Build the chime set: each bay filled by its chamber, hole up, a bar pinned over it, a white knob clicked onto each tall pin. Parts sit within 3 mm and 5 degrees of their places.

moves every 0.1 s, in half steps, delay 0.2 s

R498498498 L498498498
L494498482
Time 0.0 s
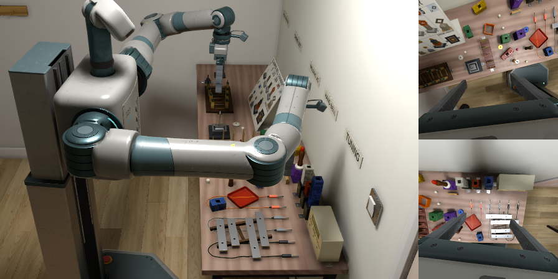C533 R570716556500600500492500400128e539659478 L518703667500600501492501400128e451662711

L487498460
L479496440
L477496429
L481496440
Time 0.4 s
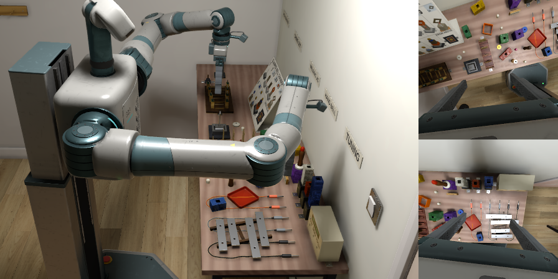C533 R571716556500600500492500400128e539659478 L517703664500600501492501400128e451661710

L488498464498500500500
hold
hold
hold
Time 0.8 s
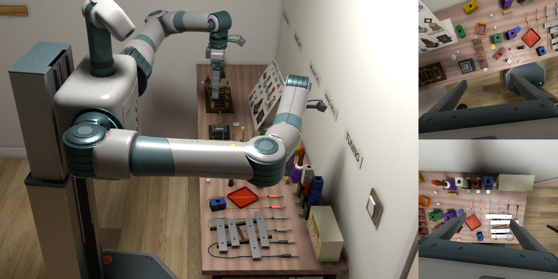C533 R571716556500600500492500400128e539659478 L515703655500600501492501400128e455659710

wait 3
L497496495
L497494495
hold
hold
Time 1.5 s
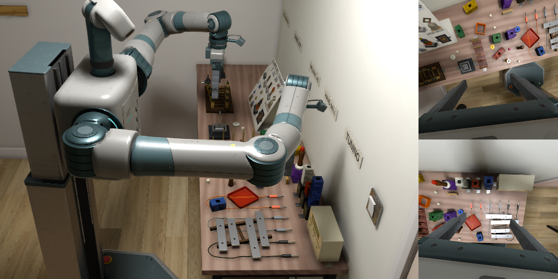C533 R571716556500600500492500400128e539659478 L515703655500600500492500400128e455659710

hold
hold
B500502501
B499508502
B498515505
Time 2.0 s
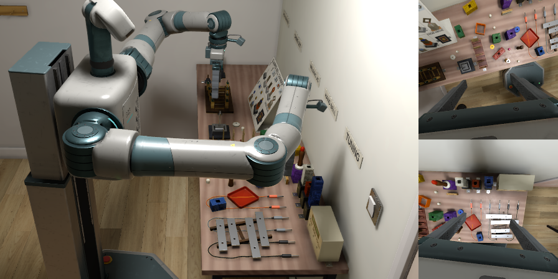C533 R571716556500600500492500400128e539659478 L515702655500600500492500400128e455659710

B497523507
B497531510
B496539512
B495545514
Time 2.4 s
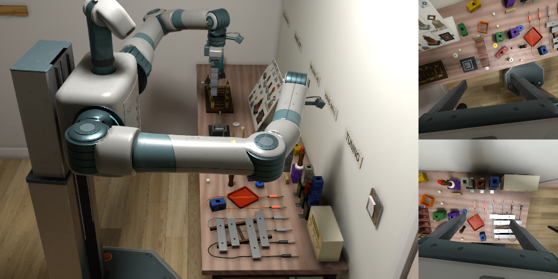C533 R570716566500600500493500400128e540659490 L513702663500600500493500400128e451659720

B494550516
B493555517
B492559519
B492563520
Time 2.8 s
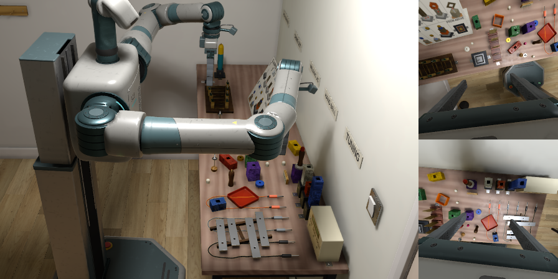C533 R568716592500600500498500400128e541659516 L507702687500600500498500400128e442659742

B492565521
B492567521
B491568522
R497498497 B491568522
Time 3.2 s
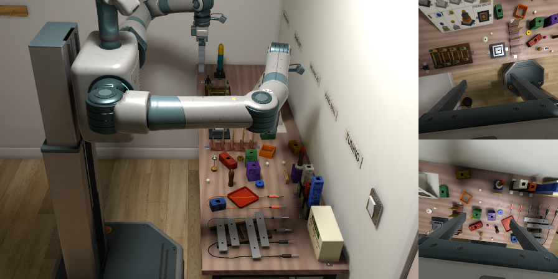C533 R564716628500600500503500400128e541659551 L497702719500600500504500400128e429659771

B492567521
B492565520
B492562520
B493557519
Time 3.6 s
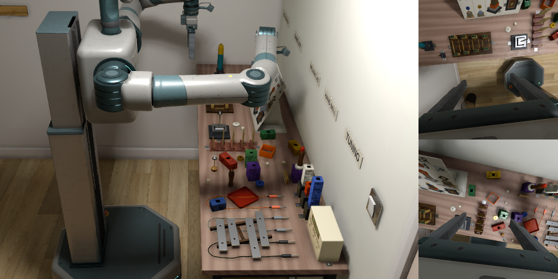C533 R557716666500600500510500400128e539659587 L484702753500600500510500400128e413659800

B494553517
B494548515
B495542513
B496535511
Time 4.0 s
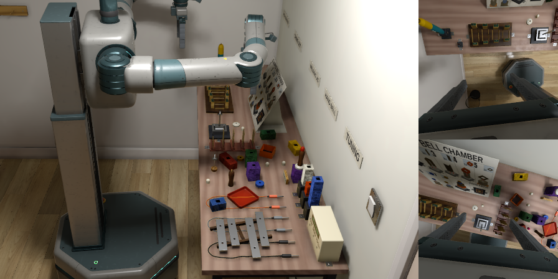C533 R549716697500600500515500401128e536659616 L472702780500600500515500401128e399658822

B497528509
B497521507
B498513504
hold
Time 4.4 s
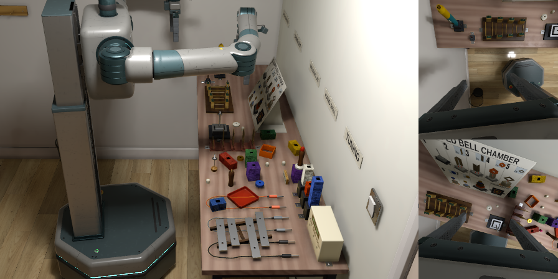C533 R544716714500600500518500402128e534659630 L465702795500600500518500402128e393658832

B500501501
B500501501
B500502501
B500504501
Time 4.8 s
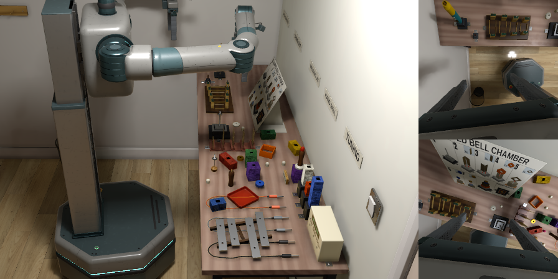C533 R543716718500600500519500402128e533659634 L462702798500600500519500402128e390658836

B500505501
B500506501
B499506502
B499506502
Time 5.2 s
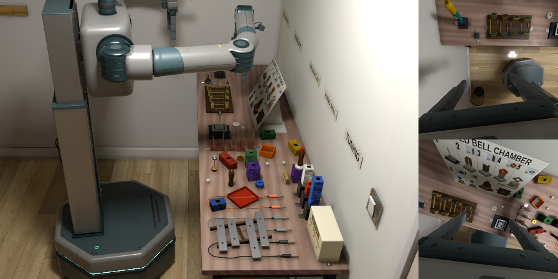C533 R542716720500600500519500402128e533659636 L462702800500600500519500402128e389659837

B499507502
B499508502
B499509503
B499509503
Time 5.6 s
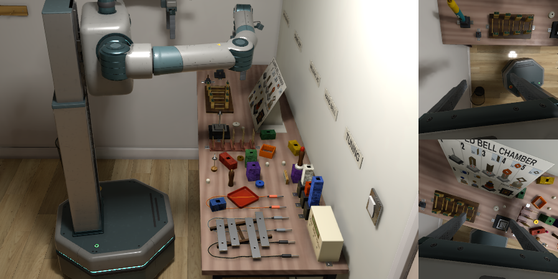C533 R541716723500600500519500402128e532659639 L460702802500600500520500402128e388659839

B499510503
B499510503
B499511504
B499511504
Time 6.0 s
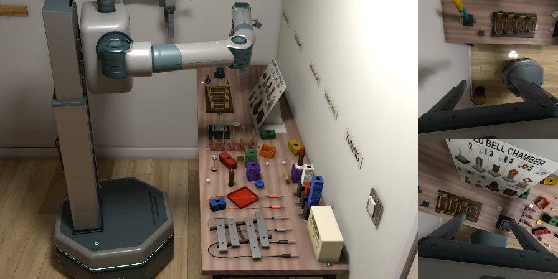C533 R539716729500600500520500402128e531659644 L458702807500600500521500402128e385659843

B499511503
B499511503
B499511504
B499511504
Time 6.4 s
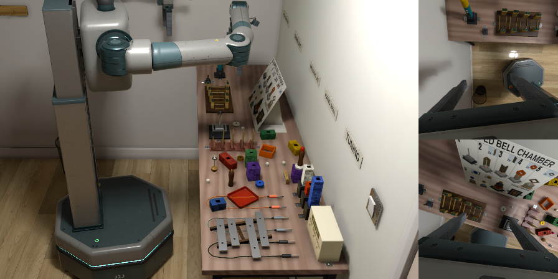C533 R537716735500600500521500402128e530659652 L455702813500600500522500402128e381659848

B499511503
B498510503
B498510503
B499510503
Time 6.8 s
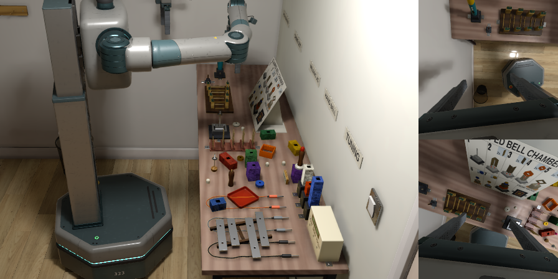C533 R535716741500600500522500403128e529659657 L452702818500600500523500403128e378659853

B500509503
B499508503
B499508503
B499508502
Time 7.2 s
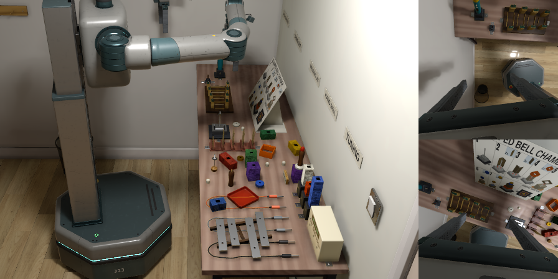C533 R533716745500600500523500403128e528659661 L450702821500600500523500403128e376659855

B499507502
B499506502
B500505502
B500504501
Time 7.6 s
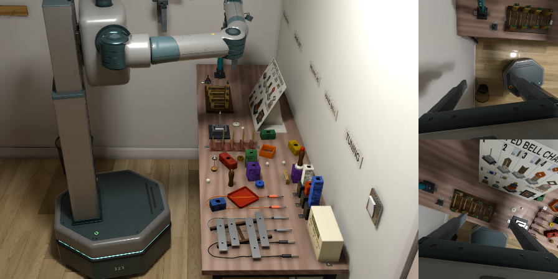C533 R532716750500600500524500403128e527659666 L447702825500600500524500403128e373659859

hold
B500502501
hold
hold
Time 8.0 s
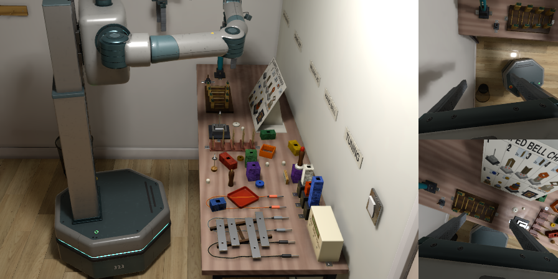C533 R531716752500600500524500403128e526659667 L447702827500600500524500403128e372658860

hold
hold
hold
hold
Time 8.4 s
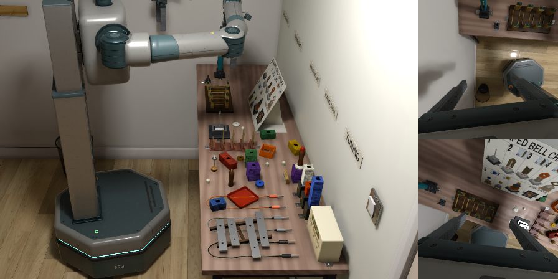C533 R531716752500600500524500403128e526659668 L446702827500600500525500403128e372659860

hold
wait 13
B500495497
B500487491
B499476483
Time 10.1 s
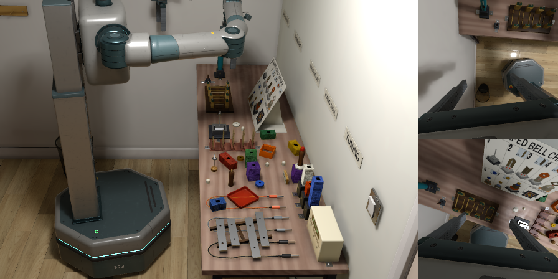C533 R531716752500600500524500403128e527659667 L447703827500600500524500403128e372659860

B499465476
B498455470
B498448465
B497442460
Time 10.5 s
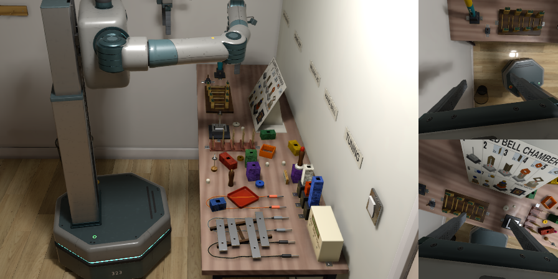C533 R538716729500600500518500402128e527659644 L458702809500600500518500402128e387658847

B497437456
B496433453
B496431452
B496431452
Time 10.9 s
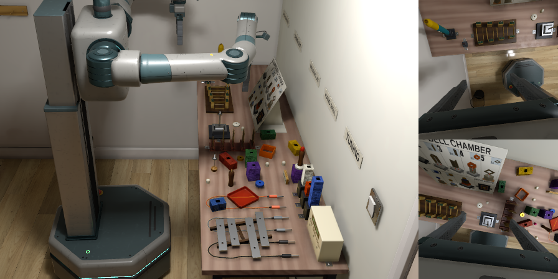C533 R546716684500600500505500400128e525659602 L477702774500600500505500400128e410658821

B497432453
B497435455
B497440458
B497447462
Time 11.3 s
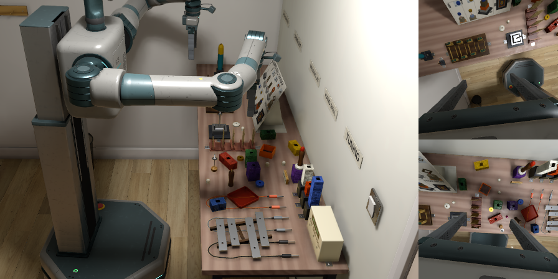C533 R548716640500600500493500400128e518659567 L491702737500600500493500400128e428659796

B498455468
B499464475
B499473481
B500483488
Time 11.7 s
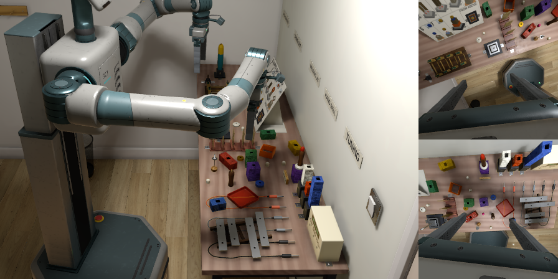C533 R545716602500600500482500402128e508659531 L499702705500600500483500402128e443659769

hold
hold
hold
hold
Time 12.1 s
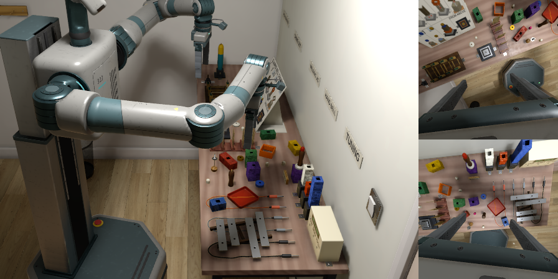C533 R544716592500600500480500402128e503659519 L500702697500600500480500402128e448659759

hold
hold
hold
hold
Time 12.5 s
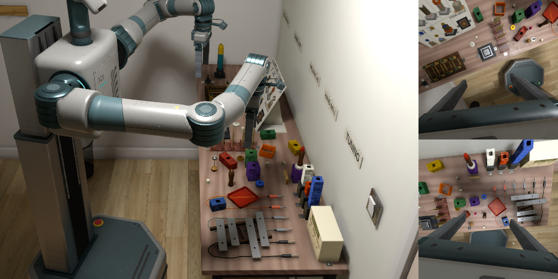C533 R544716593500600500480500402128e503659519 L500702697500600500480500402128e448658759

R495498497
R483498478
R466498451
R446498422
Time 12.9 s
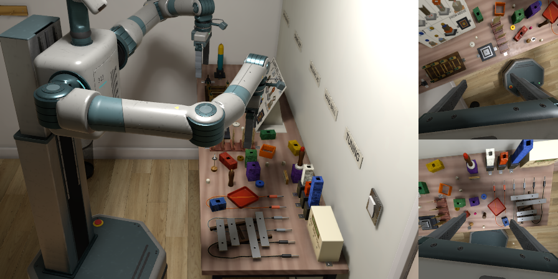C533 R544716592500600500480500402128e503659518 L501702697500600500480500402128e448659759

R430498400
R419498385
R414498380
R413498378e442504376
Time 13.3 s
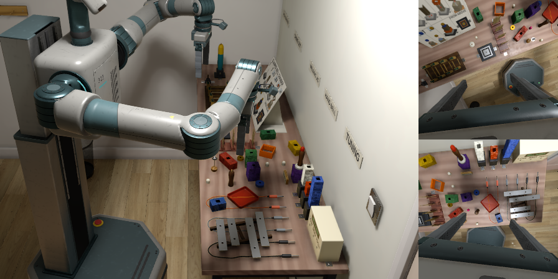C533 R534716578501600500480500402128e498661501 L500702697500600500480500402128e448659759

R413498378e434502376
R415498378e428500383
R413498378
R413498378
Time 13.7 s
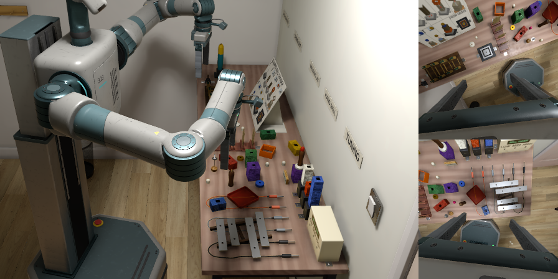C533 R520716557501600500480500402128e488662479 L500702697500600500480500402128e448659759

R413500378
R414500380
R414498380
R414498380
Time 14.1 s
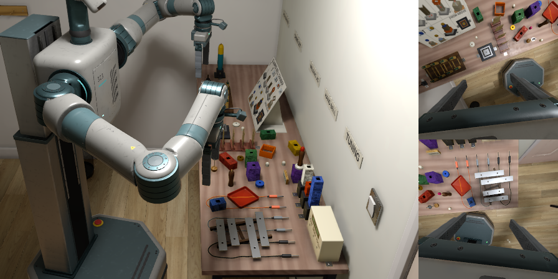C533 R506716537501600500480500402128e472662460 L500702697500600500480500402128e447658759

R413500378
R415500378
R415500378
R414498380
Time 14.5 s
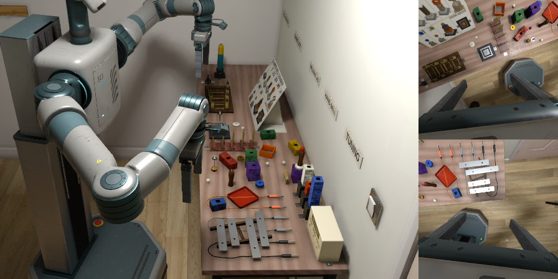C533 R492716517501600500480500402128e450662444 L500702697500600500480500402128e447658759

R416498382
R425498397
R439500416
R461500446
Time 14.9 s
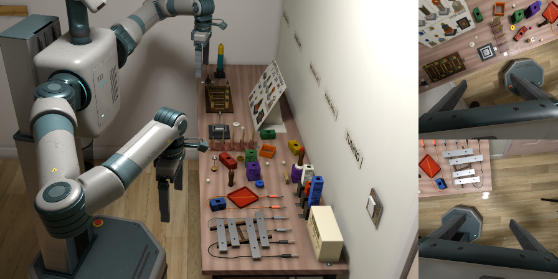C533 R479716497500600500480500402128e424661434 L500702697500600500480500402128e447658759

hold
R494498492
hold
L498498500
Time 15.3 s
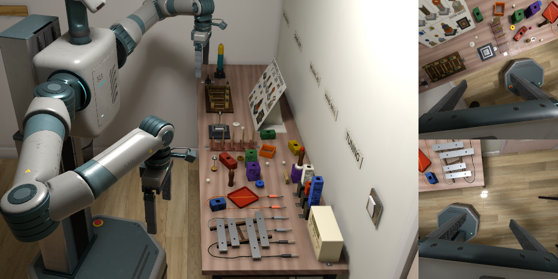C533 R474716491500600500480500402128e414661432 L500702697500600500480500402128e448658759

hold
hold
hold
R496498499
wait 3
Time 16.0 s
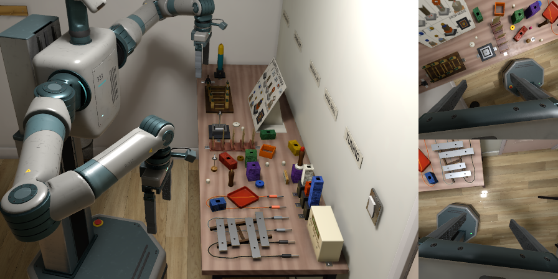C533 R474716491500600500480500402128e414661432 L500702697500600500480500402128e448658759

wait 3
L498500500
hold
L498502502498500500500
R498498500 L498504502
L498506502498498502500
L498508500498498502500
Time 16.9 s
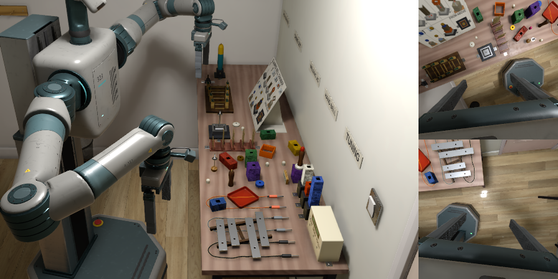C533 R474716491500600500480500402128e414661432 L500703697500600500480500402128e447658759

L498508500496498501500
L498510500
L498512500496498499500
L498514500496498501500
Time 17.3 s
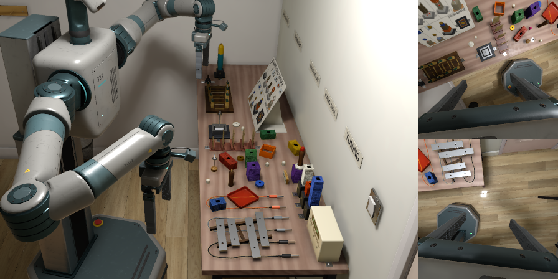C533 R474716491500600500480500402128e414661432 L501704697499600498481498402128e446659760

L498516498494498501500
L498516498494498501500
L499518496492498500500
L499520494492498500500
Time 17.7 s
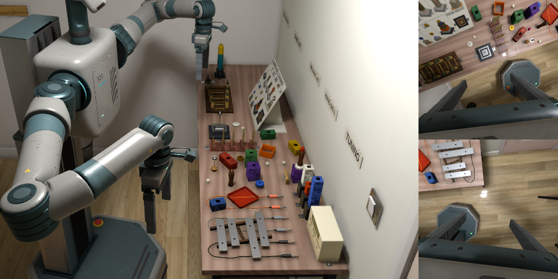C533 R474716491500600500480500402128e414661432 L501706697499600495482495402128e445660760

L500522490491500502500e497528497
L503522488491500502500e505550497
L504524484489500502500e508558494
L504528480489500502500e508556494
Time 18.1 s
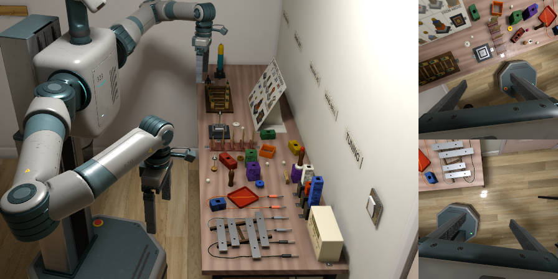C533 R474716491500600500480500402128e414661432 L501710696498600490483490402128e443664760

L505532477487502501500e508550492
L506532473487502501500e508542494
L506530473487504501500e510540490
L507528469489504502500e514538491
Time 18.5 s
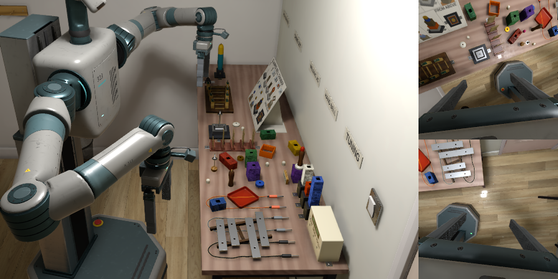C533 R474716491500600500480500402128e414661432 L502715693497599484483484403128e444673759

L508530465488504499500e515540487
L509530461488506499500e517538487
L510530457487506501500e522538486
L513528454487508501500e526536485
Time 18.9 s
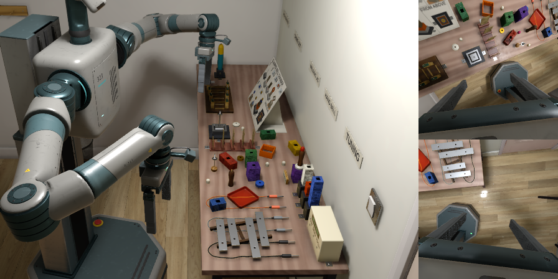C533 R474716491500600500480500402128e414660432 L503720688496598479481478404128e446678758

L513528450488508499500e531538480
L514526446488510499500e533536481
L513526441488512499500
L514522438488514499500e540532478
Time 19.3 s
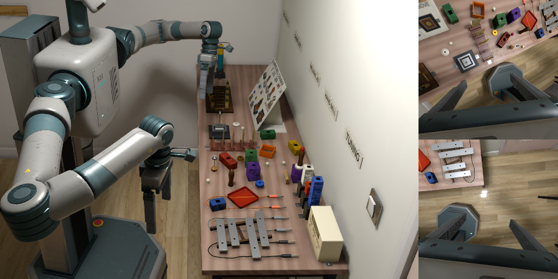C533 R474716491500600500480500402128e414661432 L506725680494596471476471407128e451685755

L515522436488514499500e545532473
L515520436490514498500e547528472
L515518434492516498500e552526471
L514516431493516496500e554520469
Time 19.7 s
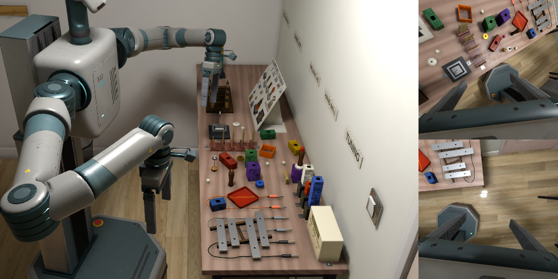C533 R474716491500600500480500402128e414661432 L508729671492594466470466411128e456689752

L514514431493518496500e557516466
L512512431495518497500e557512468
L512510431495518497500e559506464
L511508433497518497500e561500465
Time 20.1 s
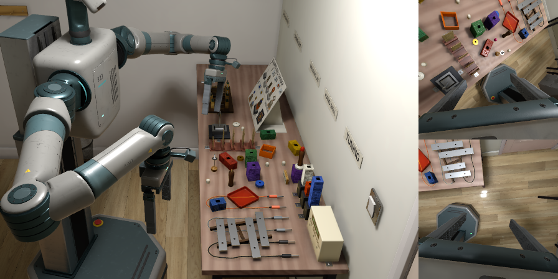C533 R474716490500600500480500402128e414661432 L511733658489592463460462416128e467694745

L510506437497520495500e562496463
L512506439499520494500e561490465
L511504443501520494500e561486465
L510504447503520495500e561480465
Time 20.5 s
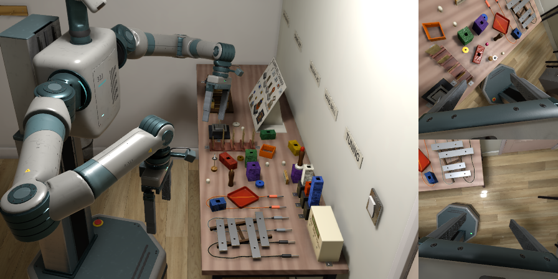C533 R474716490500600500480500402128e414661432 L513735647487592463451461422128e478693739

L509502451503520495500e559476464
L509502453504520493500e557472464
L509502459506518493500e555468465
L508502463508518492500e553466465
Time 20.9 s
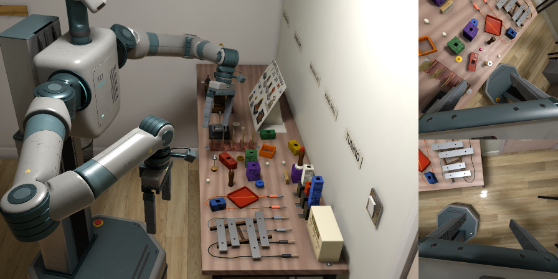C533 R474716490500600500480500402128e414661432 L515736639485593466442464427128e485691735

L509502469508516492500e548462468
L511502472508516492500e546460467
L511502478508516492500e544456467
L512500482510516492500e542456470
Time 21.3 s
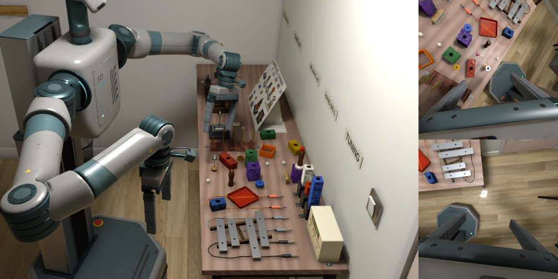C533 R474716490500600500480500402128e414660432 L517736632486595472432470433128e496683728

L513500489510514492500e537454472
L514498493512512492500e535452473
L513498495512512492500e532452475
L515498499512512491500e528454476
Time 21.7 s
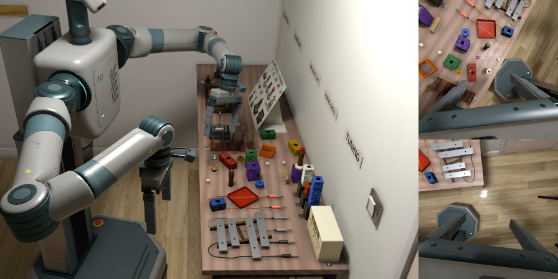C533 R474716490500600500480500402128e414661432 L520737629488597479425477438128e503676723

L516498502510510490500e524456477
L516498504510510492500e521456480
L515498507510508492500e519456480
L514496509512508492500e519458482
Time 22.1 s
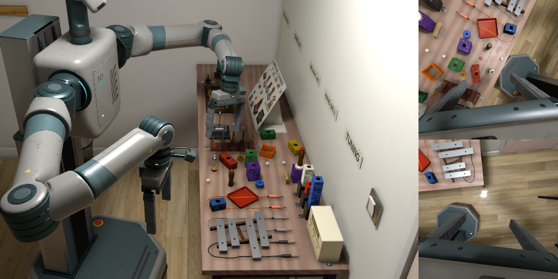C533 R474716490500600500480500402128e414660432 L522737628492599486420485442128e507668720

L514496509510506492500e517456479
L514496509510506494500e514464485
Re504500501 L514494511510504494500e511464486
L512494511507504495500e511470488
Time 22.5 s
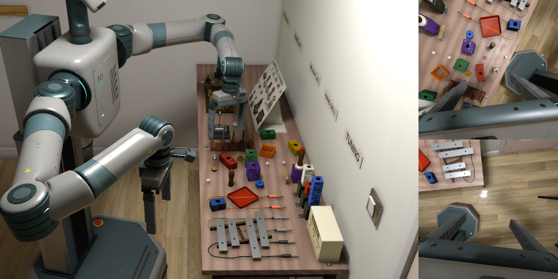C533 R474716490500600500480500402128e414660432 L525737629495600492417491444128e509662717

Re506500501 L512496511507504495500e509470488
L510496510507504495500e506476491
L508496510e506480491
L506494510505502497500e503484495
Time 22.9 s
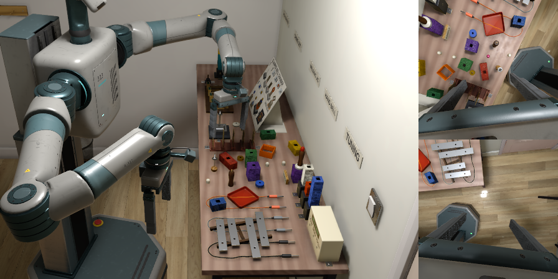C533 R474716490500600500480500402128e414660432 L527736631498600496416496446128e511657716

L505494507e503486495
Le504492493
L502498502502500498500
hold
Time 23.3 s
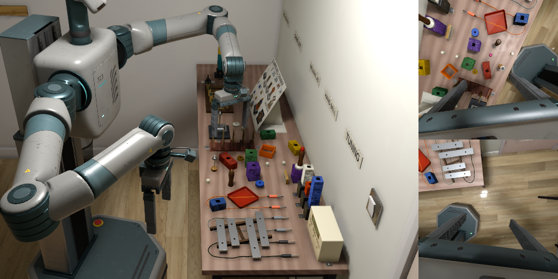C533 R474716490500600500480500402128e414660432 L528736632499600499415499447128e511653715

hold
hold
hold
hold
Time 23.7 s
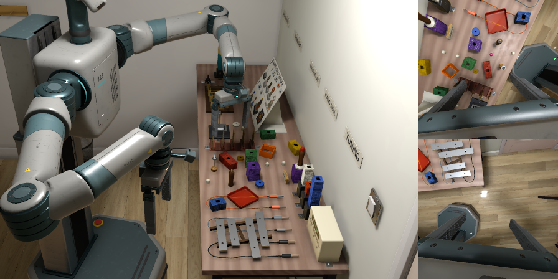C533 R474716490500600500480500402128e414660432 L529736632500600500415500447128e512653714

L499500504
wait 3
Re506510501 L498518502500500500460
L498540502500500500460
L498568502500500500460
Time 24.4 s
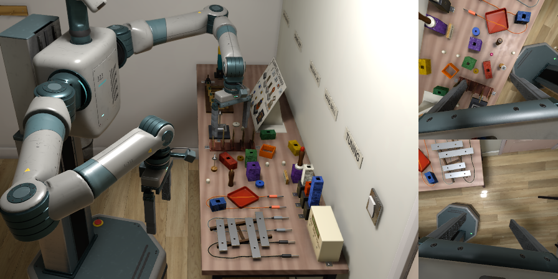C533 R474716490500600500480500402128e414660432 L529736633500600500415500447128e511653714

L498584502498500500460
L498594502498500500464
L498594502
L500582502
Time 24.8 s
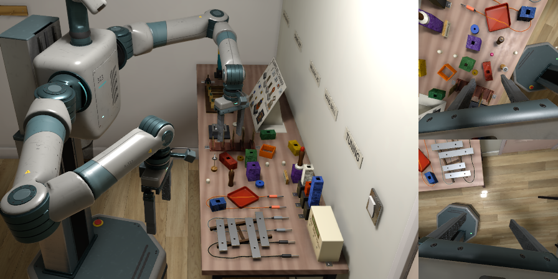C533 R474716490500600500480500402128e414661432 L529745633500600500415500447059e512658714

L500566500
L498542502
hold
hold
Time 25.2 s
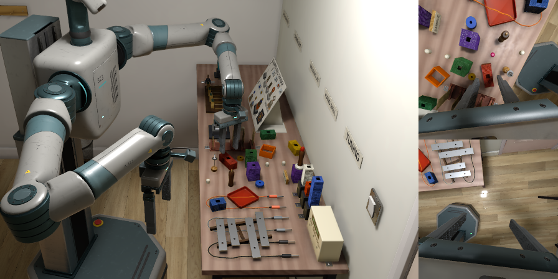C533 R474716490500600500480500402128e414661432 L529761633500600500415500447052e512668712

hold
hold
L500514502e504504493
L501530504e504510491
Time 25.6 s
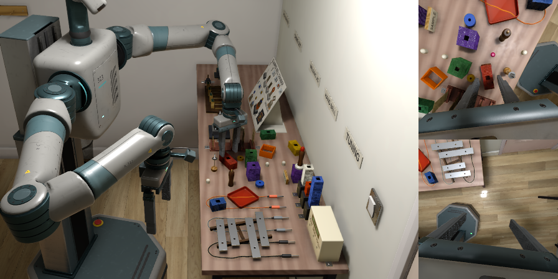C533 R474716490500600500480500402128e414661432 L529762633500600500415500447052e512668712

L501546504
L500550502
L498546502
L498536500
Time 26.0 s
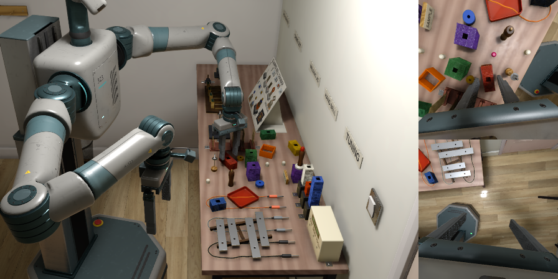C533 R474716490500600500480500402128e414661432 L529769633500600500415500447052e513671711

L498520500
hold
L500502502
L500500502500500498477
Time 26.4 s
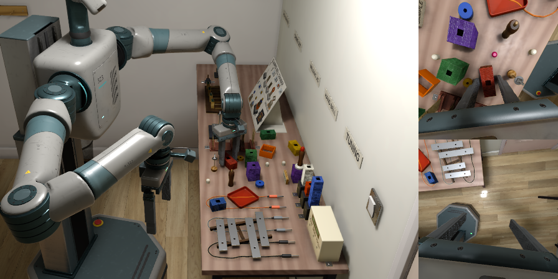C533 R474716490500600500480500402128e414661432 L529773633500600500415500447052e513674710

hold
hold
hold
hold
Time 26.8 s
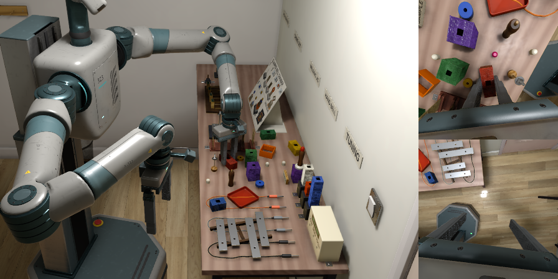C533 R474716490500600500480500402128e414661432 L529774633500600500415500447033e513674710

hold
L498474502500500500492
L498448502
L499410504
L497386512e493436521
L498376534500496502500
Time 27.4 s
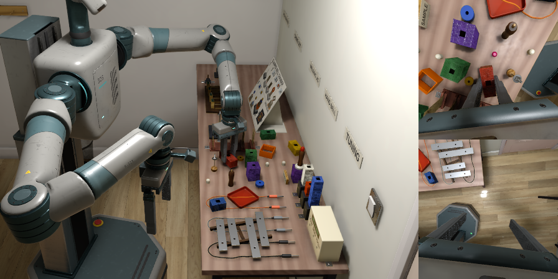C533 R474716490500600500480500402128e414661432 L529767633501600500415501447033e512670712

L496380561500492502500
L494402589500484502500
L493426613500476500500
L493450630502472500500
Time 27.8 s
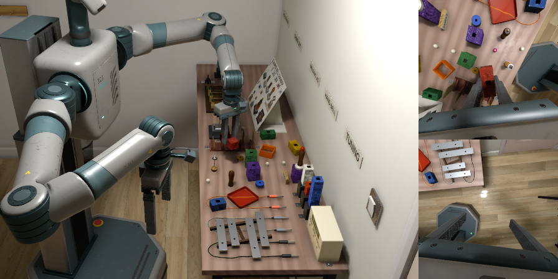C533 R474716490500600500480500402128e414661432 L529749640500600500416500445033e509662718

L492466636502472500500
L493474640502474500500e398490590
L493476640500474500500e395494581
L492478642500474500500e393498574
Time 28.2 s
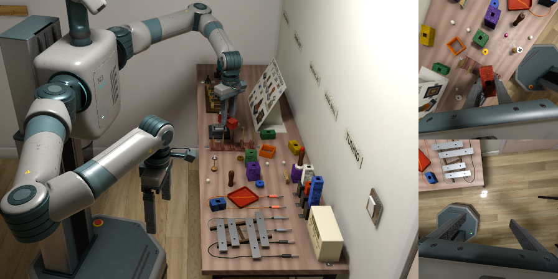C533 R474716490500600500480500402128e414661432 L528741661500600500426500433033e494658734

L492480642500474500500e392506568
L492484642502474500500e395506558
L493486640502474500500
L493490640502474500500
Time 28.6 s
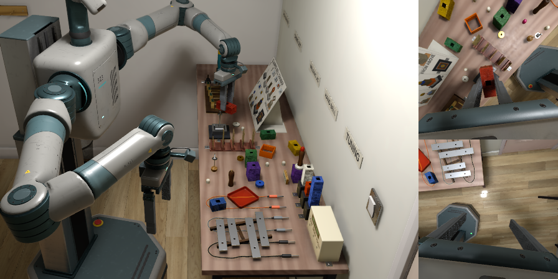C533 R474716491500600500480500402128e414661432 L527737687500600499438499421033e471657751

L493492640502474500500
L492494642502474498500
L492496642502474498500
L492500642502474498500
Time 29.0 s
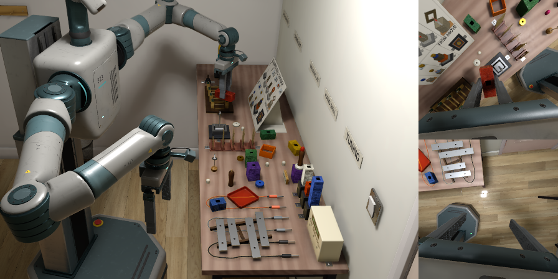C533 R474716491500600500480500402128e414661432 L526736711500600500451499413033e455659757

L492504642500474500500
L492508642500474500500
L490512641502474500500
L493514640502474498500e466508505
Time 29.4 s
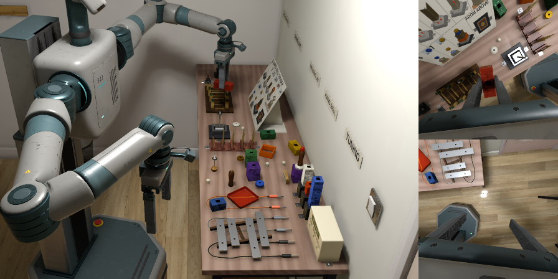C533 R474716491500600500480500402128e414661432 L524736734500600499465499406033e444660760

L493516640502474498500e477508503
L493516640502474498500e485508501
L493518640502474498500e496504501
L493520640502474498500e506500499
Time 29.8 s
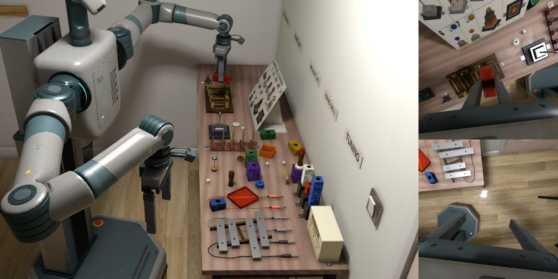C533 R474716491500600500480500402128e414661432 L523739755500600499477499403033e440661761

L493524638502474498500e519500496
L492534634502474500500e532500493
L494546624502474500500
L495558595502480498500
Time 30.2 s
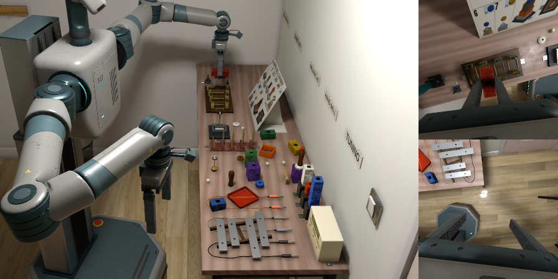C533 R474716491500600500480500402128e414661432 L522743778500600499492499400033e440661761

L498560563504488499500
L499544533
L499522512
hold
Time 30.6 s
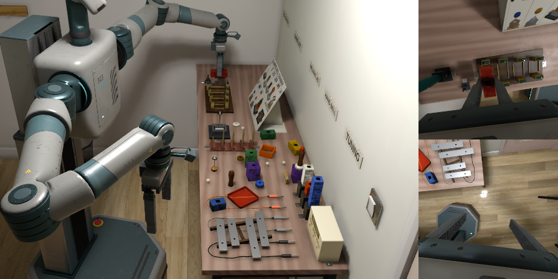C533 R474716491500600500480500402128e414661432 L521752794500600499503499400033e446661760

hold
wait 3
L499496496
hold
L499496496
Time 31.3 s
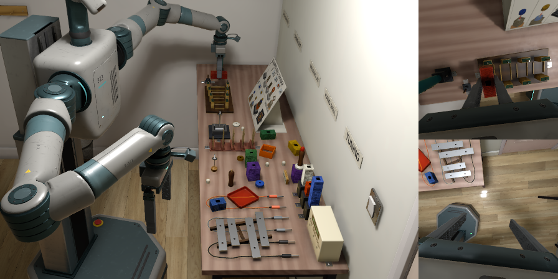C533 R474716491500600500480500402128e414661432 L521754795500600500503500400033e448662759

hold
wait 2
L493498494
L490496491
L490496491
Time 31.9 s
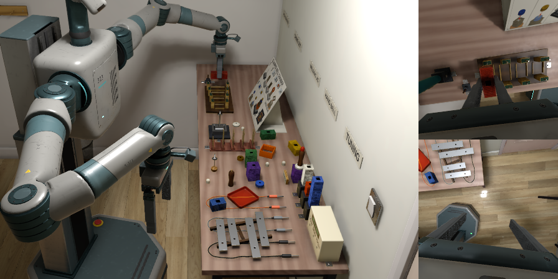C533 R474716491500600500480500402128e414661432 L521754794500600500503500400033e448662759

L493496494
hold
hold
hold
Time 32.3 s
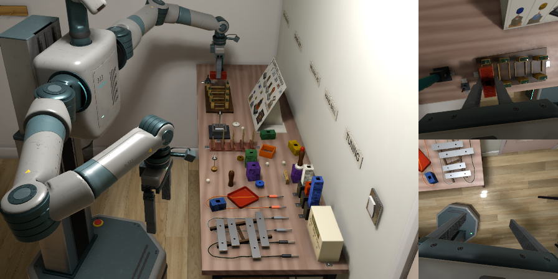C533 R474716491500600500480500402128e414661432 L520754793500600500503500400033e446662760

hold
L496496499
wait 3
L498514502
L498532502
L498552502
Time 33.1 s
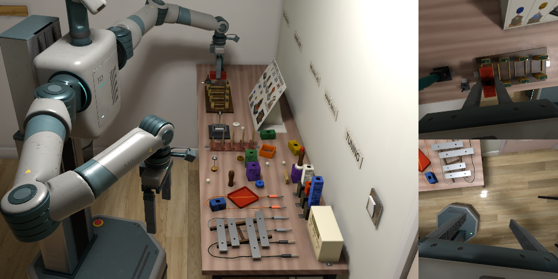C533 R474716491500600500480500402128e414661432 L520754793500600500503500400033e446662760

L500558500
L498554500
L498544498
L496534499
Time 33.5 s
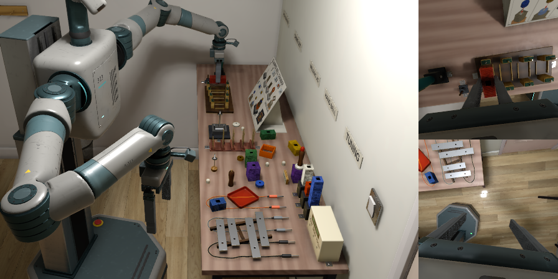C533 R474716491500600500480500402128e414661432 L520763794500600500503500400033e451663758

L496528499
hold
L496508499
hold
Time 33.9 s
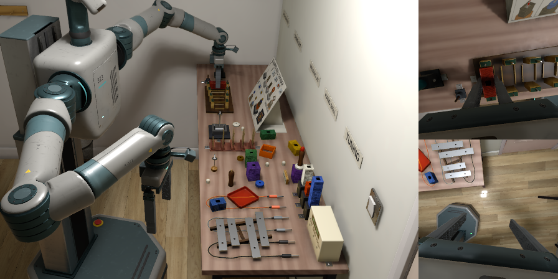C533 R474716491500600500480500402128e414661432 L520769794500600500503500400033e452663758

hold
hold
L498496500500500500512
hold
hold
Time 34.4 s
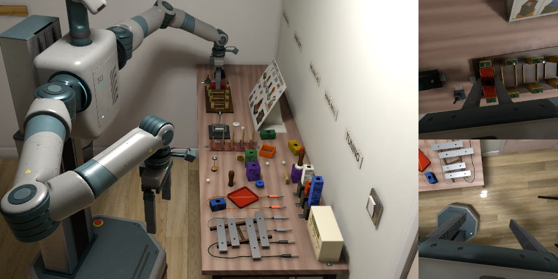C533 R474716491500600500480500402128e414661432 L520770794500600500503500400033e453664758

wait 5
L498496498
hold
hold
hold
L498474498
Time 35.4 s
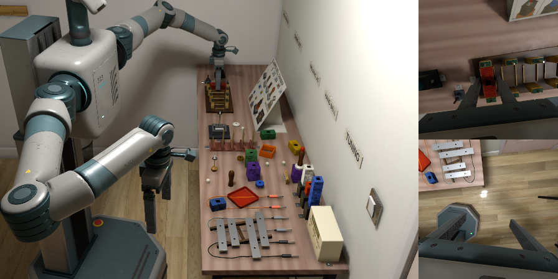C533 R474716491500600500480500402128e414661432 L520770793500600500503500400045e453664758

L498446498
L501414496
L500396492500500500497
L511398472
L520412447502498500500
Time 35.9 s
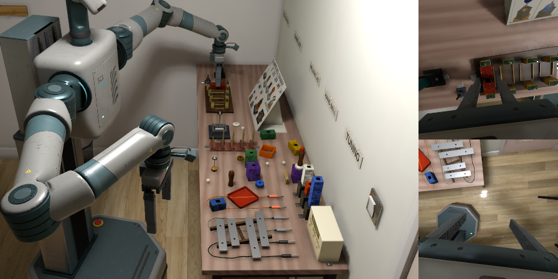C533 R474716491500600500480500402128e414661432 L520761793500600500503500400045e448662759

L536438416504498501500
L545460393506498501500
L552478379506498501500
L554488373506498501500
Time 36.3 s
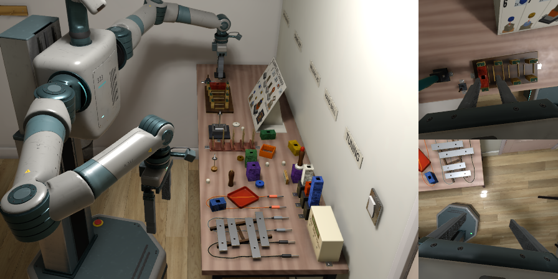C533 R474716491500600500480500402128e414661432 L524748784500600502504502400042e445661760

L554494373504498501500
L554498373504498499500
L552498372504498499500
Re502500498 L554498371506498499500e574490474
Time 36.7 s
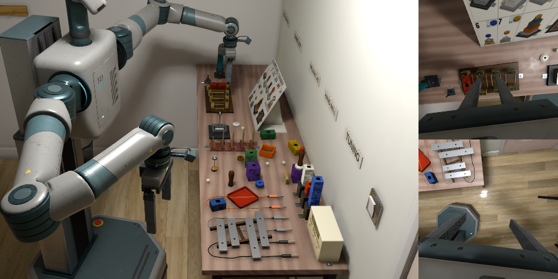C533 R474716491500600500480500402128e414661432 L533746766500600505505505400042e450660759

L554496371506498501500e583488470
L554496373506498501500e590488463
Re502502498 L553496375504498501500e592490457
L554496373504498501500
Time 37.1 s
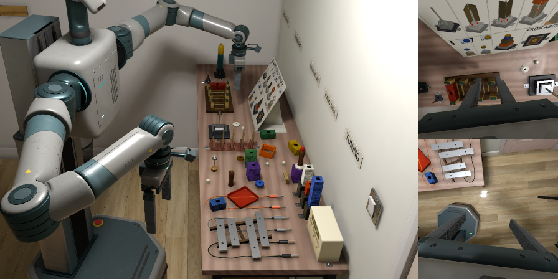C533 R474716491500600500480500402128e414661432 L542746745500600509507509401042e461659755

L553496375504498499500
L554496373506498499500
L554498373506498499500
L554500373506498501500
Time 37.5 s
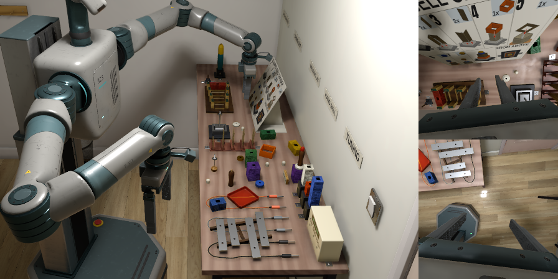C533 R474716491500600500480500402128e414661432 L553746721499599513508513401042e480658745

L553506375506498501500e597496417
L553514377504498501500e599500408
L548538390504498499500e588510411
L540562406504498499500
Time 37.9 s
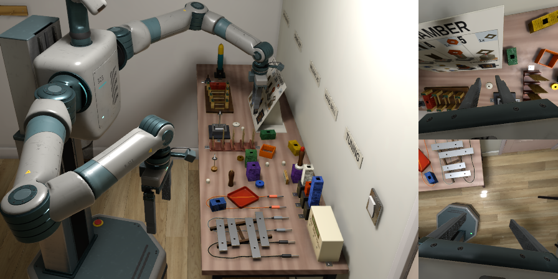C533 R474716491500600500480500402128e414661432 L563746700498599517509517402042e497657732

L524576438
L514574464
L505552485
hold
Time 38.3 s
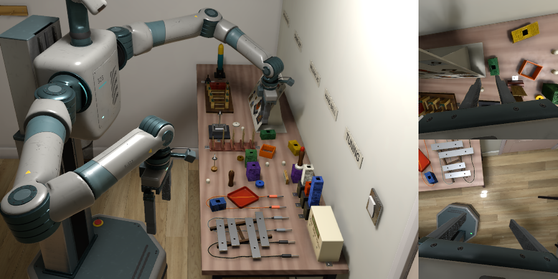C533 R474716490500600500480500402128e414661432 L569757686498598519510519402042e507662720

L500508500
L498500502
hold
hold
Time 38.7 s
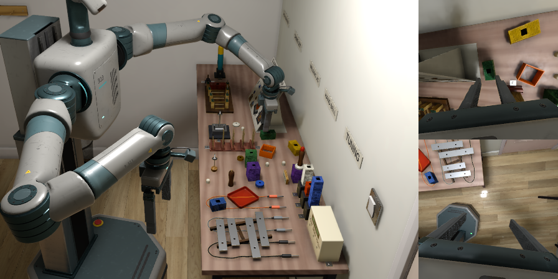C533 R474716490500600500480500402128e414661432 L570762684498598519510519402042e508664719

hold
hold
L498498502
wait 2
L499514504500496500500
L499530504500492500500
L499546504500492500500
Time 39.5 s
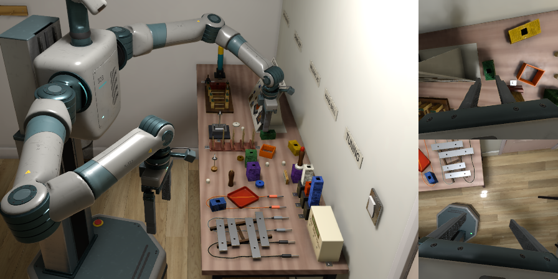C533 R474716490500600500480500402128e414661432 L570762685498598519511519402042e507664720

L500550502
L498546500
L498536500e510516484
L498522500
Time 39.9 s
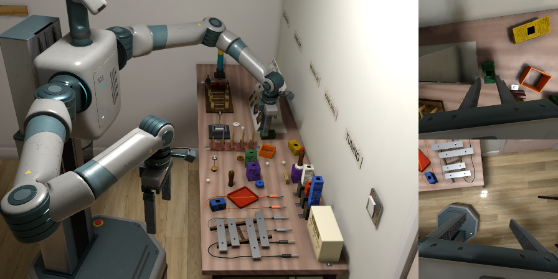C533 R474716490500600500480500402128e414661432 L570770685497598519514519403042e508668718

hold
hold
L498498500500500500486
hold
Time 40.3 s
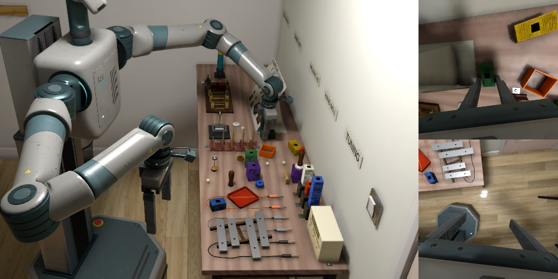C533 R474716490500600500480500402128e414661432 L570773685497598519514519403042e509669717

hold
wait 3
L500474500
L500446502
L498408502
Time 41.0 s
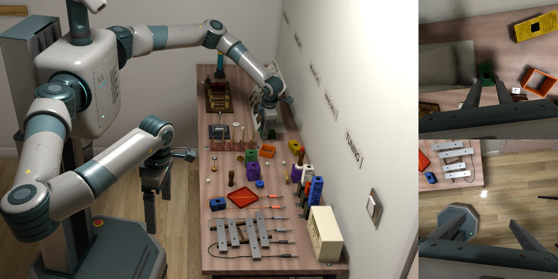C533 R474716490500600500480500402128e414661432 L570773685497598519514519403036e509669717

L491384504
L477374509e477440536
L459378517e466440543
L432404530
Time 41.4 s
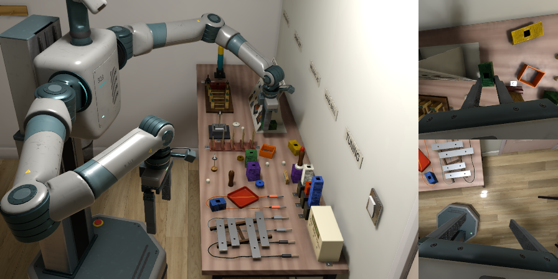C533 R474716490500600500480500402128e414661432 L569758685498598519514519403036e507664720

L408434543500502502500
L394466560500506502500
L394484578500506502500
L400496596500506502500
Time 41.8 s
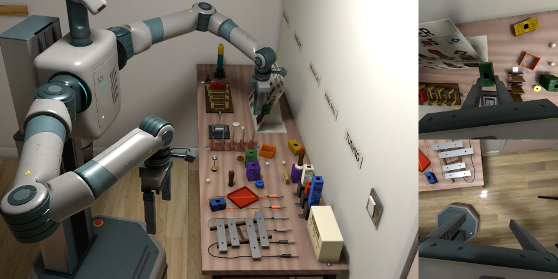C533 R474716490500600500480500402128e414661432 L556743692498598519513519403036e495655733

L410498607
L420498615500504500500
L429498621500504500500
L435498625502504500500
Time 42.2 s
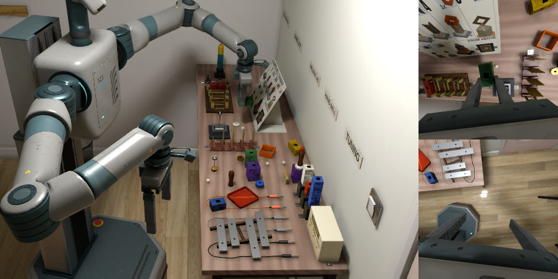C533 R474716491500600500480500402128e414661432 L541742708498598518510518402036e476657748

L438500627502504500500
L442500628502504500500
L444500629
L444500629500504500500
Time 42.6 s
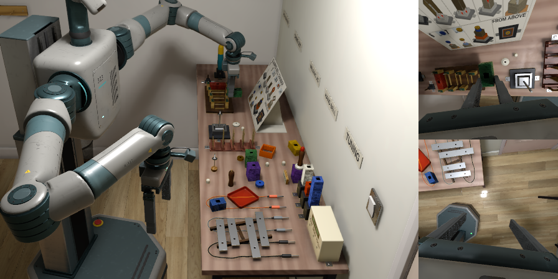C533 R474716491500600500480500402128e414661432 L531742727499598518508518402036e462659755

L444504629500504500500
L448520621502504500500e418516516
L452538610502504500500e434516510
L465556580
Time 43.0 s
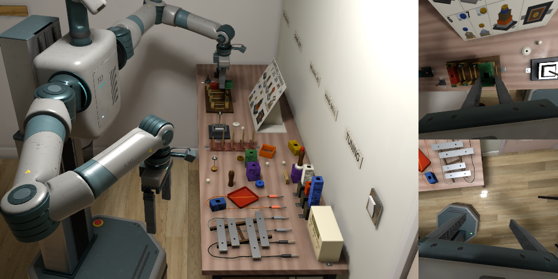C533 R474716491500600500480500402128e414661432 L521744751499598518505518402036e441661761

L478562552
L488548524
L494524509
hold
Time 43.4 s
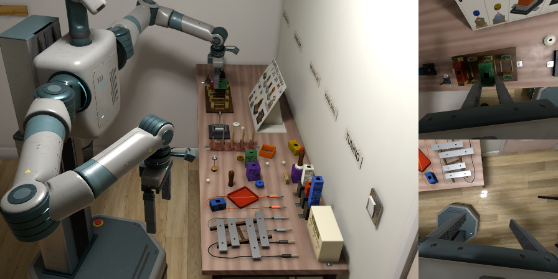C533 R474716491500600500480500402128e414661432 L517752762499598518504518402036e437663761

hold
hold
hold
hold
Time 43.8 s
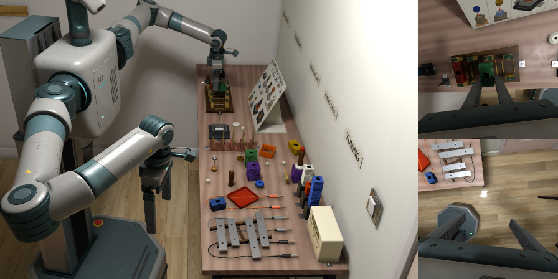C533 R474716491500600500480500402128e414661432 L516754762499598519504519402036e437663761

hold
L498498498
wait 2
L498514498500502498500
L496532499500504498500
L496550499
L498558500
L498554500
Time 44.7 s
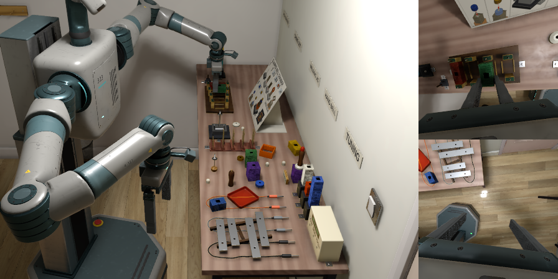C533 R474716491500600500480500402128e414661432 L516757762499598519503519402036e437663761

L500546500
L498536500
L498528500
hold
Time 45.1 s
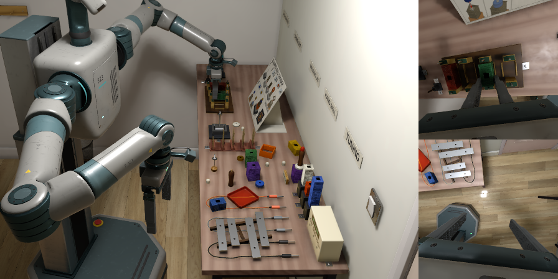C533 R474716491500600500480500402128e414661432 L516767762500598519502519402036e441663761

L498506500
hold
hold
hold
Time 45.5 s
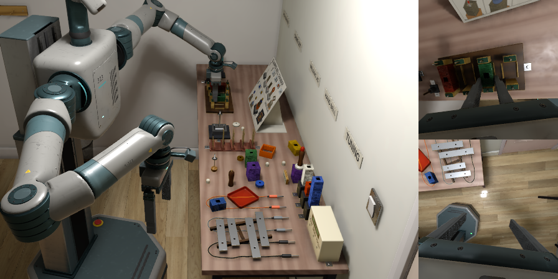C533 R474716491500600500480500402128e414661432 L516770762500598519502519402036e442663760

hold
L496502499500500500511
hold
hold
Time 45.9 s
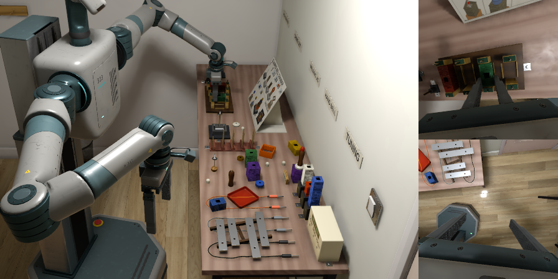C533 R474716491500600500480500402128e414661432 L516769762500598518502518402046e442663760

hold
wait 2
L500474500
L500448500
L500416500
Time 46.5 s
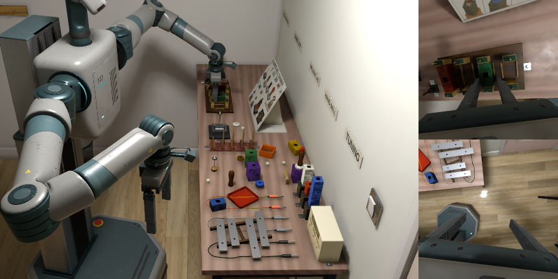C533 R474716491500600500480500402128e414661432 L516770762500598518502518402045e442663760

L501398496500502500511e470504504
L509396479502508500500e483504502
L524408458502516500500e504502499
L540428431502524500500
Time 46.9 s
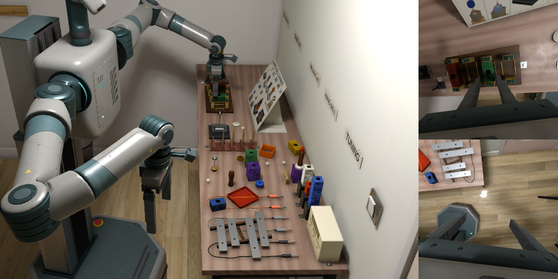C533 R474716491500600500480500402128e414661432 L516757762500598519502519402057e436663761

L556444408502532500500
L566460392502536500500
L569470384500536500500
L570478383500538500500
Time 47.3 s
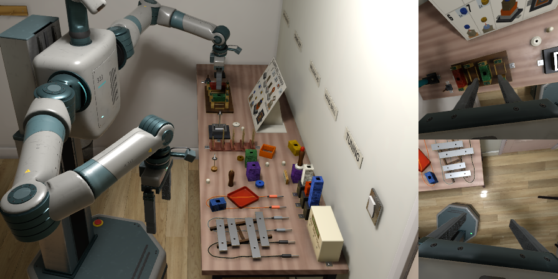C533 R474716491500600500480500402128e414661432 L522746753502598519490519402056e440662761

L570480383500538500500
L570480383500538500500
L570480381500536500500
L570480381500534498500
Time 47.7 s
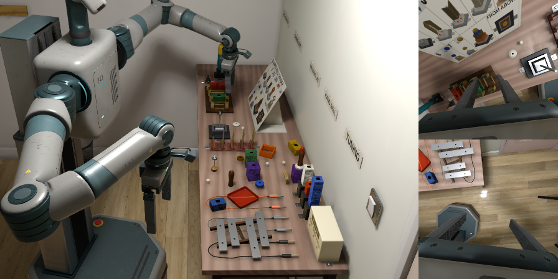C533 R474716491500600500480500402128e414661432 L534741733506598519469520407056e455659757

L572482383500532498500e602478447
L573484385500532498500e604476440
L575484386500532500500
L579486387500534498500
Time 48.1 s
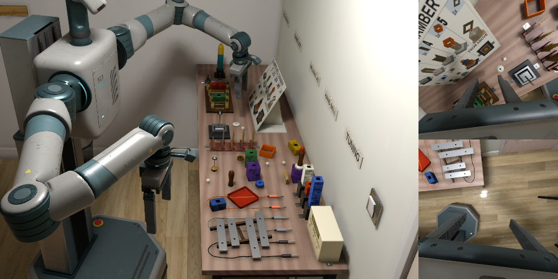C533 R474716491500600500480500402128e414661432 L548738711511598518449521416056e476655748

L581488387500536498500
L584492390500538498500
L586498394500540498500
L588504401500544498500e583496416
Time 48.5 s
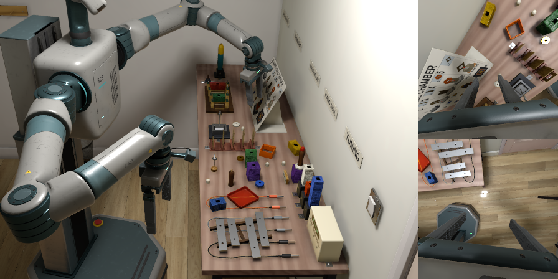C533 R474716490500600500480500402128e414661432 L562736693514598516434521428056e492653736

L590508412498546498500e571498422
L588514428500546498500
L586522439499544496500
L590536447501542496500
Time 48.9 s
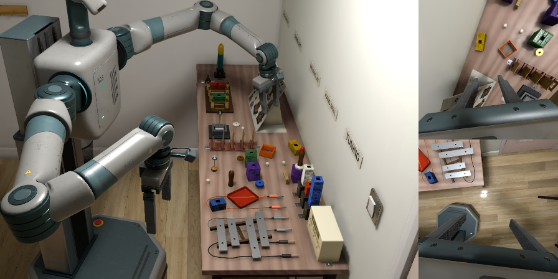C533 R474716490500600500480500402128e414661432 L575737678517598513420521444056e502653726

L593554451499540496500
L587578458501534496500
L571594467501524496500e544560424
L548596478500514498500e531554437
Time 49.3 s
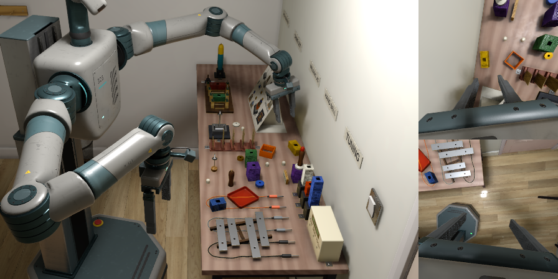C533 R474716490500600500480500402128e414661432 L591743668520598508408522466056e512656714

L527584490
L511554498498502498500
hold
hold
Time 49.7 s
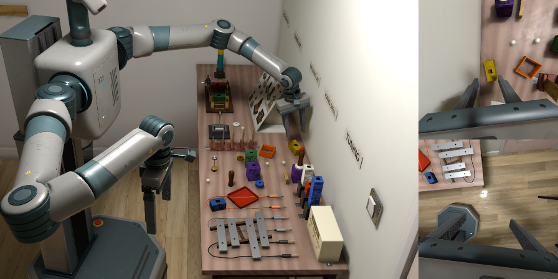C533 R474716490500600500480500402128e414661432 L601758663521598506405522477056e518665703

L498500502
hold
hold
hold
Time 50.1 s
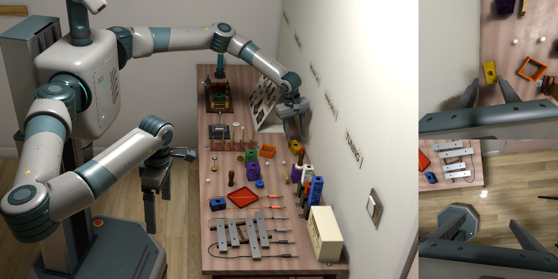C533 R474716490500600500480500402128e414661432 L601762664522597505405523477056e518667702

hold
L498498502
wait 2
L498514502500496500500
L498528502500492500500
L498544502500492500500
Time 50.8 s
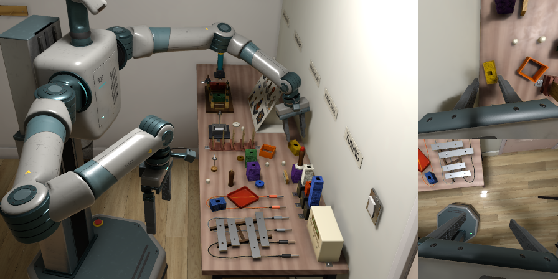C533 R474716490500600500480500402128e414661432 L601762664522597505405523477056e518667702

L498548500500494500500
L498544500
L498534502
L498520502
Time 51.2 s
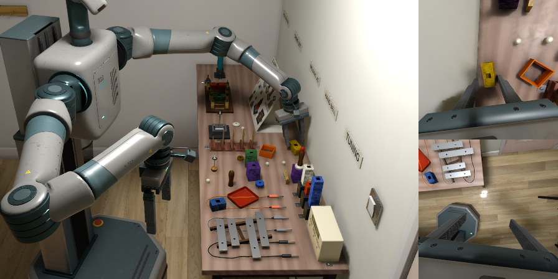C533 R474716490500600500480500402128e414661432 L601769664522597506406522473056e518671701

hold
hold
L498498502500500498472
hold
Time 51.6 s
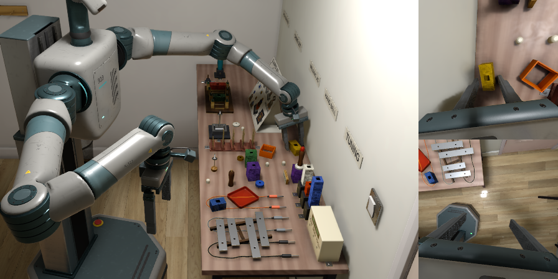C533 R474716490500600500480500402128e414661432 L601773664522597506407523473056e519674699

hold
hold
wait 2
L500474500
L498446500
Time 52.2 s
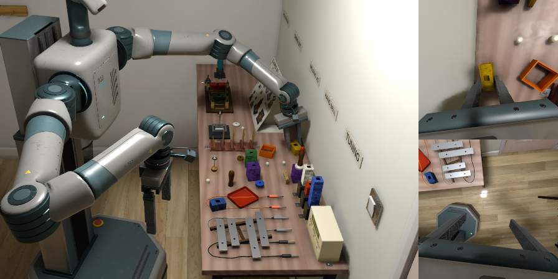C533 R474716490500600500480500402128e414661432 L601773664522597506407523473037e518673700

L498408502e498448516
L491382504e494436525
L478370514500498502500e485428538
L462370524500496502500e474430550
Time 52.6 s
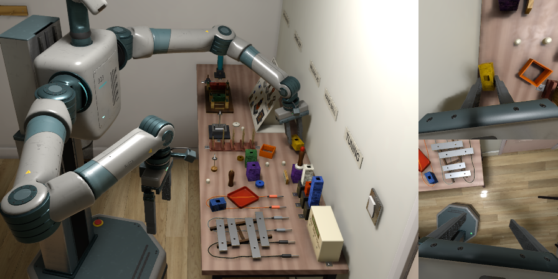C533 R474716490500600500480500402128e414661432 L601761664523597506407524473037e518666703

L440382538500484502500
L419398549500472502500
L406424561500462502500
L401444568500456502500
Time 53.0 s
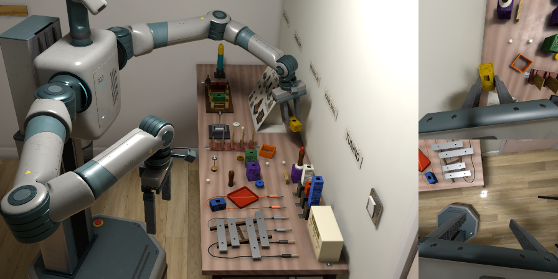C533 R474716490500600500480500402128e414661432 L593741669522597508409524466037e512655714

L400464578500454502500e438480576
L402476588500452502500
L403486603500454502500
L405492612502456502500
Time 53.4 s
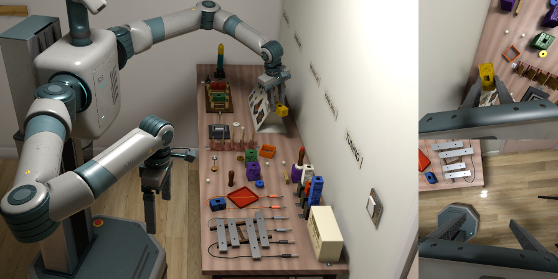C533 R474716490500600500480500402128e414661432 L577733681520597513421524444037e501651728

L410498617500460502500
L416500618500462502500
L421504622500466502500
L423508622502468500500
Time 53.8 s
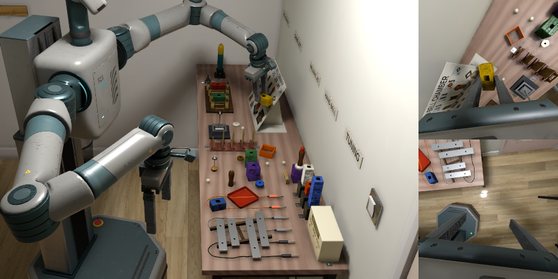C533 R474716491500600500480500402128e414661432 L563732697516597516434523428037e490652738

L425510624502470500500
L427512625502470500500
L430514626500470500500
L430514626500468500500
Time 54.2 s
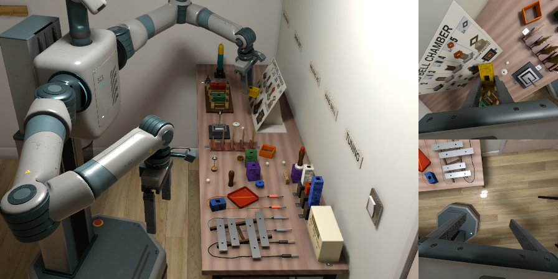C533 R474716491500600500480500402128e414661432 L549734720512597520451523416037e469656751

L430514626500466500500
L430514628500464500500
L430516628502464500500
L432516626502462500500
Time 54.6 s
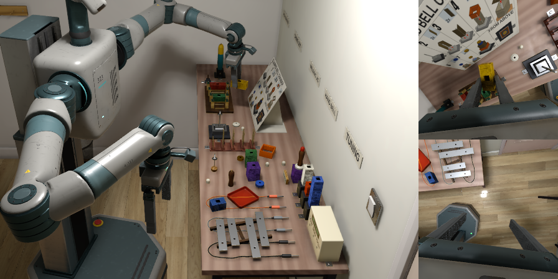C533 R474716491500600500480500402128e414661432 L539736739509597521465523409037e457659756

Re502500502 L433518624502464500500e433518516
L433522624500464500500e436520510
L437538617500464500500
L442554604500466500500
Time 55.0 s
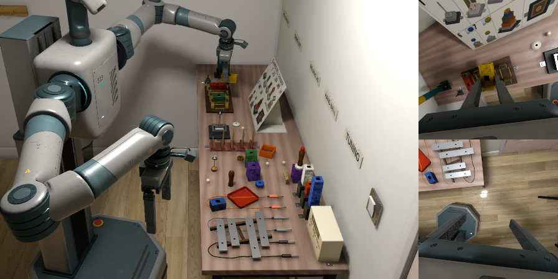C533 R474716491500600500480500402128e414661432 L526740763503597522488523403037e441662761

L456568576502476500500
L473568547
L487548522
L494524507
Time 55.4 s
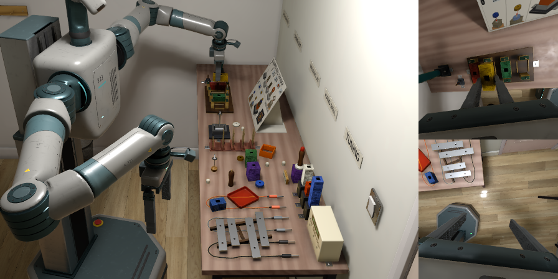C533 R474716491500600500480500402128e414661432 L518750777499597522503522403037e437663761

L498506502
hold
hold
hold
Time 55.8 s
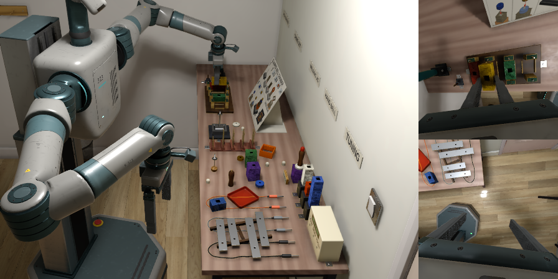C533 R474716491500600500480500402128e414661432 L518754778499597523503523403037e437663761

hold
hold
L499496496
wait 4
L498514502
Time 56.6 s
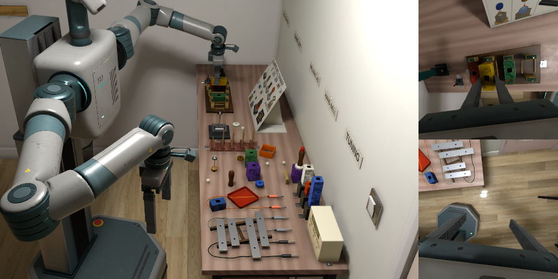C533 R474716491500600500480500402128e414661432 L518754778499597523503523403037e437663761

L497532503
L496552501
L498558500
L498554500
L498546500
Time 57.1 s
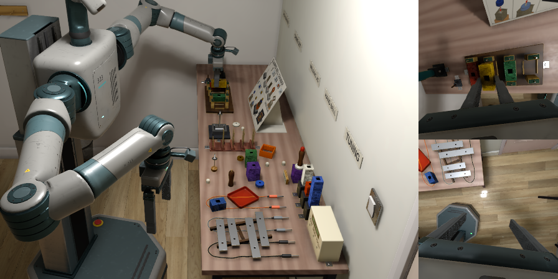C533 R474716491500600500480500402128e414661432 L518760778499597523503523403037e440663761

L498534498
L498528500
L498516500
hold
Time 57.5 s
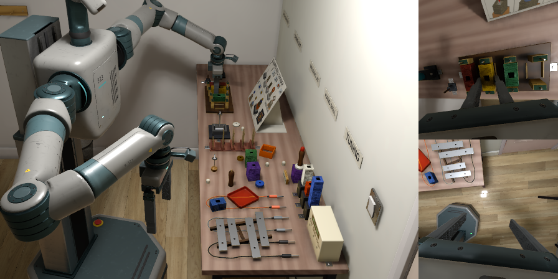C533 R474716491500600500480500402128e414661432 L518767778499597523503523403037e442663760

hold
hold
L498498500500500500510
L498498500500500500509
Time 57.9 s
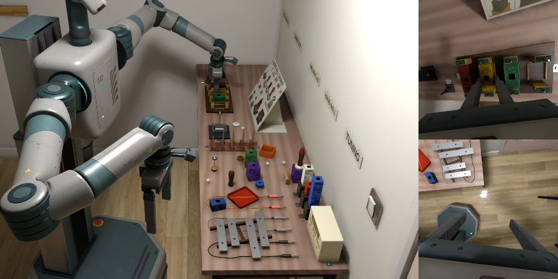C533 R474716491500600500480500402128e414660432 L518770778499597523503523403037e443663760

hold
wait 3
L498472498
L498446498
L498412498e462502506
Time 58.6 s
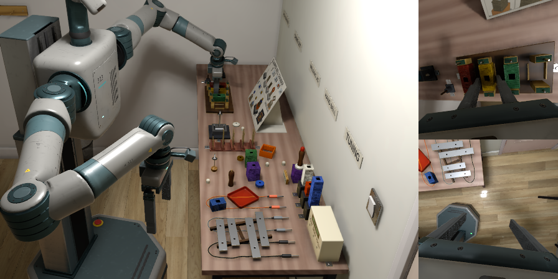C533 R474716491500600500480500402128e414661432 L518770778499597523503523403046e443663760

L497394495500498500506e457504507
L498394471498498500500e466506505
L497408442e479504503
L497428405498496502500e494500501
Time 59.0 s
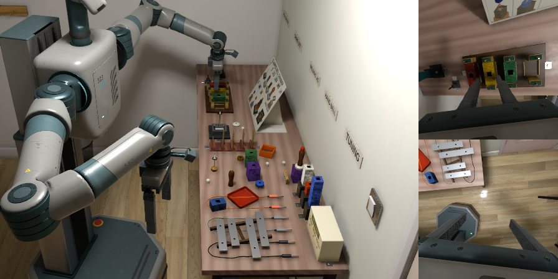C533 R474716491500600500480500402128e414660432 L518756778500597523503523403052e436664761

L497448378496494501500e506498499
L497464362496494501500
L498474356494494501500
L497480352
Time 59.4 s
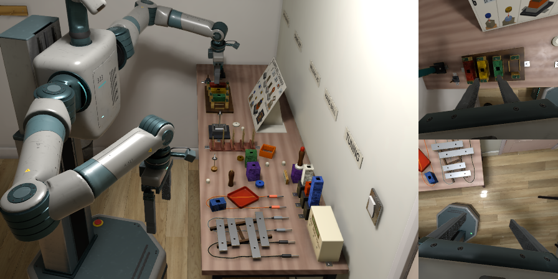C533 R474716491500600500480500402128e414660432 L517745765499598522505522403052e435664761

L495482351494494501500
L495482351
L495482351494494501500
L497482352494494501500
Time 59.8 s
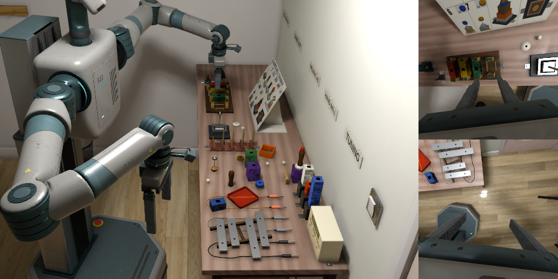C533 R474716491500600500480500402128e414660432 L518741738499598519509519402052e444661760

L497484352494494501500
L495486351494494501500
Re502500498 L494488353494494501500e599476461
L497488352492494500500e605472454
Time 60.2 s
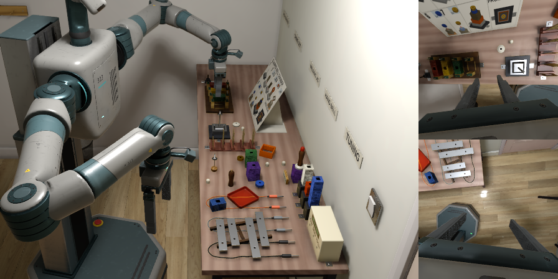C533 R474716491500600500480500402128e414660432 L518738713499599517512517402052e457659756

L496490354e611468445
L494492353494496501500
L496494354494494501500
L496496354494494501500
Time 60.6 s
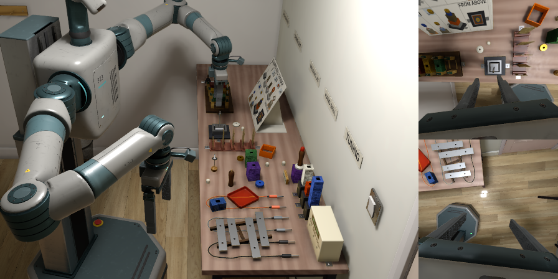C533 R474716491500600500480500402128e414661432 L518737692498599514515514402052e471656751

L496500354494494501500
L495502351494496499500
L496504354494496499500e609490389
Re500502500 L496506354494494499500e603492382
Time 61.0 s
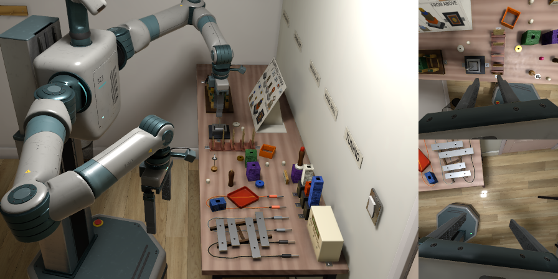C533 R474716490500600500480500402128e414661432 L518736664498599511518511402052e495652733

L496508354492494498500e593496380
L496510354492494498500e586502376
L496510354
L496512356494496499500
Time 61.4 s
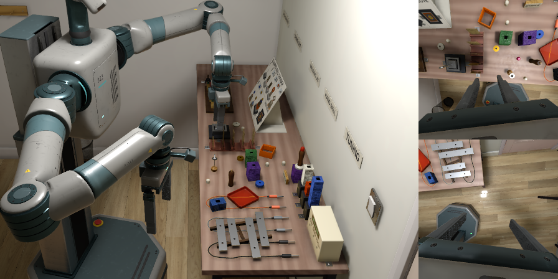C533 R474716490500600500480500402128e414661432 L518738643498600509521509403052e508651718

L496516356494494499500
L496516356494494499500e551518364
L498516356494494499500e544514362
L498514356494496499500
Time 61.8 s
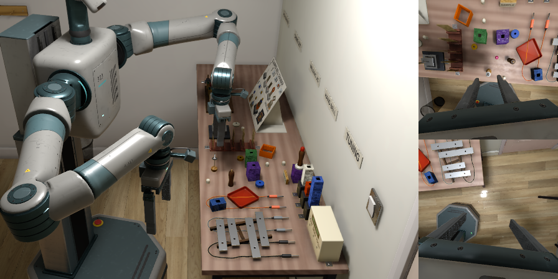C533 R474716490500600500480500402128e414660432 L518740615499600506524506403052e523653690

L498514356492494498500
L497522358
L498532362492494498500
L498554374e505544380
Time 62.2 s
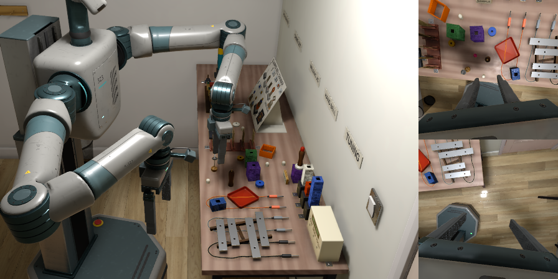C533 R474716490500600500480500402128e414661432 L517743590499600503527504404052e528656667

L499576395495496497500
L498588428
L501582461
L499558485
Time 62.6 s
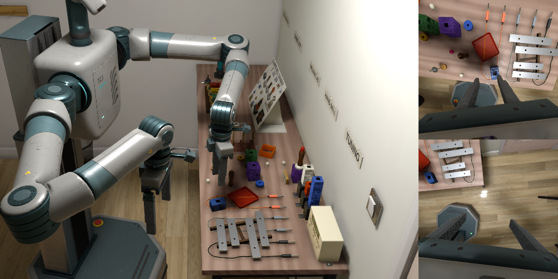C533 R474716490500600500480500402128e414661432 L517751571499600501530501404052e529662652

L500528498498500500500
L500508502
hold
hold
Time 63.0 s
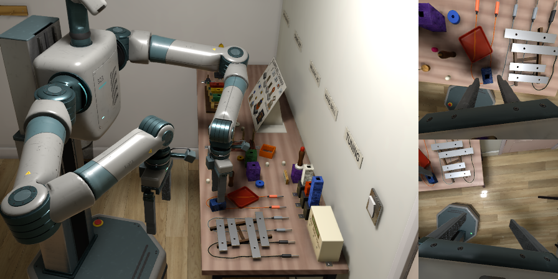C533 R474716490500600500480500402128e414661432 L518762566500600501530501405052e528670646

hold
hold
L499500506
hold
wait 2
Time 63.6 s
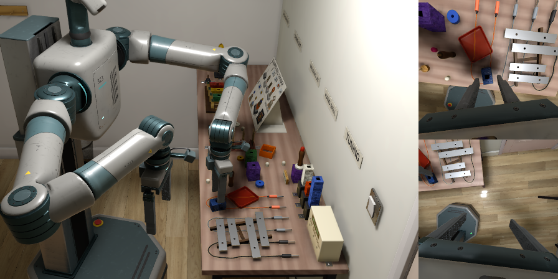C533 R474716490500600500480500402128e414661432 L518762566500600500530500405052e528670647

L499514504
L499528506
L499544506
L499546504
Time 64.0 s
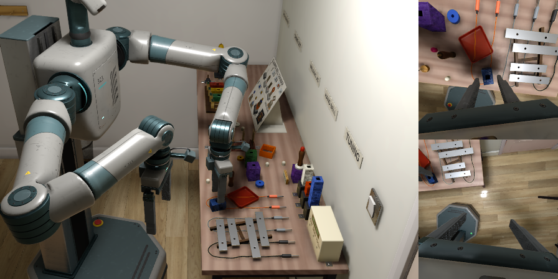C533 R474716490500600500480500402128e414661432 L518764567500600500530500405052e528671647

L499542504
L500534502e497518497
L500520502
hold
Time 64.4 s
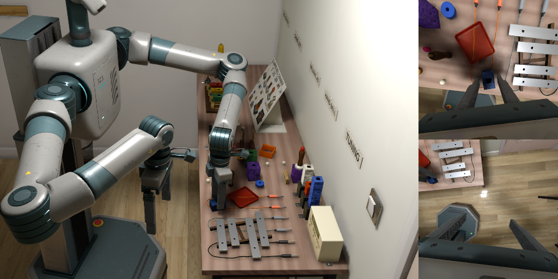C533 R474716490500600500480500402128e414661432 L518772567500600500530500405052e527676647

hold
L498498502498500500477
hold
hold
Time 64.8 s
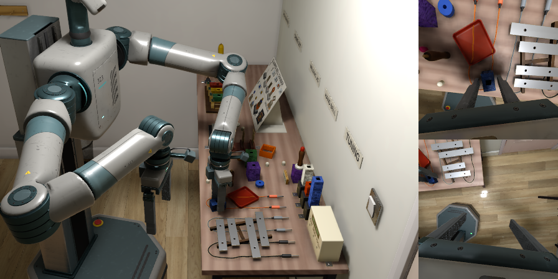C533 R474716490500600500480500402128e414661432 L518773567500600500530500405045e527676646

hold
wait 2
L500474502500500500492
L499446504
L500408508
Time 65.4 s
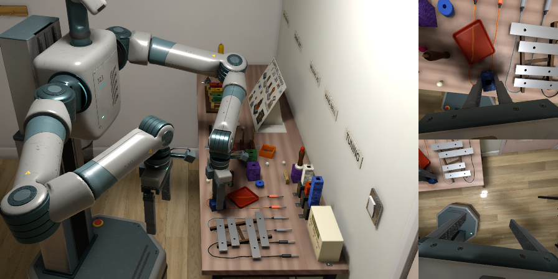C533 R474716490500600500480500402128e414661432 L517772567500600500530500405033e527676647

L500384516e509428523
L499374541e509414543
L499380566502502500500
L500404598502504500500
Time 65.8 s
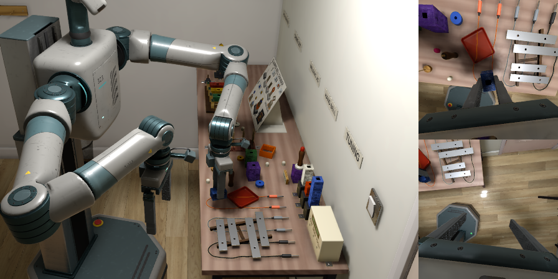C533 R474716490500600500480500402128e414661432 L518755569501600499530499405033e529665651

L502430619502506502500
L502454636502506502500
L503468642500506502500
L502476646500506500500e467480646
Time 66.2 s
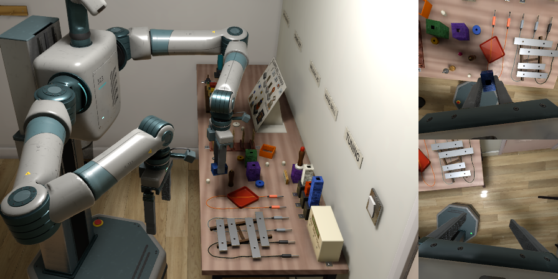C533 R474716490500600500480500402128e414661432 L518743584500600500528499404033e529657664

L502480646500506500500e457480642
L502480646502506500500
L502482646502506500500
L504482646502506500500
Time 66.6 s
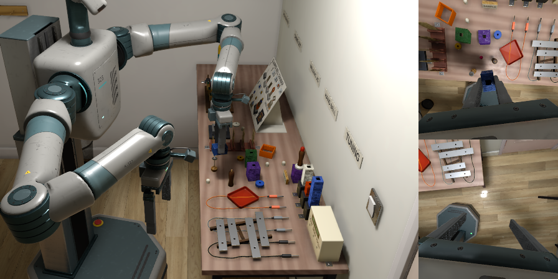C533 R474716490500600500480500402128e414661432 L519738611500600499524499403033e521653695

L504486646502506500500
L504488646502506500500e413496630
L502490646502506500500e404498626
L502494646500506500500e395502618
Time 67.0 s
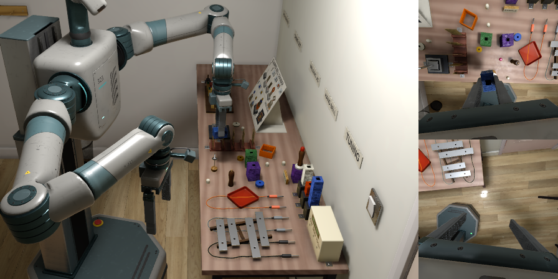C533 R474716490500600500480500402128e414661432 L519736636500600499520499402033e508652719

L502498646500506500500
L504498644500506498500
L504500646502506498500
L504504646502506498500
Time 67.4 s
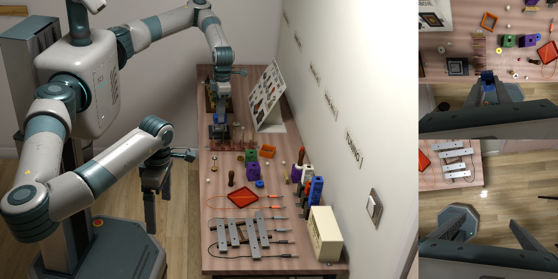C533 R474716490500600500480500402128e414661432 L520735660500600499517499401033e489653739

L502508646502506500500
L502510644502506500500
L502512644502506500500
L502514644502506498500
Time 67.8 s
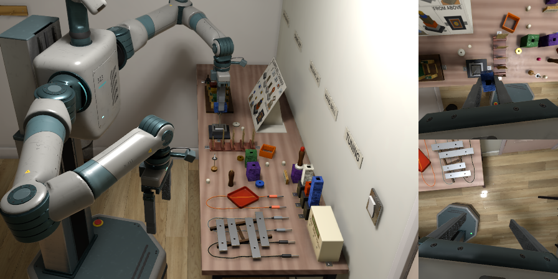C533 R474716491500600500480500402128e414661432 L520736681500600499514499401033e474656749

L502516644502506498500
L502518644502506498500
L504518644502506498500
L504520644502506498500
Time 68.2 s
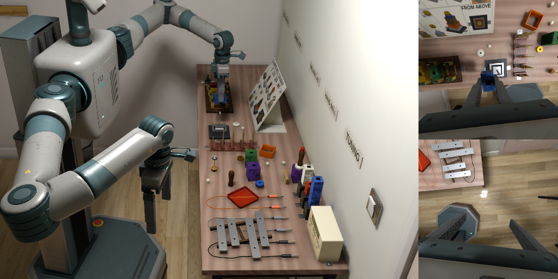C533 R474716491500600500480500402128e414661432 L521739708500600499510499400033e453660758

L502522644502506498500
Re502500502 L503532640500506500500e457512509
L503544630500506500500
L502558601
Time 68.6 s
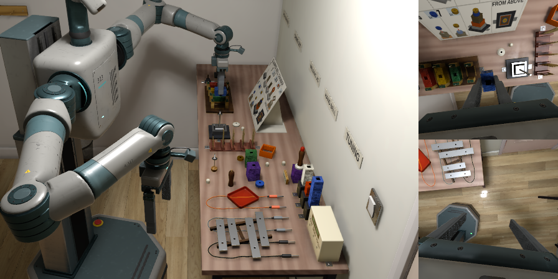C533 R474716491500600500480500402128e414661432 L521743732500600499506499400033e443661760

L501562566502504498500
L499546533
hold
hold
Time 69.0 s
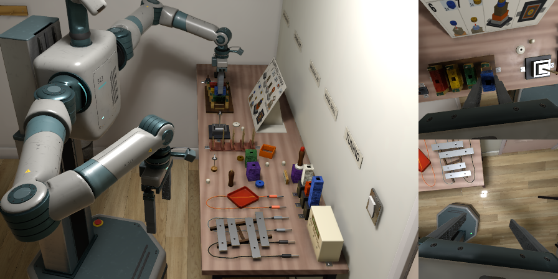C533 R474716491500600500480500402128e414661432 L522753746499600499504499400033e442662761

hold
L498498500
hold
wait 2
L499498496
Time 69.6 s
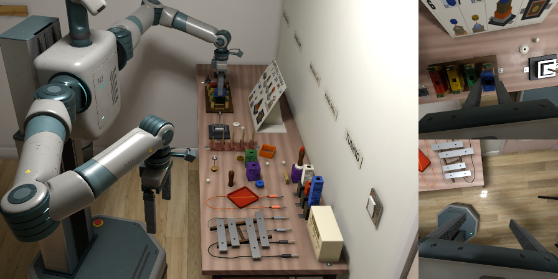C533 R474716491500600500480500402128e414661432 L522754747500600500503500400033e442662761

hold
hold
L498496498
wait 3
L498516500
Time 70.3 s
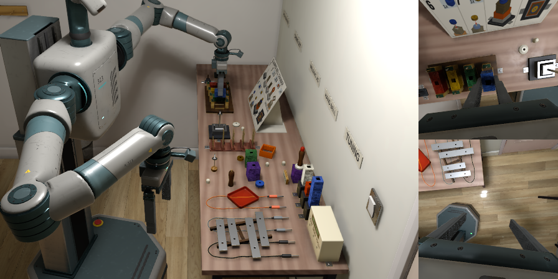C533 R474716491500600500480500402128e414661432 L522754746500600500503500400033e442662761

L498534500
L496552499
L498556500
L498552500
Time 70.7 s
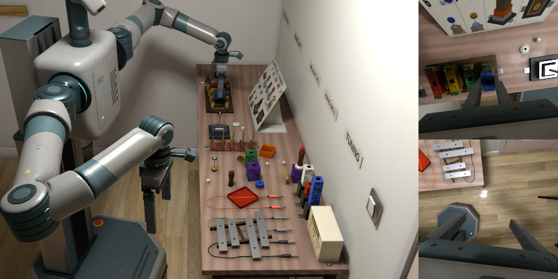C533 R474716491500600500480500402128e414661432 L522759746500600500503500400033e443662760

L498544500
L498536500
L498528500
L498516500
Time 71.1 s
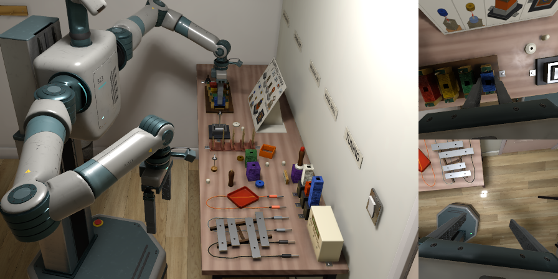C533 R474716491500600500480500402128e414661432 L522766746500600500503500400033e446663760

hold
L498500500
hold
hold
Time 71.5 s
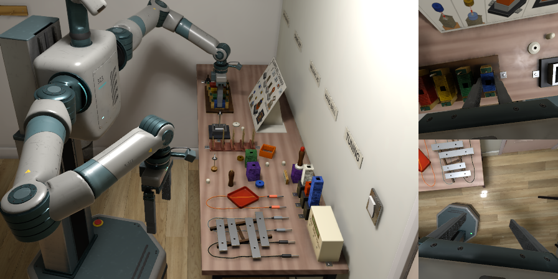C533 R474716491500600500480500402128e414661432 L522770746500600500503500400033e447663759

L498498500500500500512
hold
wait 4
L498474498
L498450498
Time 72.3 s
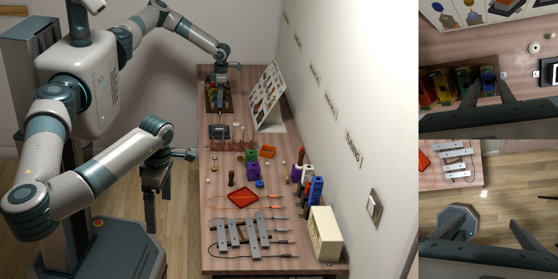C533 R474716491500600500480500402128e414661432 L522770746500600500503500400045e447663759

L498418498
L497404493500502500460
L499402469500508500460
L500414436500514500472
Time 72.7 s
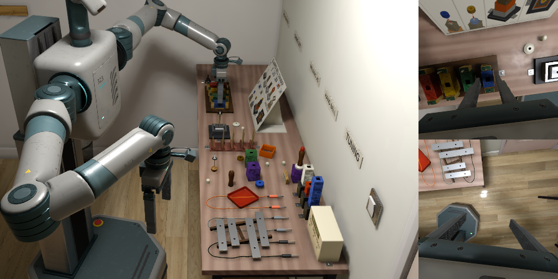C533 R474716491500600500480500402128e414661432 L522761746500600500504500400043e445662760

L501434404500520500500
L503452380500524500500
L502466367500526500500
L501476361500528500500
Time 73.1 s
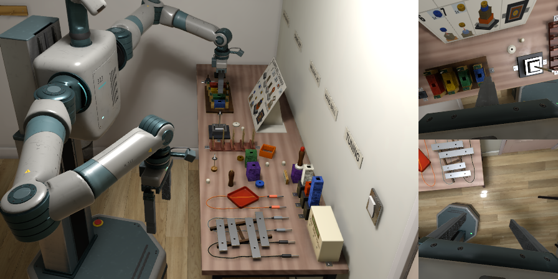C533 R474716491500600500480500402128e414661432 L522748735500600500495500400000e442661760

L501480361500528500500
L501482359500528502500
L501482359500528502500e589496471
L501482359498528502500e596492464
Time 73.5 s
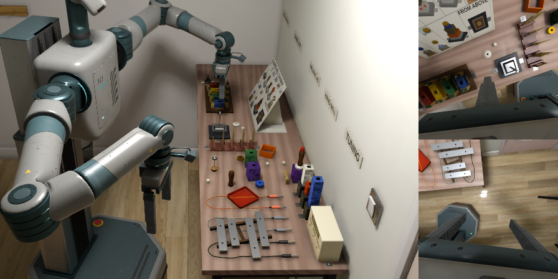C533 R474716491500600500480500402128e414661432 L523744713501600501479501402000e451661758

L501482359498528500500e602490459
L501484361498528500500e604490448
L501484361500528500500e608490440
L501484361500528500500e612490431
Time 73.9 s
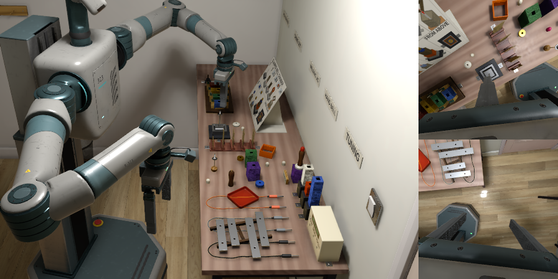C533 R474716491500600500480500402128e414661432 L524741686500600500462501408000e471660751

L501488361500528500500e612490423
L503490361498530500500
L503492361498530502500
L501492359498528502500
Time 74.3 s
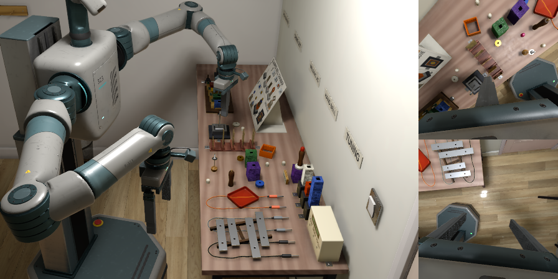C533 R474716490500600500480500402128e414661432 L525739663500600501447501415000e490658738

L501496359500528500500
L501498359498528500500e597498379
Re500500500 L503500361498528500500e586496376
L501500361498528500500
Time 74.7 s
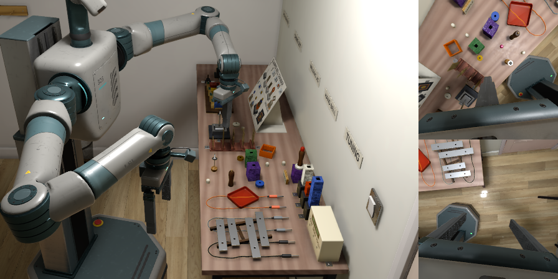C533 R474716490500600500480500402128e414661432 L526738639500600501434501425000e507658720

L501504361498528500500
L503502359498530500500
L503506361498530500500
L503510361498528500500
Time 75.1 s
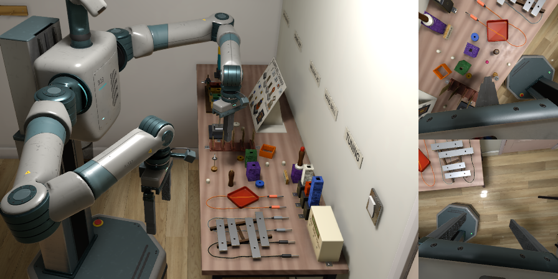C533 R474716490500600500480500402128e414661432 L527739615500600500422500437000e520658699

L502512363498528498500e540510359
L503514361498528498500e532506360
L502514363498528498500
L502514363498528500500
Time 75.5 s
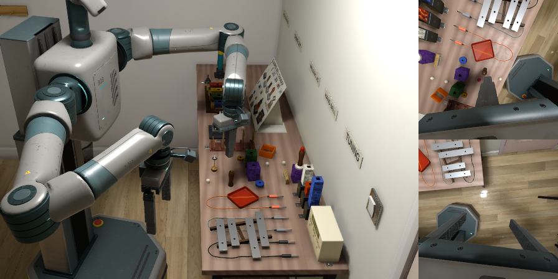C533 R474716490500600500480500402128e414661432 L528741592500600501413500451000e527659675

L502514363498528500500
L502514363498528500500
L502514363498528498500
L502516363498528498500e484516363
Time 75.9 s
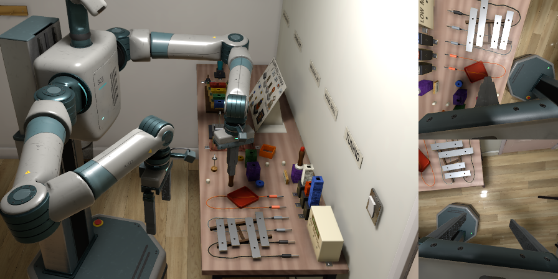C533 R474716490500600500480500402128e414661432 L528743572499600501407500464000e529661658

L502524365498530498500e476520363
L503538371498530500500e469528368
L503562388498526500500
L504584411498518498500
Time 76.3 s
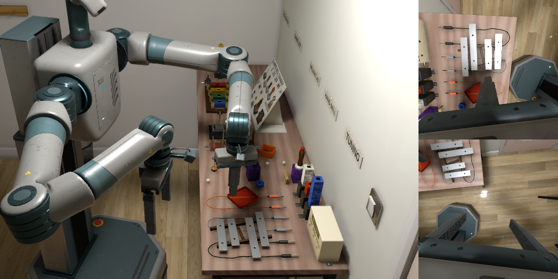C533 R474716490500600500480500402128e414661432 L529748546499600501402500482000e526665629

L503592441498510498500
L501582467
L502554490
L500528500
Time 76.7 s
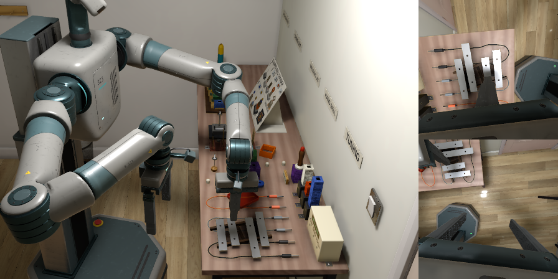C533 R474716490500600500480500402128e414660432 L530760533499600501400500490000e521673617

hold
hold
hold
hold
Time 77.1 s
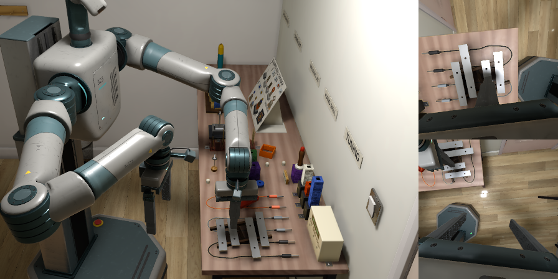C533 R474716490500600500480500402128e414660432 L530766533500600500400500491000e520678615

hold
hold
L499496506
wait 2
L497498503
hold
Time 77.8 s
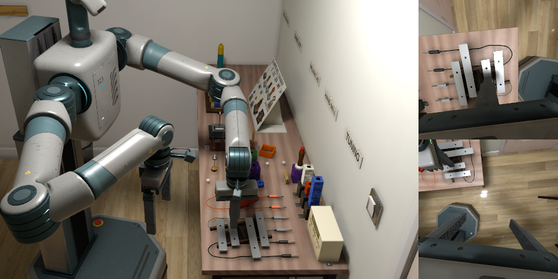C533 R474716490500600500480500402128e414660432 L530765533500600500400500490000e520677615

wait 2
L501512506
L500524508
L500530508
L501526504
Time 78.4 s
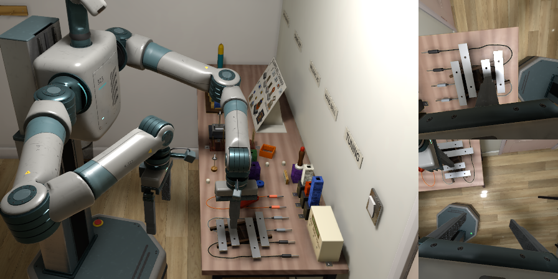C533 R474716490500600500480500402128e414660432 L530767533500600500400500490000e520678615

L500524502
L500520502
L498514502
hold
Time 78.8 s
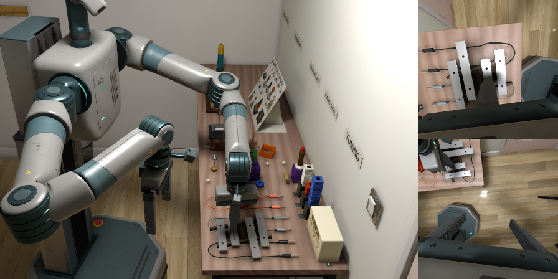C533 R474716490500600500480500402128e414660432 L530772534500600500400500490000e519682615

hold
hold
L503504503
L509502504
L516502504
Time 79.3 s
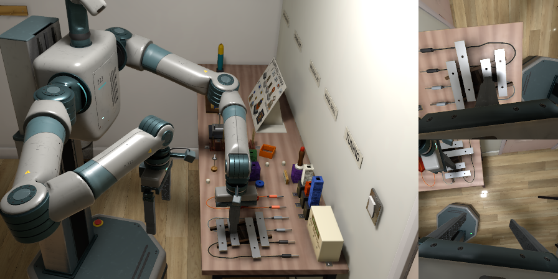C533 R474716490500600500480500402128e414660432 L530772534500600500400500490000e519682615

L516500504
L509494504
L503486503e501488496
L502476502
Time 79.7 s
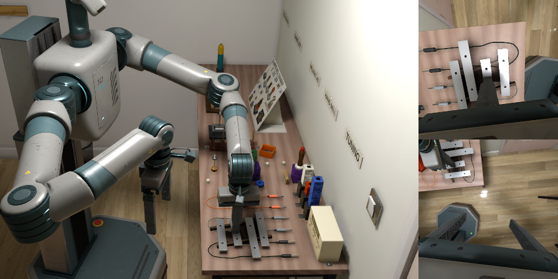C533 R474716490500600500480500402128e414660432 L532772534500600500400500490000e519682615

L500468502498500500538
L497466503
L499468504500500500500
L500476502
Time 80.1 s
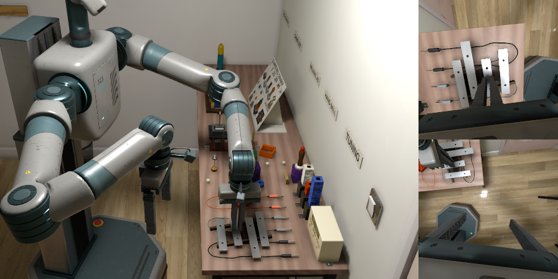C533 R474716490500600500480500402128e414660432 L533768534500600500400500490038e520679616

hold
hold
L498496502
hold
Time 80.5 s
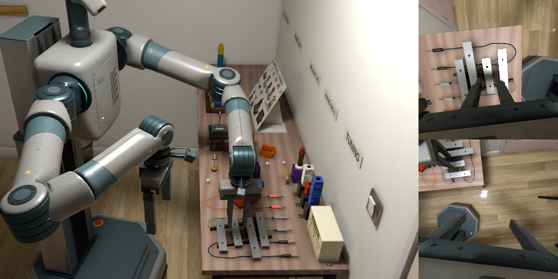C533 R474716490500600500480500402128e414660432 L533765534500600500400500490038e520677616

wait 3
L498518502
L496538501
L496550501
L498544502
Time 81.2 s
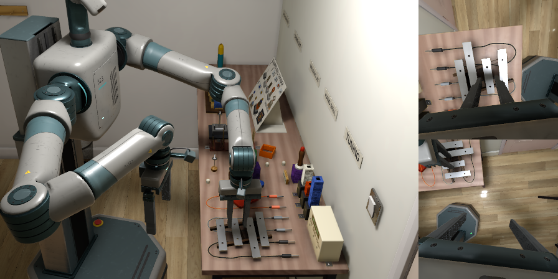C533 R474716490500600500480500402128e414660432 L532768534500600500400500490038e520679616

L500528502
hold
hold
hold
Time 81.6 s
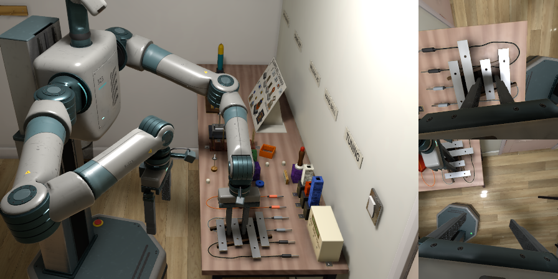C533 R474716490500600500480500402128e414660432 L532774534500600500400500491038e519682615

L499498504500500500462
hold
hold
L498498502
hold
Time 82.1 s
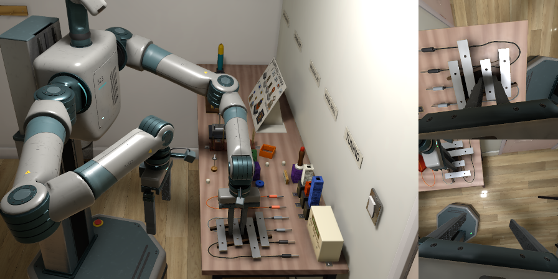C533 R474716490500600500480500402128e414660432 L532774534500600500400500491026e519683615

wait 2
L500474502
L499448504e509466506
L500410510e517444514
L497388522500498500500e523430526
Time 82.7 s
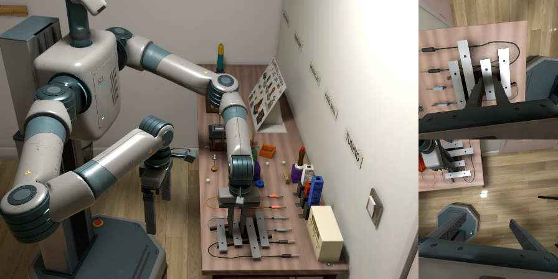C533 R474716490500600500480500402128e414660432 L532771534500600500400500490026e519681615

L496380546500492500500e529428552
L493390574500486500500e533430579
L493414603500478502500
L492438623500474502500
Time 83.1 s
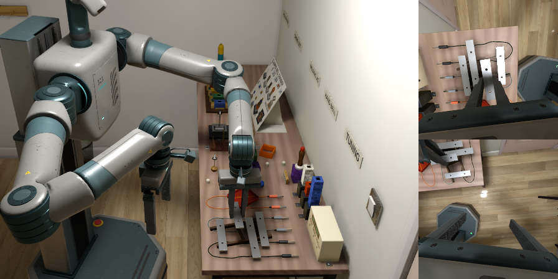C533 R474716490500600500480500402128e414660432 L532755538501600500401501488026e523672620

L494460636502472502500
L492474642502470502500e517480631
L492480644502470502500e510480636
L491482646502470502500
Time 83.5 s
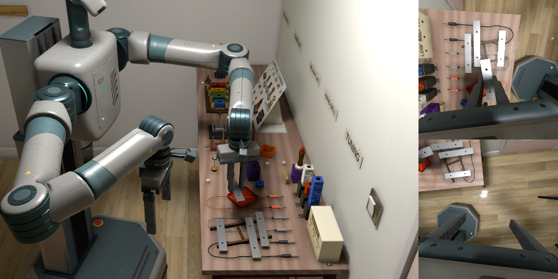C533 R474716490500600500480500402128e414661432 L531745558501600499403501474026e528664640

L491482646502470502500
L491484646502470502500
L491484646502472500500
L494486644502472500500e473490637
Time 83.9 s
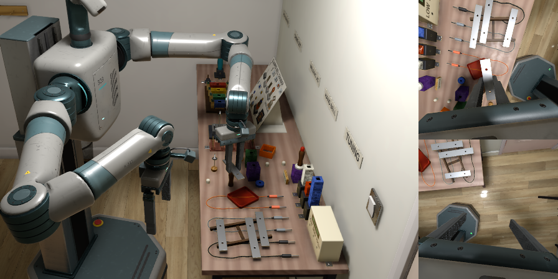C533 R474716490500600500480500402128e414661432 L530741585500600500410500456026e528660669

L494486644500472500500e463484637
L492488644500470502500
L492490644500470502500
L492490644502470500500
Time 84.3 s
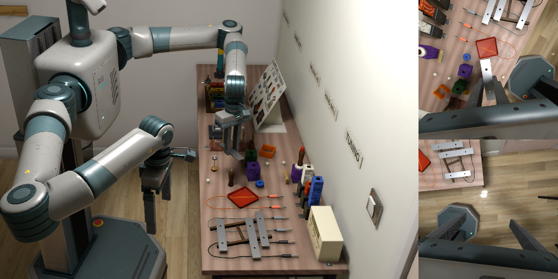C533 R474716490500600500480500402128e414660432 L529739605501600500418500443026e525658686

L492492644502472500500
L492494644502472500500
L492498642502472500500e418498619
L492500642500472500500e411500611
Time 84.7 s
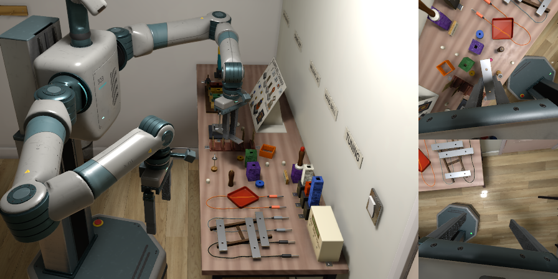C533 R474716490500600500480500402128e414660432 L528738629500600500428500430026e514658709

Re504502501 L492502642500470500500e401500609
L492502644500470500500
L492504644502470500500
L492504642502472500500
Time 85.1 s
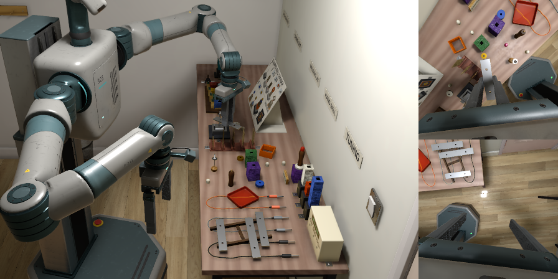C533 R474716490500600500480500402128e414660432 L527738653500600499441500419026e499658730

L492508642502472500500
L492510642500472500500
L492512642500472500500
L492514642502472500500
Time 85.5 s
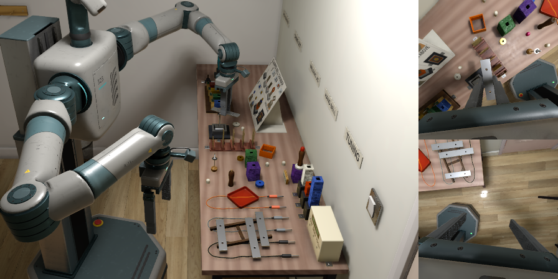C533 R474716491500600500480500402128e414661432 L526740677500600500455500410026e481659745

L493514640502472500500
L493514640502470498500
L495514640502470498500
L492516642502470498500
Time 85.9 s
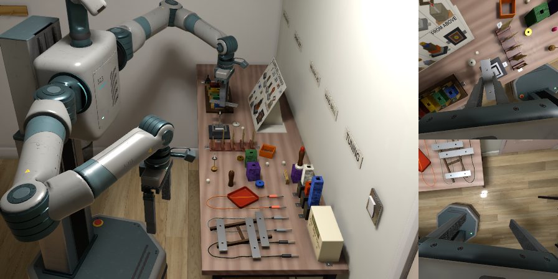C533 R474716491500600500480500402128e414661432 L524743703499600499473499404026e459661756

L492516642500472498500
L493518640500474500500
L492528636500472500500
L494538626502472500500
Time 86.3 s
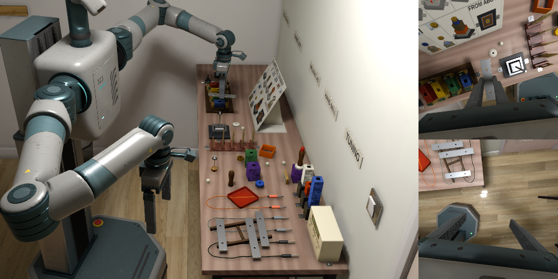C533 R474716491500600500480500402128e414661432 L523746727500600499489499401026e446661760

L494552599502478498500
L495558567502486498500
L496544534
hold
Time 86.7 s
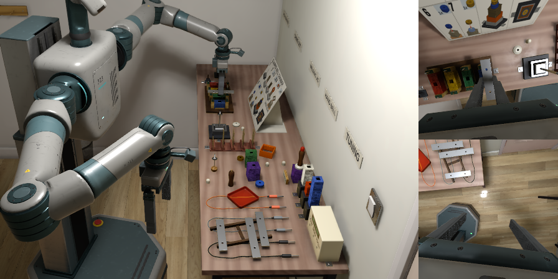C533 R474716491500600500480500402128e414661432 L522754745500600499503499400026e443661760

hold
hold
hold
hold
hold
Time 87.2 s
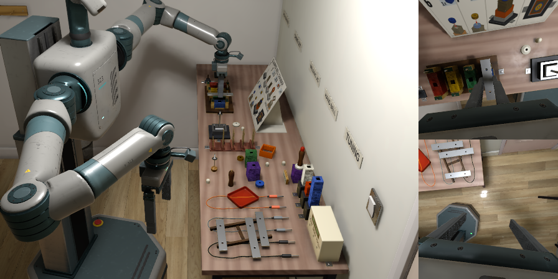C533 R474716491500600500480500402128e414661432 L522757747500600500504500400026e443661760

L499496496
L499496494
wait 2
L498498500
hold
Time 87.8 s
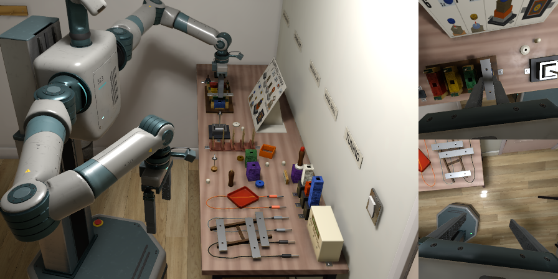C533 R474716491500600500480500402128e414661432 L522757746500600500504500400026e443661760

hold
L496500501
L494504501
L494510501
L496516499
L498520500
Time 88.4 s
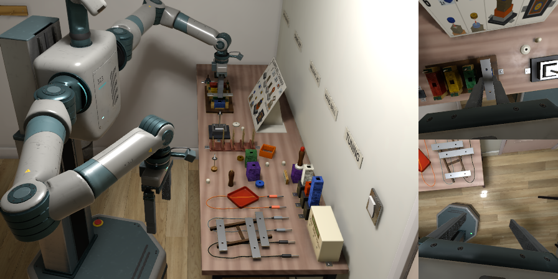C533 R474716491500600500480500402128e414661432 L522758746500600500503500400026e443661760

L498524500
L498524500
L498522500
L498514500
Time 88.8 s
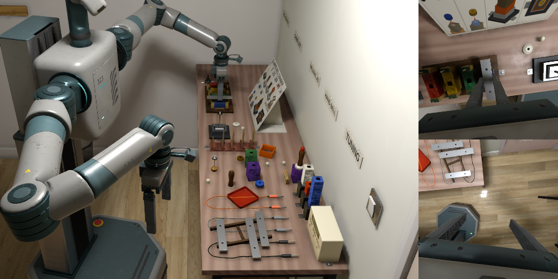C533 R474716491500600500480500402128e414661432 L522762746500600500504500400026e444662760

hold
hold
hold
L498498500500500500512
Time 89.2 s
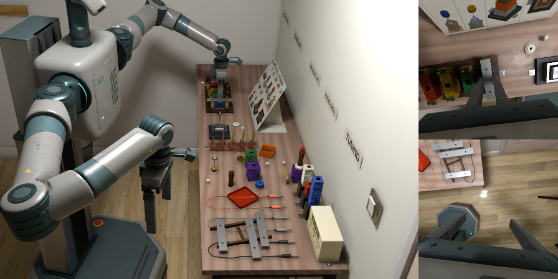C533 R474716491500600500480500402128e414661432 L522764746500600500503500400026e445662760

hold
hold
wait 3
L498474500
L498448498
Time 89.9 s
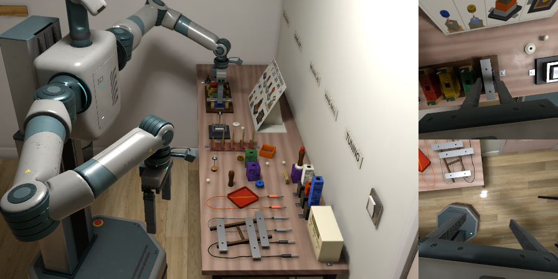C533 R474716491500600500480500402128e414661432 L522764746500600500503500400038e445662760

L497424485500502498500
L498416465500508500500
L498422430500516500500
L497436397500522500500
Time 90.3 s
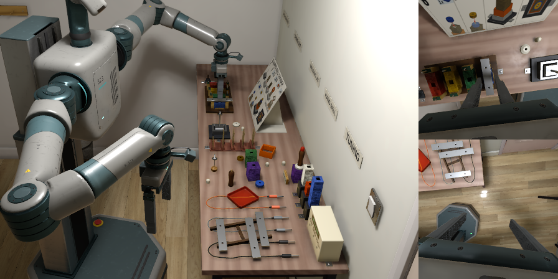C533 R474716491500600500480500402128e414661432 L522756745500600500503500400038e443661760

L496454372500526500500
L495468359500528500500
L494476357500528502500
L496480356500530502500
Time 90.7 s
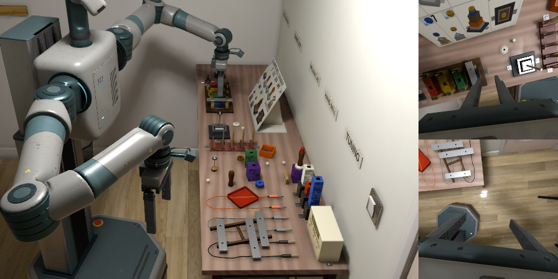C533 R474716491500600500480500402128e414661432 L522745726501600500489500401038e446661760

L496482356500530502500
L496482356498530500500
L494482355498528500500e594504464
L494482355498528500500e602500456
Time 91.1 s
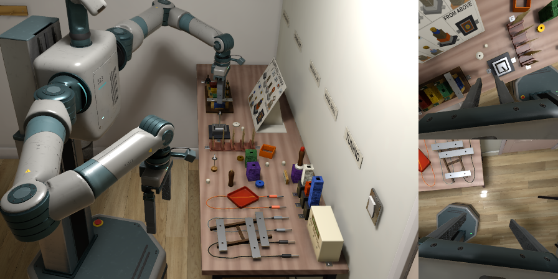C533 R474716491500600500480500402128e414661432 L522743702500600501472501404038e458662756

L494482355500530500500e611498445
L496484356500530502500e615502438
L496486356500530502500e619500427
L496490356498530502500
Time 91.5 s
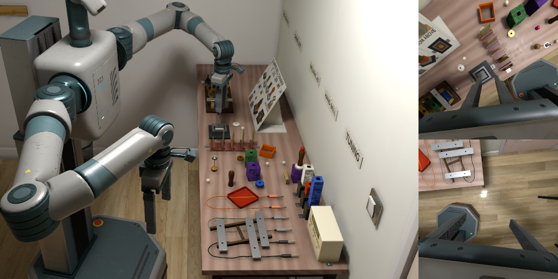C533 R474716490500600500480500402128e414660432 L521740677501600501456501410038e476662748

L496490356498530500500
L494492355498530500500
L494494355500530500500
L494496355500530500500
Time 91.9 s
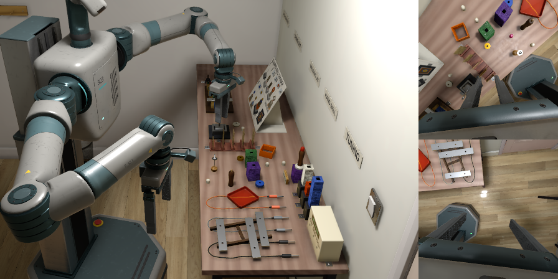C533 R474716490500600500480500402128e414661432 L521738653500600500441500419038e495663733

L496498356498528500500e597504372
L496500356498528500500e587502368
L496502356498530500500e580504364
L495504357498530500500e569508358
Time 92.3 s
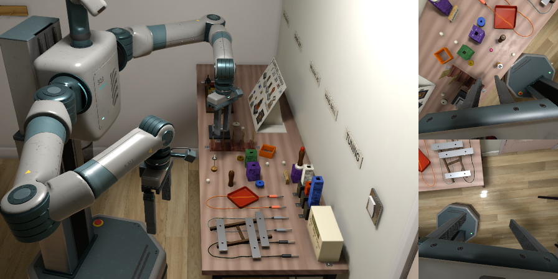C533 R474716490500600500480500402128e414660432 L521738629500600501428500430038e513663712

L495508357498530500500e561508360
L496506356498530500500e551510358
L495512357498530500500e541514354
L495510357498530500500e532514351
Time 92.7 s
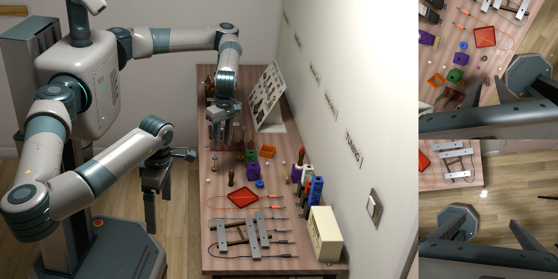C533 R474716490500600500480500402128e414661432 L521740604500600500417500444038e524665688

L495514357498528500500e523516353
L495516357498528500500e515512354
L495516359498528500500e506516356
L497514360498530498500e498514356
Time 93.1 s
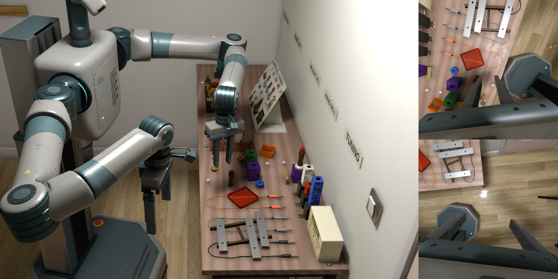C533 R474716490500600500480500402128e414660432 L520742580499600501409500459038e529667664

L497514360498530498500e490514356
L497516358498530498500
L497522360498530500500
L496534364498530500500
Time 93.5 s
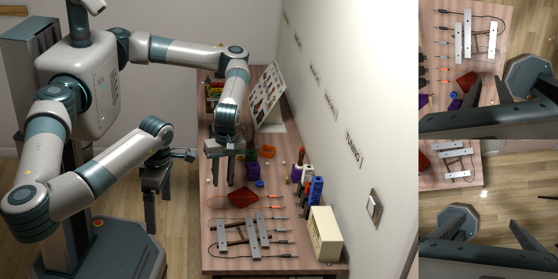C533 R474716490500600500480500402128e414661432 L520745559500600501404500473038e528668646

L498558381496526499500
L498582401497520497500
L500590436497512497500e466552431
L500584465
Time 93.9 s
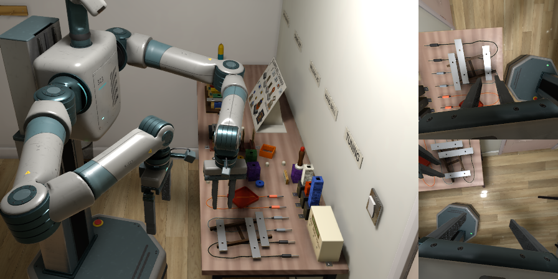C533 R474716490500600500480500402128e414660432 L520753535499600501400499491038e522675619

L501556488498502498500
L500530498
hold
L500500502
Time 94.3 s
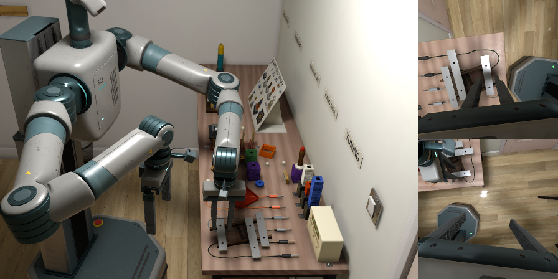C533 R474716490500600500480500402128e414661432 L520765530500600501400500493038e518681613

L500498502
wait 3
L499498506
hold
L499498506
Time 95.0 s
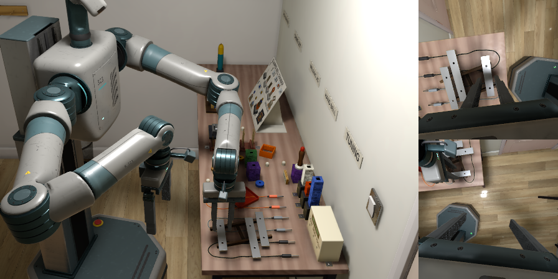C533 R474716490500600500480500402128e414661432 L520765530500600500400500493038e518681613

hold
hold
hold
L500518502
L500538502
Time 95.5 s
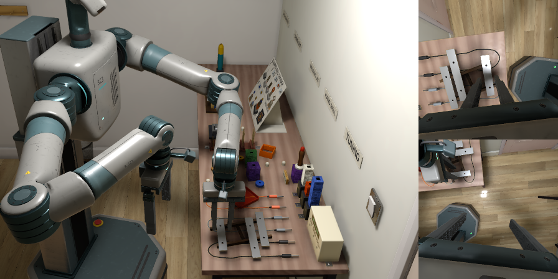C533 R474716490500600500480500402128e414661432 L520765530500600500400500493038e519681614

L500548502
L498544500
L498528502
hold
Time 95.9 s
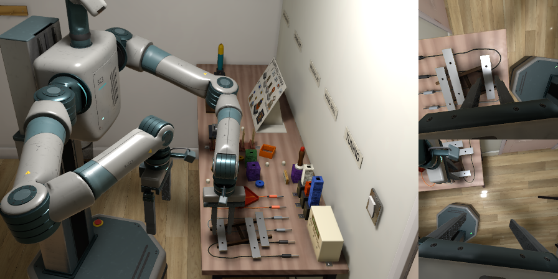C533 R474716490500600500480500402128e414661432 L520771530500600500400500493038e518684613

hold
hold
L500498502500500500462
hold
hold
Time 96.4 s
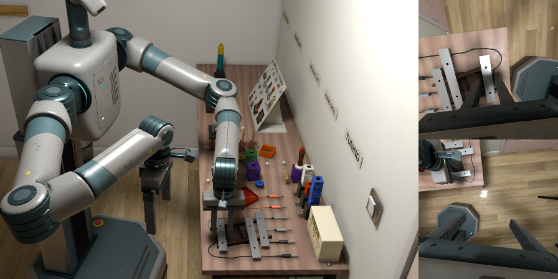C533 R474716490500600500480500402128e414661432 L520774530500600500400500493038e517686613

hold
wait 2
L498474502
L497446503
L500408510e519444517
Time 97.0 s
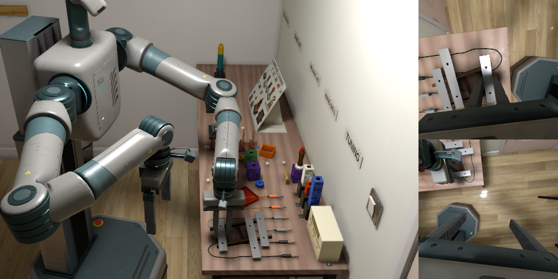C533 R474716490500600500480500402128e414661432 L520773530500600500400500493026e517686613

L499384524500498500500e525430524
L499380551500492500500e533428553
L498390582500486502500e538438578
L499418611500478502500e538456603
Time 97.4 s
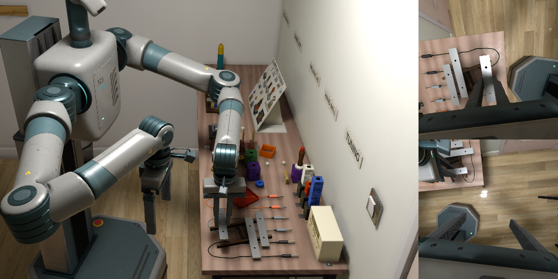C533 R474716490500600500480500402128e414660432 L520757533501600500400501492026e521676618

L501442630500474502500e535468625
L501464642502472502500e528480629
L499476648502472502500e521484634
L499482649502472502500
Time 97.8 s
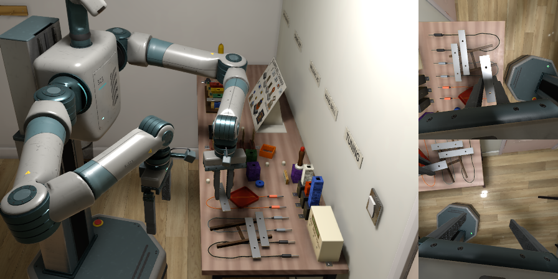C533 R474716490500600500480500402128e414660432 L520745553501600499402500479026e527669638

L499484649502472500500
L501484650502472500500
L499484648502472500500
L501484648502472502500
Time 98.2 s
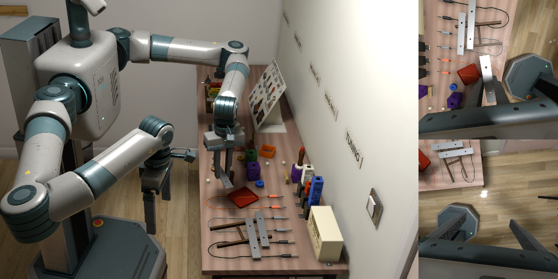C533 R474716490500600500480500402128e414661432 L520742577501600499407500463026e529667662

L499484648502472502500
L501486650502472502500e462486647
L499488649502472500500e453488643
L499488649500472500500e442484645
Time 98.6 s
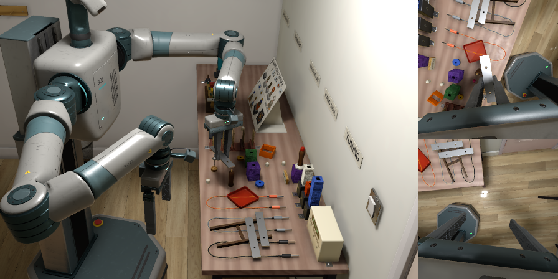C533 R474716490500600500480500402128e414661432 L521740598500600500413500451026e526666680

L499490648500472500500
L499492648500472500500
L500492646502472500500
L500494646502472500500
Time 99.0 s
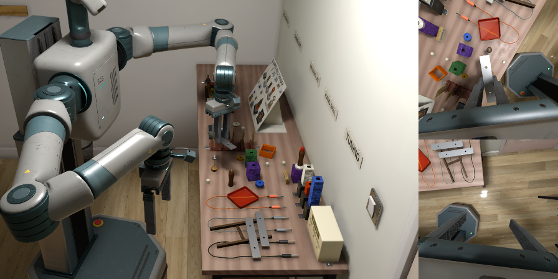C533 R474716490500600500480500402128e414661432 L521738626500600499424500436026e513664711

L499498648502472500500
L499500648500472500500
L501500648500472500500
L501502648502472500500e388488594
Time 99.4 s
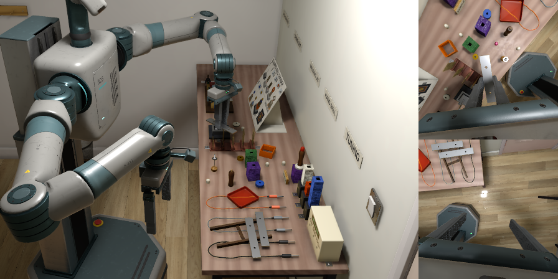C533 R474716490500600500480500402128e414661432 L521738650500600499435500424026e497663732

L500504646502472500500
L500506646502472500500
L500508646500472500500
L500510646500472500500
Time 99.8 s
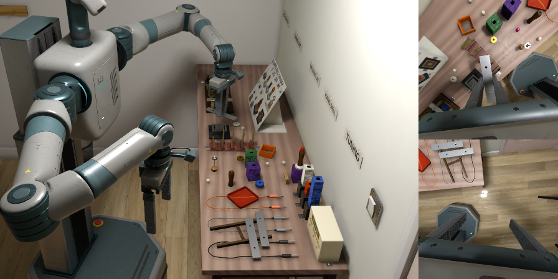C533 R474716491500600500480500402128e414661432 L521739672500600500446499416026e482662744

L500512646502472498500
L500512646502472498500
L502512646502472498500
L500512646500472500500
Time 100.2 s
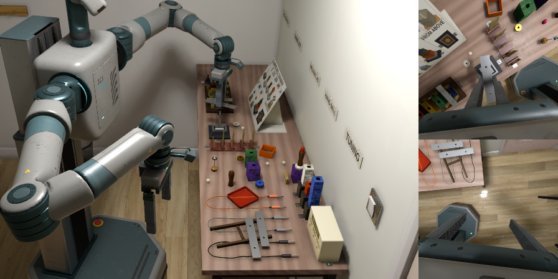C533 R474716491500600500480500402128e414661432 L521741699500600499463499407026e459662756

L500514646502472500500
L500514646502474498500
L500514646502474498500
L500514646502474498500
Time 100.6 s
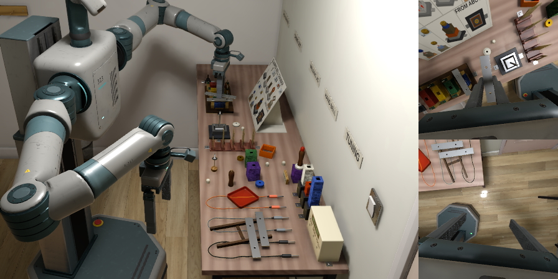C533 R474716491500600500480500402128e414661432 L521744724499600499478499402026e446660760

L500516644502474498500
L501526640502472498500
L501538630500472498500
L499552602502478500500
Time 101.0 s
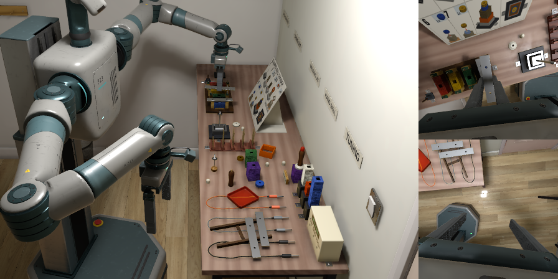C533 R474716491500600500480500402128e414661432 L521747748500600499493499400026e440659761

L499558569
L498544536502494498500
hold
hold
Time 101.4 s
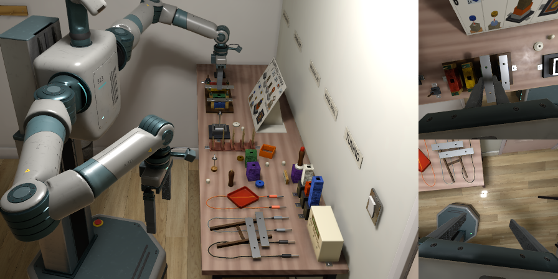C533 R474716491500600500480500402128e414661432 L521756762499600500503500400026e441660761

L498498498500500500500
hold
hold
Le498508502
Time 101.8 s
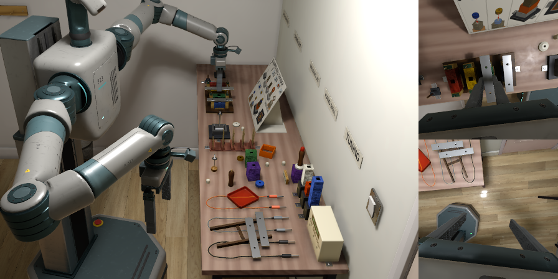C533 R474716491500600500480500402128e414661432 L521757763500600500504500400026e441660761

hold
hold
hold
hold
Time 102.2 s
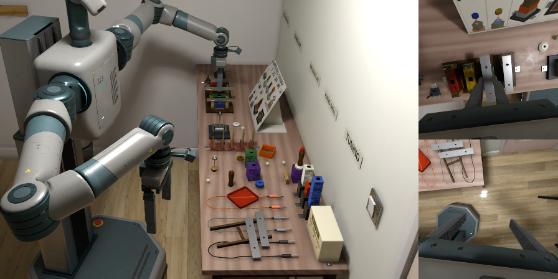C533 R474716491500600500480500402128e414661432 L521757763500600500504500400026e441660761

L497500497
L495502495
L495510495
L497516497
L498520500
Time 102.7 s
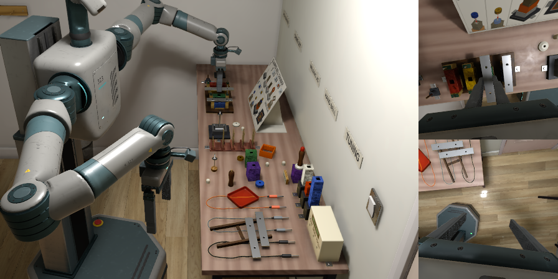C533 R474716491500600500480500402128e414661432 L521758762500600500504500400026e441661761

L500522500
L498522500
L498522500
hold
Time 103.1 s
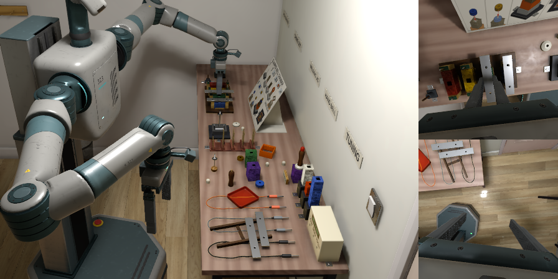C533 R474716491500600500480500402128e414661432 L521762762500600500504500400026e442661760

L498506500
hold
hold
L498498500500500500512
hold
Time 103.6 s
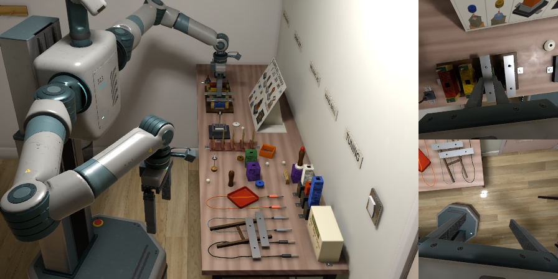C533 R474716491500600500480500402128e414661432 L521764762500600500504500400026e444661760

hold
L498498498
hold
hold
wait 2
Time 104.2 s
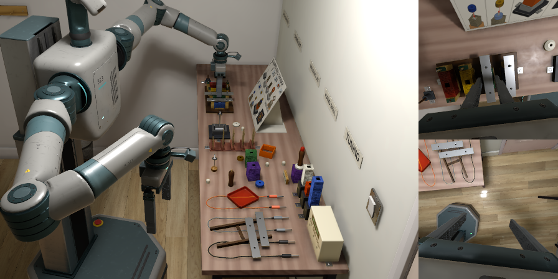C533 R474716491500600500480500402128e414661432 L521764762500600500504500400038e444661760

hold
L498496498
L499496496
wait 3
L498476500
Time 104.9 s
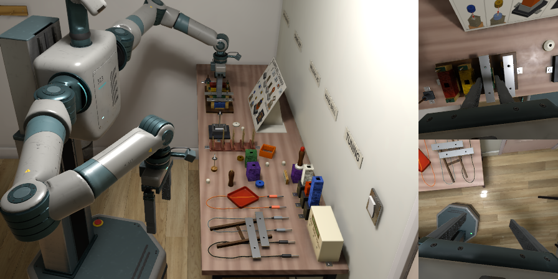C533 R474716491500600500480500402128e414661432 L521764762500600500504500400038e444661760

L498452498500500500462
L499428487500502498500
L502420472500506498500e479498501
L506428438500512500500e494500499
L514446403500520500500e513504495
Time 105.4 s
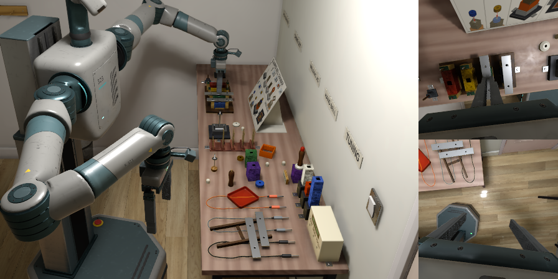C533 R474716491500600500480500402128e414661432 L521758761500600500503500400000e442660761

L518466377500524502500
L520482365500526500500
L522492359500526500500
L520496359500526500500
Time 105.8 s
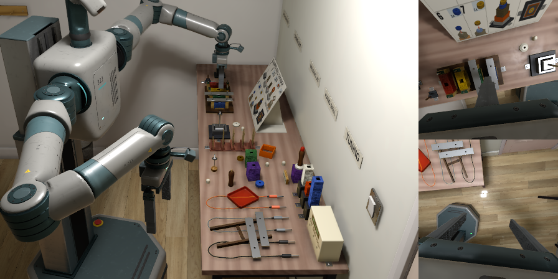C533 R474716491500600500480500402128e414661432 L523748748500600500494500400000e442660761

L520498359500526500500
L520498359498526502500e579508477
L522498359498526500500e589504471
L522496359498526500500
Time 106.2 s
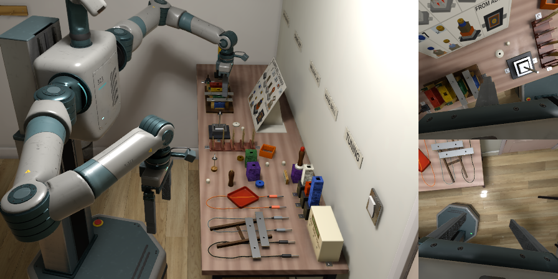C533 R474716491500600500480500402128e414661432 L527748725500600501479501402000e452662758

L520498359500526500500
L519498361500526500500
L519498361500526500500
L520498359498528500500e605506436
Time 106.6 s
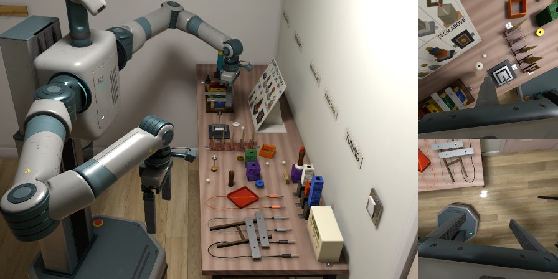C533 R474716491500600500480500402128e414660432 L532748698500600501463501407000e471663751

L518496358498528500500
L515496360498528500500
L513498359500526500500
L513498359500526500500
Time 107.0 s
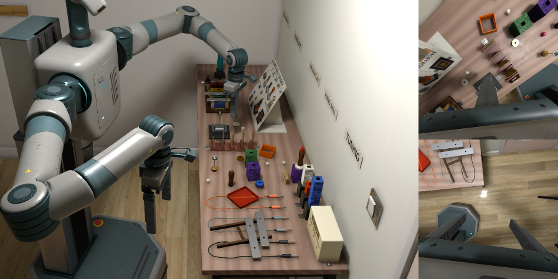C533 R474716491500600500480500402128e414661432 L536748675500600500449501414000e488664740

L513498359500526500500e596504403
L513498359498526500500e592504394
L512498359498526500500e587500388
L512498359498526500500e579506387
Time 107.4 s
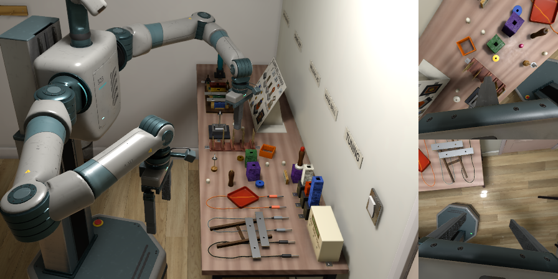C533 R474716490500600500480500402128e414661432 L538748654500600501438501422000e500666728

L510498359498526500500e575506380
L509498361498526500500
L507498360498528500500
L507496360500528500500
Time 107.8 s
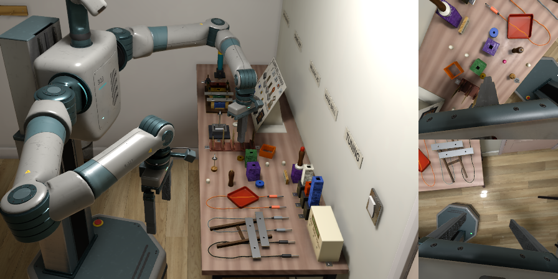C533 R474716490500600500480500402128e414661432 L541748630500600500426500432000e514666710

L505498360500526500500
L505498360500526500500
L503498359498526498500e531504365
L503498359498526498500e523504362
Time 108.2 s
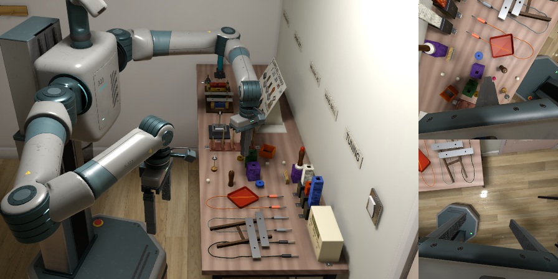C533 R474716490500600500480500402128e414661432 L543748604499600501416500446000e525668683

L503498361498526498500e516500366
L503498361498526500500e508504364
L505498362498526500500
L505496360498528500500
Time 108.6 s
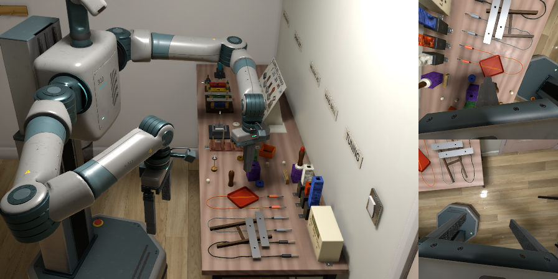C533 R474716490500600500480500402128e414661432 L543748580500600501409500460000e529668660

L503498361498526498500
L503500361498526498500
L502506363498528498500e466510351
L503520367498528498500e456516351
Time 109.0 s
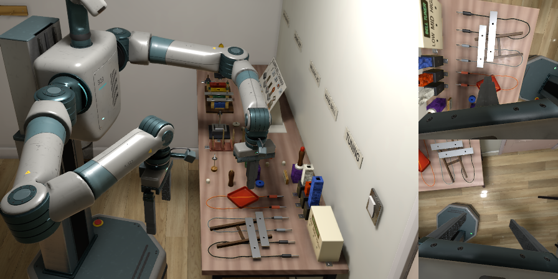C533 R474716490500600500480500402128e414661432 L545748559499600501404499473000e528669642

L502546382498524498500e448530359
L504570402498518498500
L502582437
L501578467498506498500
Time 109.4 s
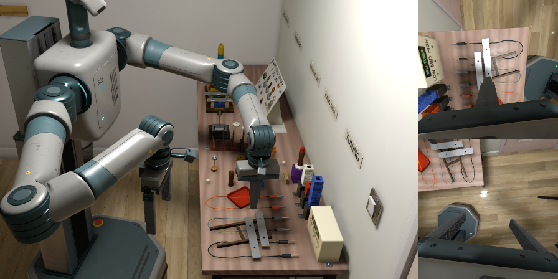C533 R474716490500600500480500402128e414660432 L545752534499600501401499489000e519673612

L500554490
L500528498
hold
hold
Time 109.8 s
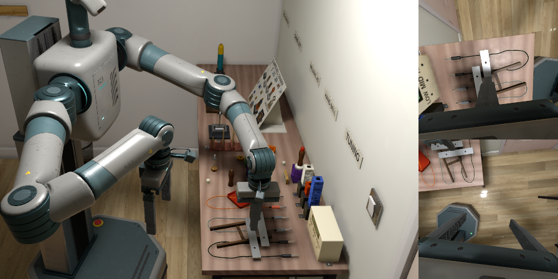C533 R474716490500600500480500402128e414660432 L546763528499600501400499493000e515679605

hold
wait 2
L499498506
L498498508
hold
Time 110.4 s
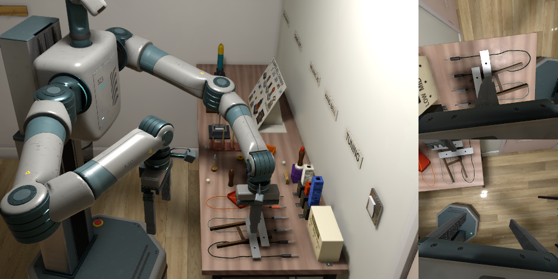C533 R474716490500600500480500402128e414660432 L546765528500600500400500493000e515680605

hold
hold
hold
L499512504
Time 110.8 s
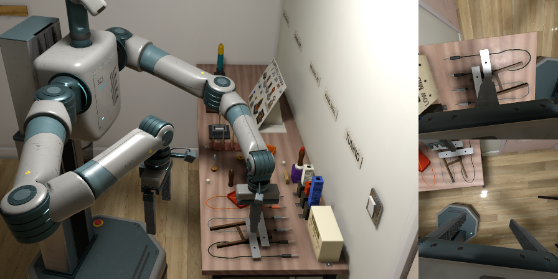C533 R474716490500600500480500402128e414660432 L546765528500600500400500493000e515680606

L499526504498498500500
L497532505
L499528504
L499524504
L498522502
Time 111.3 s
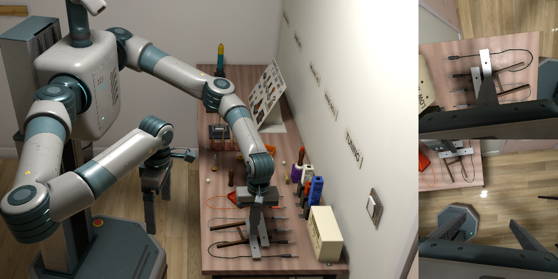C533 R474716490500600500480500402128e414660432 L546769529500600500400500492000e515683606

L498514502
hold
hold
L493502503
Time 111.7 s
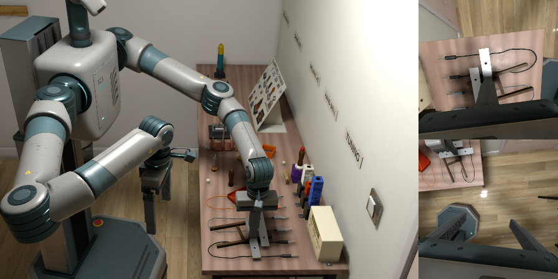C533 R474716490500600500480500402128e414660432 L546772529500600500400500492000e514685606

L489502502
L485500503
L483500502
L483500502
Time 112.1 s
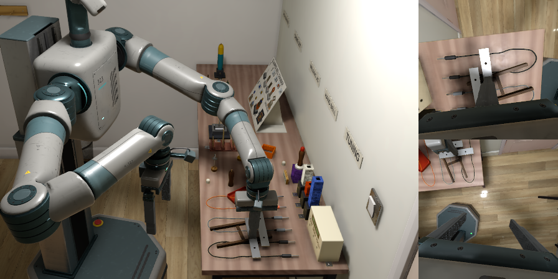C533 R474716490500600500480500402128e414660432 L545772528500600500400500492000e514685606

L485498503
L487492501
L491484502e503488497
L496474501
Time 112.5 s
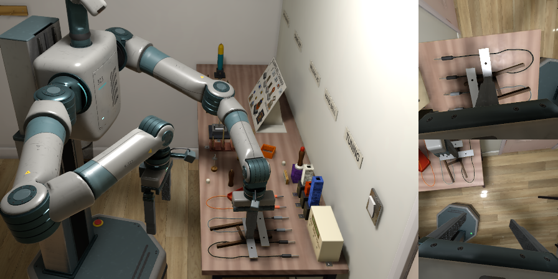C533 R474716490500600500480500402128e414660432 L543772528500600500400500492000e514685607

L498468502500500500538
L498464502
L498466502
hold
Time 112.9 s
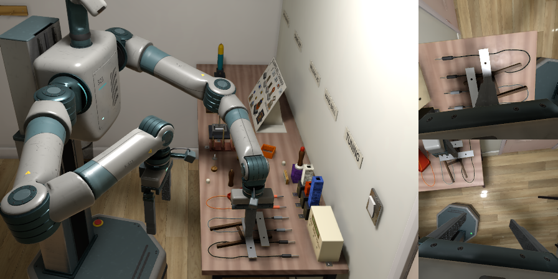C533 R474716490500600500480500402128e414660432 L542769528500600500400500492002e515682608

L499486504
L499494504
hold
hold
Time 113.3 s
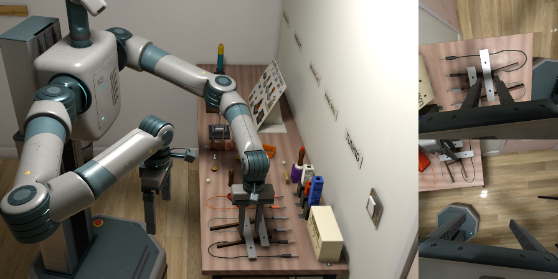C533 R474716490500600500480500402128e414660432 L542765528500600500400500492038e516680608

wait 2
L498518510
L498536516
L500548518
L501544513
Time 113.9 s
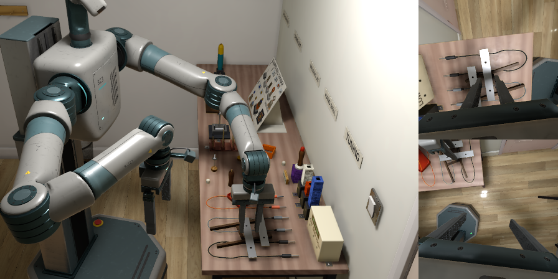C533 R474716490500600500480500402128e414660432 L542766529500600500400500492038e516680608

L499530506
L498514502
hold
hold
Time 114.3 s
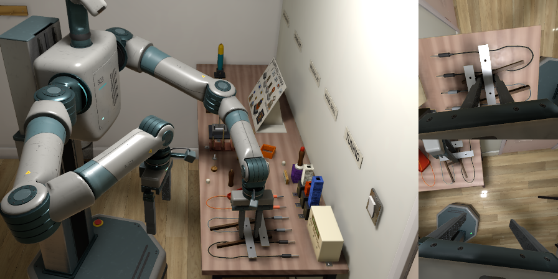C533 R474716490500600500480500402128e414660432 L542773531500600500400500492038e516685609

L498502502500500500462
hold
hold
hold
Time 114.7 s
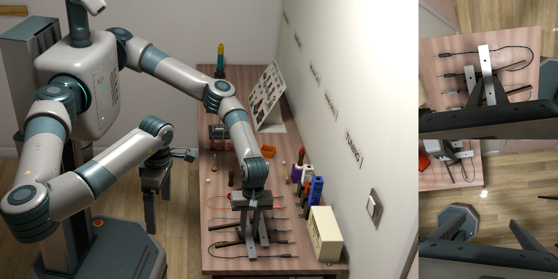C533 R474716490500600500480500402128e414660432 L542773530501600500400500492026e515685609

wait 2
L498478502
L497452503e509468504
L498412510
L497386524
L493378550500496502500
L491388578500488502500
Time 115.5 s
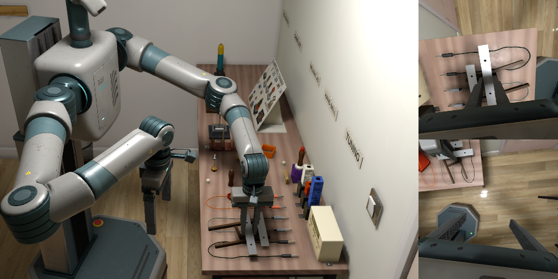C533 R474716490500600500480500402128e414661432 L542765531501600500400501492026e519678612

L488414606502482502500e542446612
L488440626502478502500
L487464639502476502500
L486478644502474502500
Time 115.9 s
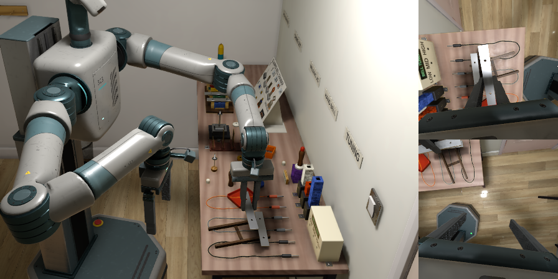C533 R474716490500600500480500402128e414661432 L541749541501600499401501487026e524671624

L485484646500476502500e515490641
L485486646502476502500e506490643
L485486646502476502500e499486639
L485486646502476502500
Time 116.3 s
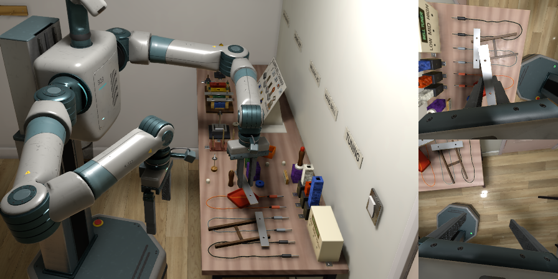C533 R474716490500600500480500402128e414660432 L539744567501600499404500472026e529666654

L485486646502476500500
L487486649502476500500
L487486649502476500500
L487486647500476502500e459492636
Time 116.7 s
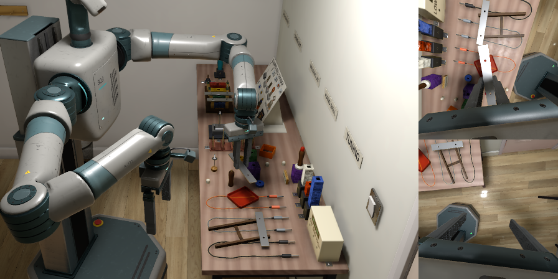C533 R474716490500600500480500402128e414661432 L537742590501600499409500459026e527664678

L485486646500476502500e451490634
L486486644500476502500e443488633
L486488644502476500500e438488627
Re504502501 L486490644502476500500e428492625
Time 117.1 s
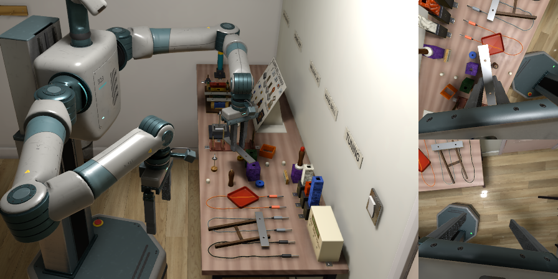C533 R474716490500600500480500402128e414660432 L535740615500600499415500447026e519663701

L486492644502476500500e421494622
L486490644500476500500e415492614
L486494644500476500500
L486496644500476500500
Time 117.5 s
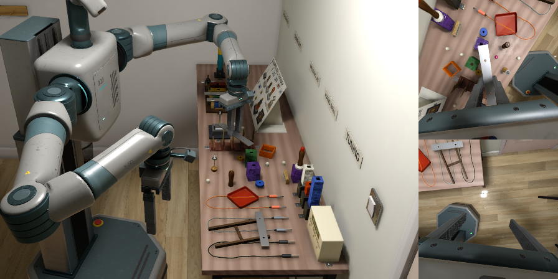C533 R474716490500600500480500402128e414661432 L533738639500600499424500435026e506661722

L486498644502476500500
L486498644502476500500
L486500642502476500500
L488502643500476500500
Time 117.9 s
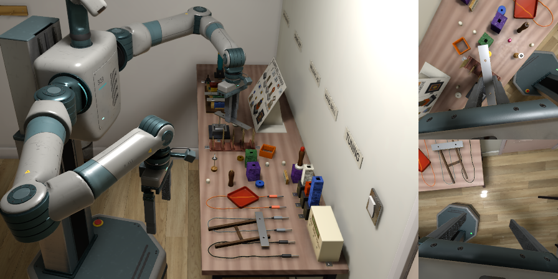C533 R474716490500600500480500402128e414661432 L530738663500600499434500425026e488661740

L488504643500476500500
L486506644500476500500
L486506642502476500500
L486508642502476500500
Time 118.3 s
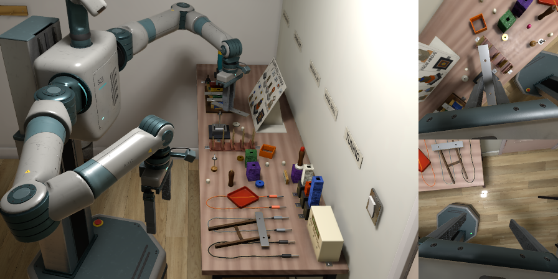C533 R474716491500600500480500402128e414661432 L528738687500600499445499417026e469662751

L486508642502476500500
L486510642502476500500
L486510642500476498500
L486510642500476498500
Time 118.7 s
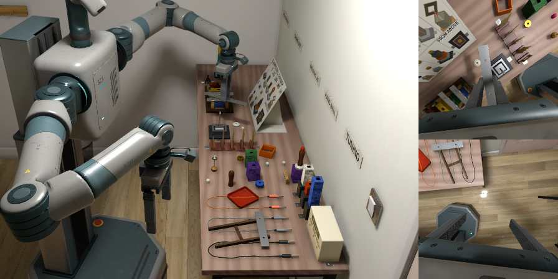C533 R474716491500600500480500402128e414661432 L526740711499600499457499410026e454661758

L486512642502476498500
L488510643502476498500
L486510642502476500500
L486510642502476500500
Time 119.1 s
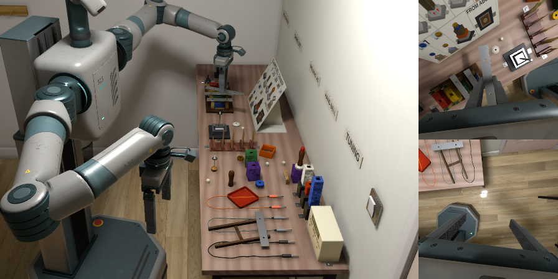C533 R474716491500600500480500402128e414661432 L524742735500600499470499405026e443660760

L486510642502476498500
L486512642502476498500
L486512642502478498500
L487514641502478500500
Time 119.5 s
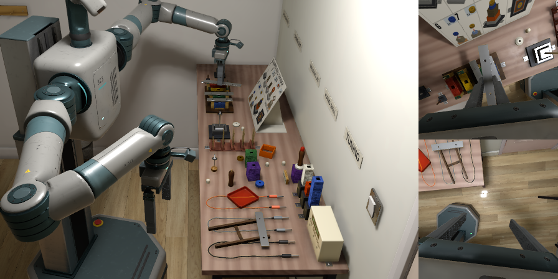C533 R474716491500600500480500402128e414661432 L522745759500600499483499401026e438659761

L487524637502478500500
L487534628502478500500
L490548600502482498500
L493554568502488498500
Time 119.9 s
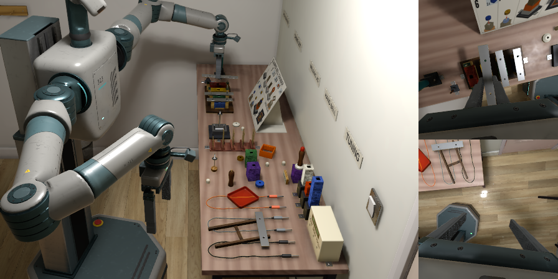C533 R474716491500600500480500402128e414661432 L520747779499600499495499400026e440660761

L496542534
hold
hold
hold
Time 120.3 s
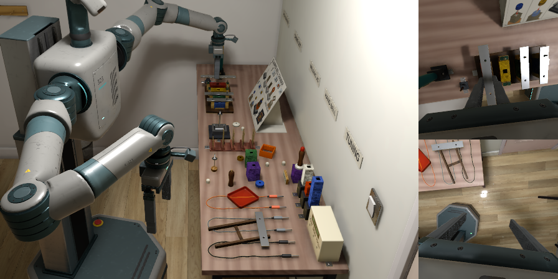C533 R474716491500600500480500402128e414661432 L518757794500600499503499400026e446662760

hold
L498496500
hold
L497500497500498500500
L497502497
L497510497
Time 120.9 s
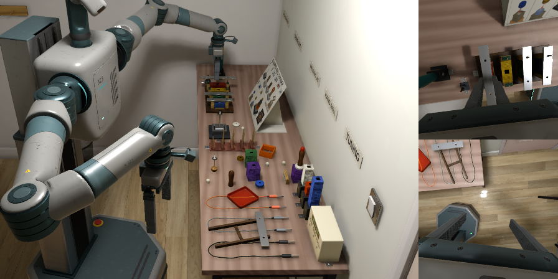C533 R474716491500600500480500402128e414661432 L518757794500600500503500400026e446662760

L497514497
L498518498
L498520498
L498520498
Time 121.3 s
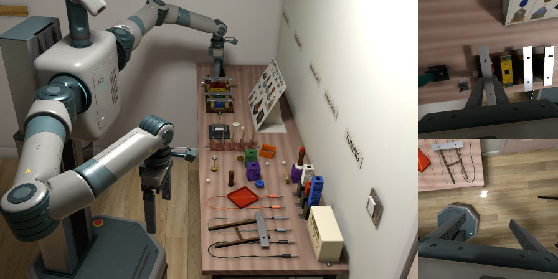C533 R474716491500600500480500402128e414661432 L518759793500600500504500400026e446662760

L498518498
L498512500
hold
hold
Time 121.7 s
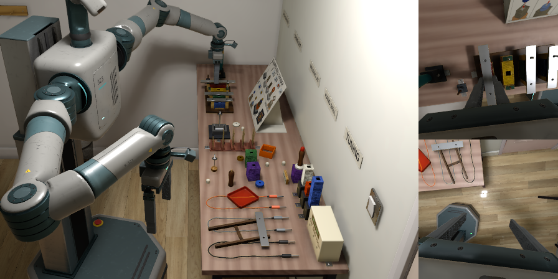C533 R474716491500600500480500402128e414661432 L518763793500600500504500400026e447663759

L498498500500498500500
hold
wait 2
L498500500500500500512
hold
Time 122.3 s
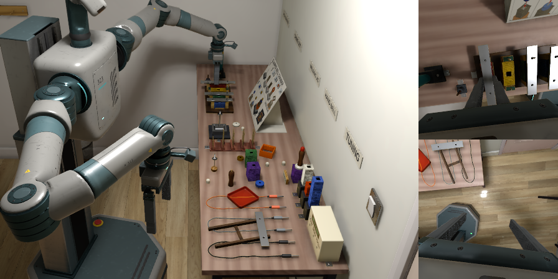C533 R474716491500600500480500402128e414661432 L518763793500600500504500400026e448663759

hold
L498496498
hold
hold
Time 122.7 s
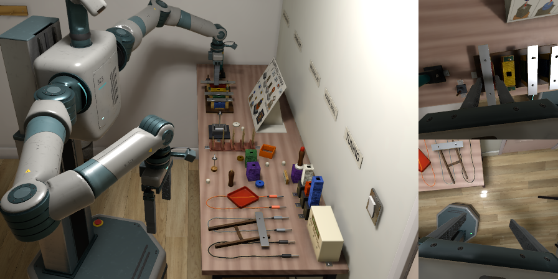C533 R474716491500600500480500402128e414661432 L518764793500600500504500400038e448663759

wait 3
L498498498
L499496496
hold
L499496496
hold
hold
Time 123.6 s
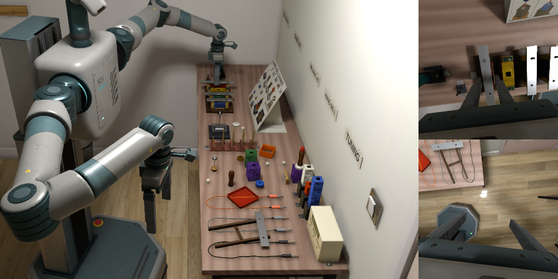C533 R474716491500600500480500402128e414661432 L518764793500600500504500400038e448663759

hold
L498474500
L498452498
L499428485500502500500
L504422466500506500500
L511430433500512500500
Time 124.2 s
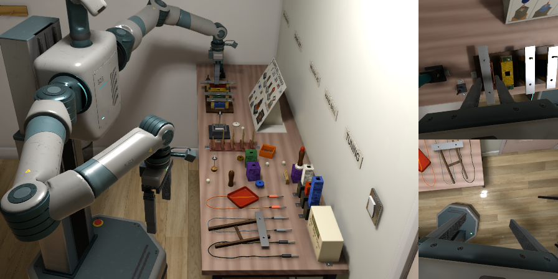C533 R474716491500600500480500402128e414661432 L518761793500600500504500400038e447662760

L519448400500518500500
L522468376500522500500
L524482366500524500500
L523492362500524500500
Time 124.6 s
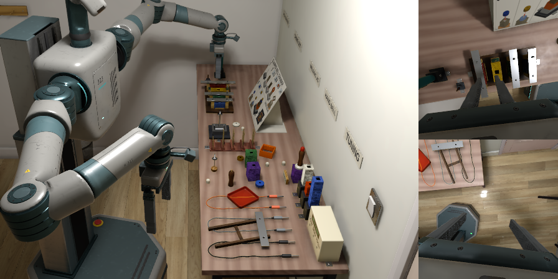C533 R474716491500600500480500402128e414661432 L520749784500600500499500400038e442660761

L524496360498524500500
L524498358498524500500
L526498358498524500500
L526496358498524500500
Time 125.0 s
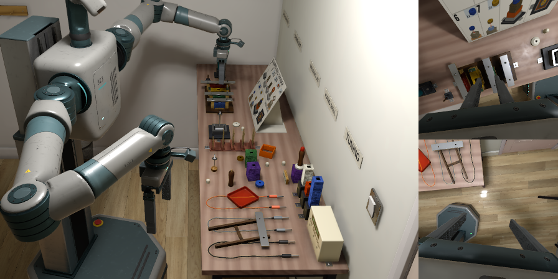C533 R474716491500600500480500402128e414661432 L525748759500600501483501401038e443660760

L526496360498524500500
L524496360498524500500
L524498360500526500500
L524498360500526502500e580518473
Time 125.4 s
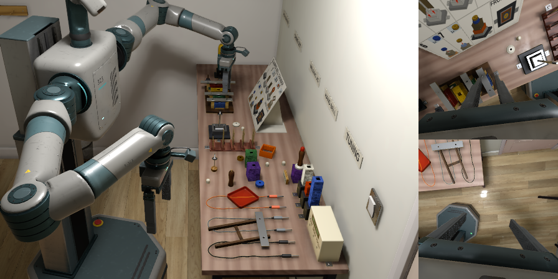C533 R474716491500600500480500402128e414661432 L530747735500600500470500405038e452662758

L526498360500524502500e585516468
L526496360498524500500e587516462
L524498360498524500500e590516457
L522496359498524500500e591514453
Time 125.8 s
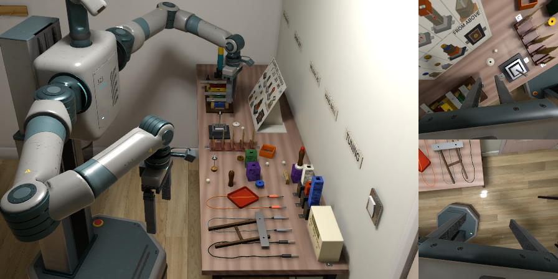C533 R474716491500600500480500402128e414661432 L535748712500600500456500410038e465665753

L522498359500524500500
L521498361500526500500
L521496361500526500500
L519498361498524500500
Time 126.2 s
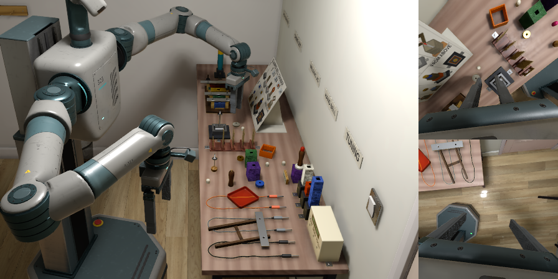C533 R474716491500600500480500402128e414661432 L539748691500600500446500416038e476667747

L518498358498524500500
L516498358498524500500
L515498360500524500500e592510404
L515498360500524500500
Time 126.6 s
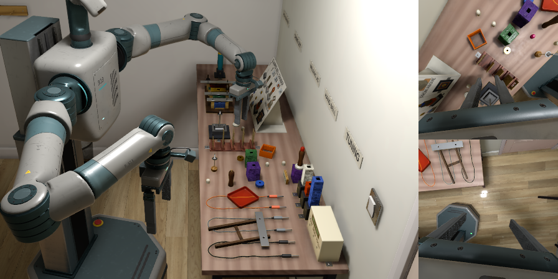C533 R474716490500600500480500402128e414661432 L543747668500600500434500425038e492670736

L513498359500524500500
L513496359498526500500
L513496359498526498500
L511496361498524498500e566504380
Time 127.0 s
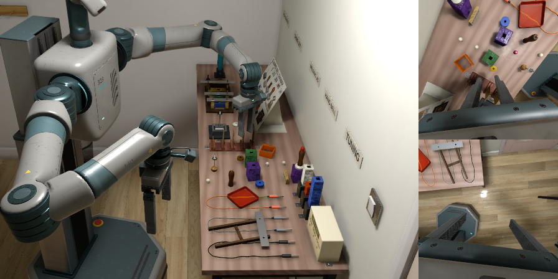C533 R474716490500600500480500402128e414661432 L546747641499600500423500436038e510672715

L511498361498524498500
L509498361500524500500
L509498361500524500500
L510498359500524500500
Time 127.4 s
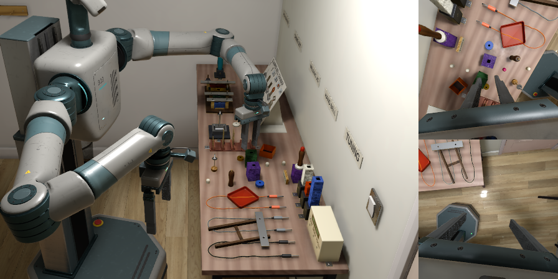C533 R474716490500600500480500402128e414661432 L548747618500600500414500448038e521673695

L509498361498524500500
L509498361498526498500e524502366
L509498361498526498500e517500362
L509496361498524498500e512494359
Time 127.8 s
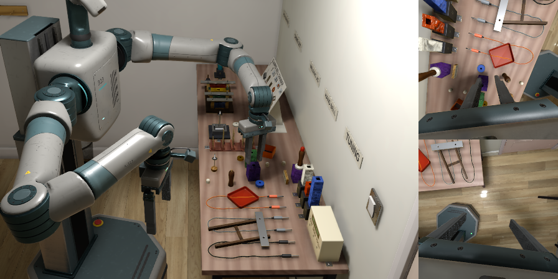C533 R474716490500600500480500402128e414661432 L551747594499600501408499461038e527674672

L509498361498524500500
L509498361498524498500
L509498361498524498500
L509506363498526498500
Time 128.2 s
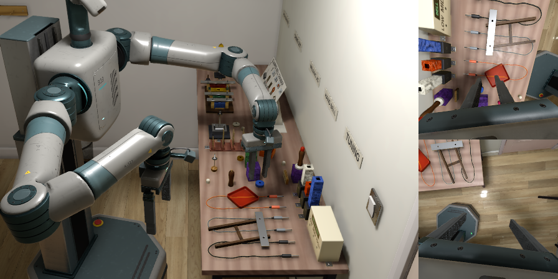C533 R474716490500600500480500402128e414661432 L552747570499600500403499474038e528674648

L510520367498526498500
L508546383498522498500
L508570403498516498500
L504582437498510498500e457538410
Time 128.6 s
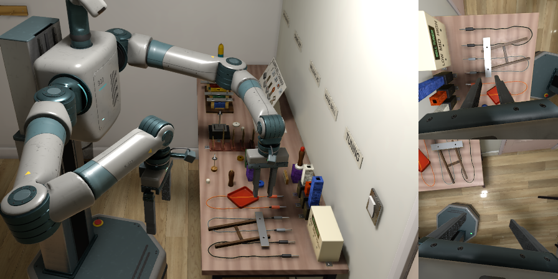C533 R474716490500600500480500402128e414661432 L554749547499600501401499489038e523675623

L503578468e467540439
L502552490e480530469
L500528498e489518485
hold
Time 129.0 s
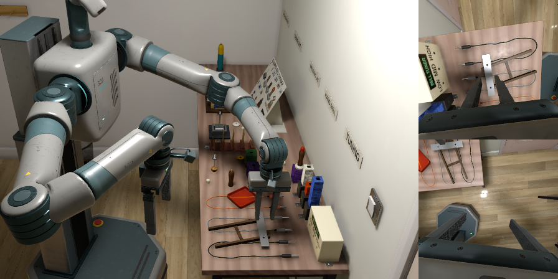C533 R474716490500600500480500402128e414661432 L555762536499600500400499495038e517682611

hold
hold
hold
hold
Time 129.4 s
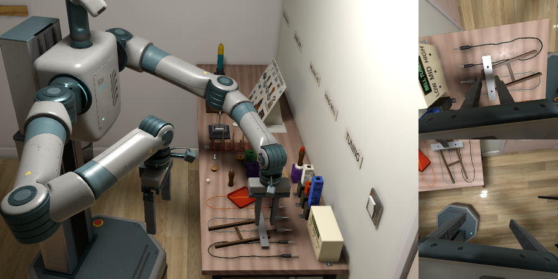C533 R474716490500600500480500402128e414661432 L555764536500600500400500495038e517682611

hold
L499498506
L498498508
hold
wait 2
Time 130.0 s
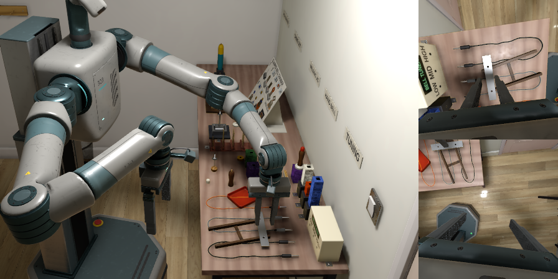C533 R474716490500600500480500402128e414661432 L556764536500600500400500495038e518682612

hold
Re498492500 L493518503
L489540504
L489552504
L493548505
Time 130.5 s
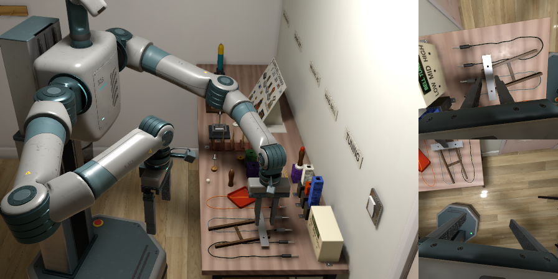C533 R474716490500600500480500402128e414660432 L555767537500600500400500495038e517683612

L498530502
hold
hold
hold
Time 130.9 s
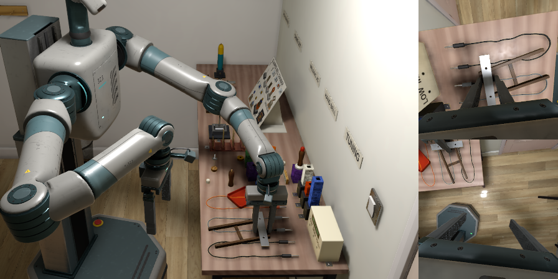C533 R474716490500600500480500402128e414660432 L554774537500600500400500495038e515687610

L497498503500500500462
hold
hold
hold
hold
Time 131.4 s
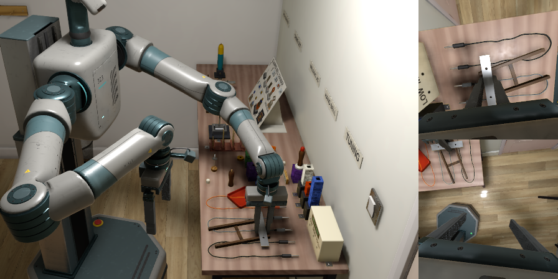C533 R474716490500600500480500402128e414660432 L554774537500600500400500495026e515687610

hold
L498474502
L497446503
L497408512
L497384524e531440542
L492378552500494502500e541434571
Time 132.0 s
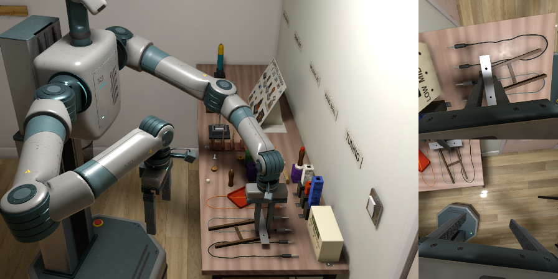C533 R474716490500600500480500402128e414660432 L554767537500600500400500495026e517683613

L488388579500486502500e545436598
L483416609500478502500
L483442629500474502500
L480464641502472502500
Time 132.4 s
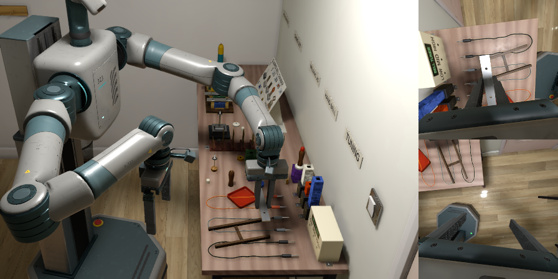C533 R474716490500600500480500402128e414660432 L553750545501600500400501490026e523675623

L479476645502472502500
L479482647502472502500
L479484647502474502500e498496643
L478486649502474502500e493488640
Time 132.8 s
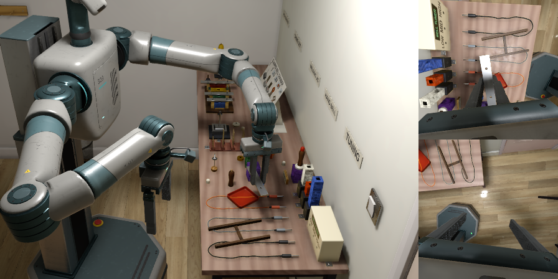C533 R474716490500600500480500402128e414660432 L550744571501600500404501473026e528671653

L478486649502474502500
L479486647500472502500
L481484647500472502500
L481484647500472502500
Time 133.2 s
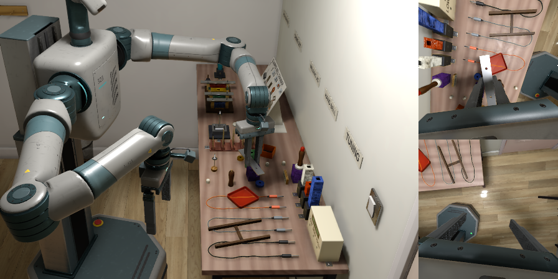C533 R474716490500600500480500402128e414660432 L547741595501600500409500459026e526670678

L481486647502474502500
L481488647502474502500e446488627
L481490647502474500500
L479490645500472500500
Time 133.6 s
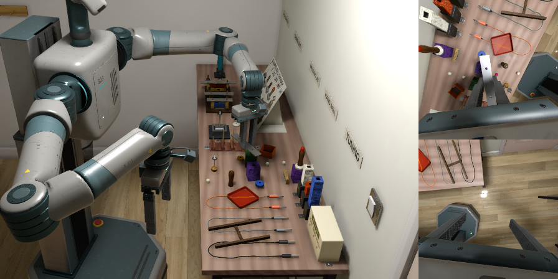C533 R474716490500600500480500402128e414660432 L544739616500600499415500447026e521669695

L479492645500472500500
L479492645500472502500
L479496645502474502500
L481498645502474500500e409484600
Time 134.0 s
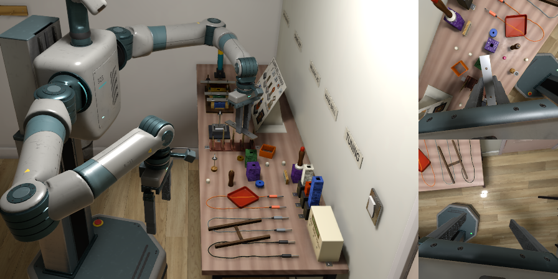C533 R474716490500600500480500402128e414660432 L541738640501600499425500434026e509667717

L481498645502474500500
L481500645502474500500
L479502645500474500500
L480504643500472500500
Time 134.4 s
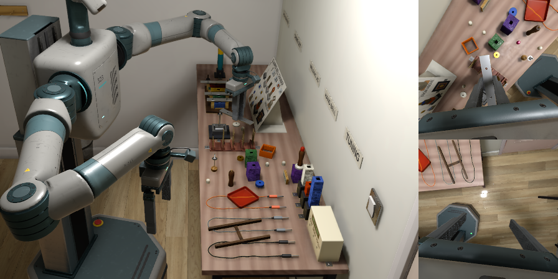C533 R474716490500600500480500402128e414660432 L538738665500600500436500423026e494665734

L482504644500472500500
L482508644502472500500
L482510644502474500500
L480510643502474500500
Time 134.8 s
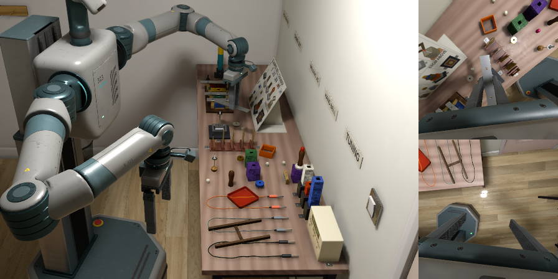C533 R474716491500600500480500402128e414660432 L534739692500600499451499413026e472663750

L480512643500474500500
L479512645500474498500
L479512645500474498500
L480512643502474498500
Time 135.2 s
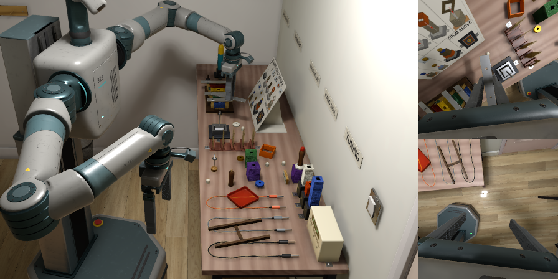C533 R474716491500600500480500402128e414660432 L531741716500600499464499407026e457661756

L482512644502474500500
L482512644502472500500
L480512643502472500500
L480512643502474498500
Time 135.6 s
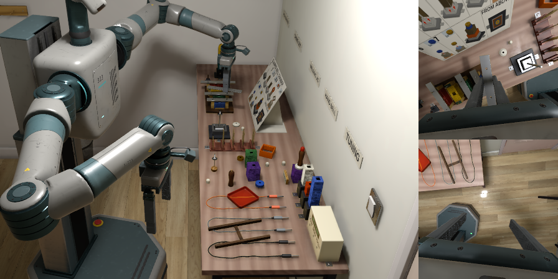C533 R474716491500600500480500402128e414660432 L528744737500600499477499403026e449659759

L480516641502476498500e476502505
L481526639502474498500
L481538629502474500500
L485550601502480500500
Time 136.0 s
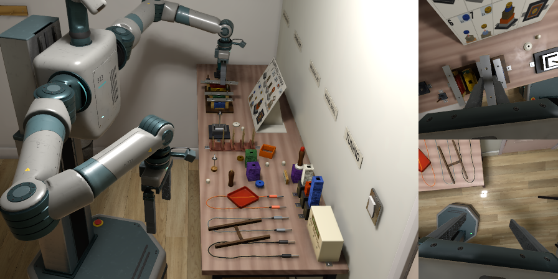C533 R474716491500600500480500402128e414660432 L525747763500600499494499400026e442659760

L491556568502488500500
L494542536502494498500
L497522514
hold
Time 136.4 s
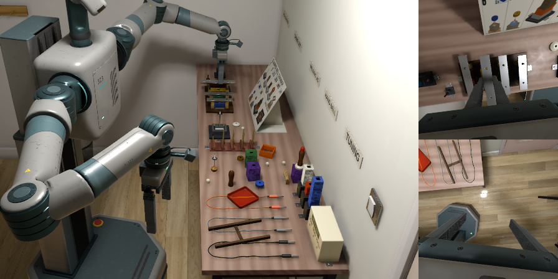C533 R474716491500600500480500402128e414661432 L523755777499600499503499400026e444660760

hold
hold
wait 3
L499496494
hold
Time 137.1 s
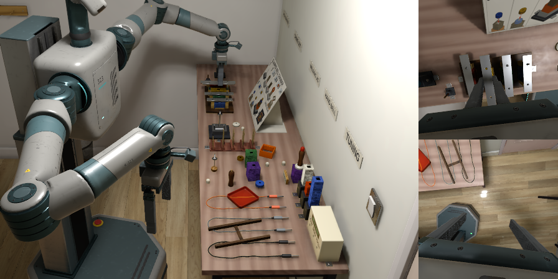C533 R474716491500600500480500402128e414661432 L523757778500600500504500400026e445660760

hold
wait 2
L498500502
L497502503
L498510502
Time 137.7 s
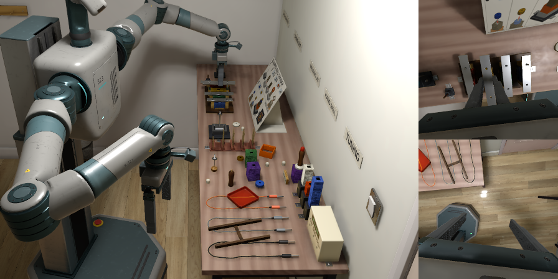C533 R474716491500600500480500402128e414661432 L523757777500600500504500400026e445660760

L498514500
L496518499
L496520499
L496520499
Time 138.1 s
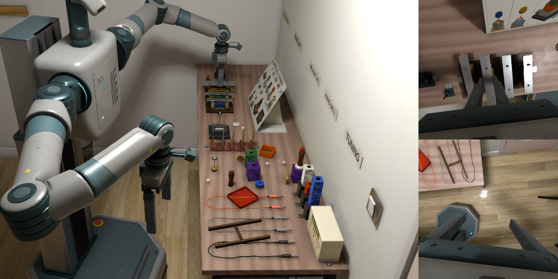C533 R474716491500600500480500402128e414661432 L523759778500600500503500400026e446661760

L498518500
L498512500
hold
hold
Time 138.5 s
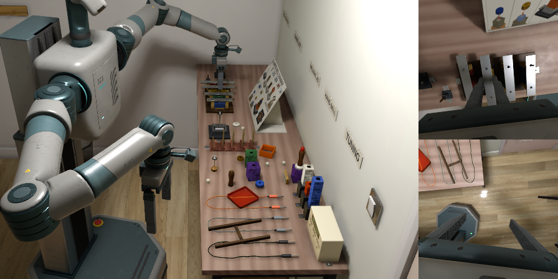C533 R474716491500600500480500402128e414661432 L523763778500600500503500400026e447661759

hold
L498496500500500500512
hold
hold
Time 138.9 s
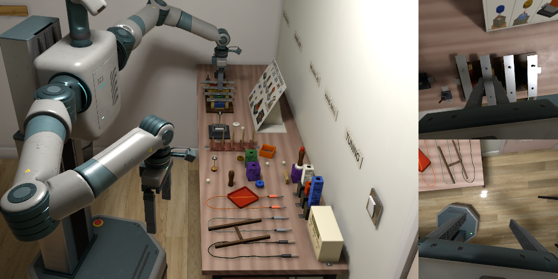C533 R474716491500600500480500402128e414661432 L523764778500600500504500400028e447662759

L498498498
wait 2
L498472500
L498446498500500500493
L503424486500502500500
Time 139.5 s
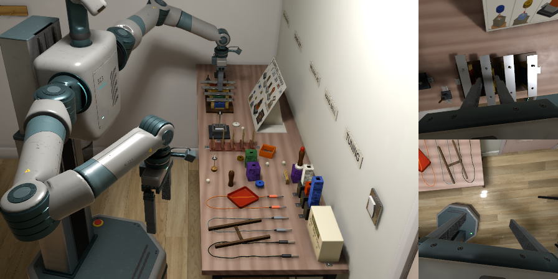C533 R474716491500600500480500402128e414661432 L523763778500600500503500400038e447661759

L508420467500504500500
L520432431500510500500
L531448400500514500500
L539470375500518500500
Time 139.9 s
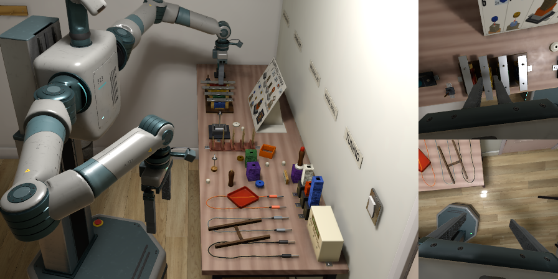C533 R474716491500600500480500402128e414661432 L524751773500600500501500400031e444659760

L541484366500518500500
L542494362500518500500
L540496361498518500500
L542496362498520502500
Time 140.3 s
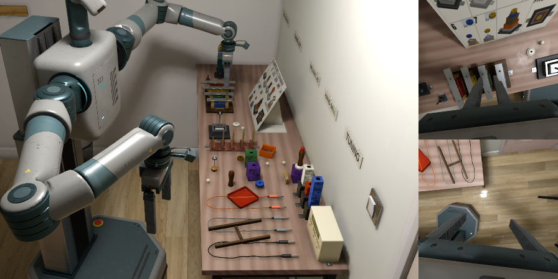C533 R474716491500600500480500402128e414661432 L531748752500600501491501400031e449660759

L541496364498520502500
L542498362500520500500
L542500362500518500500e581518467
L539508363500520500500e583522461
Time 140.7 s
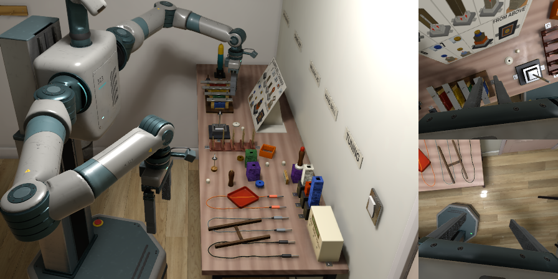C533 R474716491500600500480500402128e414661432 L539747729500600500480500402031e460664755

L540520370498520500500e586526456
L534550385498518500500e580534455
L528578406498512500500
L518590438
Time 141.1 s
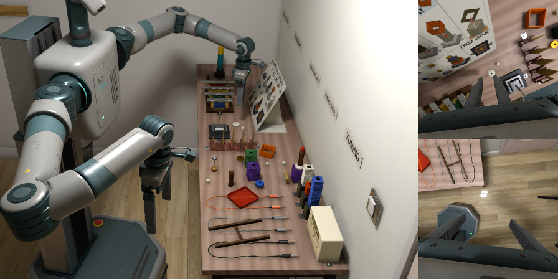C533 R474716491500600500480500402128e414660432 L545750710500600500470500405031e470667751

L508584465
L501556486
L499528496
hold
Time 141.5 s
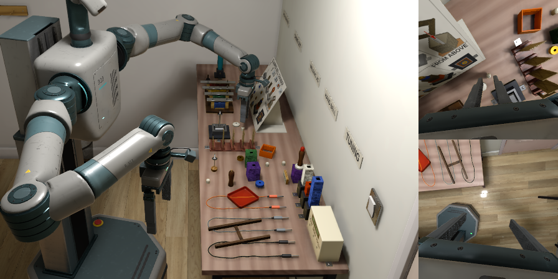C533 R474716491500600500480500402128e414661432 L548765699499600500467500406031e480674744

hold
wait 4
L498496502
hold
hold
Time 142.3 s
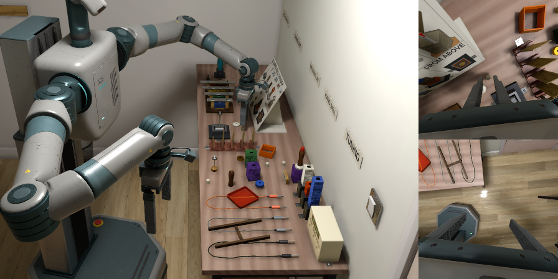C533 R474716491500600500480500402128e414661432 L548766699500600500467500406031e480675744

hold
L496520499
L494540501
L494552501
L496546501
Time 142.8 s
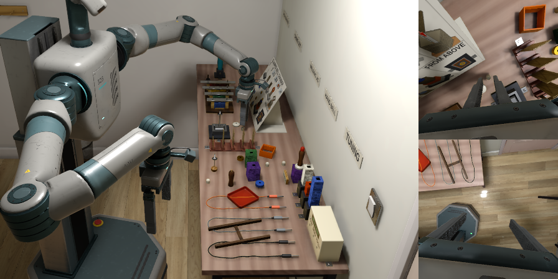C533 R474716491500600500480500402128e414661432 L548768699500600500467499406031e480676744

L498528500
hold
L498502500
L498498500500502500469
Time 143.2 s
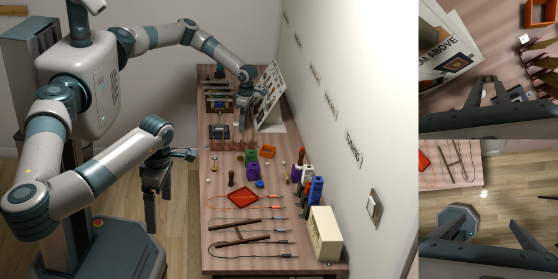C533 R474716491500600500480500402128e414661432 L548775700500600500467499406031e481678743

hold
hold
hold
hold
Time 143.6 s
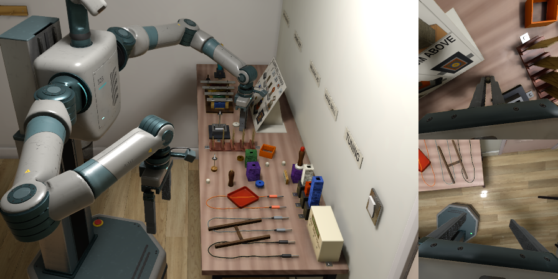C533 R474716491500600500480500402128e414661432 L548775700500600500466499406014e481678743

hold
L498474500
L498446502
L499408506
L496386516
L493380539e472452524
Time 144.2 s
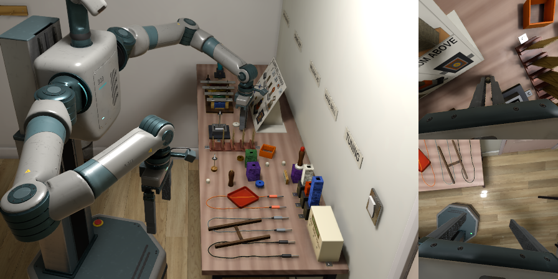C533 R474716491500600500480500402128e414661432 L548770699500600500466499406014e479676744

L487390565
L483418594
L480446616
L478472632
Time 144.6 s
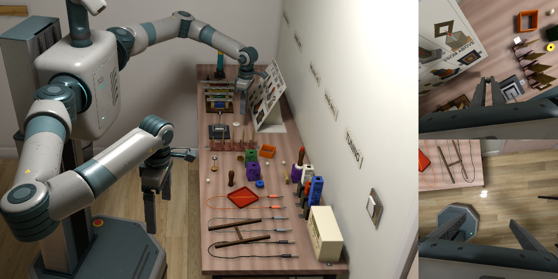C533 R474716490500600500480500402128e414660432 L547751707500600500466500406014e473668749

L479486639
L478494641502500498500
L476498640
L476498640
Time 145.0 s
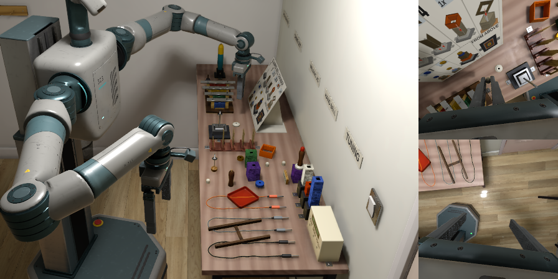C533 R474716491500600500480500402128e414660432 L544746725499600499466499406014e465665753

L476498640
L478498641
L479498639
L478498641
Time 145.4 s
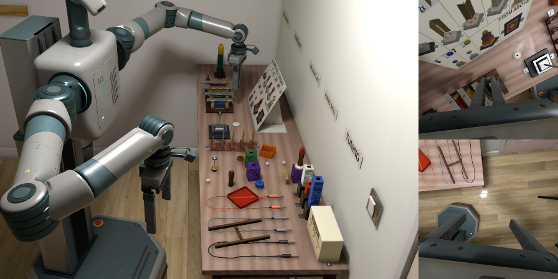C533 R474716491500600500480500402128e414660432 L539747752500600499466499406014e456663757

L476498640
L477504638
L479512630
L481526609
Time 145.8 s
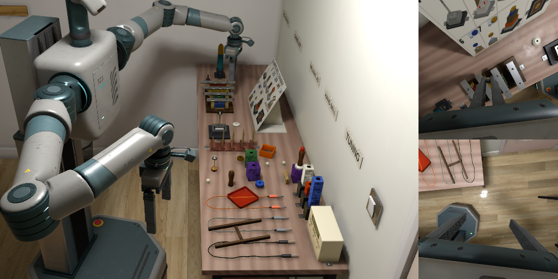C533 R474716491500600500480500402128e414660432 L536747772500600499466499406014e455663757

L484534578
L490528545
hold
hold
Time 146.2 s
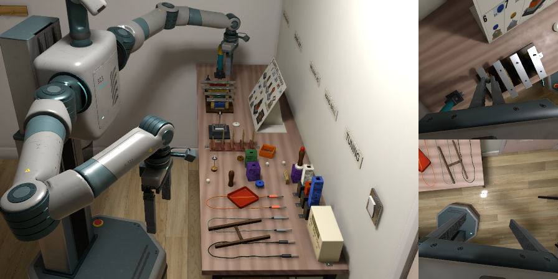C533 R474716491500600500480500402128e414660432 L533751793500600499466499406014e459666756

hold
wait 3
L501498496
hold
hold
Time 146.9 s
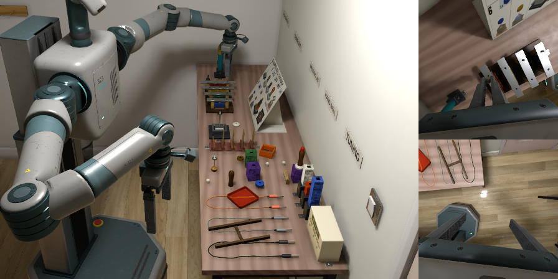C533 R474716491500600500480500402128e414660432 L533753794500600500466500406014e460666755

L498496498
hold
hold
L496512499
L494528499
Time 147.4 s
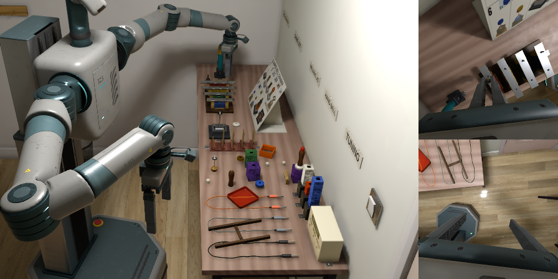C533 R474716491500600500480500402128e414660432 L533753794500600500466500406014e460666755

L494538499
L496536499
L496532499
L498534500
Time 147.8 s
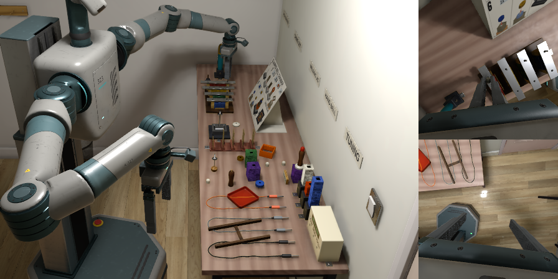C533 R474716491500600500480500402128e414660432 L533758794500600500466500406014e461668755

L496538499e514512493
L496542499e519512490
L496542499
hold
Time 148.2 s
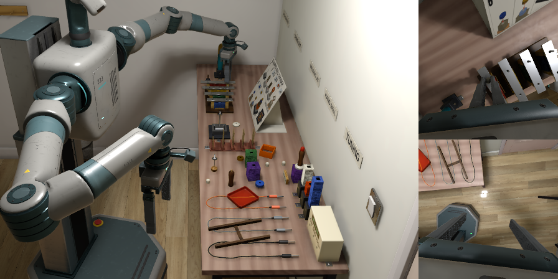C533 R473716490500600500480500402128e414661432 L533762794501600500466501406015e462669754

hold
hold
hold
L496514499
L496498499
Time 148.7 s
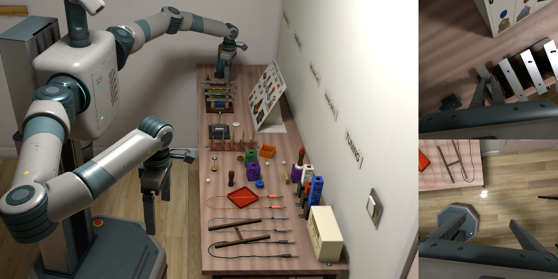C533 R474716490500600500480500402128e414660432 L533762794501600500467500406014e463669754

L496494499
L496494499500500500500
hold
hold
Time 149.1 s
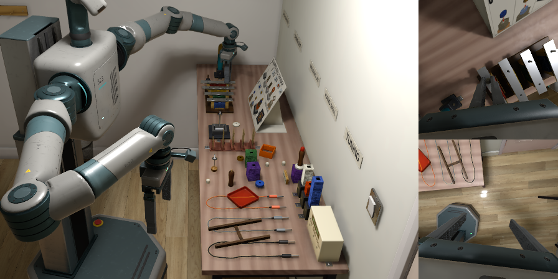C533 R474716491500600500480500402128e414661432 L533762794500600500466500406014e462669754

hold
L496494499500500500513
hold
hold
hold
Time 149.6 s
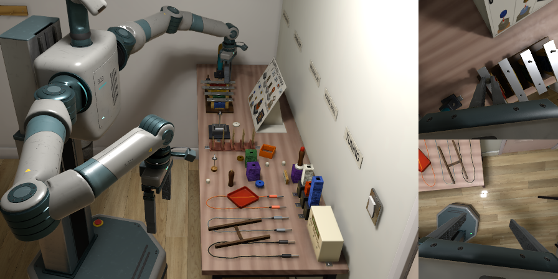C533 R474716491500600500480500402128e414660432 L532762794500600500466500406027e462668754

hold
hold
L498496498
hold
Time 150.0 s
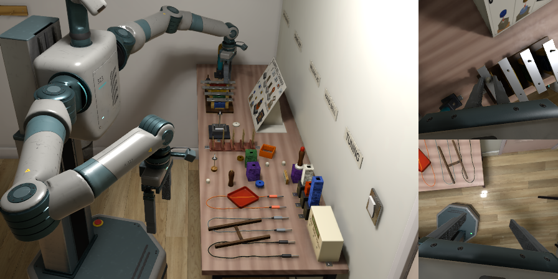C533 R474716491500600500480500402128e414660432 L532762794500600500466500406027e462668754

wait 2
L498474500
L499450496500500500504
L503430478
L508426455
L517440418
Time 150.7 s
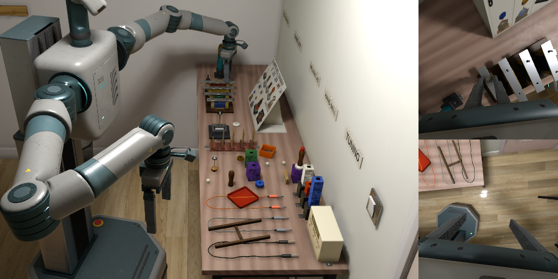C533 R474716491500600500480500402128e414660432 L532757794500600500466500406031e459666755

L521456390
L526476368
L527488363
L528494361
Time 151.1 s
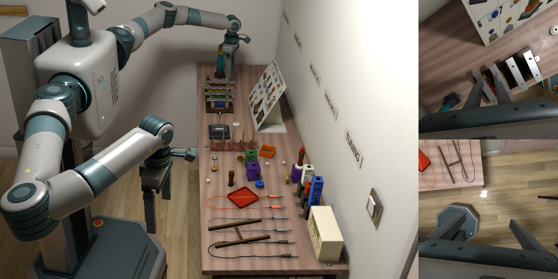C533 R474716491500600500480500402128e414660432 L536748780500600500466500406031e455663757

L528496361
L528498359
L528498359
L528498359
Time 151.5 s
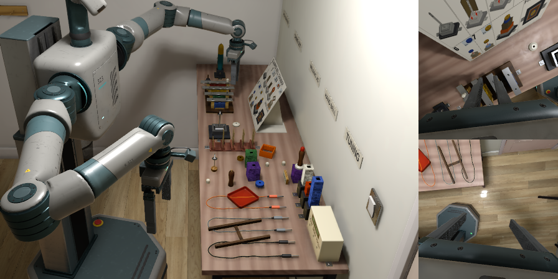C533 R474716491500600500480500402128e414660432 L541747757500600501466501406031e458664756

L528498361e556508478
L528498361e560512473
L530496361e567510468
L528496361
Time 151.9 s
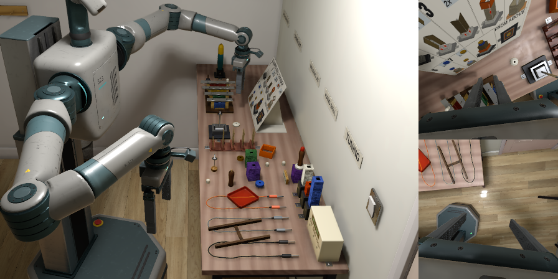C533 R474716491500600500480500402128e414660432 L545748737500600501466501406031e463665754

L528498361
L528498361
L530498361
L528496361
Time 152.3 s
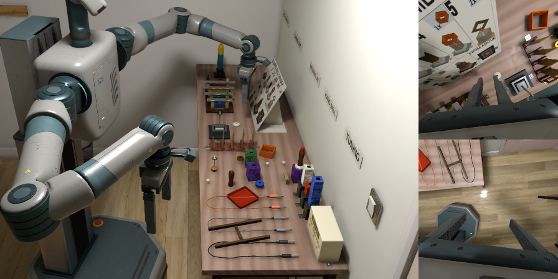C533 R474716491500600500480500402128e414661432 L551747711500600501466501406031e477668747

L530498361
L527498363
L528498361e586514421
L528498361e585512415
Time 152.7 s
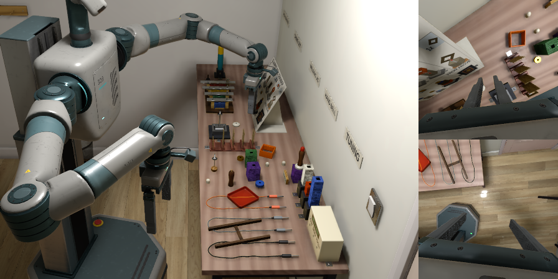C533 R474716491500600500480500402128e414661432 L557747688500600501466501406031e491672737

L528498361e582512410
L527498363e579514405
L529498363e574514402
L529508365e571516395
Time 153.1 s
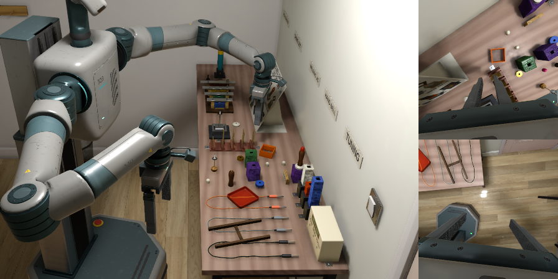C533 R474716490500600500480500402128e414660432 L561748667500600501466501406031e501673726

L528524369
L522554386
L517578407
L511590441
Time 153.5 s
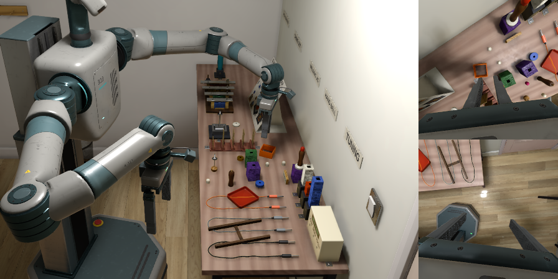C533 R474716490500600500480500402128e414661432 L567749645500600501466501406031e513676710

L507582469498500500500
L503556488
hold
hold
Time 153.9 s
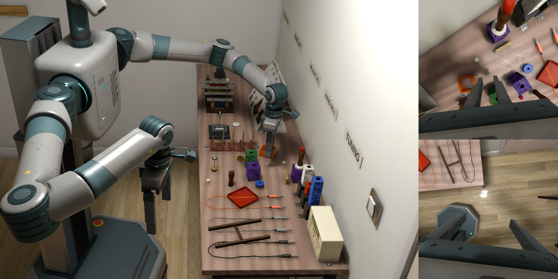C533 R474716490500600500480500402128e414661432 L569762632500600500466500406031e517683698

L498500502
hold
hold
hold
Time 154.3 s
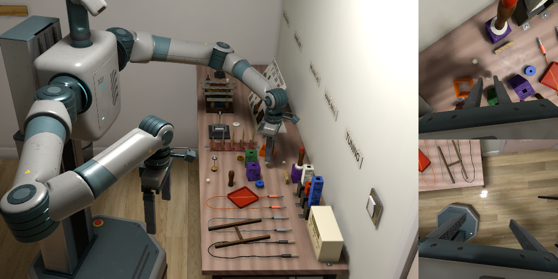C533 R474716490500600500480500402128e414661432 L569766631500600500466500406031e517685697

hold
L497498503
hold
hold
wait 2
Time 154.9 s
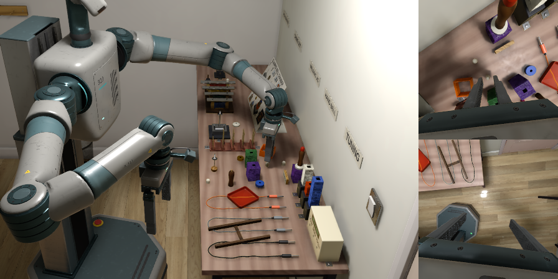C533 R474716490500600500480500402128e414661432 L569766632500600500466500406031e517685698

L497518505
L494538507
L494550507e498520491
L497546503
L500528502
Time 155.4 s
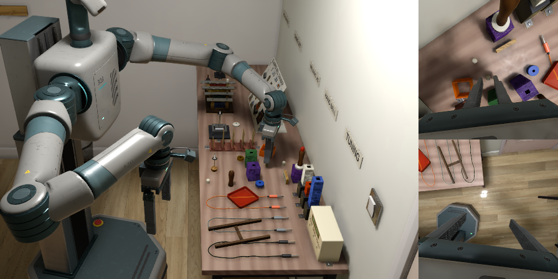C533 R474716490500600500480500402128e414661432 L569770632500600500466500406031e517687698

hold
hold
L498498502500500500469
hold
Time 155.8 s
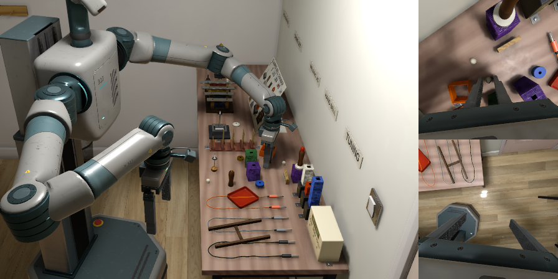C533 R474716490500600500480500402128e414660432 L569775633500600500466500406031e516689697

hold
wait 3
L500474500
L500444502
L499406506
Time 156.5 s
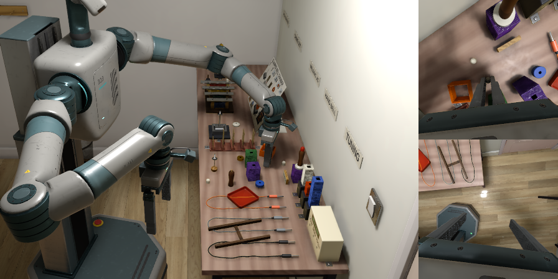C533 R474716490500600500480500402128e414660432 L569775633500600500466500406014e516689697

L492384517
L486378542
L478390571e479442565
L471420602e462450586
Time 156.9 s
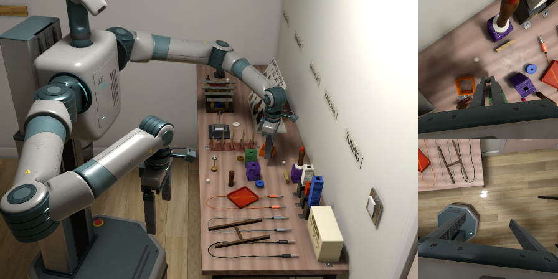C533 R474716490500600500480500402128e414660432 L568760634500600500466500406014e516681702

L464448621
L462474633
L458488638
L458496640
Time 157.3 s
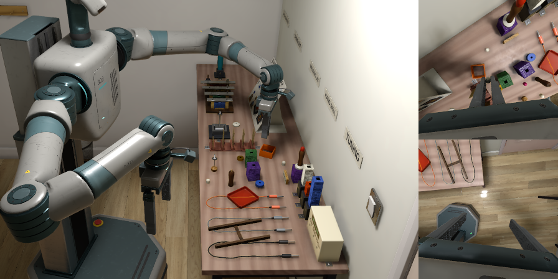C533 R474716490500600500480500402128e414661432 L564747650500600500466500406014e508674718

L458500640
L460500641
L460498641
L460498641
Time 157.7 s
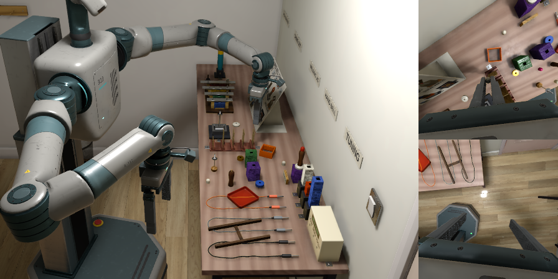C533 R474716490500600500480500402128e414661432 L558746671500600500466500406014e497673730

L458498640e413476566
L460498641e417472559
L458498640
L460498639
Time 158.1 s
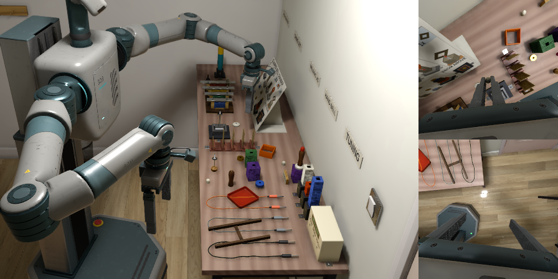C533 R474716491500600500480500402128e414661432 L551746694500600500466499406014e482670743

L458498638502500498500
L458498638
L458498640
L460498641
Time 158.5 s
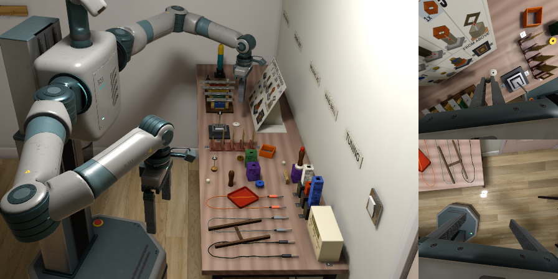C533 R474716491500600500480500402128e414661432 L543746720500600500466500406014e464665754

L460498641
L460504639
L462510633
L467524609
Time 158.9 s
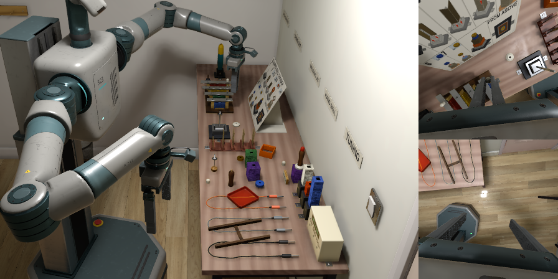C533 R474716491500600500480500402128e414661432 L537747741500600500466500406014e456663757

L476534581
L486528544
L491516521
hold
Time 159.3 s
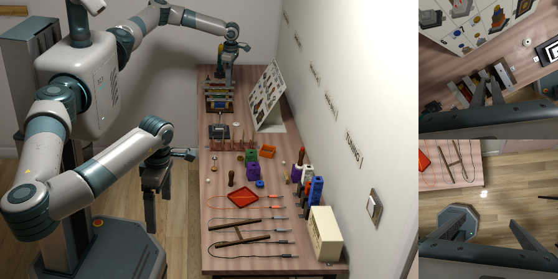C533 R474716491500600500480500402128e414661432 L532750760500600500466500406014e450662759

hold
hold
hold
hold
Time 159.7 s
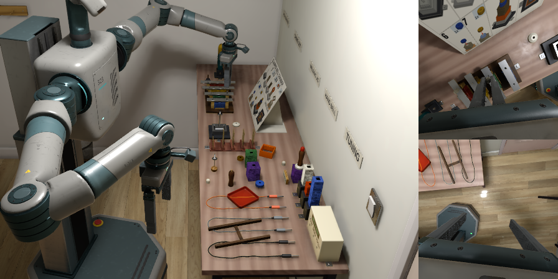C533 R474716491500600500480500402128e414661432 L531752763500600500466500406014e449662759

hold
L501496496
hold
L499496496
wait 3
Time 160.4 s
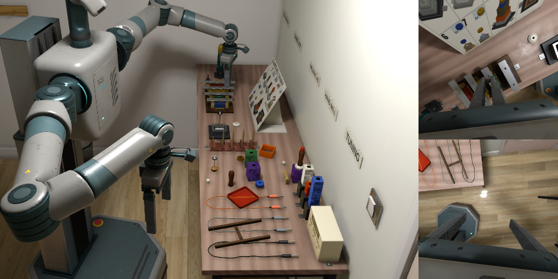C533 R474716491500600500480500402128e414661432 L531752762500600500466500406014e449662759

Re498492500 L498514500e511494496
L496530499
L496540499
L496538499
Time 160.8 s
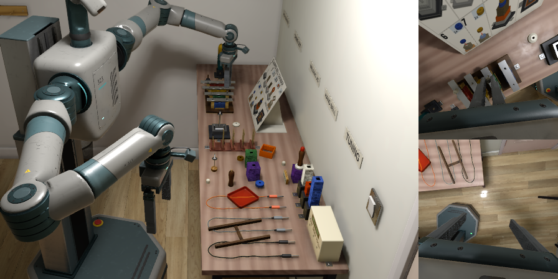C533 R474716491500600500480500402128e414660432 L531754762500600500466500406014e450661759

L498534500
L498534500
L498538500
L498542500
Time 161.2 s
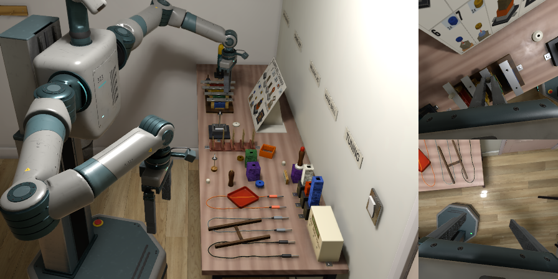C533 R474716491500600500480500402128e414660432 L531761762500600500466500406015e452662758

L496544499
hold
hold
hold
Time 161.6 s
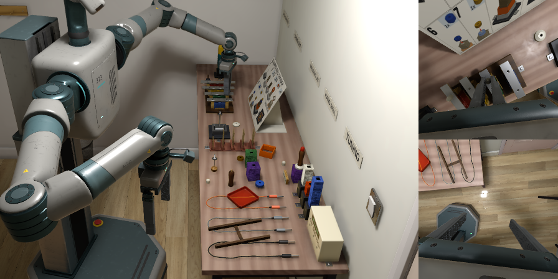C533 R474716490500600500480500402128e414660432 L531762762501600500467501406015e453663758

hold
L496514499
L496498499
L496494499
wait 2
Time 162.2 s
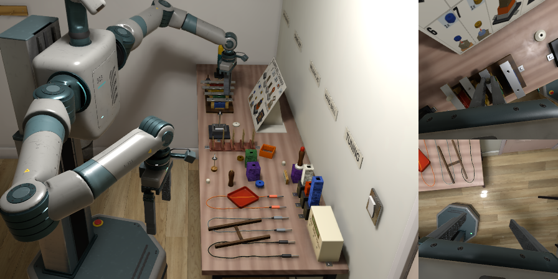C533 R474716490500600500480500402128e414660432 L531762762500600500466500406014e453663758

hold
hold
L498494500500500500513
hold
L498494500
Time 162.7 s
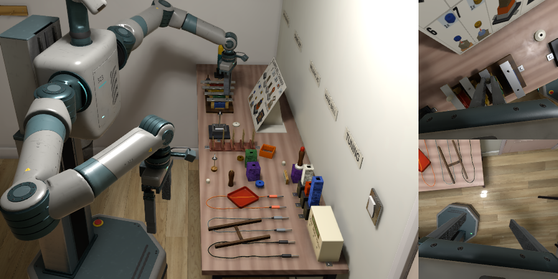C533 R474716491500600500480500402128e414660432 L531762762500600500466500406018e452662758

hold
hold
hold
L498474500
L499450496500500500504
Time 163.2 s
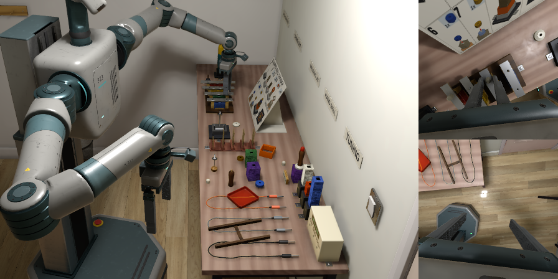C533 R474716491500600500480500402128e414660432 L531762763500600500466500406027e452662758

L507432479
L516430456
L531440425
L541456399
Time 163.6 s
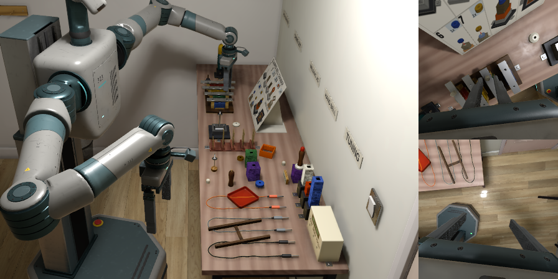C533 R474716491500600500480500402128e414660432 L532753760500600500466500406031e450661759

L548476380
L552488372
L552494370
L552496370
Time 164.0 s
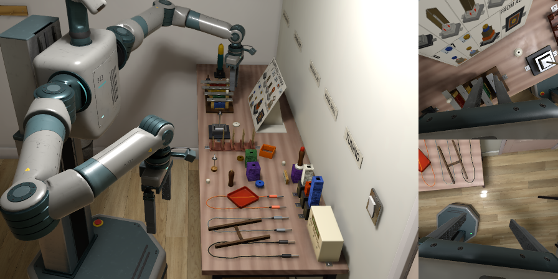C533 R474716491500600500480500402128e414660432 L540748742500600501466501406031e458663756

L552498370e583520461
L552498370
L552498370
L552498370
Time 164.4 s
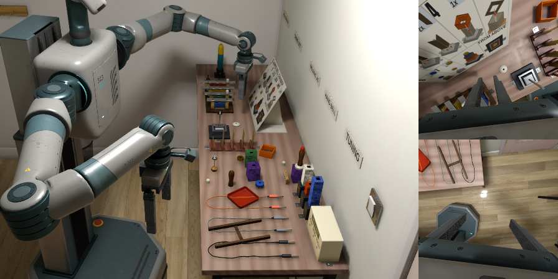C533 R474716491500600500480500402128e414660432 L549747721500600500466500406031e471666750

L552498370
L552496370
L552496370e591518426
L552498372e587514423
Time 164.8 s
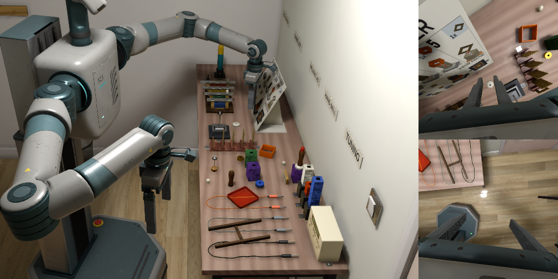C533 R474716491500600500480500402128e414660432 L557747702500600500466500406031e482669744

L552498372e587510417
L552498372
L554496371
L552498370
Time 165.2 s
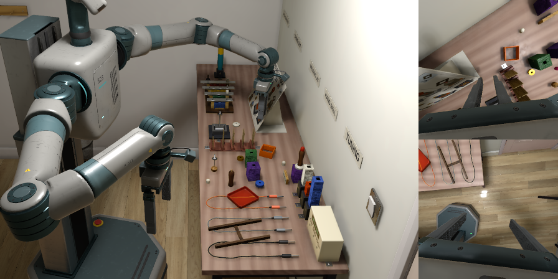C533 R474716490500600500480500402128e414660432 L566747680500600501466500406031e496672732

L554498371
L552500372
L551510374
L550524380
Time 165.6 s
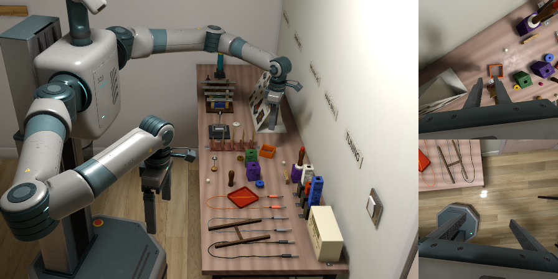C533 R474716490500600500480500402128e414660432 L577748656500600500466500406031e512675711

L542554395e546526387
L534578415
L521590445
L512582472
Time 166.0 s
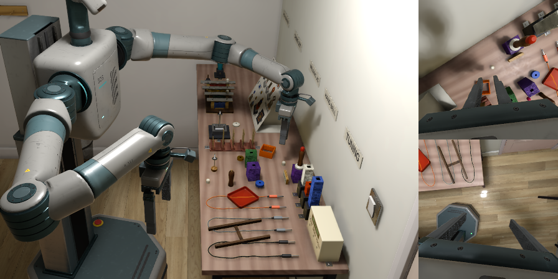C533 R474716490500600500480500402128e414660432 L584753639499600501466500406031e519677696

L504556491
hold
L498508502
hold
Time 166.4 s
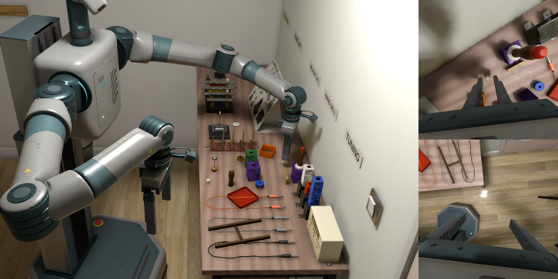C533 R474716490500600500480500402128e414660432 L587766634500600500466500406031e521684686

hold
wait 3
L499498504
hold
hold
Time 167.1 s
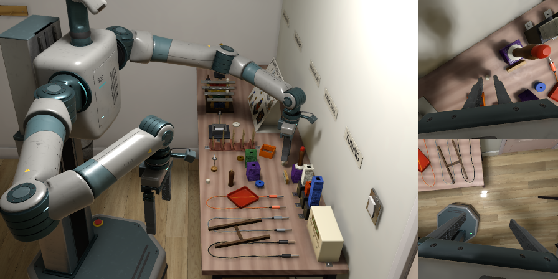C533 R474716490500600500480500402128e414660432 L586766634500600500466500406031e521684687

hold
L495518505
L492538508
L492550508500500502500
L495544505
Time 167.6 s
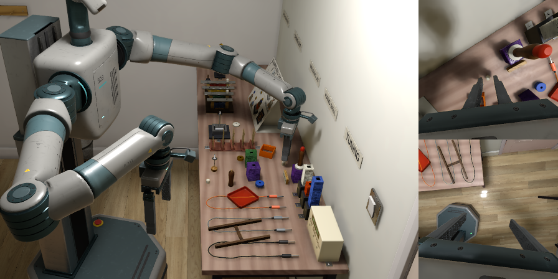C533 R474716490500600500480500402128e414660432 L587767634500600500466500406031e521685687

L496528501
hold
hold
L498500502498500498469
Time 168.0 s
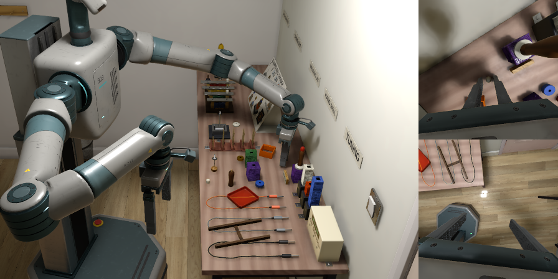C533 R474716490500600500480500402128e414660432 L586775635499600500466500406031e520689686

hold
hold
L500498502500500500500
hold
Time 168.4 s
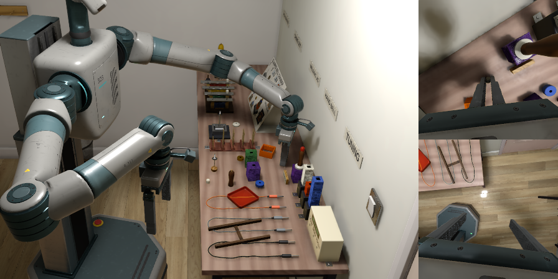C533 R474716490500600500480500402128e414660432 L586775635500600500466500406014e520689686

hold
hold
L498476502
L498448502
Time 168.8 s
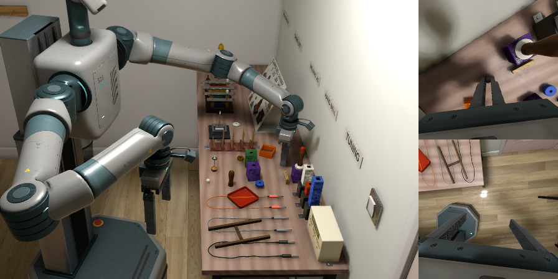C533 R474716490500600500480500402128e414660432 L586775635500600500466500406014e520689686

L497410505e508452518
L493386513
L485380538
L476388562
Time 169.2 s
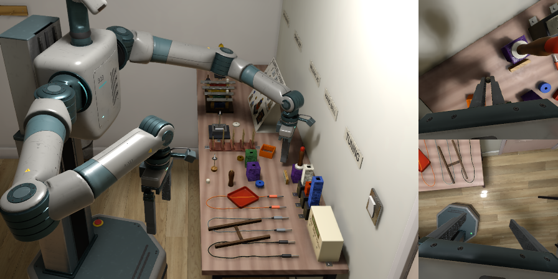C533 R474716490500600500480500402128e414660432 L586768635500600500466500406014e520686688

L465416592500500502500
L458444612
L453470625e448478603
L450488630
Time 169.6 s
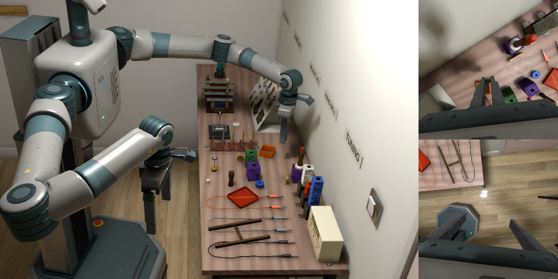C533 R474716490500600500480500402128e414660432 L582750643501600500466500406014e518676700

L449496632
L449498632
L451498633
L449498632
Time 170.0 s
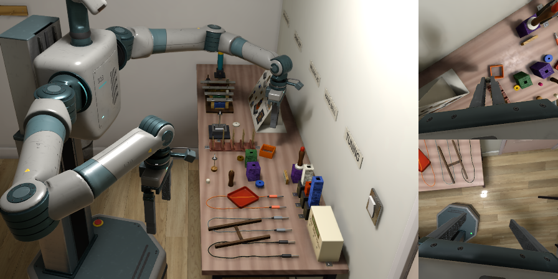C533 R474716490500600500480500402128e414660432 L574746667500600500466500406014e505673722

L449500632
L449500632
L449498632e425478567
L451498633
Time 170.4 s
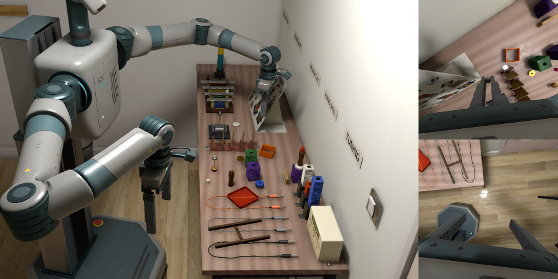C533 R474716491500600500480500402128e414660432 L565747689500600500466500406014e492672736

L449498632
L449498632
L449498632
L451498633
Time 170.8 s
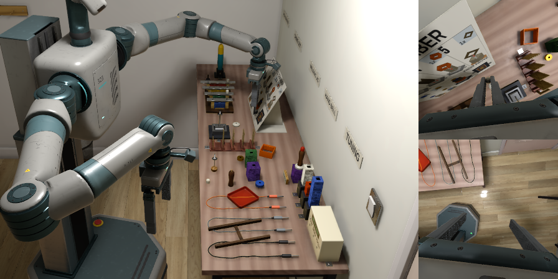C533 R474716491500600500480500402128e414660432 L558747709500600499466499406014e481669744

L449498632
L449498632
L449498632
L450498630
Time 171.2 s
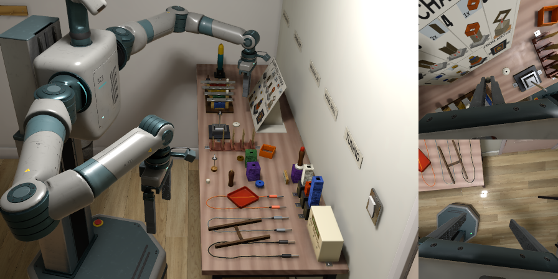C533 R474716491500600500480500402128e414660432 L549747734500600499466499406014e466665753

L452498631
L450498630502500498500
L452504631
L453512625
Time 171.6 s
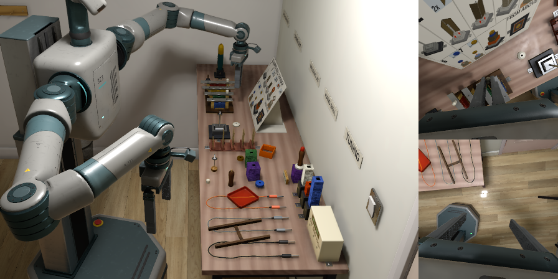C533 R474716491500600500480500402128e414660432 L542747753499600499466499406014e459663756

L460524602
L471534573
L482528541
hold
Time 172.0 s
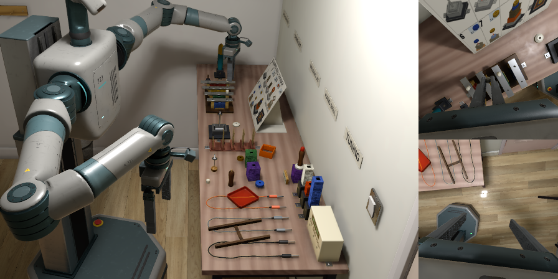C533 R474716491500600500480500402128e414660432 L534749773500600499466499406014e453662758

hold
hold
hold
hold
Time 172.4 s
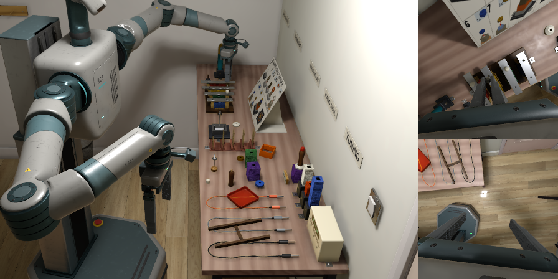C533 R474716491500600500480500402128e414660432 L532753779500600500466500406014e453662758

hold
L499496496
hold
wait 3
L494514499
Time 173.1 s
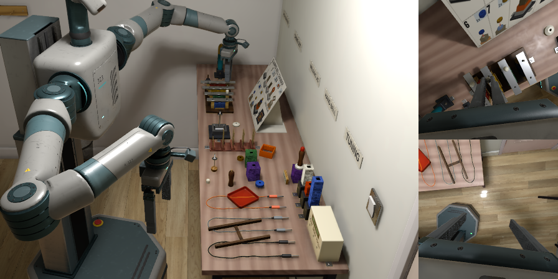C533 R474716491500600500480500402128e414660432 L532752778500600500466500406014e453662758

L492528498
L492538498
L496534499
L498534500
L498534500
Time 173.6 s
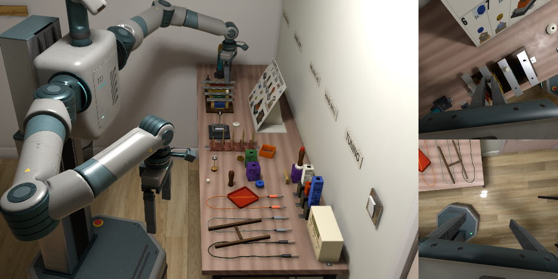C533 R474716491500600500480500402128e414660432 L532756778500600500466500406014e453663758

L498540500
L496542499
L496544499
hold
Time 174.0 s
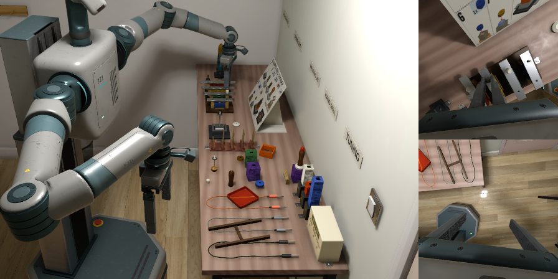C533 R474716490500600500480500402128e414660432 L532761778501600500466500406015e455664757

L496532499
hold
hold
L496514499
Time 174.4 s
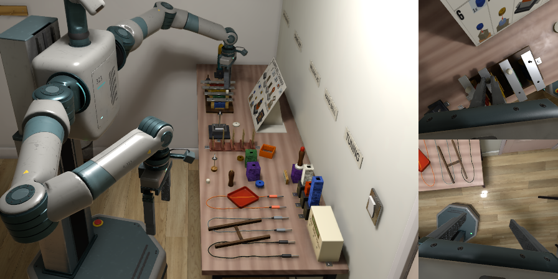C533 R474716490500600500480500402128e414660432 L532762778501600500467500406014e456665757

L496498499
L496494499
hold
hold
hold
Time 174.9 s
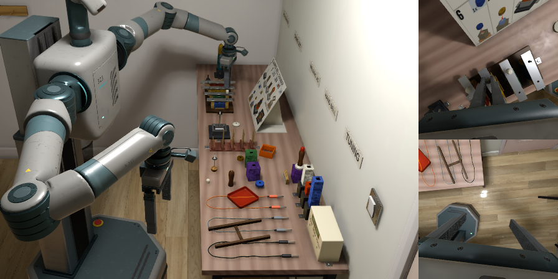C533 R474716491500600500480500402128e414660432 L532762778500600500466500406014e455665757

hold
hold
L496494499500500500513
hold
hold
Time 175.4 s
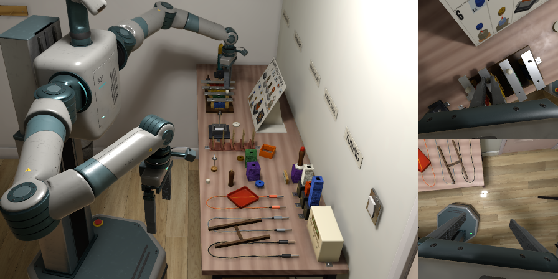C533 R474716491500600500480500402128e414660432 L532762778500600500466500406018e455664757

hold
hold
hold
hold
L498472500
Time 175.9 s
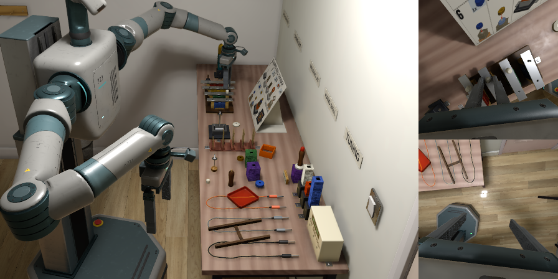C533 R474716491500600500480500402128e414660432 L531762778500600500466500406027e454664757

L499448496500500500504
L495426476
L491420449
L486428417
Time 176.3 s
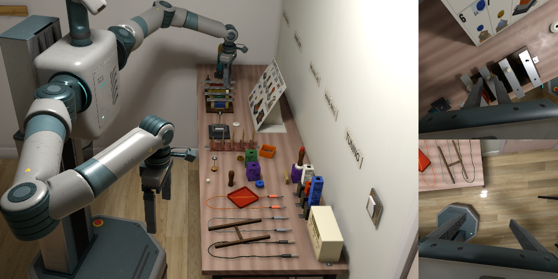C533 R474716491500600500480500402128e414660432 L532756777500600500466500406031e452663758

L483442387
L480458370
L478468362
L479474360498500502500
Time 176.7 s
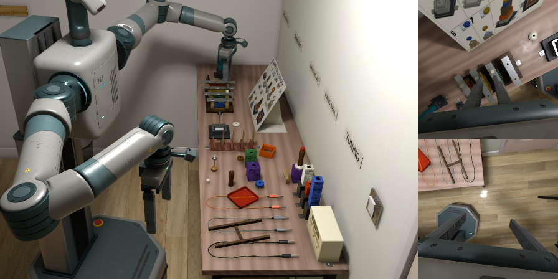C533 R474716491500600500480500402128e414660432 L530746764500600501466501406031e448659759

L477478357
L477480355
L477480355
L477482357
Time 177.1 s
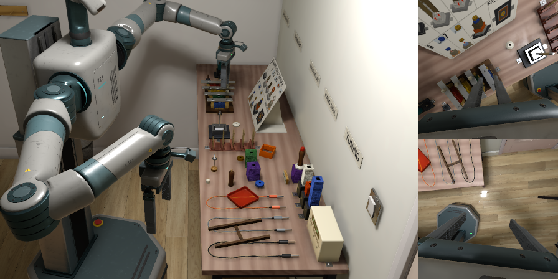C533 R474716491500600500480500402128e414660432 L526741738500600501466501406031e446658760

L477484357
L479486358
L479490358e564520482
L479492358e573520476
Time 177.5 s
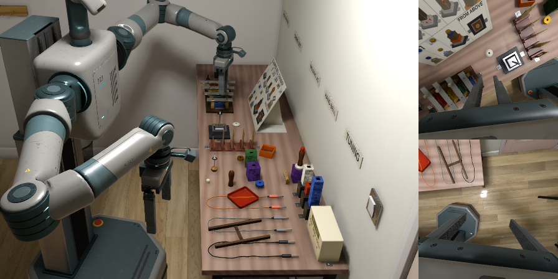C533 R474716491500600500480500402128e414660432 L523739714500600501466501406031e451660758

L479494358e580518471
L477496357
L477498357
L477500359
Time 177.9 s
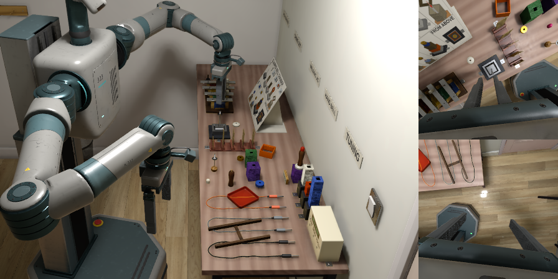C533 R474716491500600500480500402128e414660432 L521738694500600500466500406031e460663755

L479504360
L479508360
L479510360
L479512360e613536401
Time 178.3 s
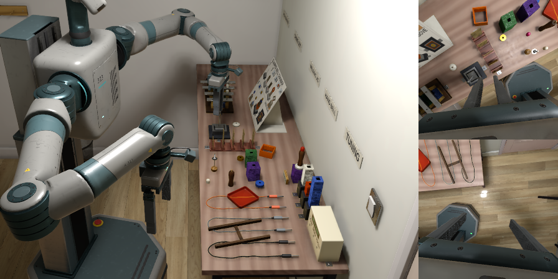C533 R474716490500600500480500402128e414660432 L517739667500600500466500406031e481669744

L477514359e608536393
L477516359500500502500e606532385
L479516360e598538375
L479518360e591536369
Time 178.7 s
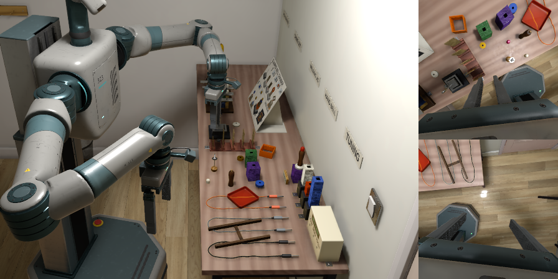C533 R474716490500600500480500402128e414660432 L514741643500600500466500406031e500675727

L478520362e580540364
L478530364
L480544372
L482570389
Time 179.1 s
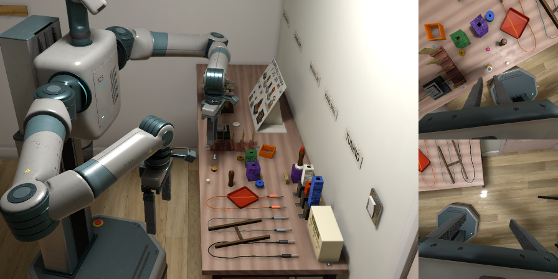C533 R474716490500600500480500402128e414660432 L511744623499600501466500406031e512680710

L485590413
L490596444
L495586470
L496558489
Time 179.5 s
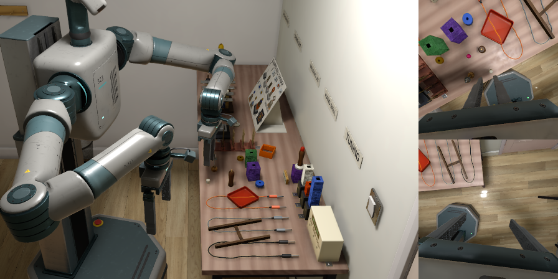C533 R474716490500600500480500402128e414660432 L509756604499600501466501406031e519690689

hold
hold
hold
hold
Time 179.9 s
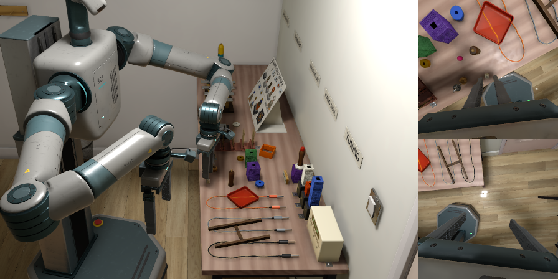C533 R474716490500600500480500402128e414660432 L508766602499600500466500406031e517697686

hold
hold
L499500506
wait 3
L500498502
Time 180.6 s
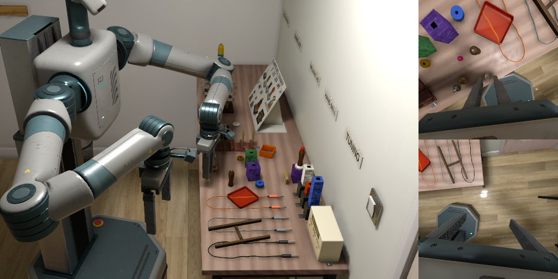C533 R474716490500600500480500402128e414660432 L508766602500600500466500406031e517697686

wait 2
L501520504
L503540505
L501552506
L501546504e491518502
L500528502
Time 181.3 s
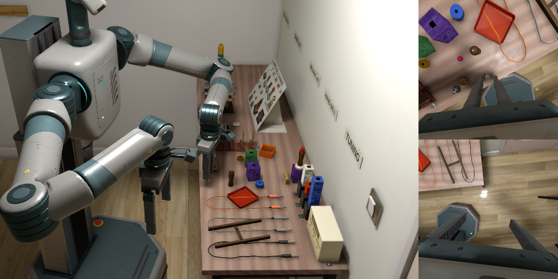C533 R474716490500600500480500402128e414660432 L509770603499600500466500406031e516700687

hold
hold
L498500502498500500469
hold
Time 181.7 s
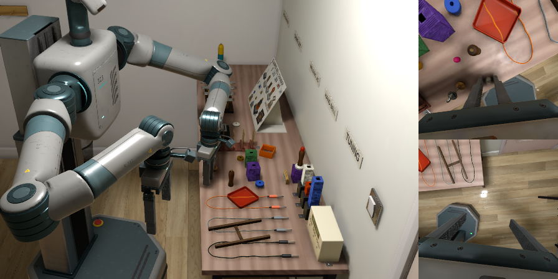C533 R474716490500600500480500402128e414660432 L509775603500600500466500406031e515701687

hold
hold
hold
hold
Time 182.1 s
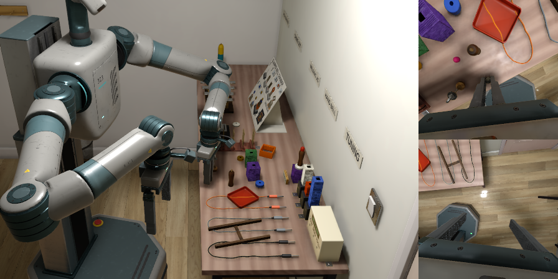C533 R474716490500600500480500402128e414660432 L509775603500600499466499406014e515701687

hold
L500474502
L500446502
L501406506
L500382516
L505374540
L510380566
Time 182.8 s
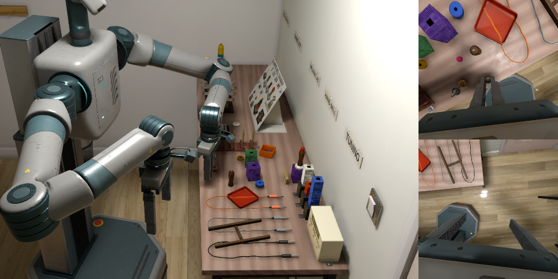C533 R474716490500600500480500402128e414660432 L509768603500600499466499406014e516698688

L513402597502500500500e484426591
L516426619e464436615
L519450634e446442629
L520466640e428456635
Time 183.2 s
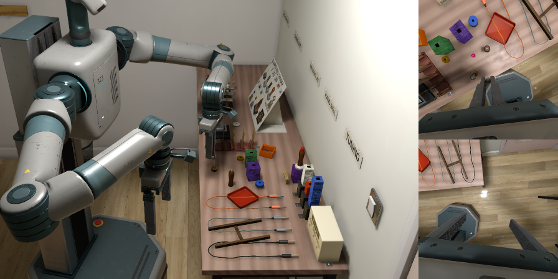C533 R474716490500600500480500402128e414660432 L511746614500600499466499406014e515683702

L521472642e416460635
L521476644e408460627
L521480644
L521482644
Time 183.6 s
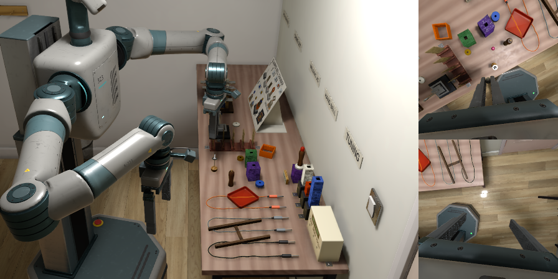C533 R474716490500600500480500402128e414660432 L514740637500600499466499406014e502675724

L521484644
L521488644
L521494644
L523498645500500498500
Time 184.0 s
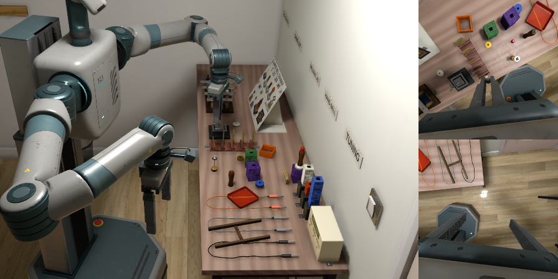C533 R474716490500600500480500402128e414660432 L518737661500600499466499406014e484669742

L523502645
L523506645
L521510644
L521514644
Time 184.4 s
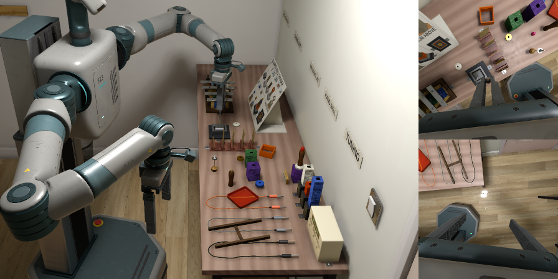C533 R474716491500600500480500402128e414660432 L521737686500600499466499406014e466665753

L521516644
L521520644
L521522642
L521524642
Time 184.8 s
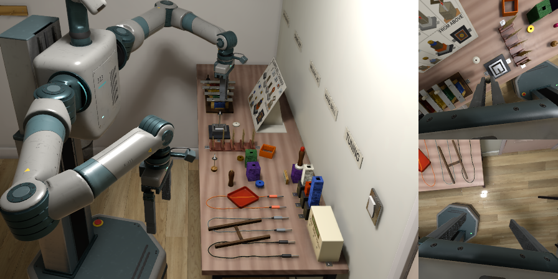C533 R474716491500600500480500402128e414660432 L525740707499600499466499406014e457662757

L521528640
L518536635
L516544612
L510550582
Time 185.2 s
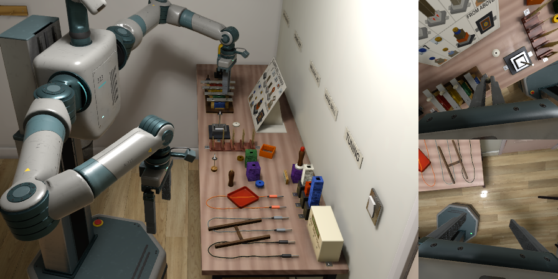C533 R474716491500600500480500402128e414660432 L529745733499600499466499406014e449660759

L506538546
hold
hold
L498498500
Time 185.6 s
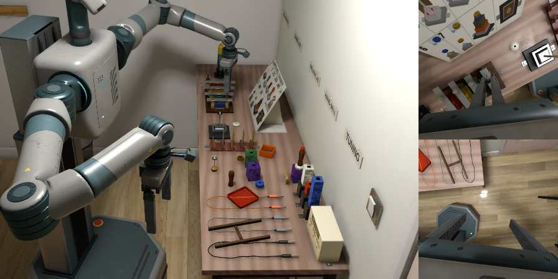C533 R474716491500600500480500402128e414660432 L530752747499600499466499406014e450660759

hold
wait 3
L499496496
hold
hold
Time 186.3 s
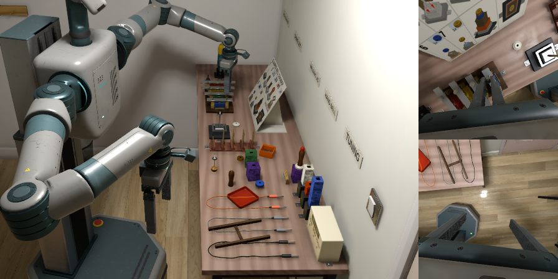C533 R474716491500600500480500402128e414660432 L531753747500600500466500406014e450660759

L498498498
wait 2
L496514499
L496528499
L496536499
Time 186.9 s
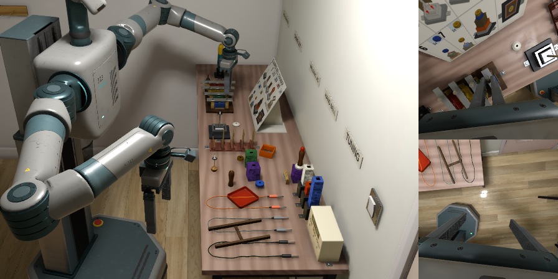C533 R474716491500600500480500402128e414660432 L531753747500600500466500406014e450661759

L498536500
L498534500
L498534500
L496538499
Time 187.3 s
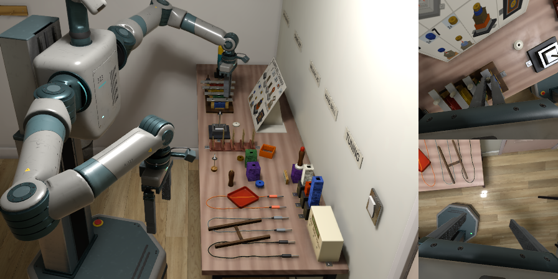C533 R474716491500600500480500402128e414660432 L530759747500600499466499406014e452662758

L496542499
L496544499
hold
hold
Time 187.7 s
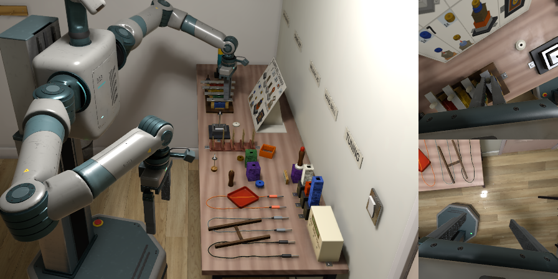C533 R473716490500600500480500402128e414660432 L531762747501600500466500406015e452663758

hold
hold
L496514499
L496498499
L496494499
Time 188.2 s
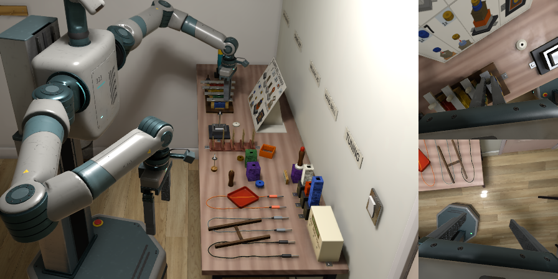C533 R474716490500600500480500402128e414660432 L531762747500600500467500406014e453663758

hold
hold
hold
hold
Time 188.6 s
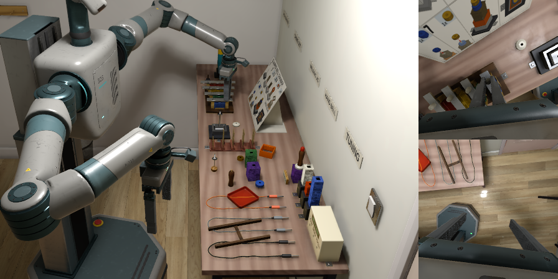C533 R474716491500600500480500402128e414660432 L531762747500600500466500406014e452663758

hold
L498486500
L498476500
L498480500
L496496499
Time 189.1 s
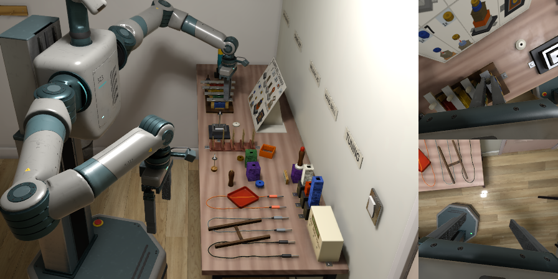C533 R474716491500600500480500402128e414660432 L530760747500600500466499406014e452662758

L498512500
L498518500500500500513
L498516500
L498506500
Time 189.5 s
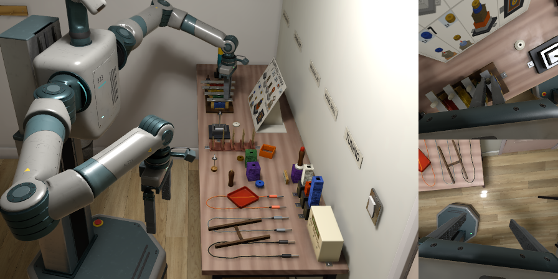C533 R474716491500600500480500402128e414660432 L530761747500600500466499406027e452662758

L498500500
hold
hold
L498484500
L498470500
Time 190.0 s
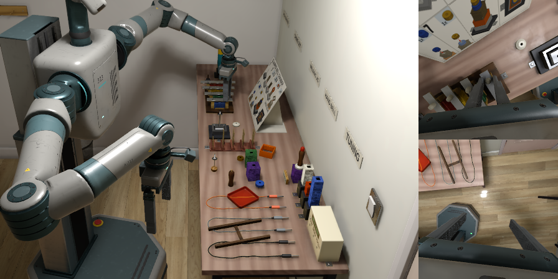C533 R474716491500600500480500402128e414660432 L530762747500600500466499406027e452663758

L498458500
L498458500
L498470500
hold
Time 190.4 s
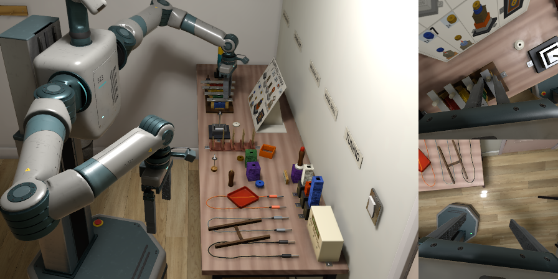C533 R474716491500600500480500402128e414660432 L530758747500600500466500406027e451662758

hold
L498498500500500500473
hold
hold
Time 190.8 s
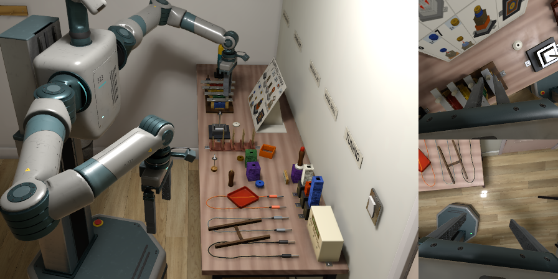C533 R474716491500600500480500402128e414660432 L530755747500600500466500406010e450661759

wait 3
L498508498
L498518498
L498526500
L498528500
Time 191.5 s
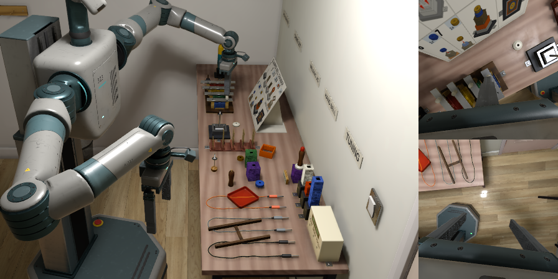C533 R474716491500600500480500402128e414660432 L530756747500600500466499406000e451661758

L498530500
L498538500
L498540500
hold
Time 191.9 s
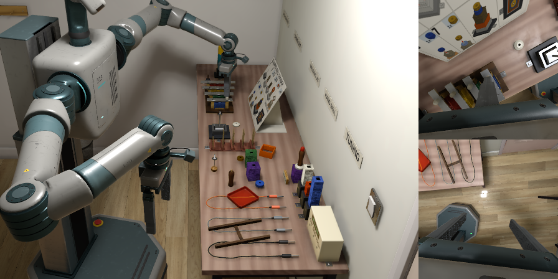C533 R473716490500600500480500402128e414660432 L530758747501600500466500406000e451662758

hold
hold
L498526500
L498512500
L498496500
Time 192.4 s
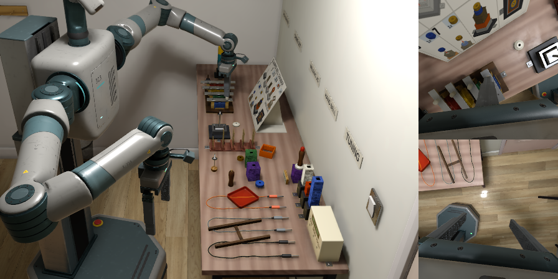C533 R473716490500600500480500402128e414660432 L530758747501600500467500406000e451662758

L498486500500500500527
L498482500
hold
hold
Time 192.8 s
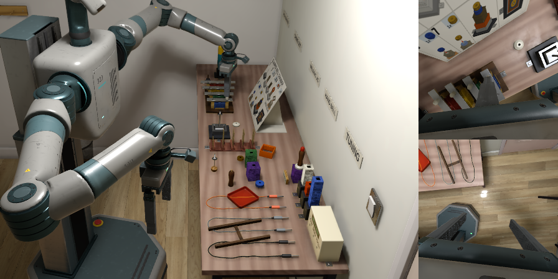C533 R474716491500600500480500402128e414660432 L531757747500600500466500406026e451661758

hold
hold
hold
hold
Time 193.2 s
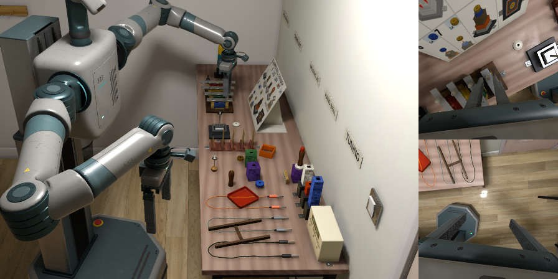C533 R474716491500600500480500402128e414660432 L530756747500600500466500406027e450661759

L498510498
L498520498
L498528498
L500524500
L498516500
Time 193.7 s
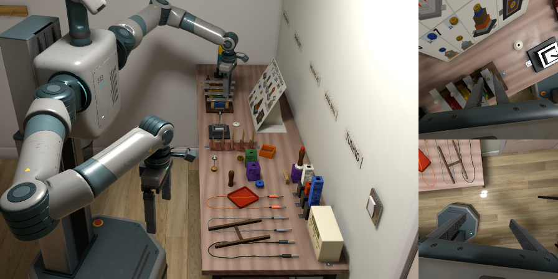C533 R474716491500600500480500402128e414660432 L530758747500600500466500406027e451662758

hold
hold
L498498500500500500473
hold
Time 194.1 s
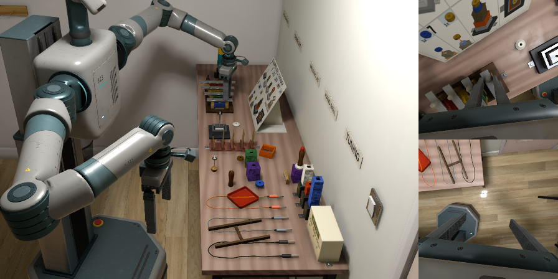C533 R474716491500600500480500402128e414660432 L530761747500600500466500406027e452662758

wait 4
L498496498
hold
hold
L498494498500500500513
hold
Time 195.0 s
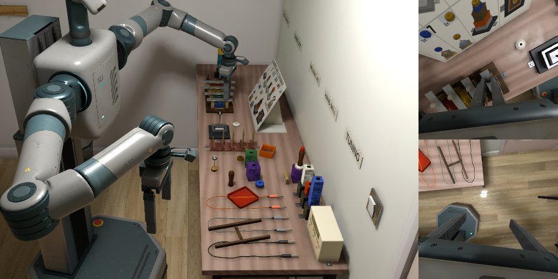C533 R474716491500600500480500402128e414660432 L530761747500600500466500406014e452662758

hold
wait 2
L498498500
L498490502
L498472502
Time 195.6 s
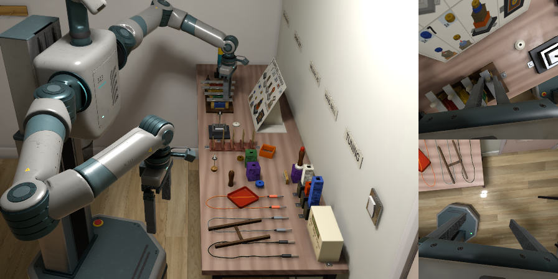C533 R474716491500600500480500402128e414660432 L530760746500600500466500406027e452662758

L498444502500500500540
L498416500500500500540
L498400498500500500514
L498392500
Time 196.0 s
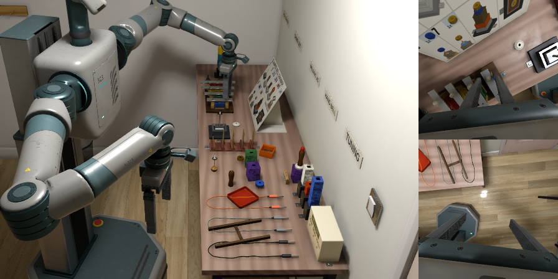C533 R474716491500600500480500402128e414660432 L530755747500600500466500406067e450660759

L498400500
L498416500
L498442500
hold
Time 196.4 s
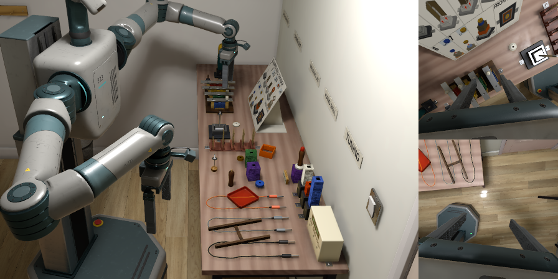C533 R474716491500600500480500402128e414660432 L530738747500600500466500406070e447657759

L498486500
hold
hold
hold
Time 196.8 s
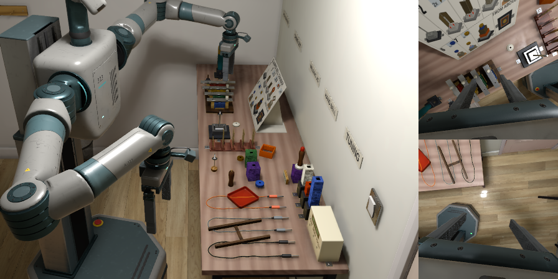C533 R474716491500600500480500402128e414660432 L530733747500600500467500406070e447657760

hold
hold
hold
hold
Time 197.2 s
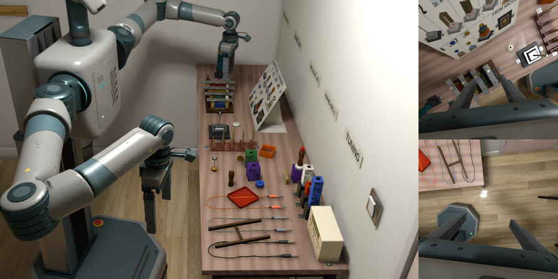C533 R474716491500600500480500402128e414660432 L530733747500600500467500406070e447657760

hold
hold
hold
hold
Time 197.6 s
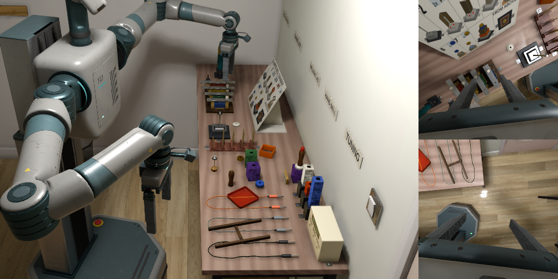C533 R474716491500600500480500402128e414660432 L530733747500600500467500406070e447657759

done
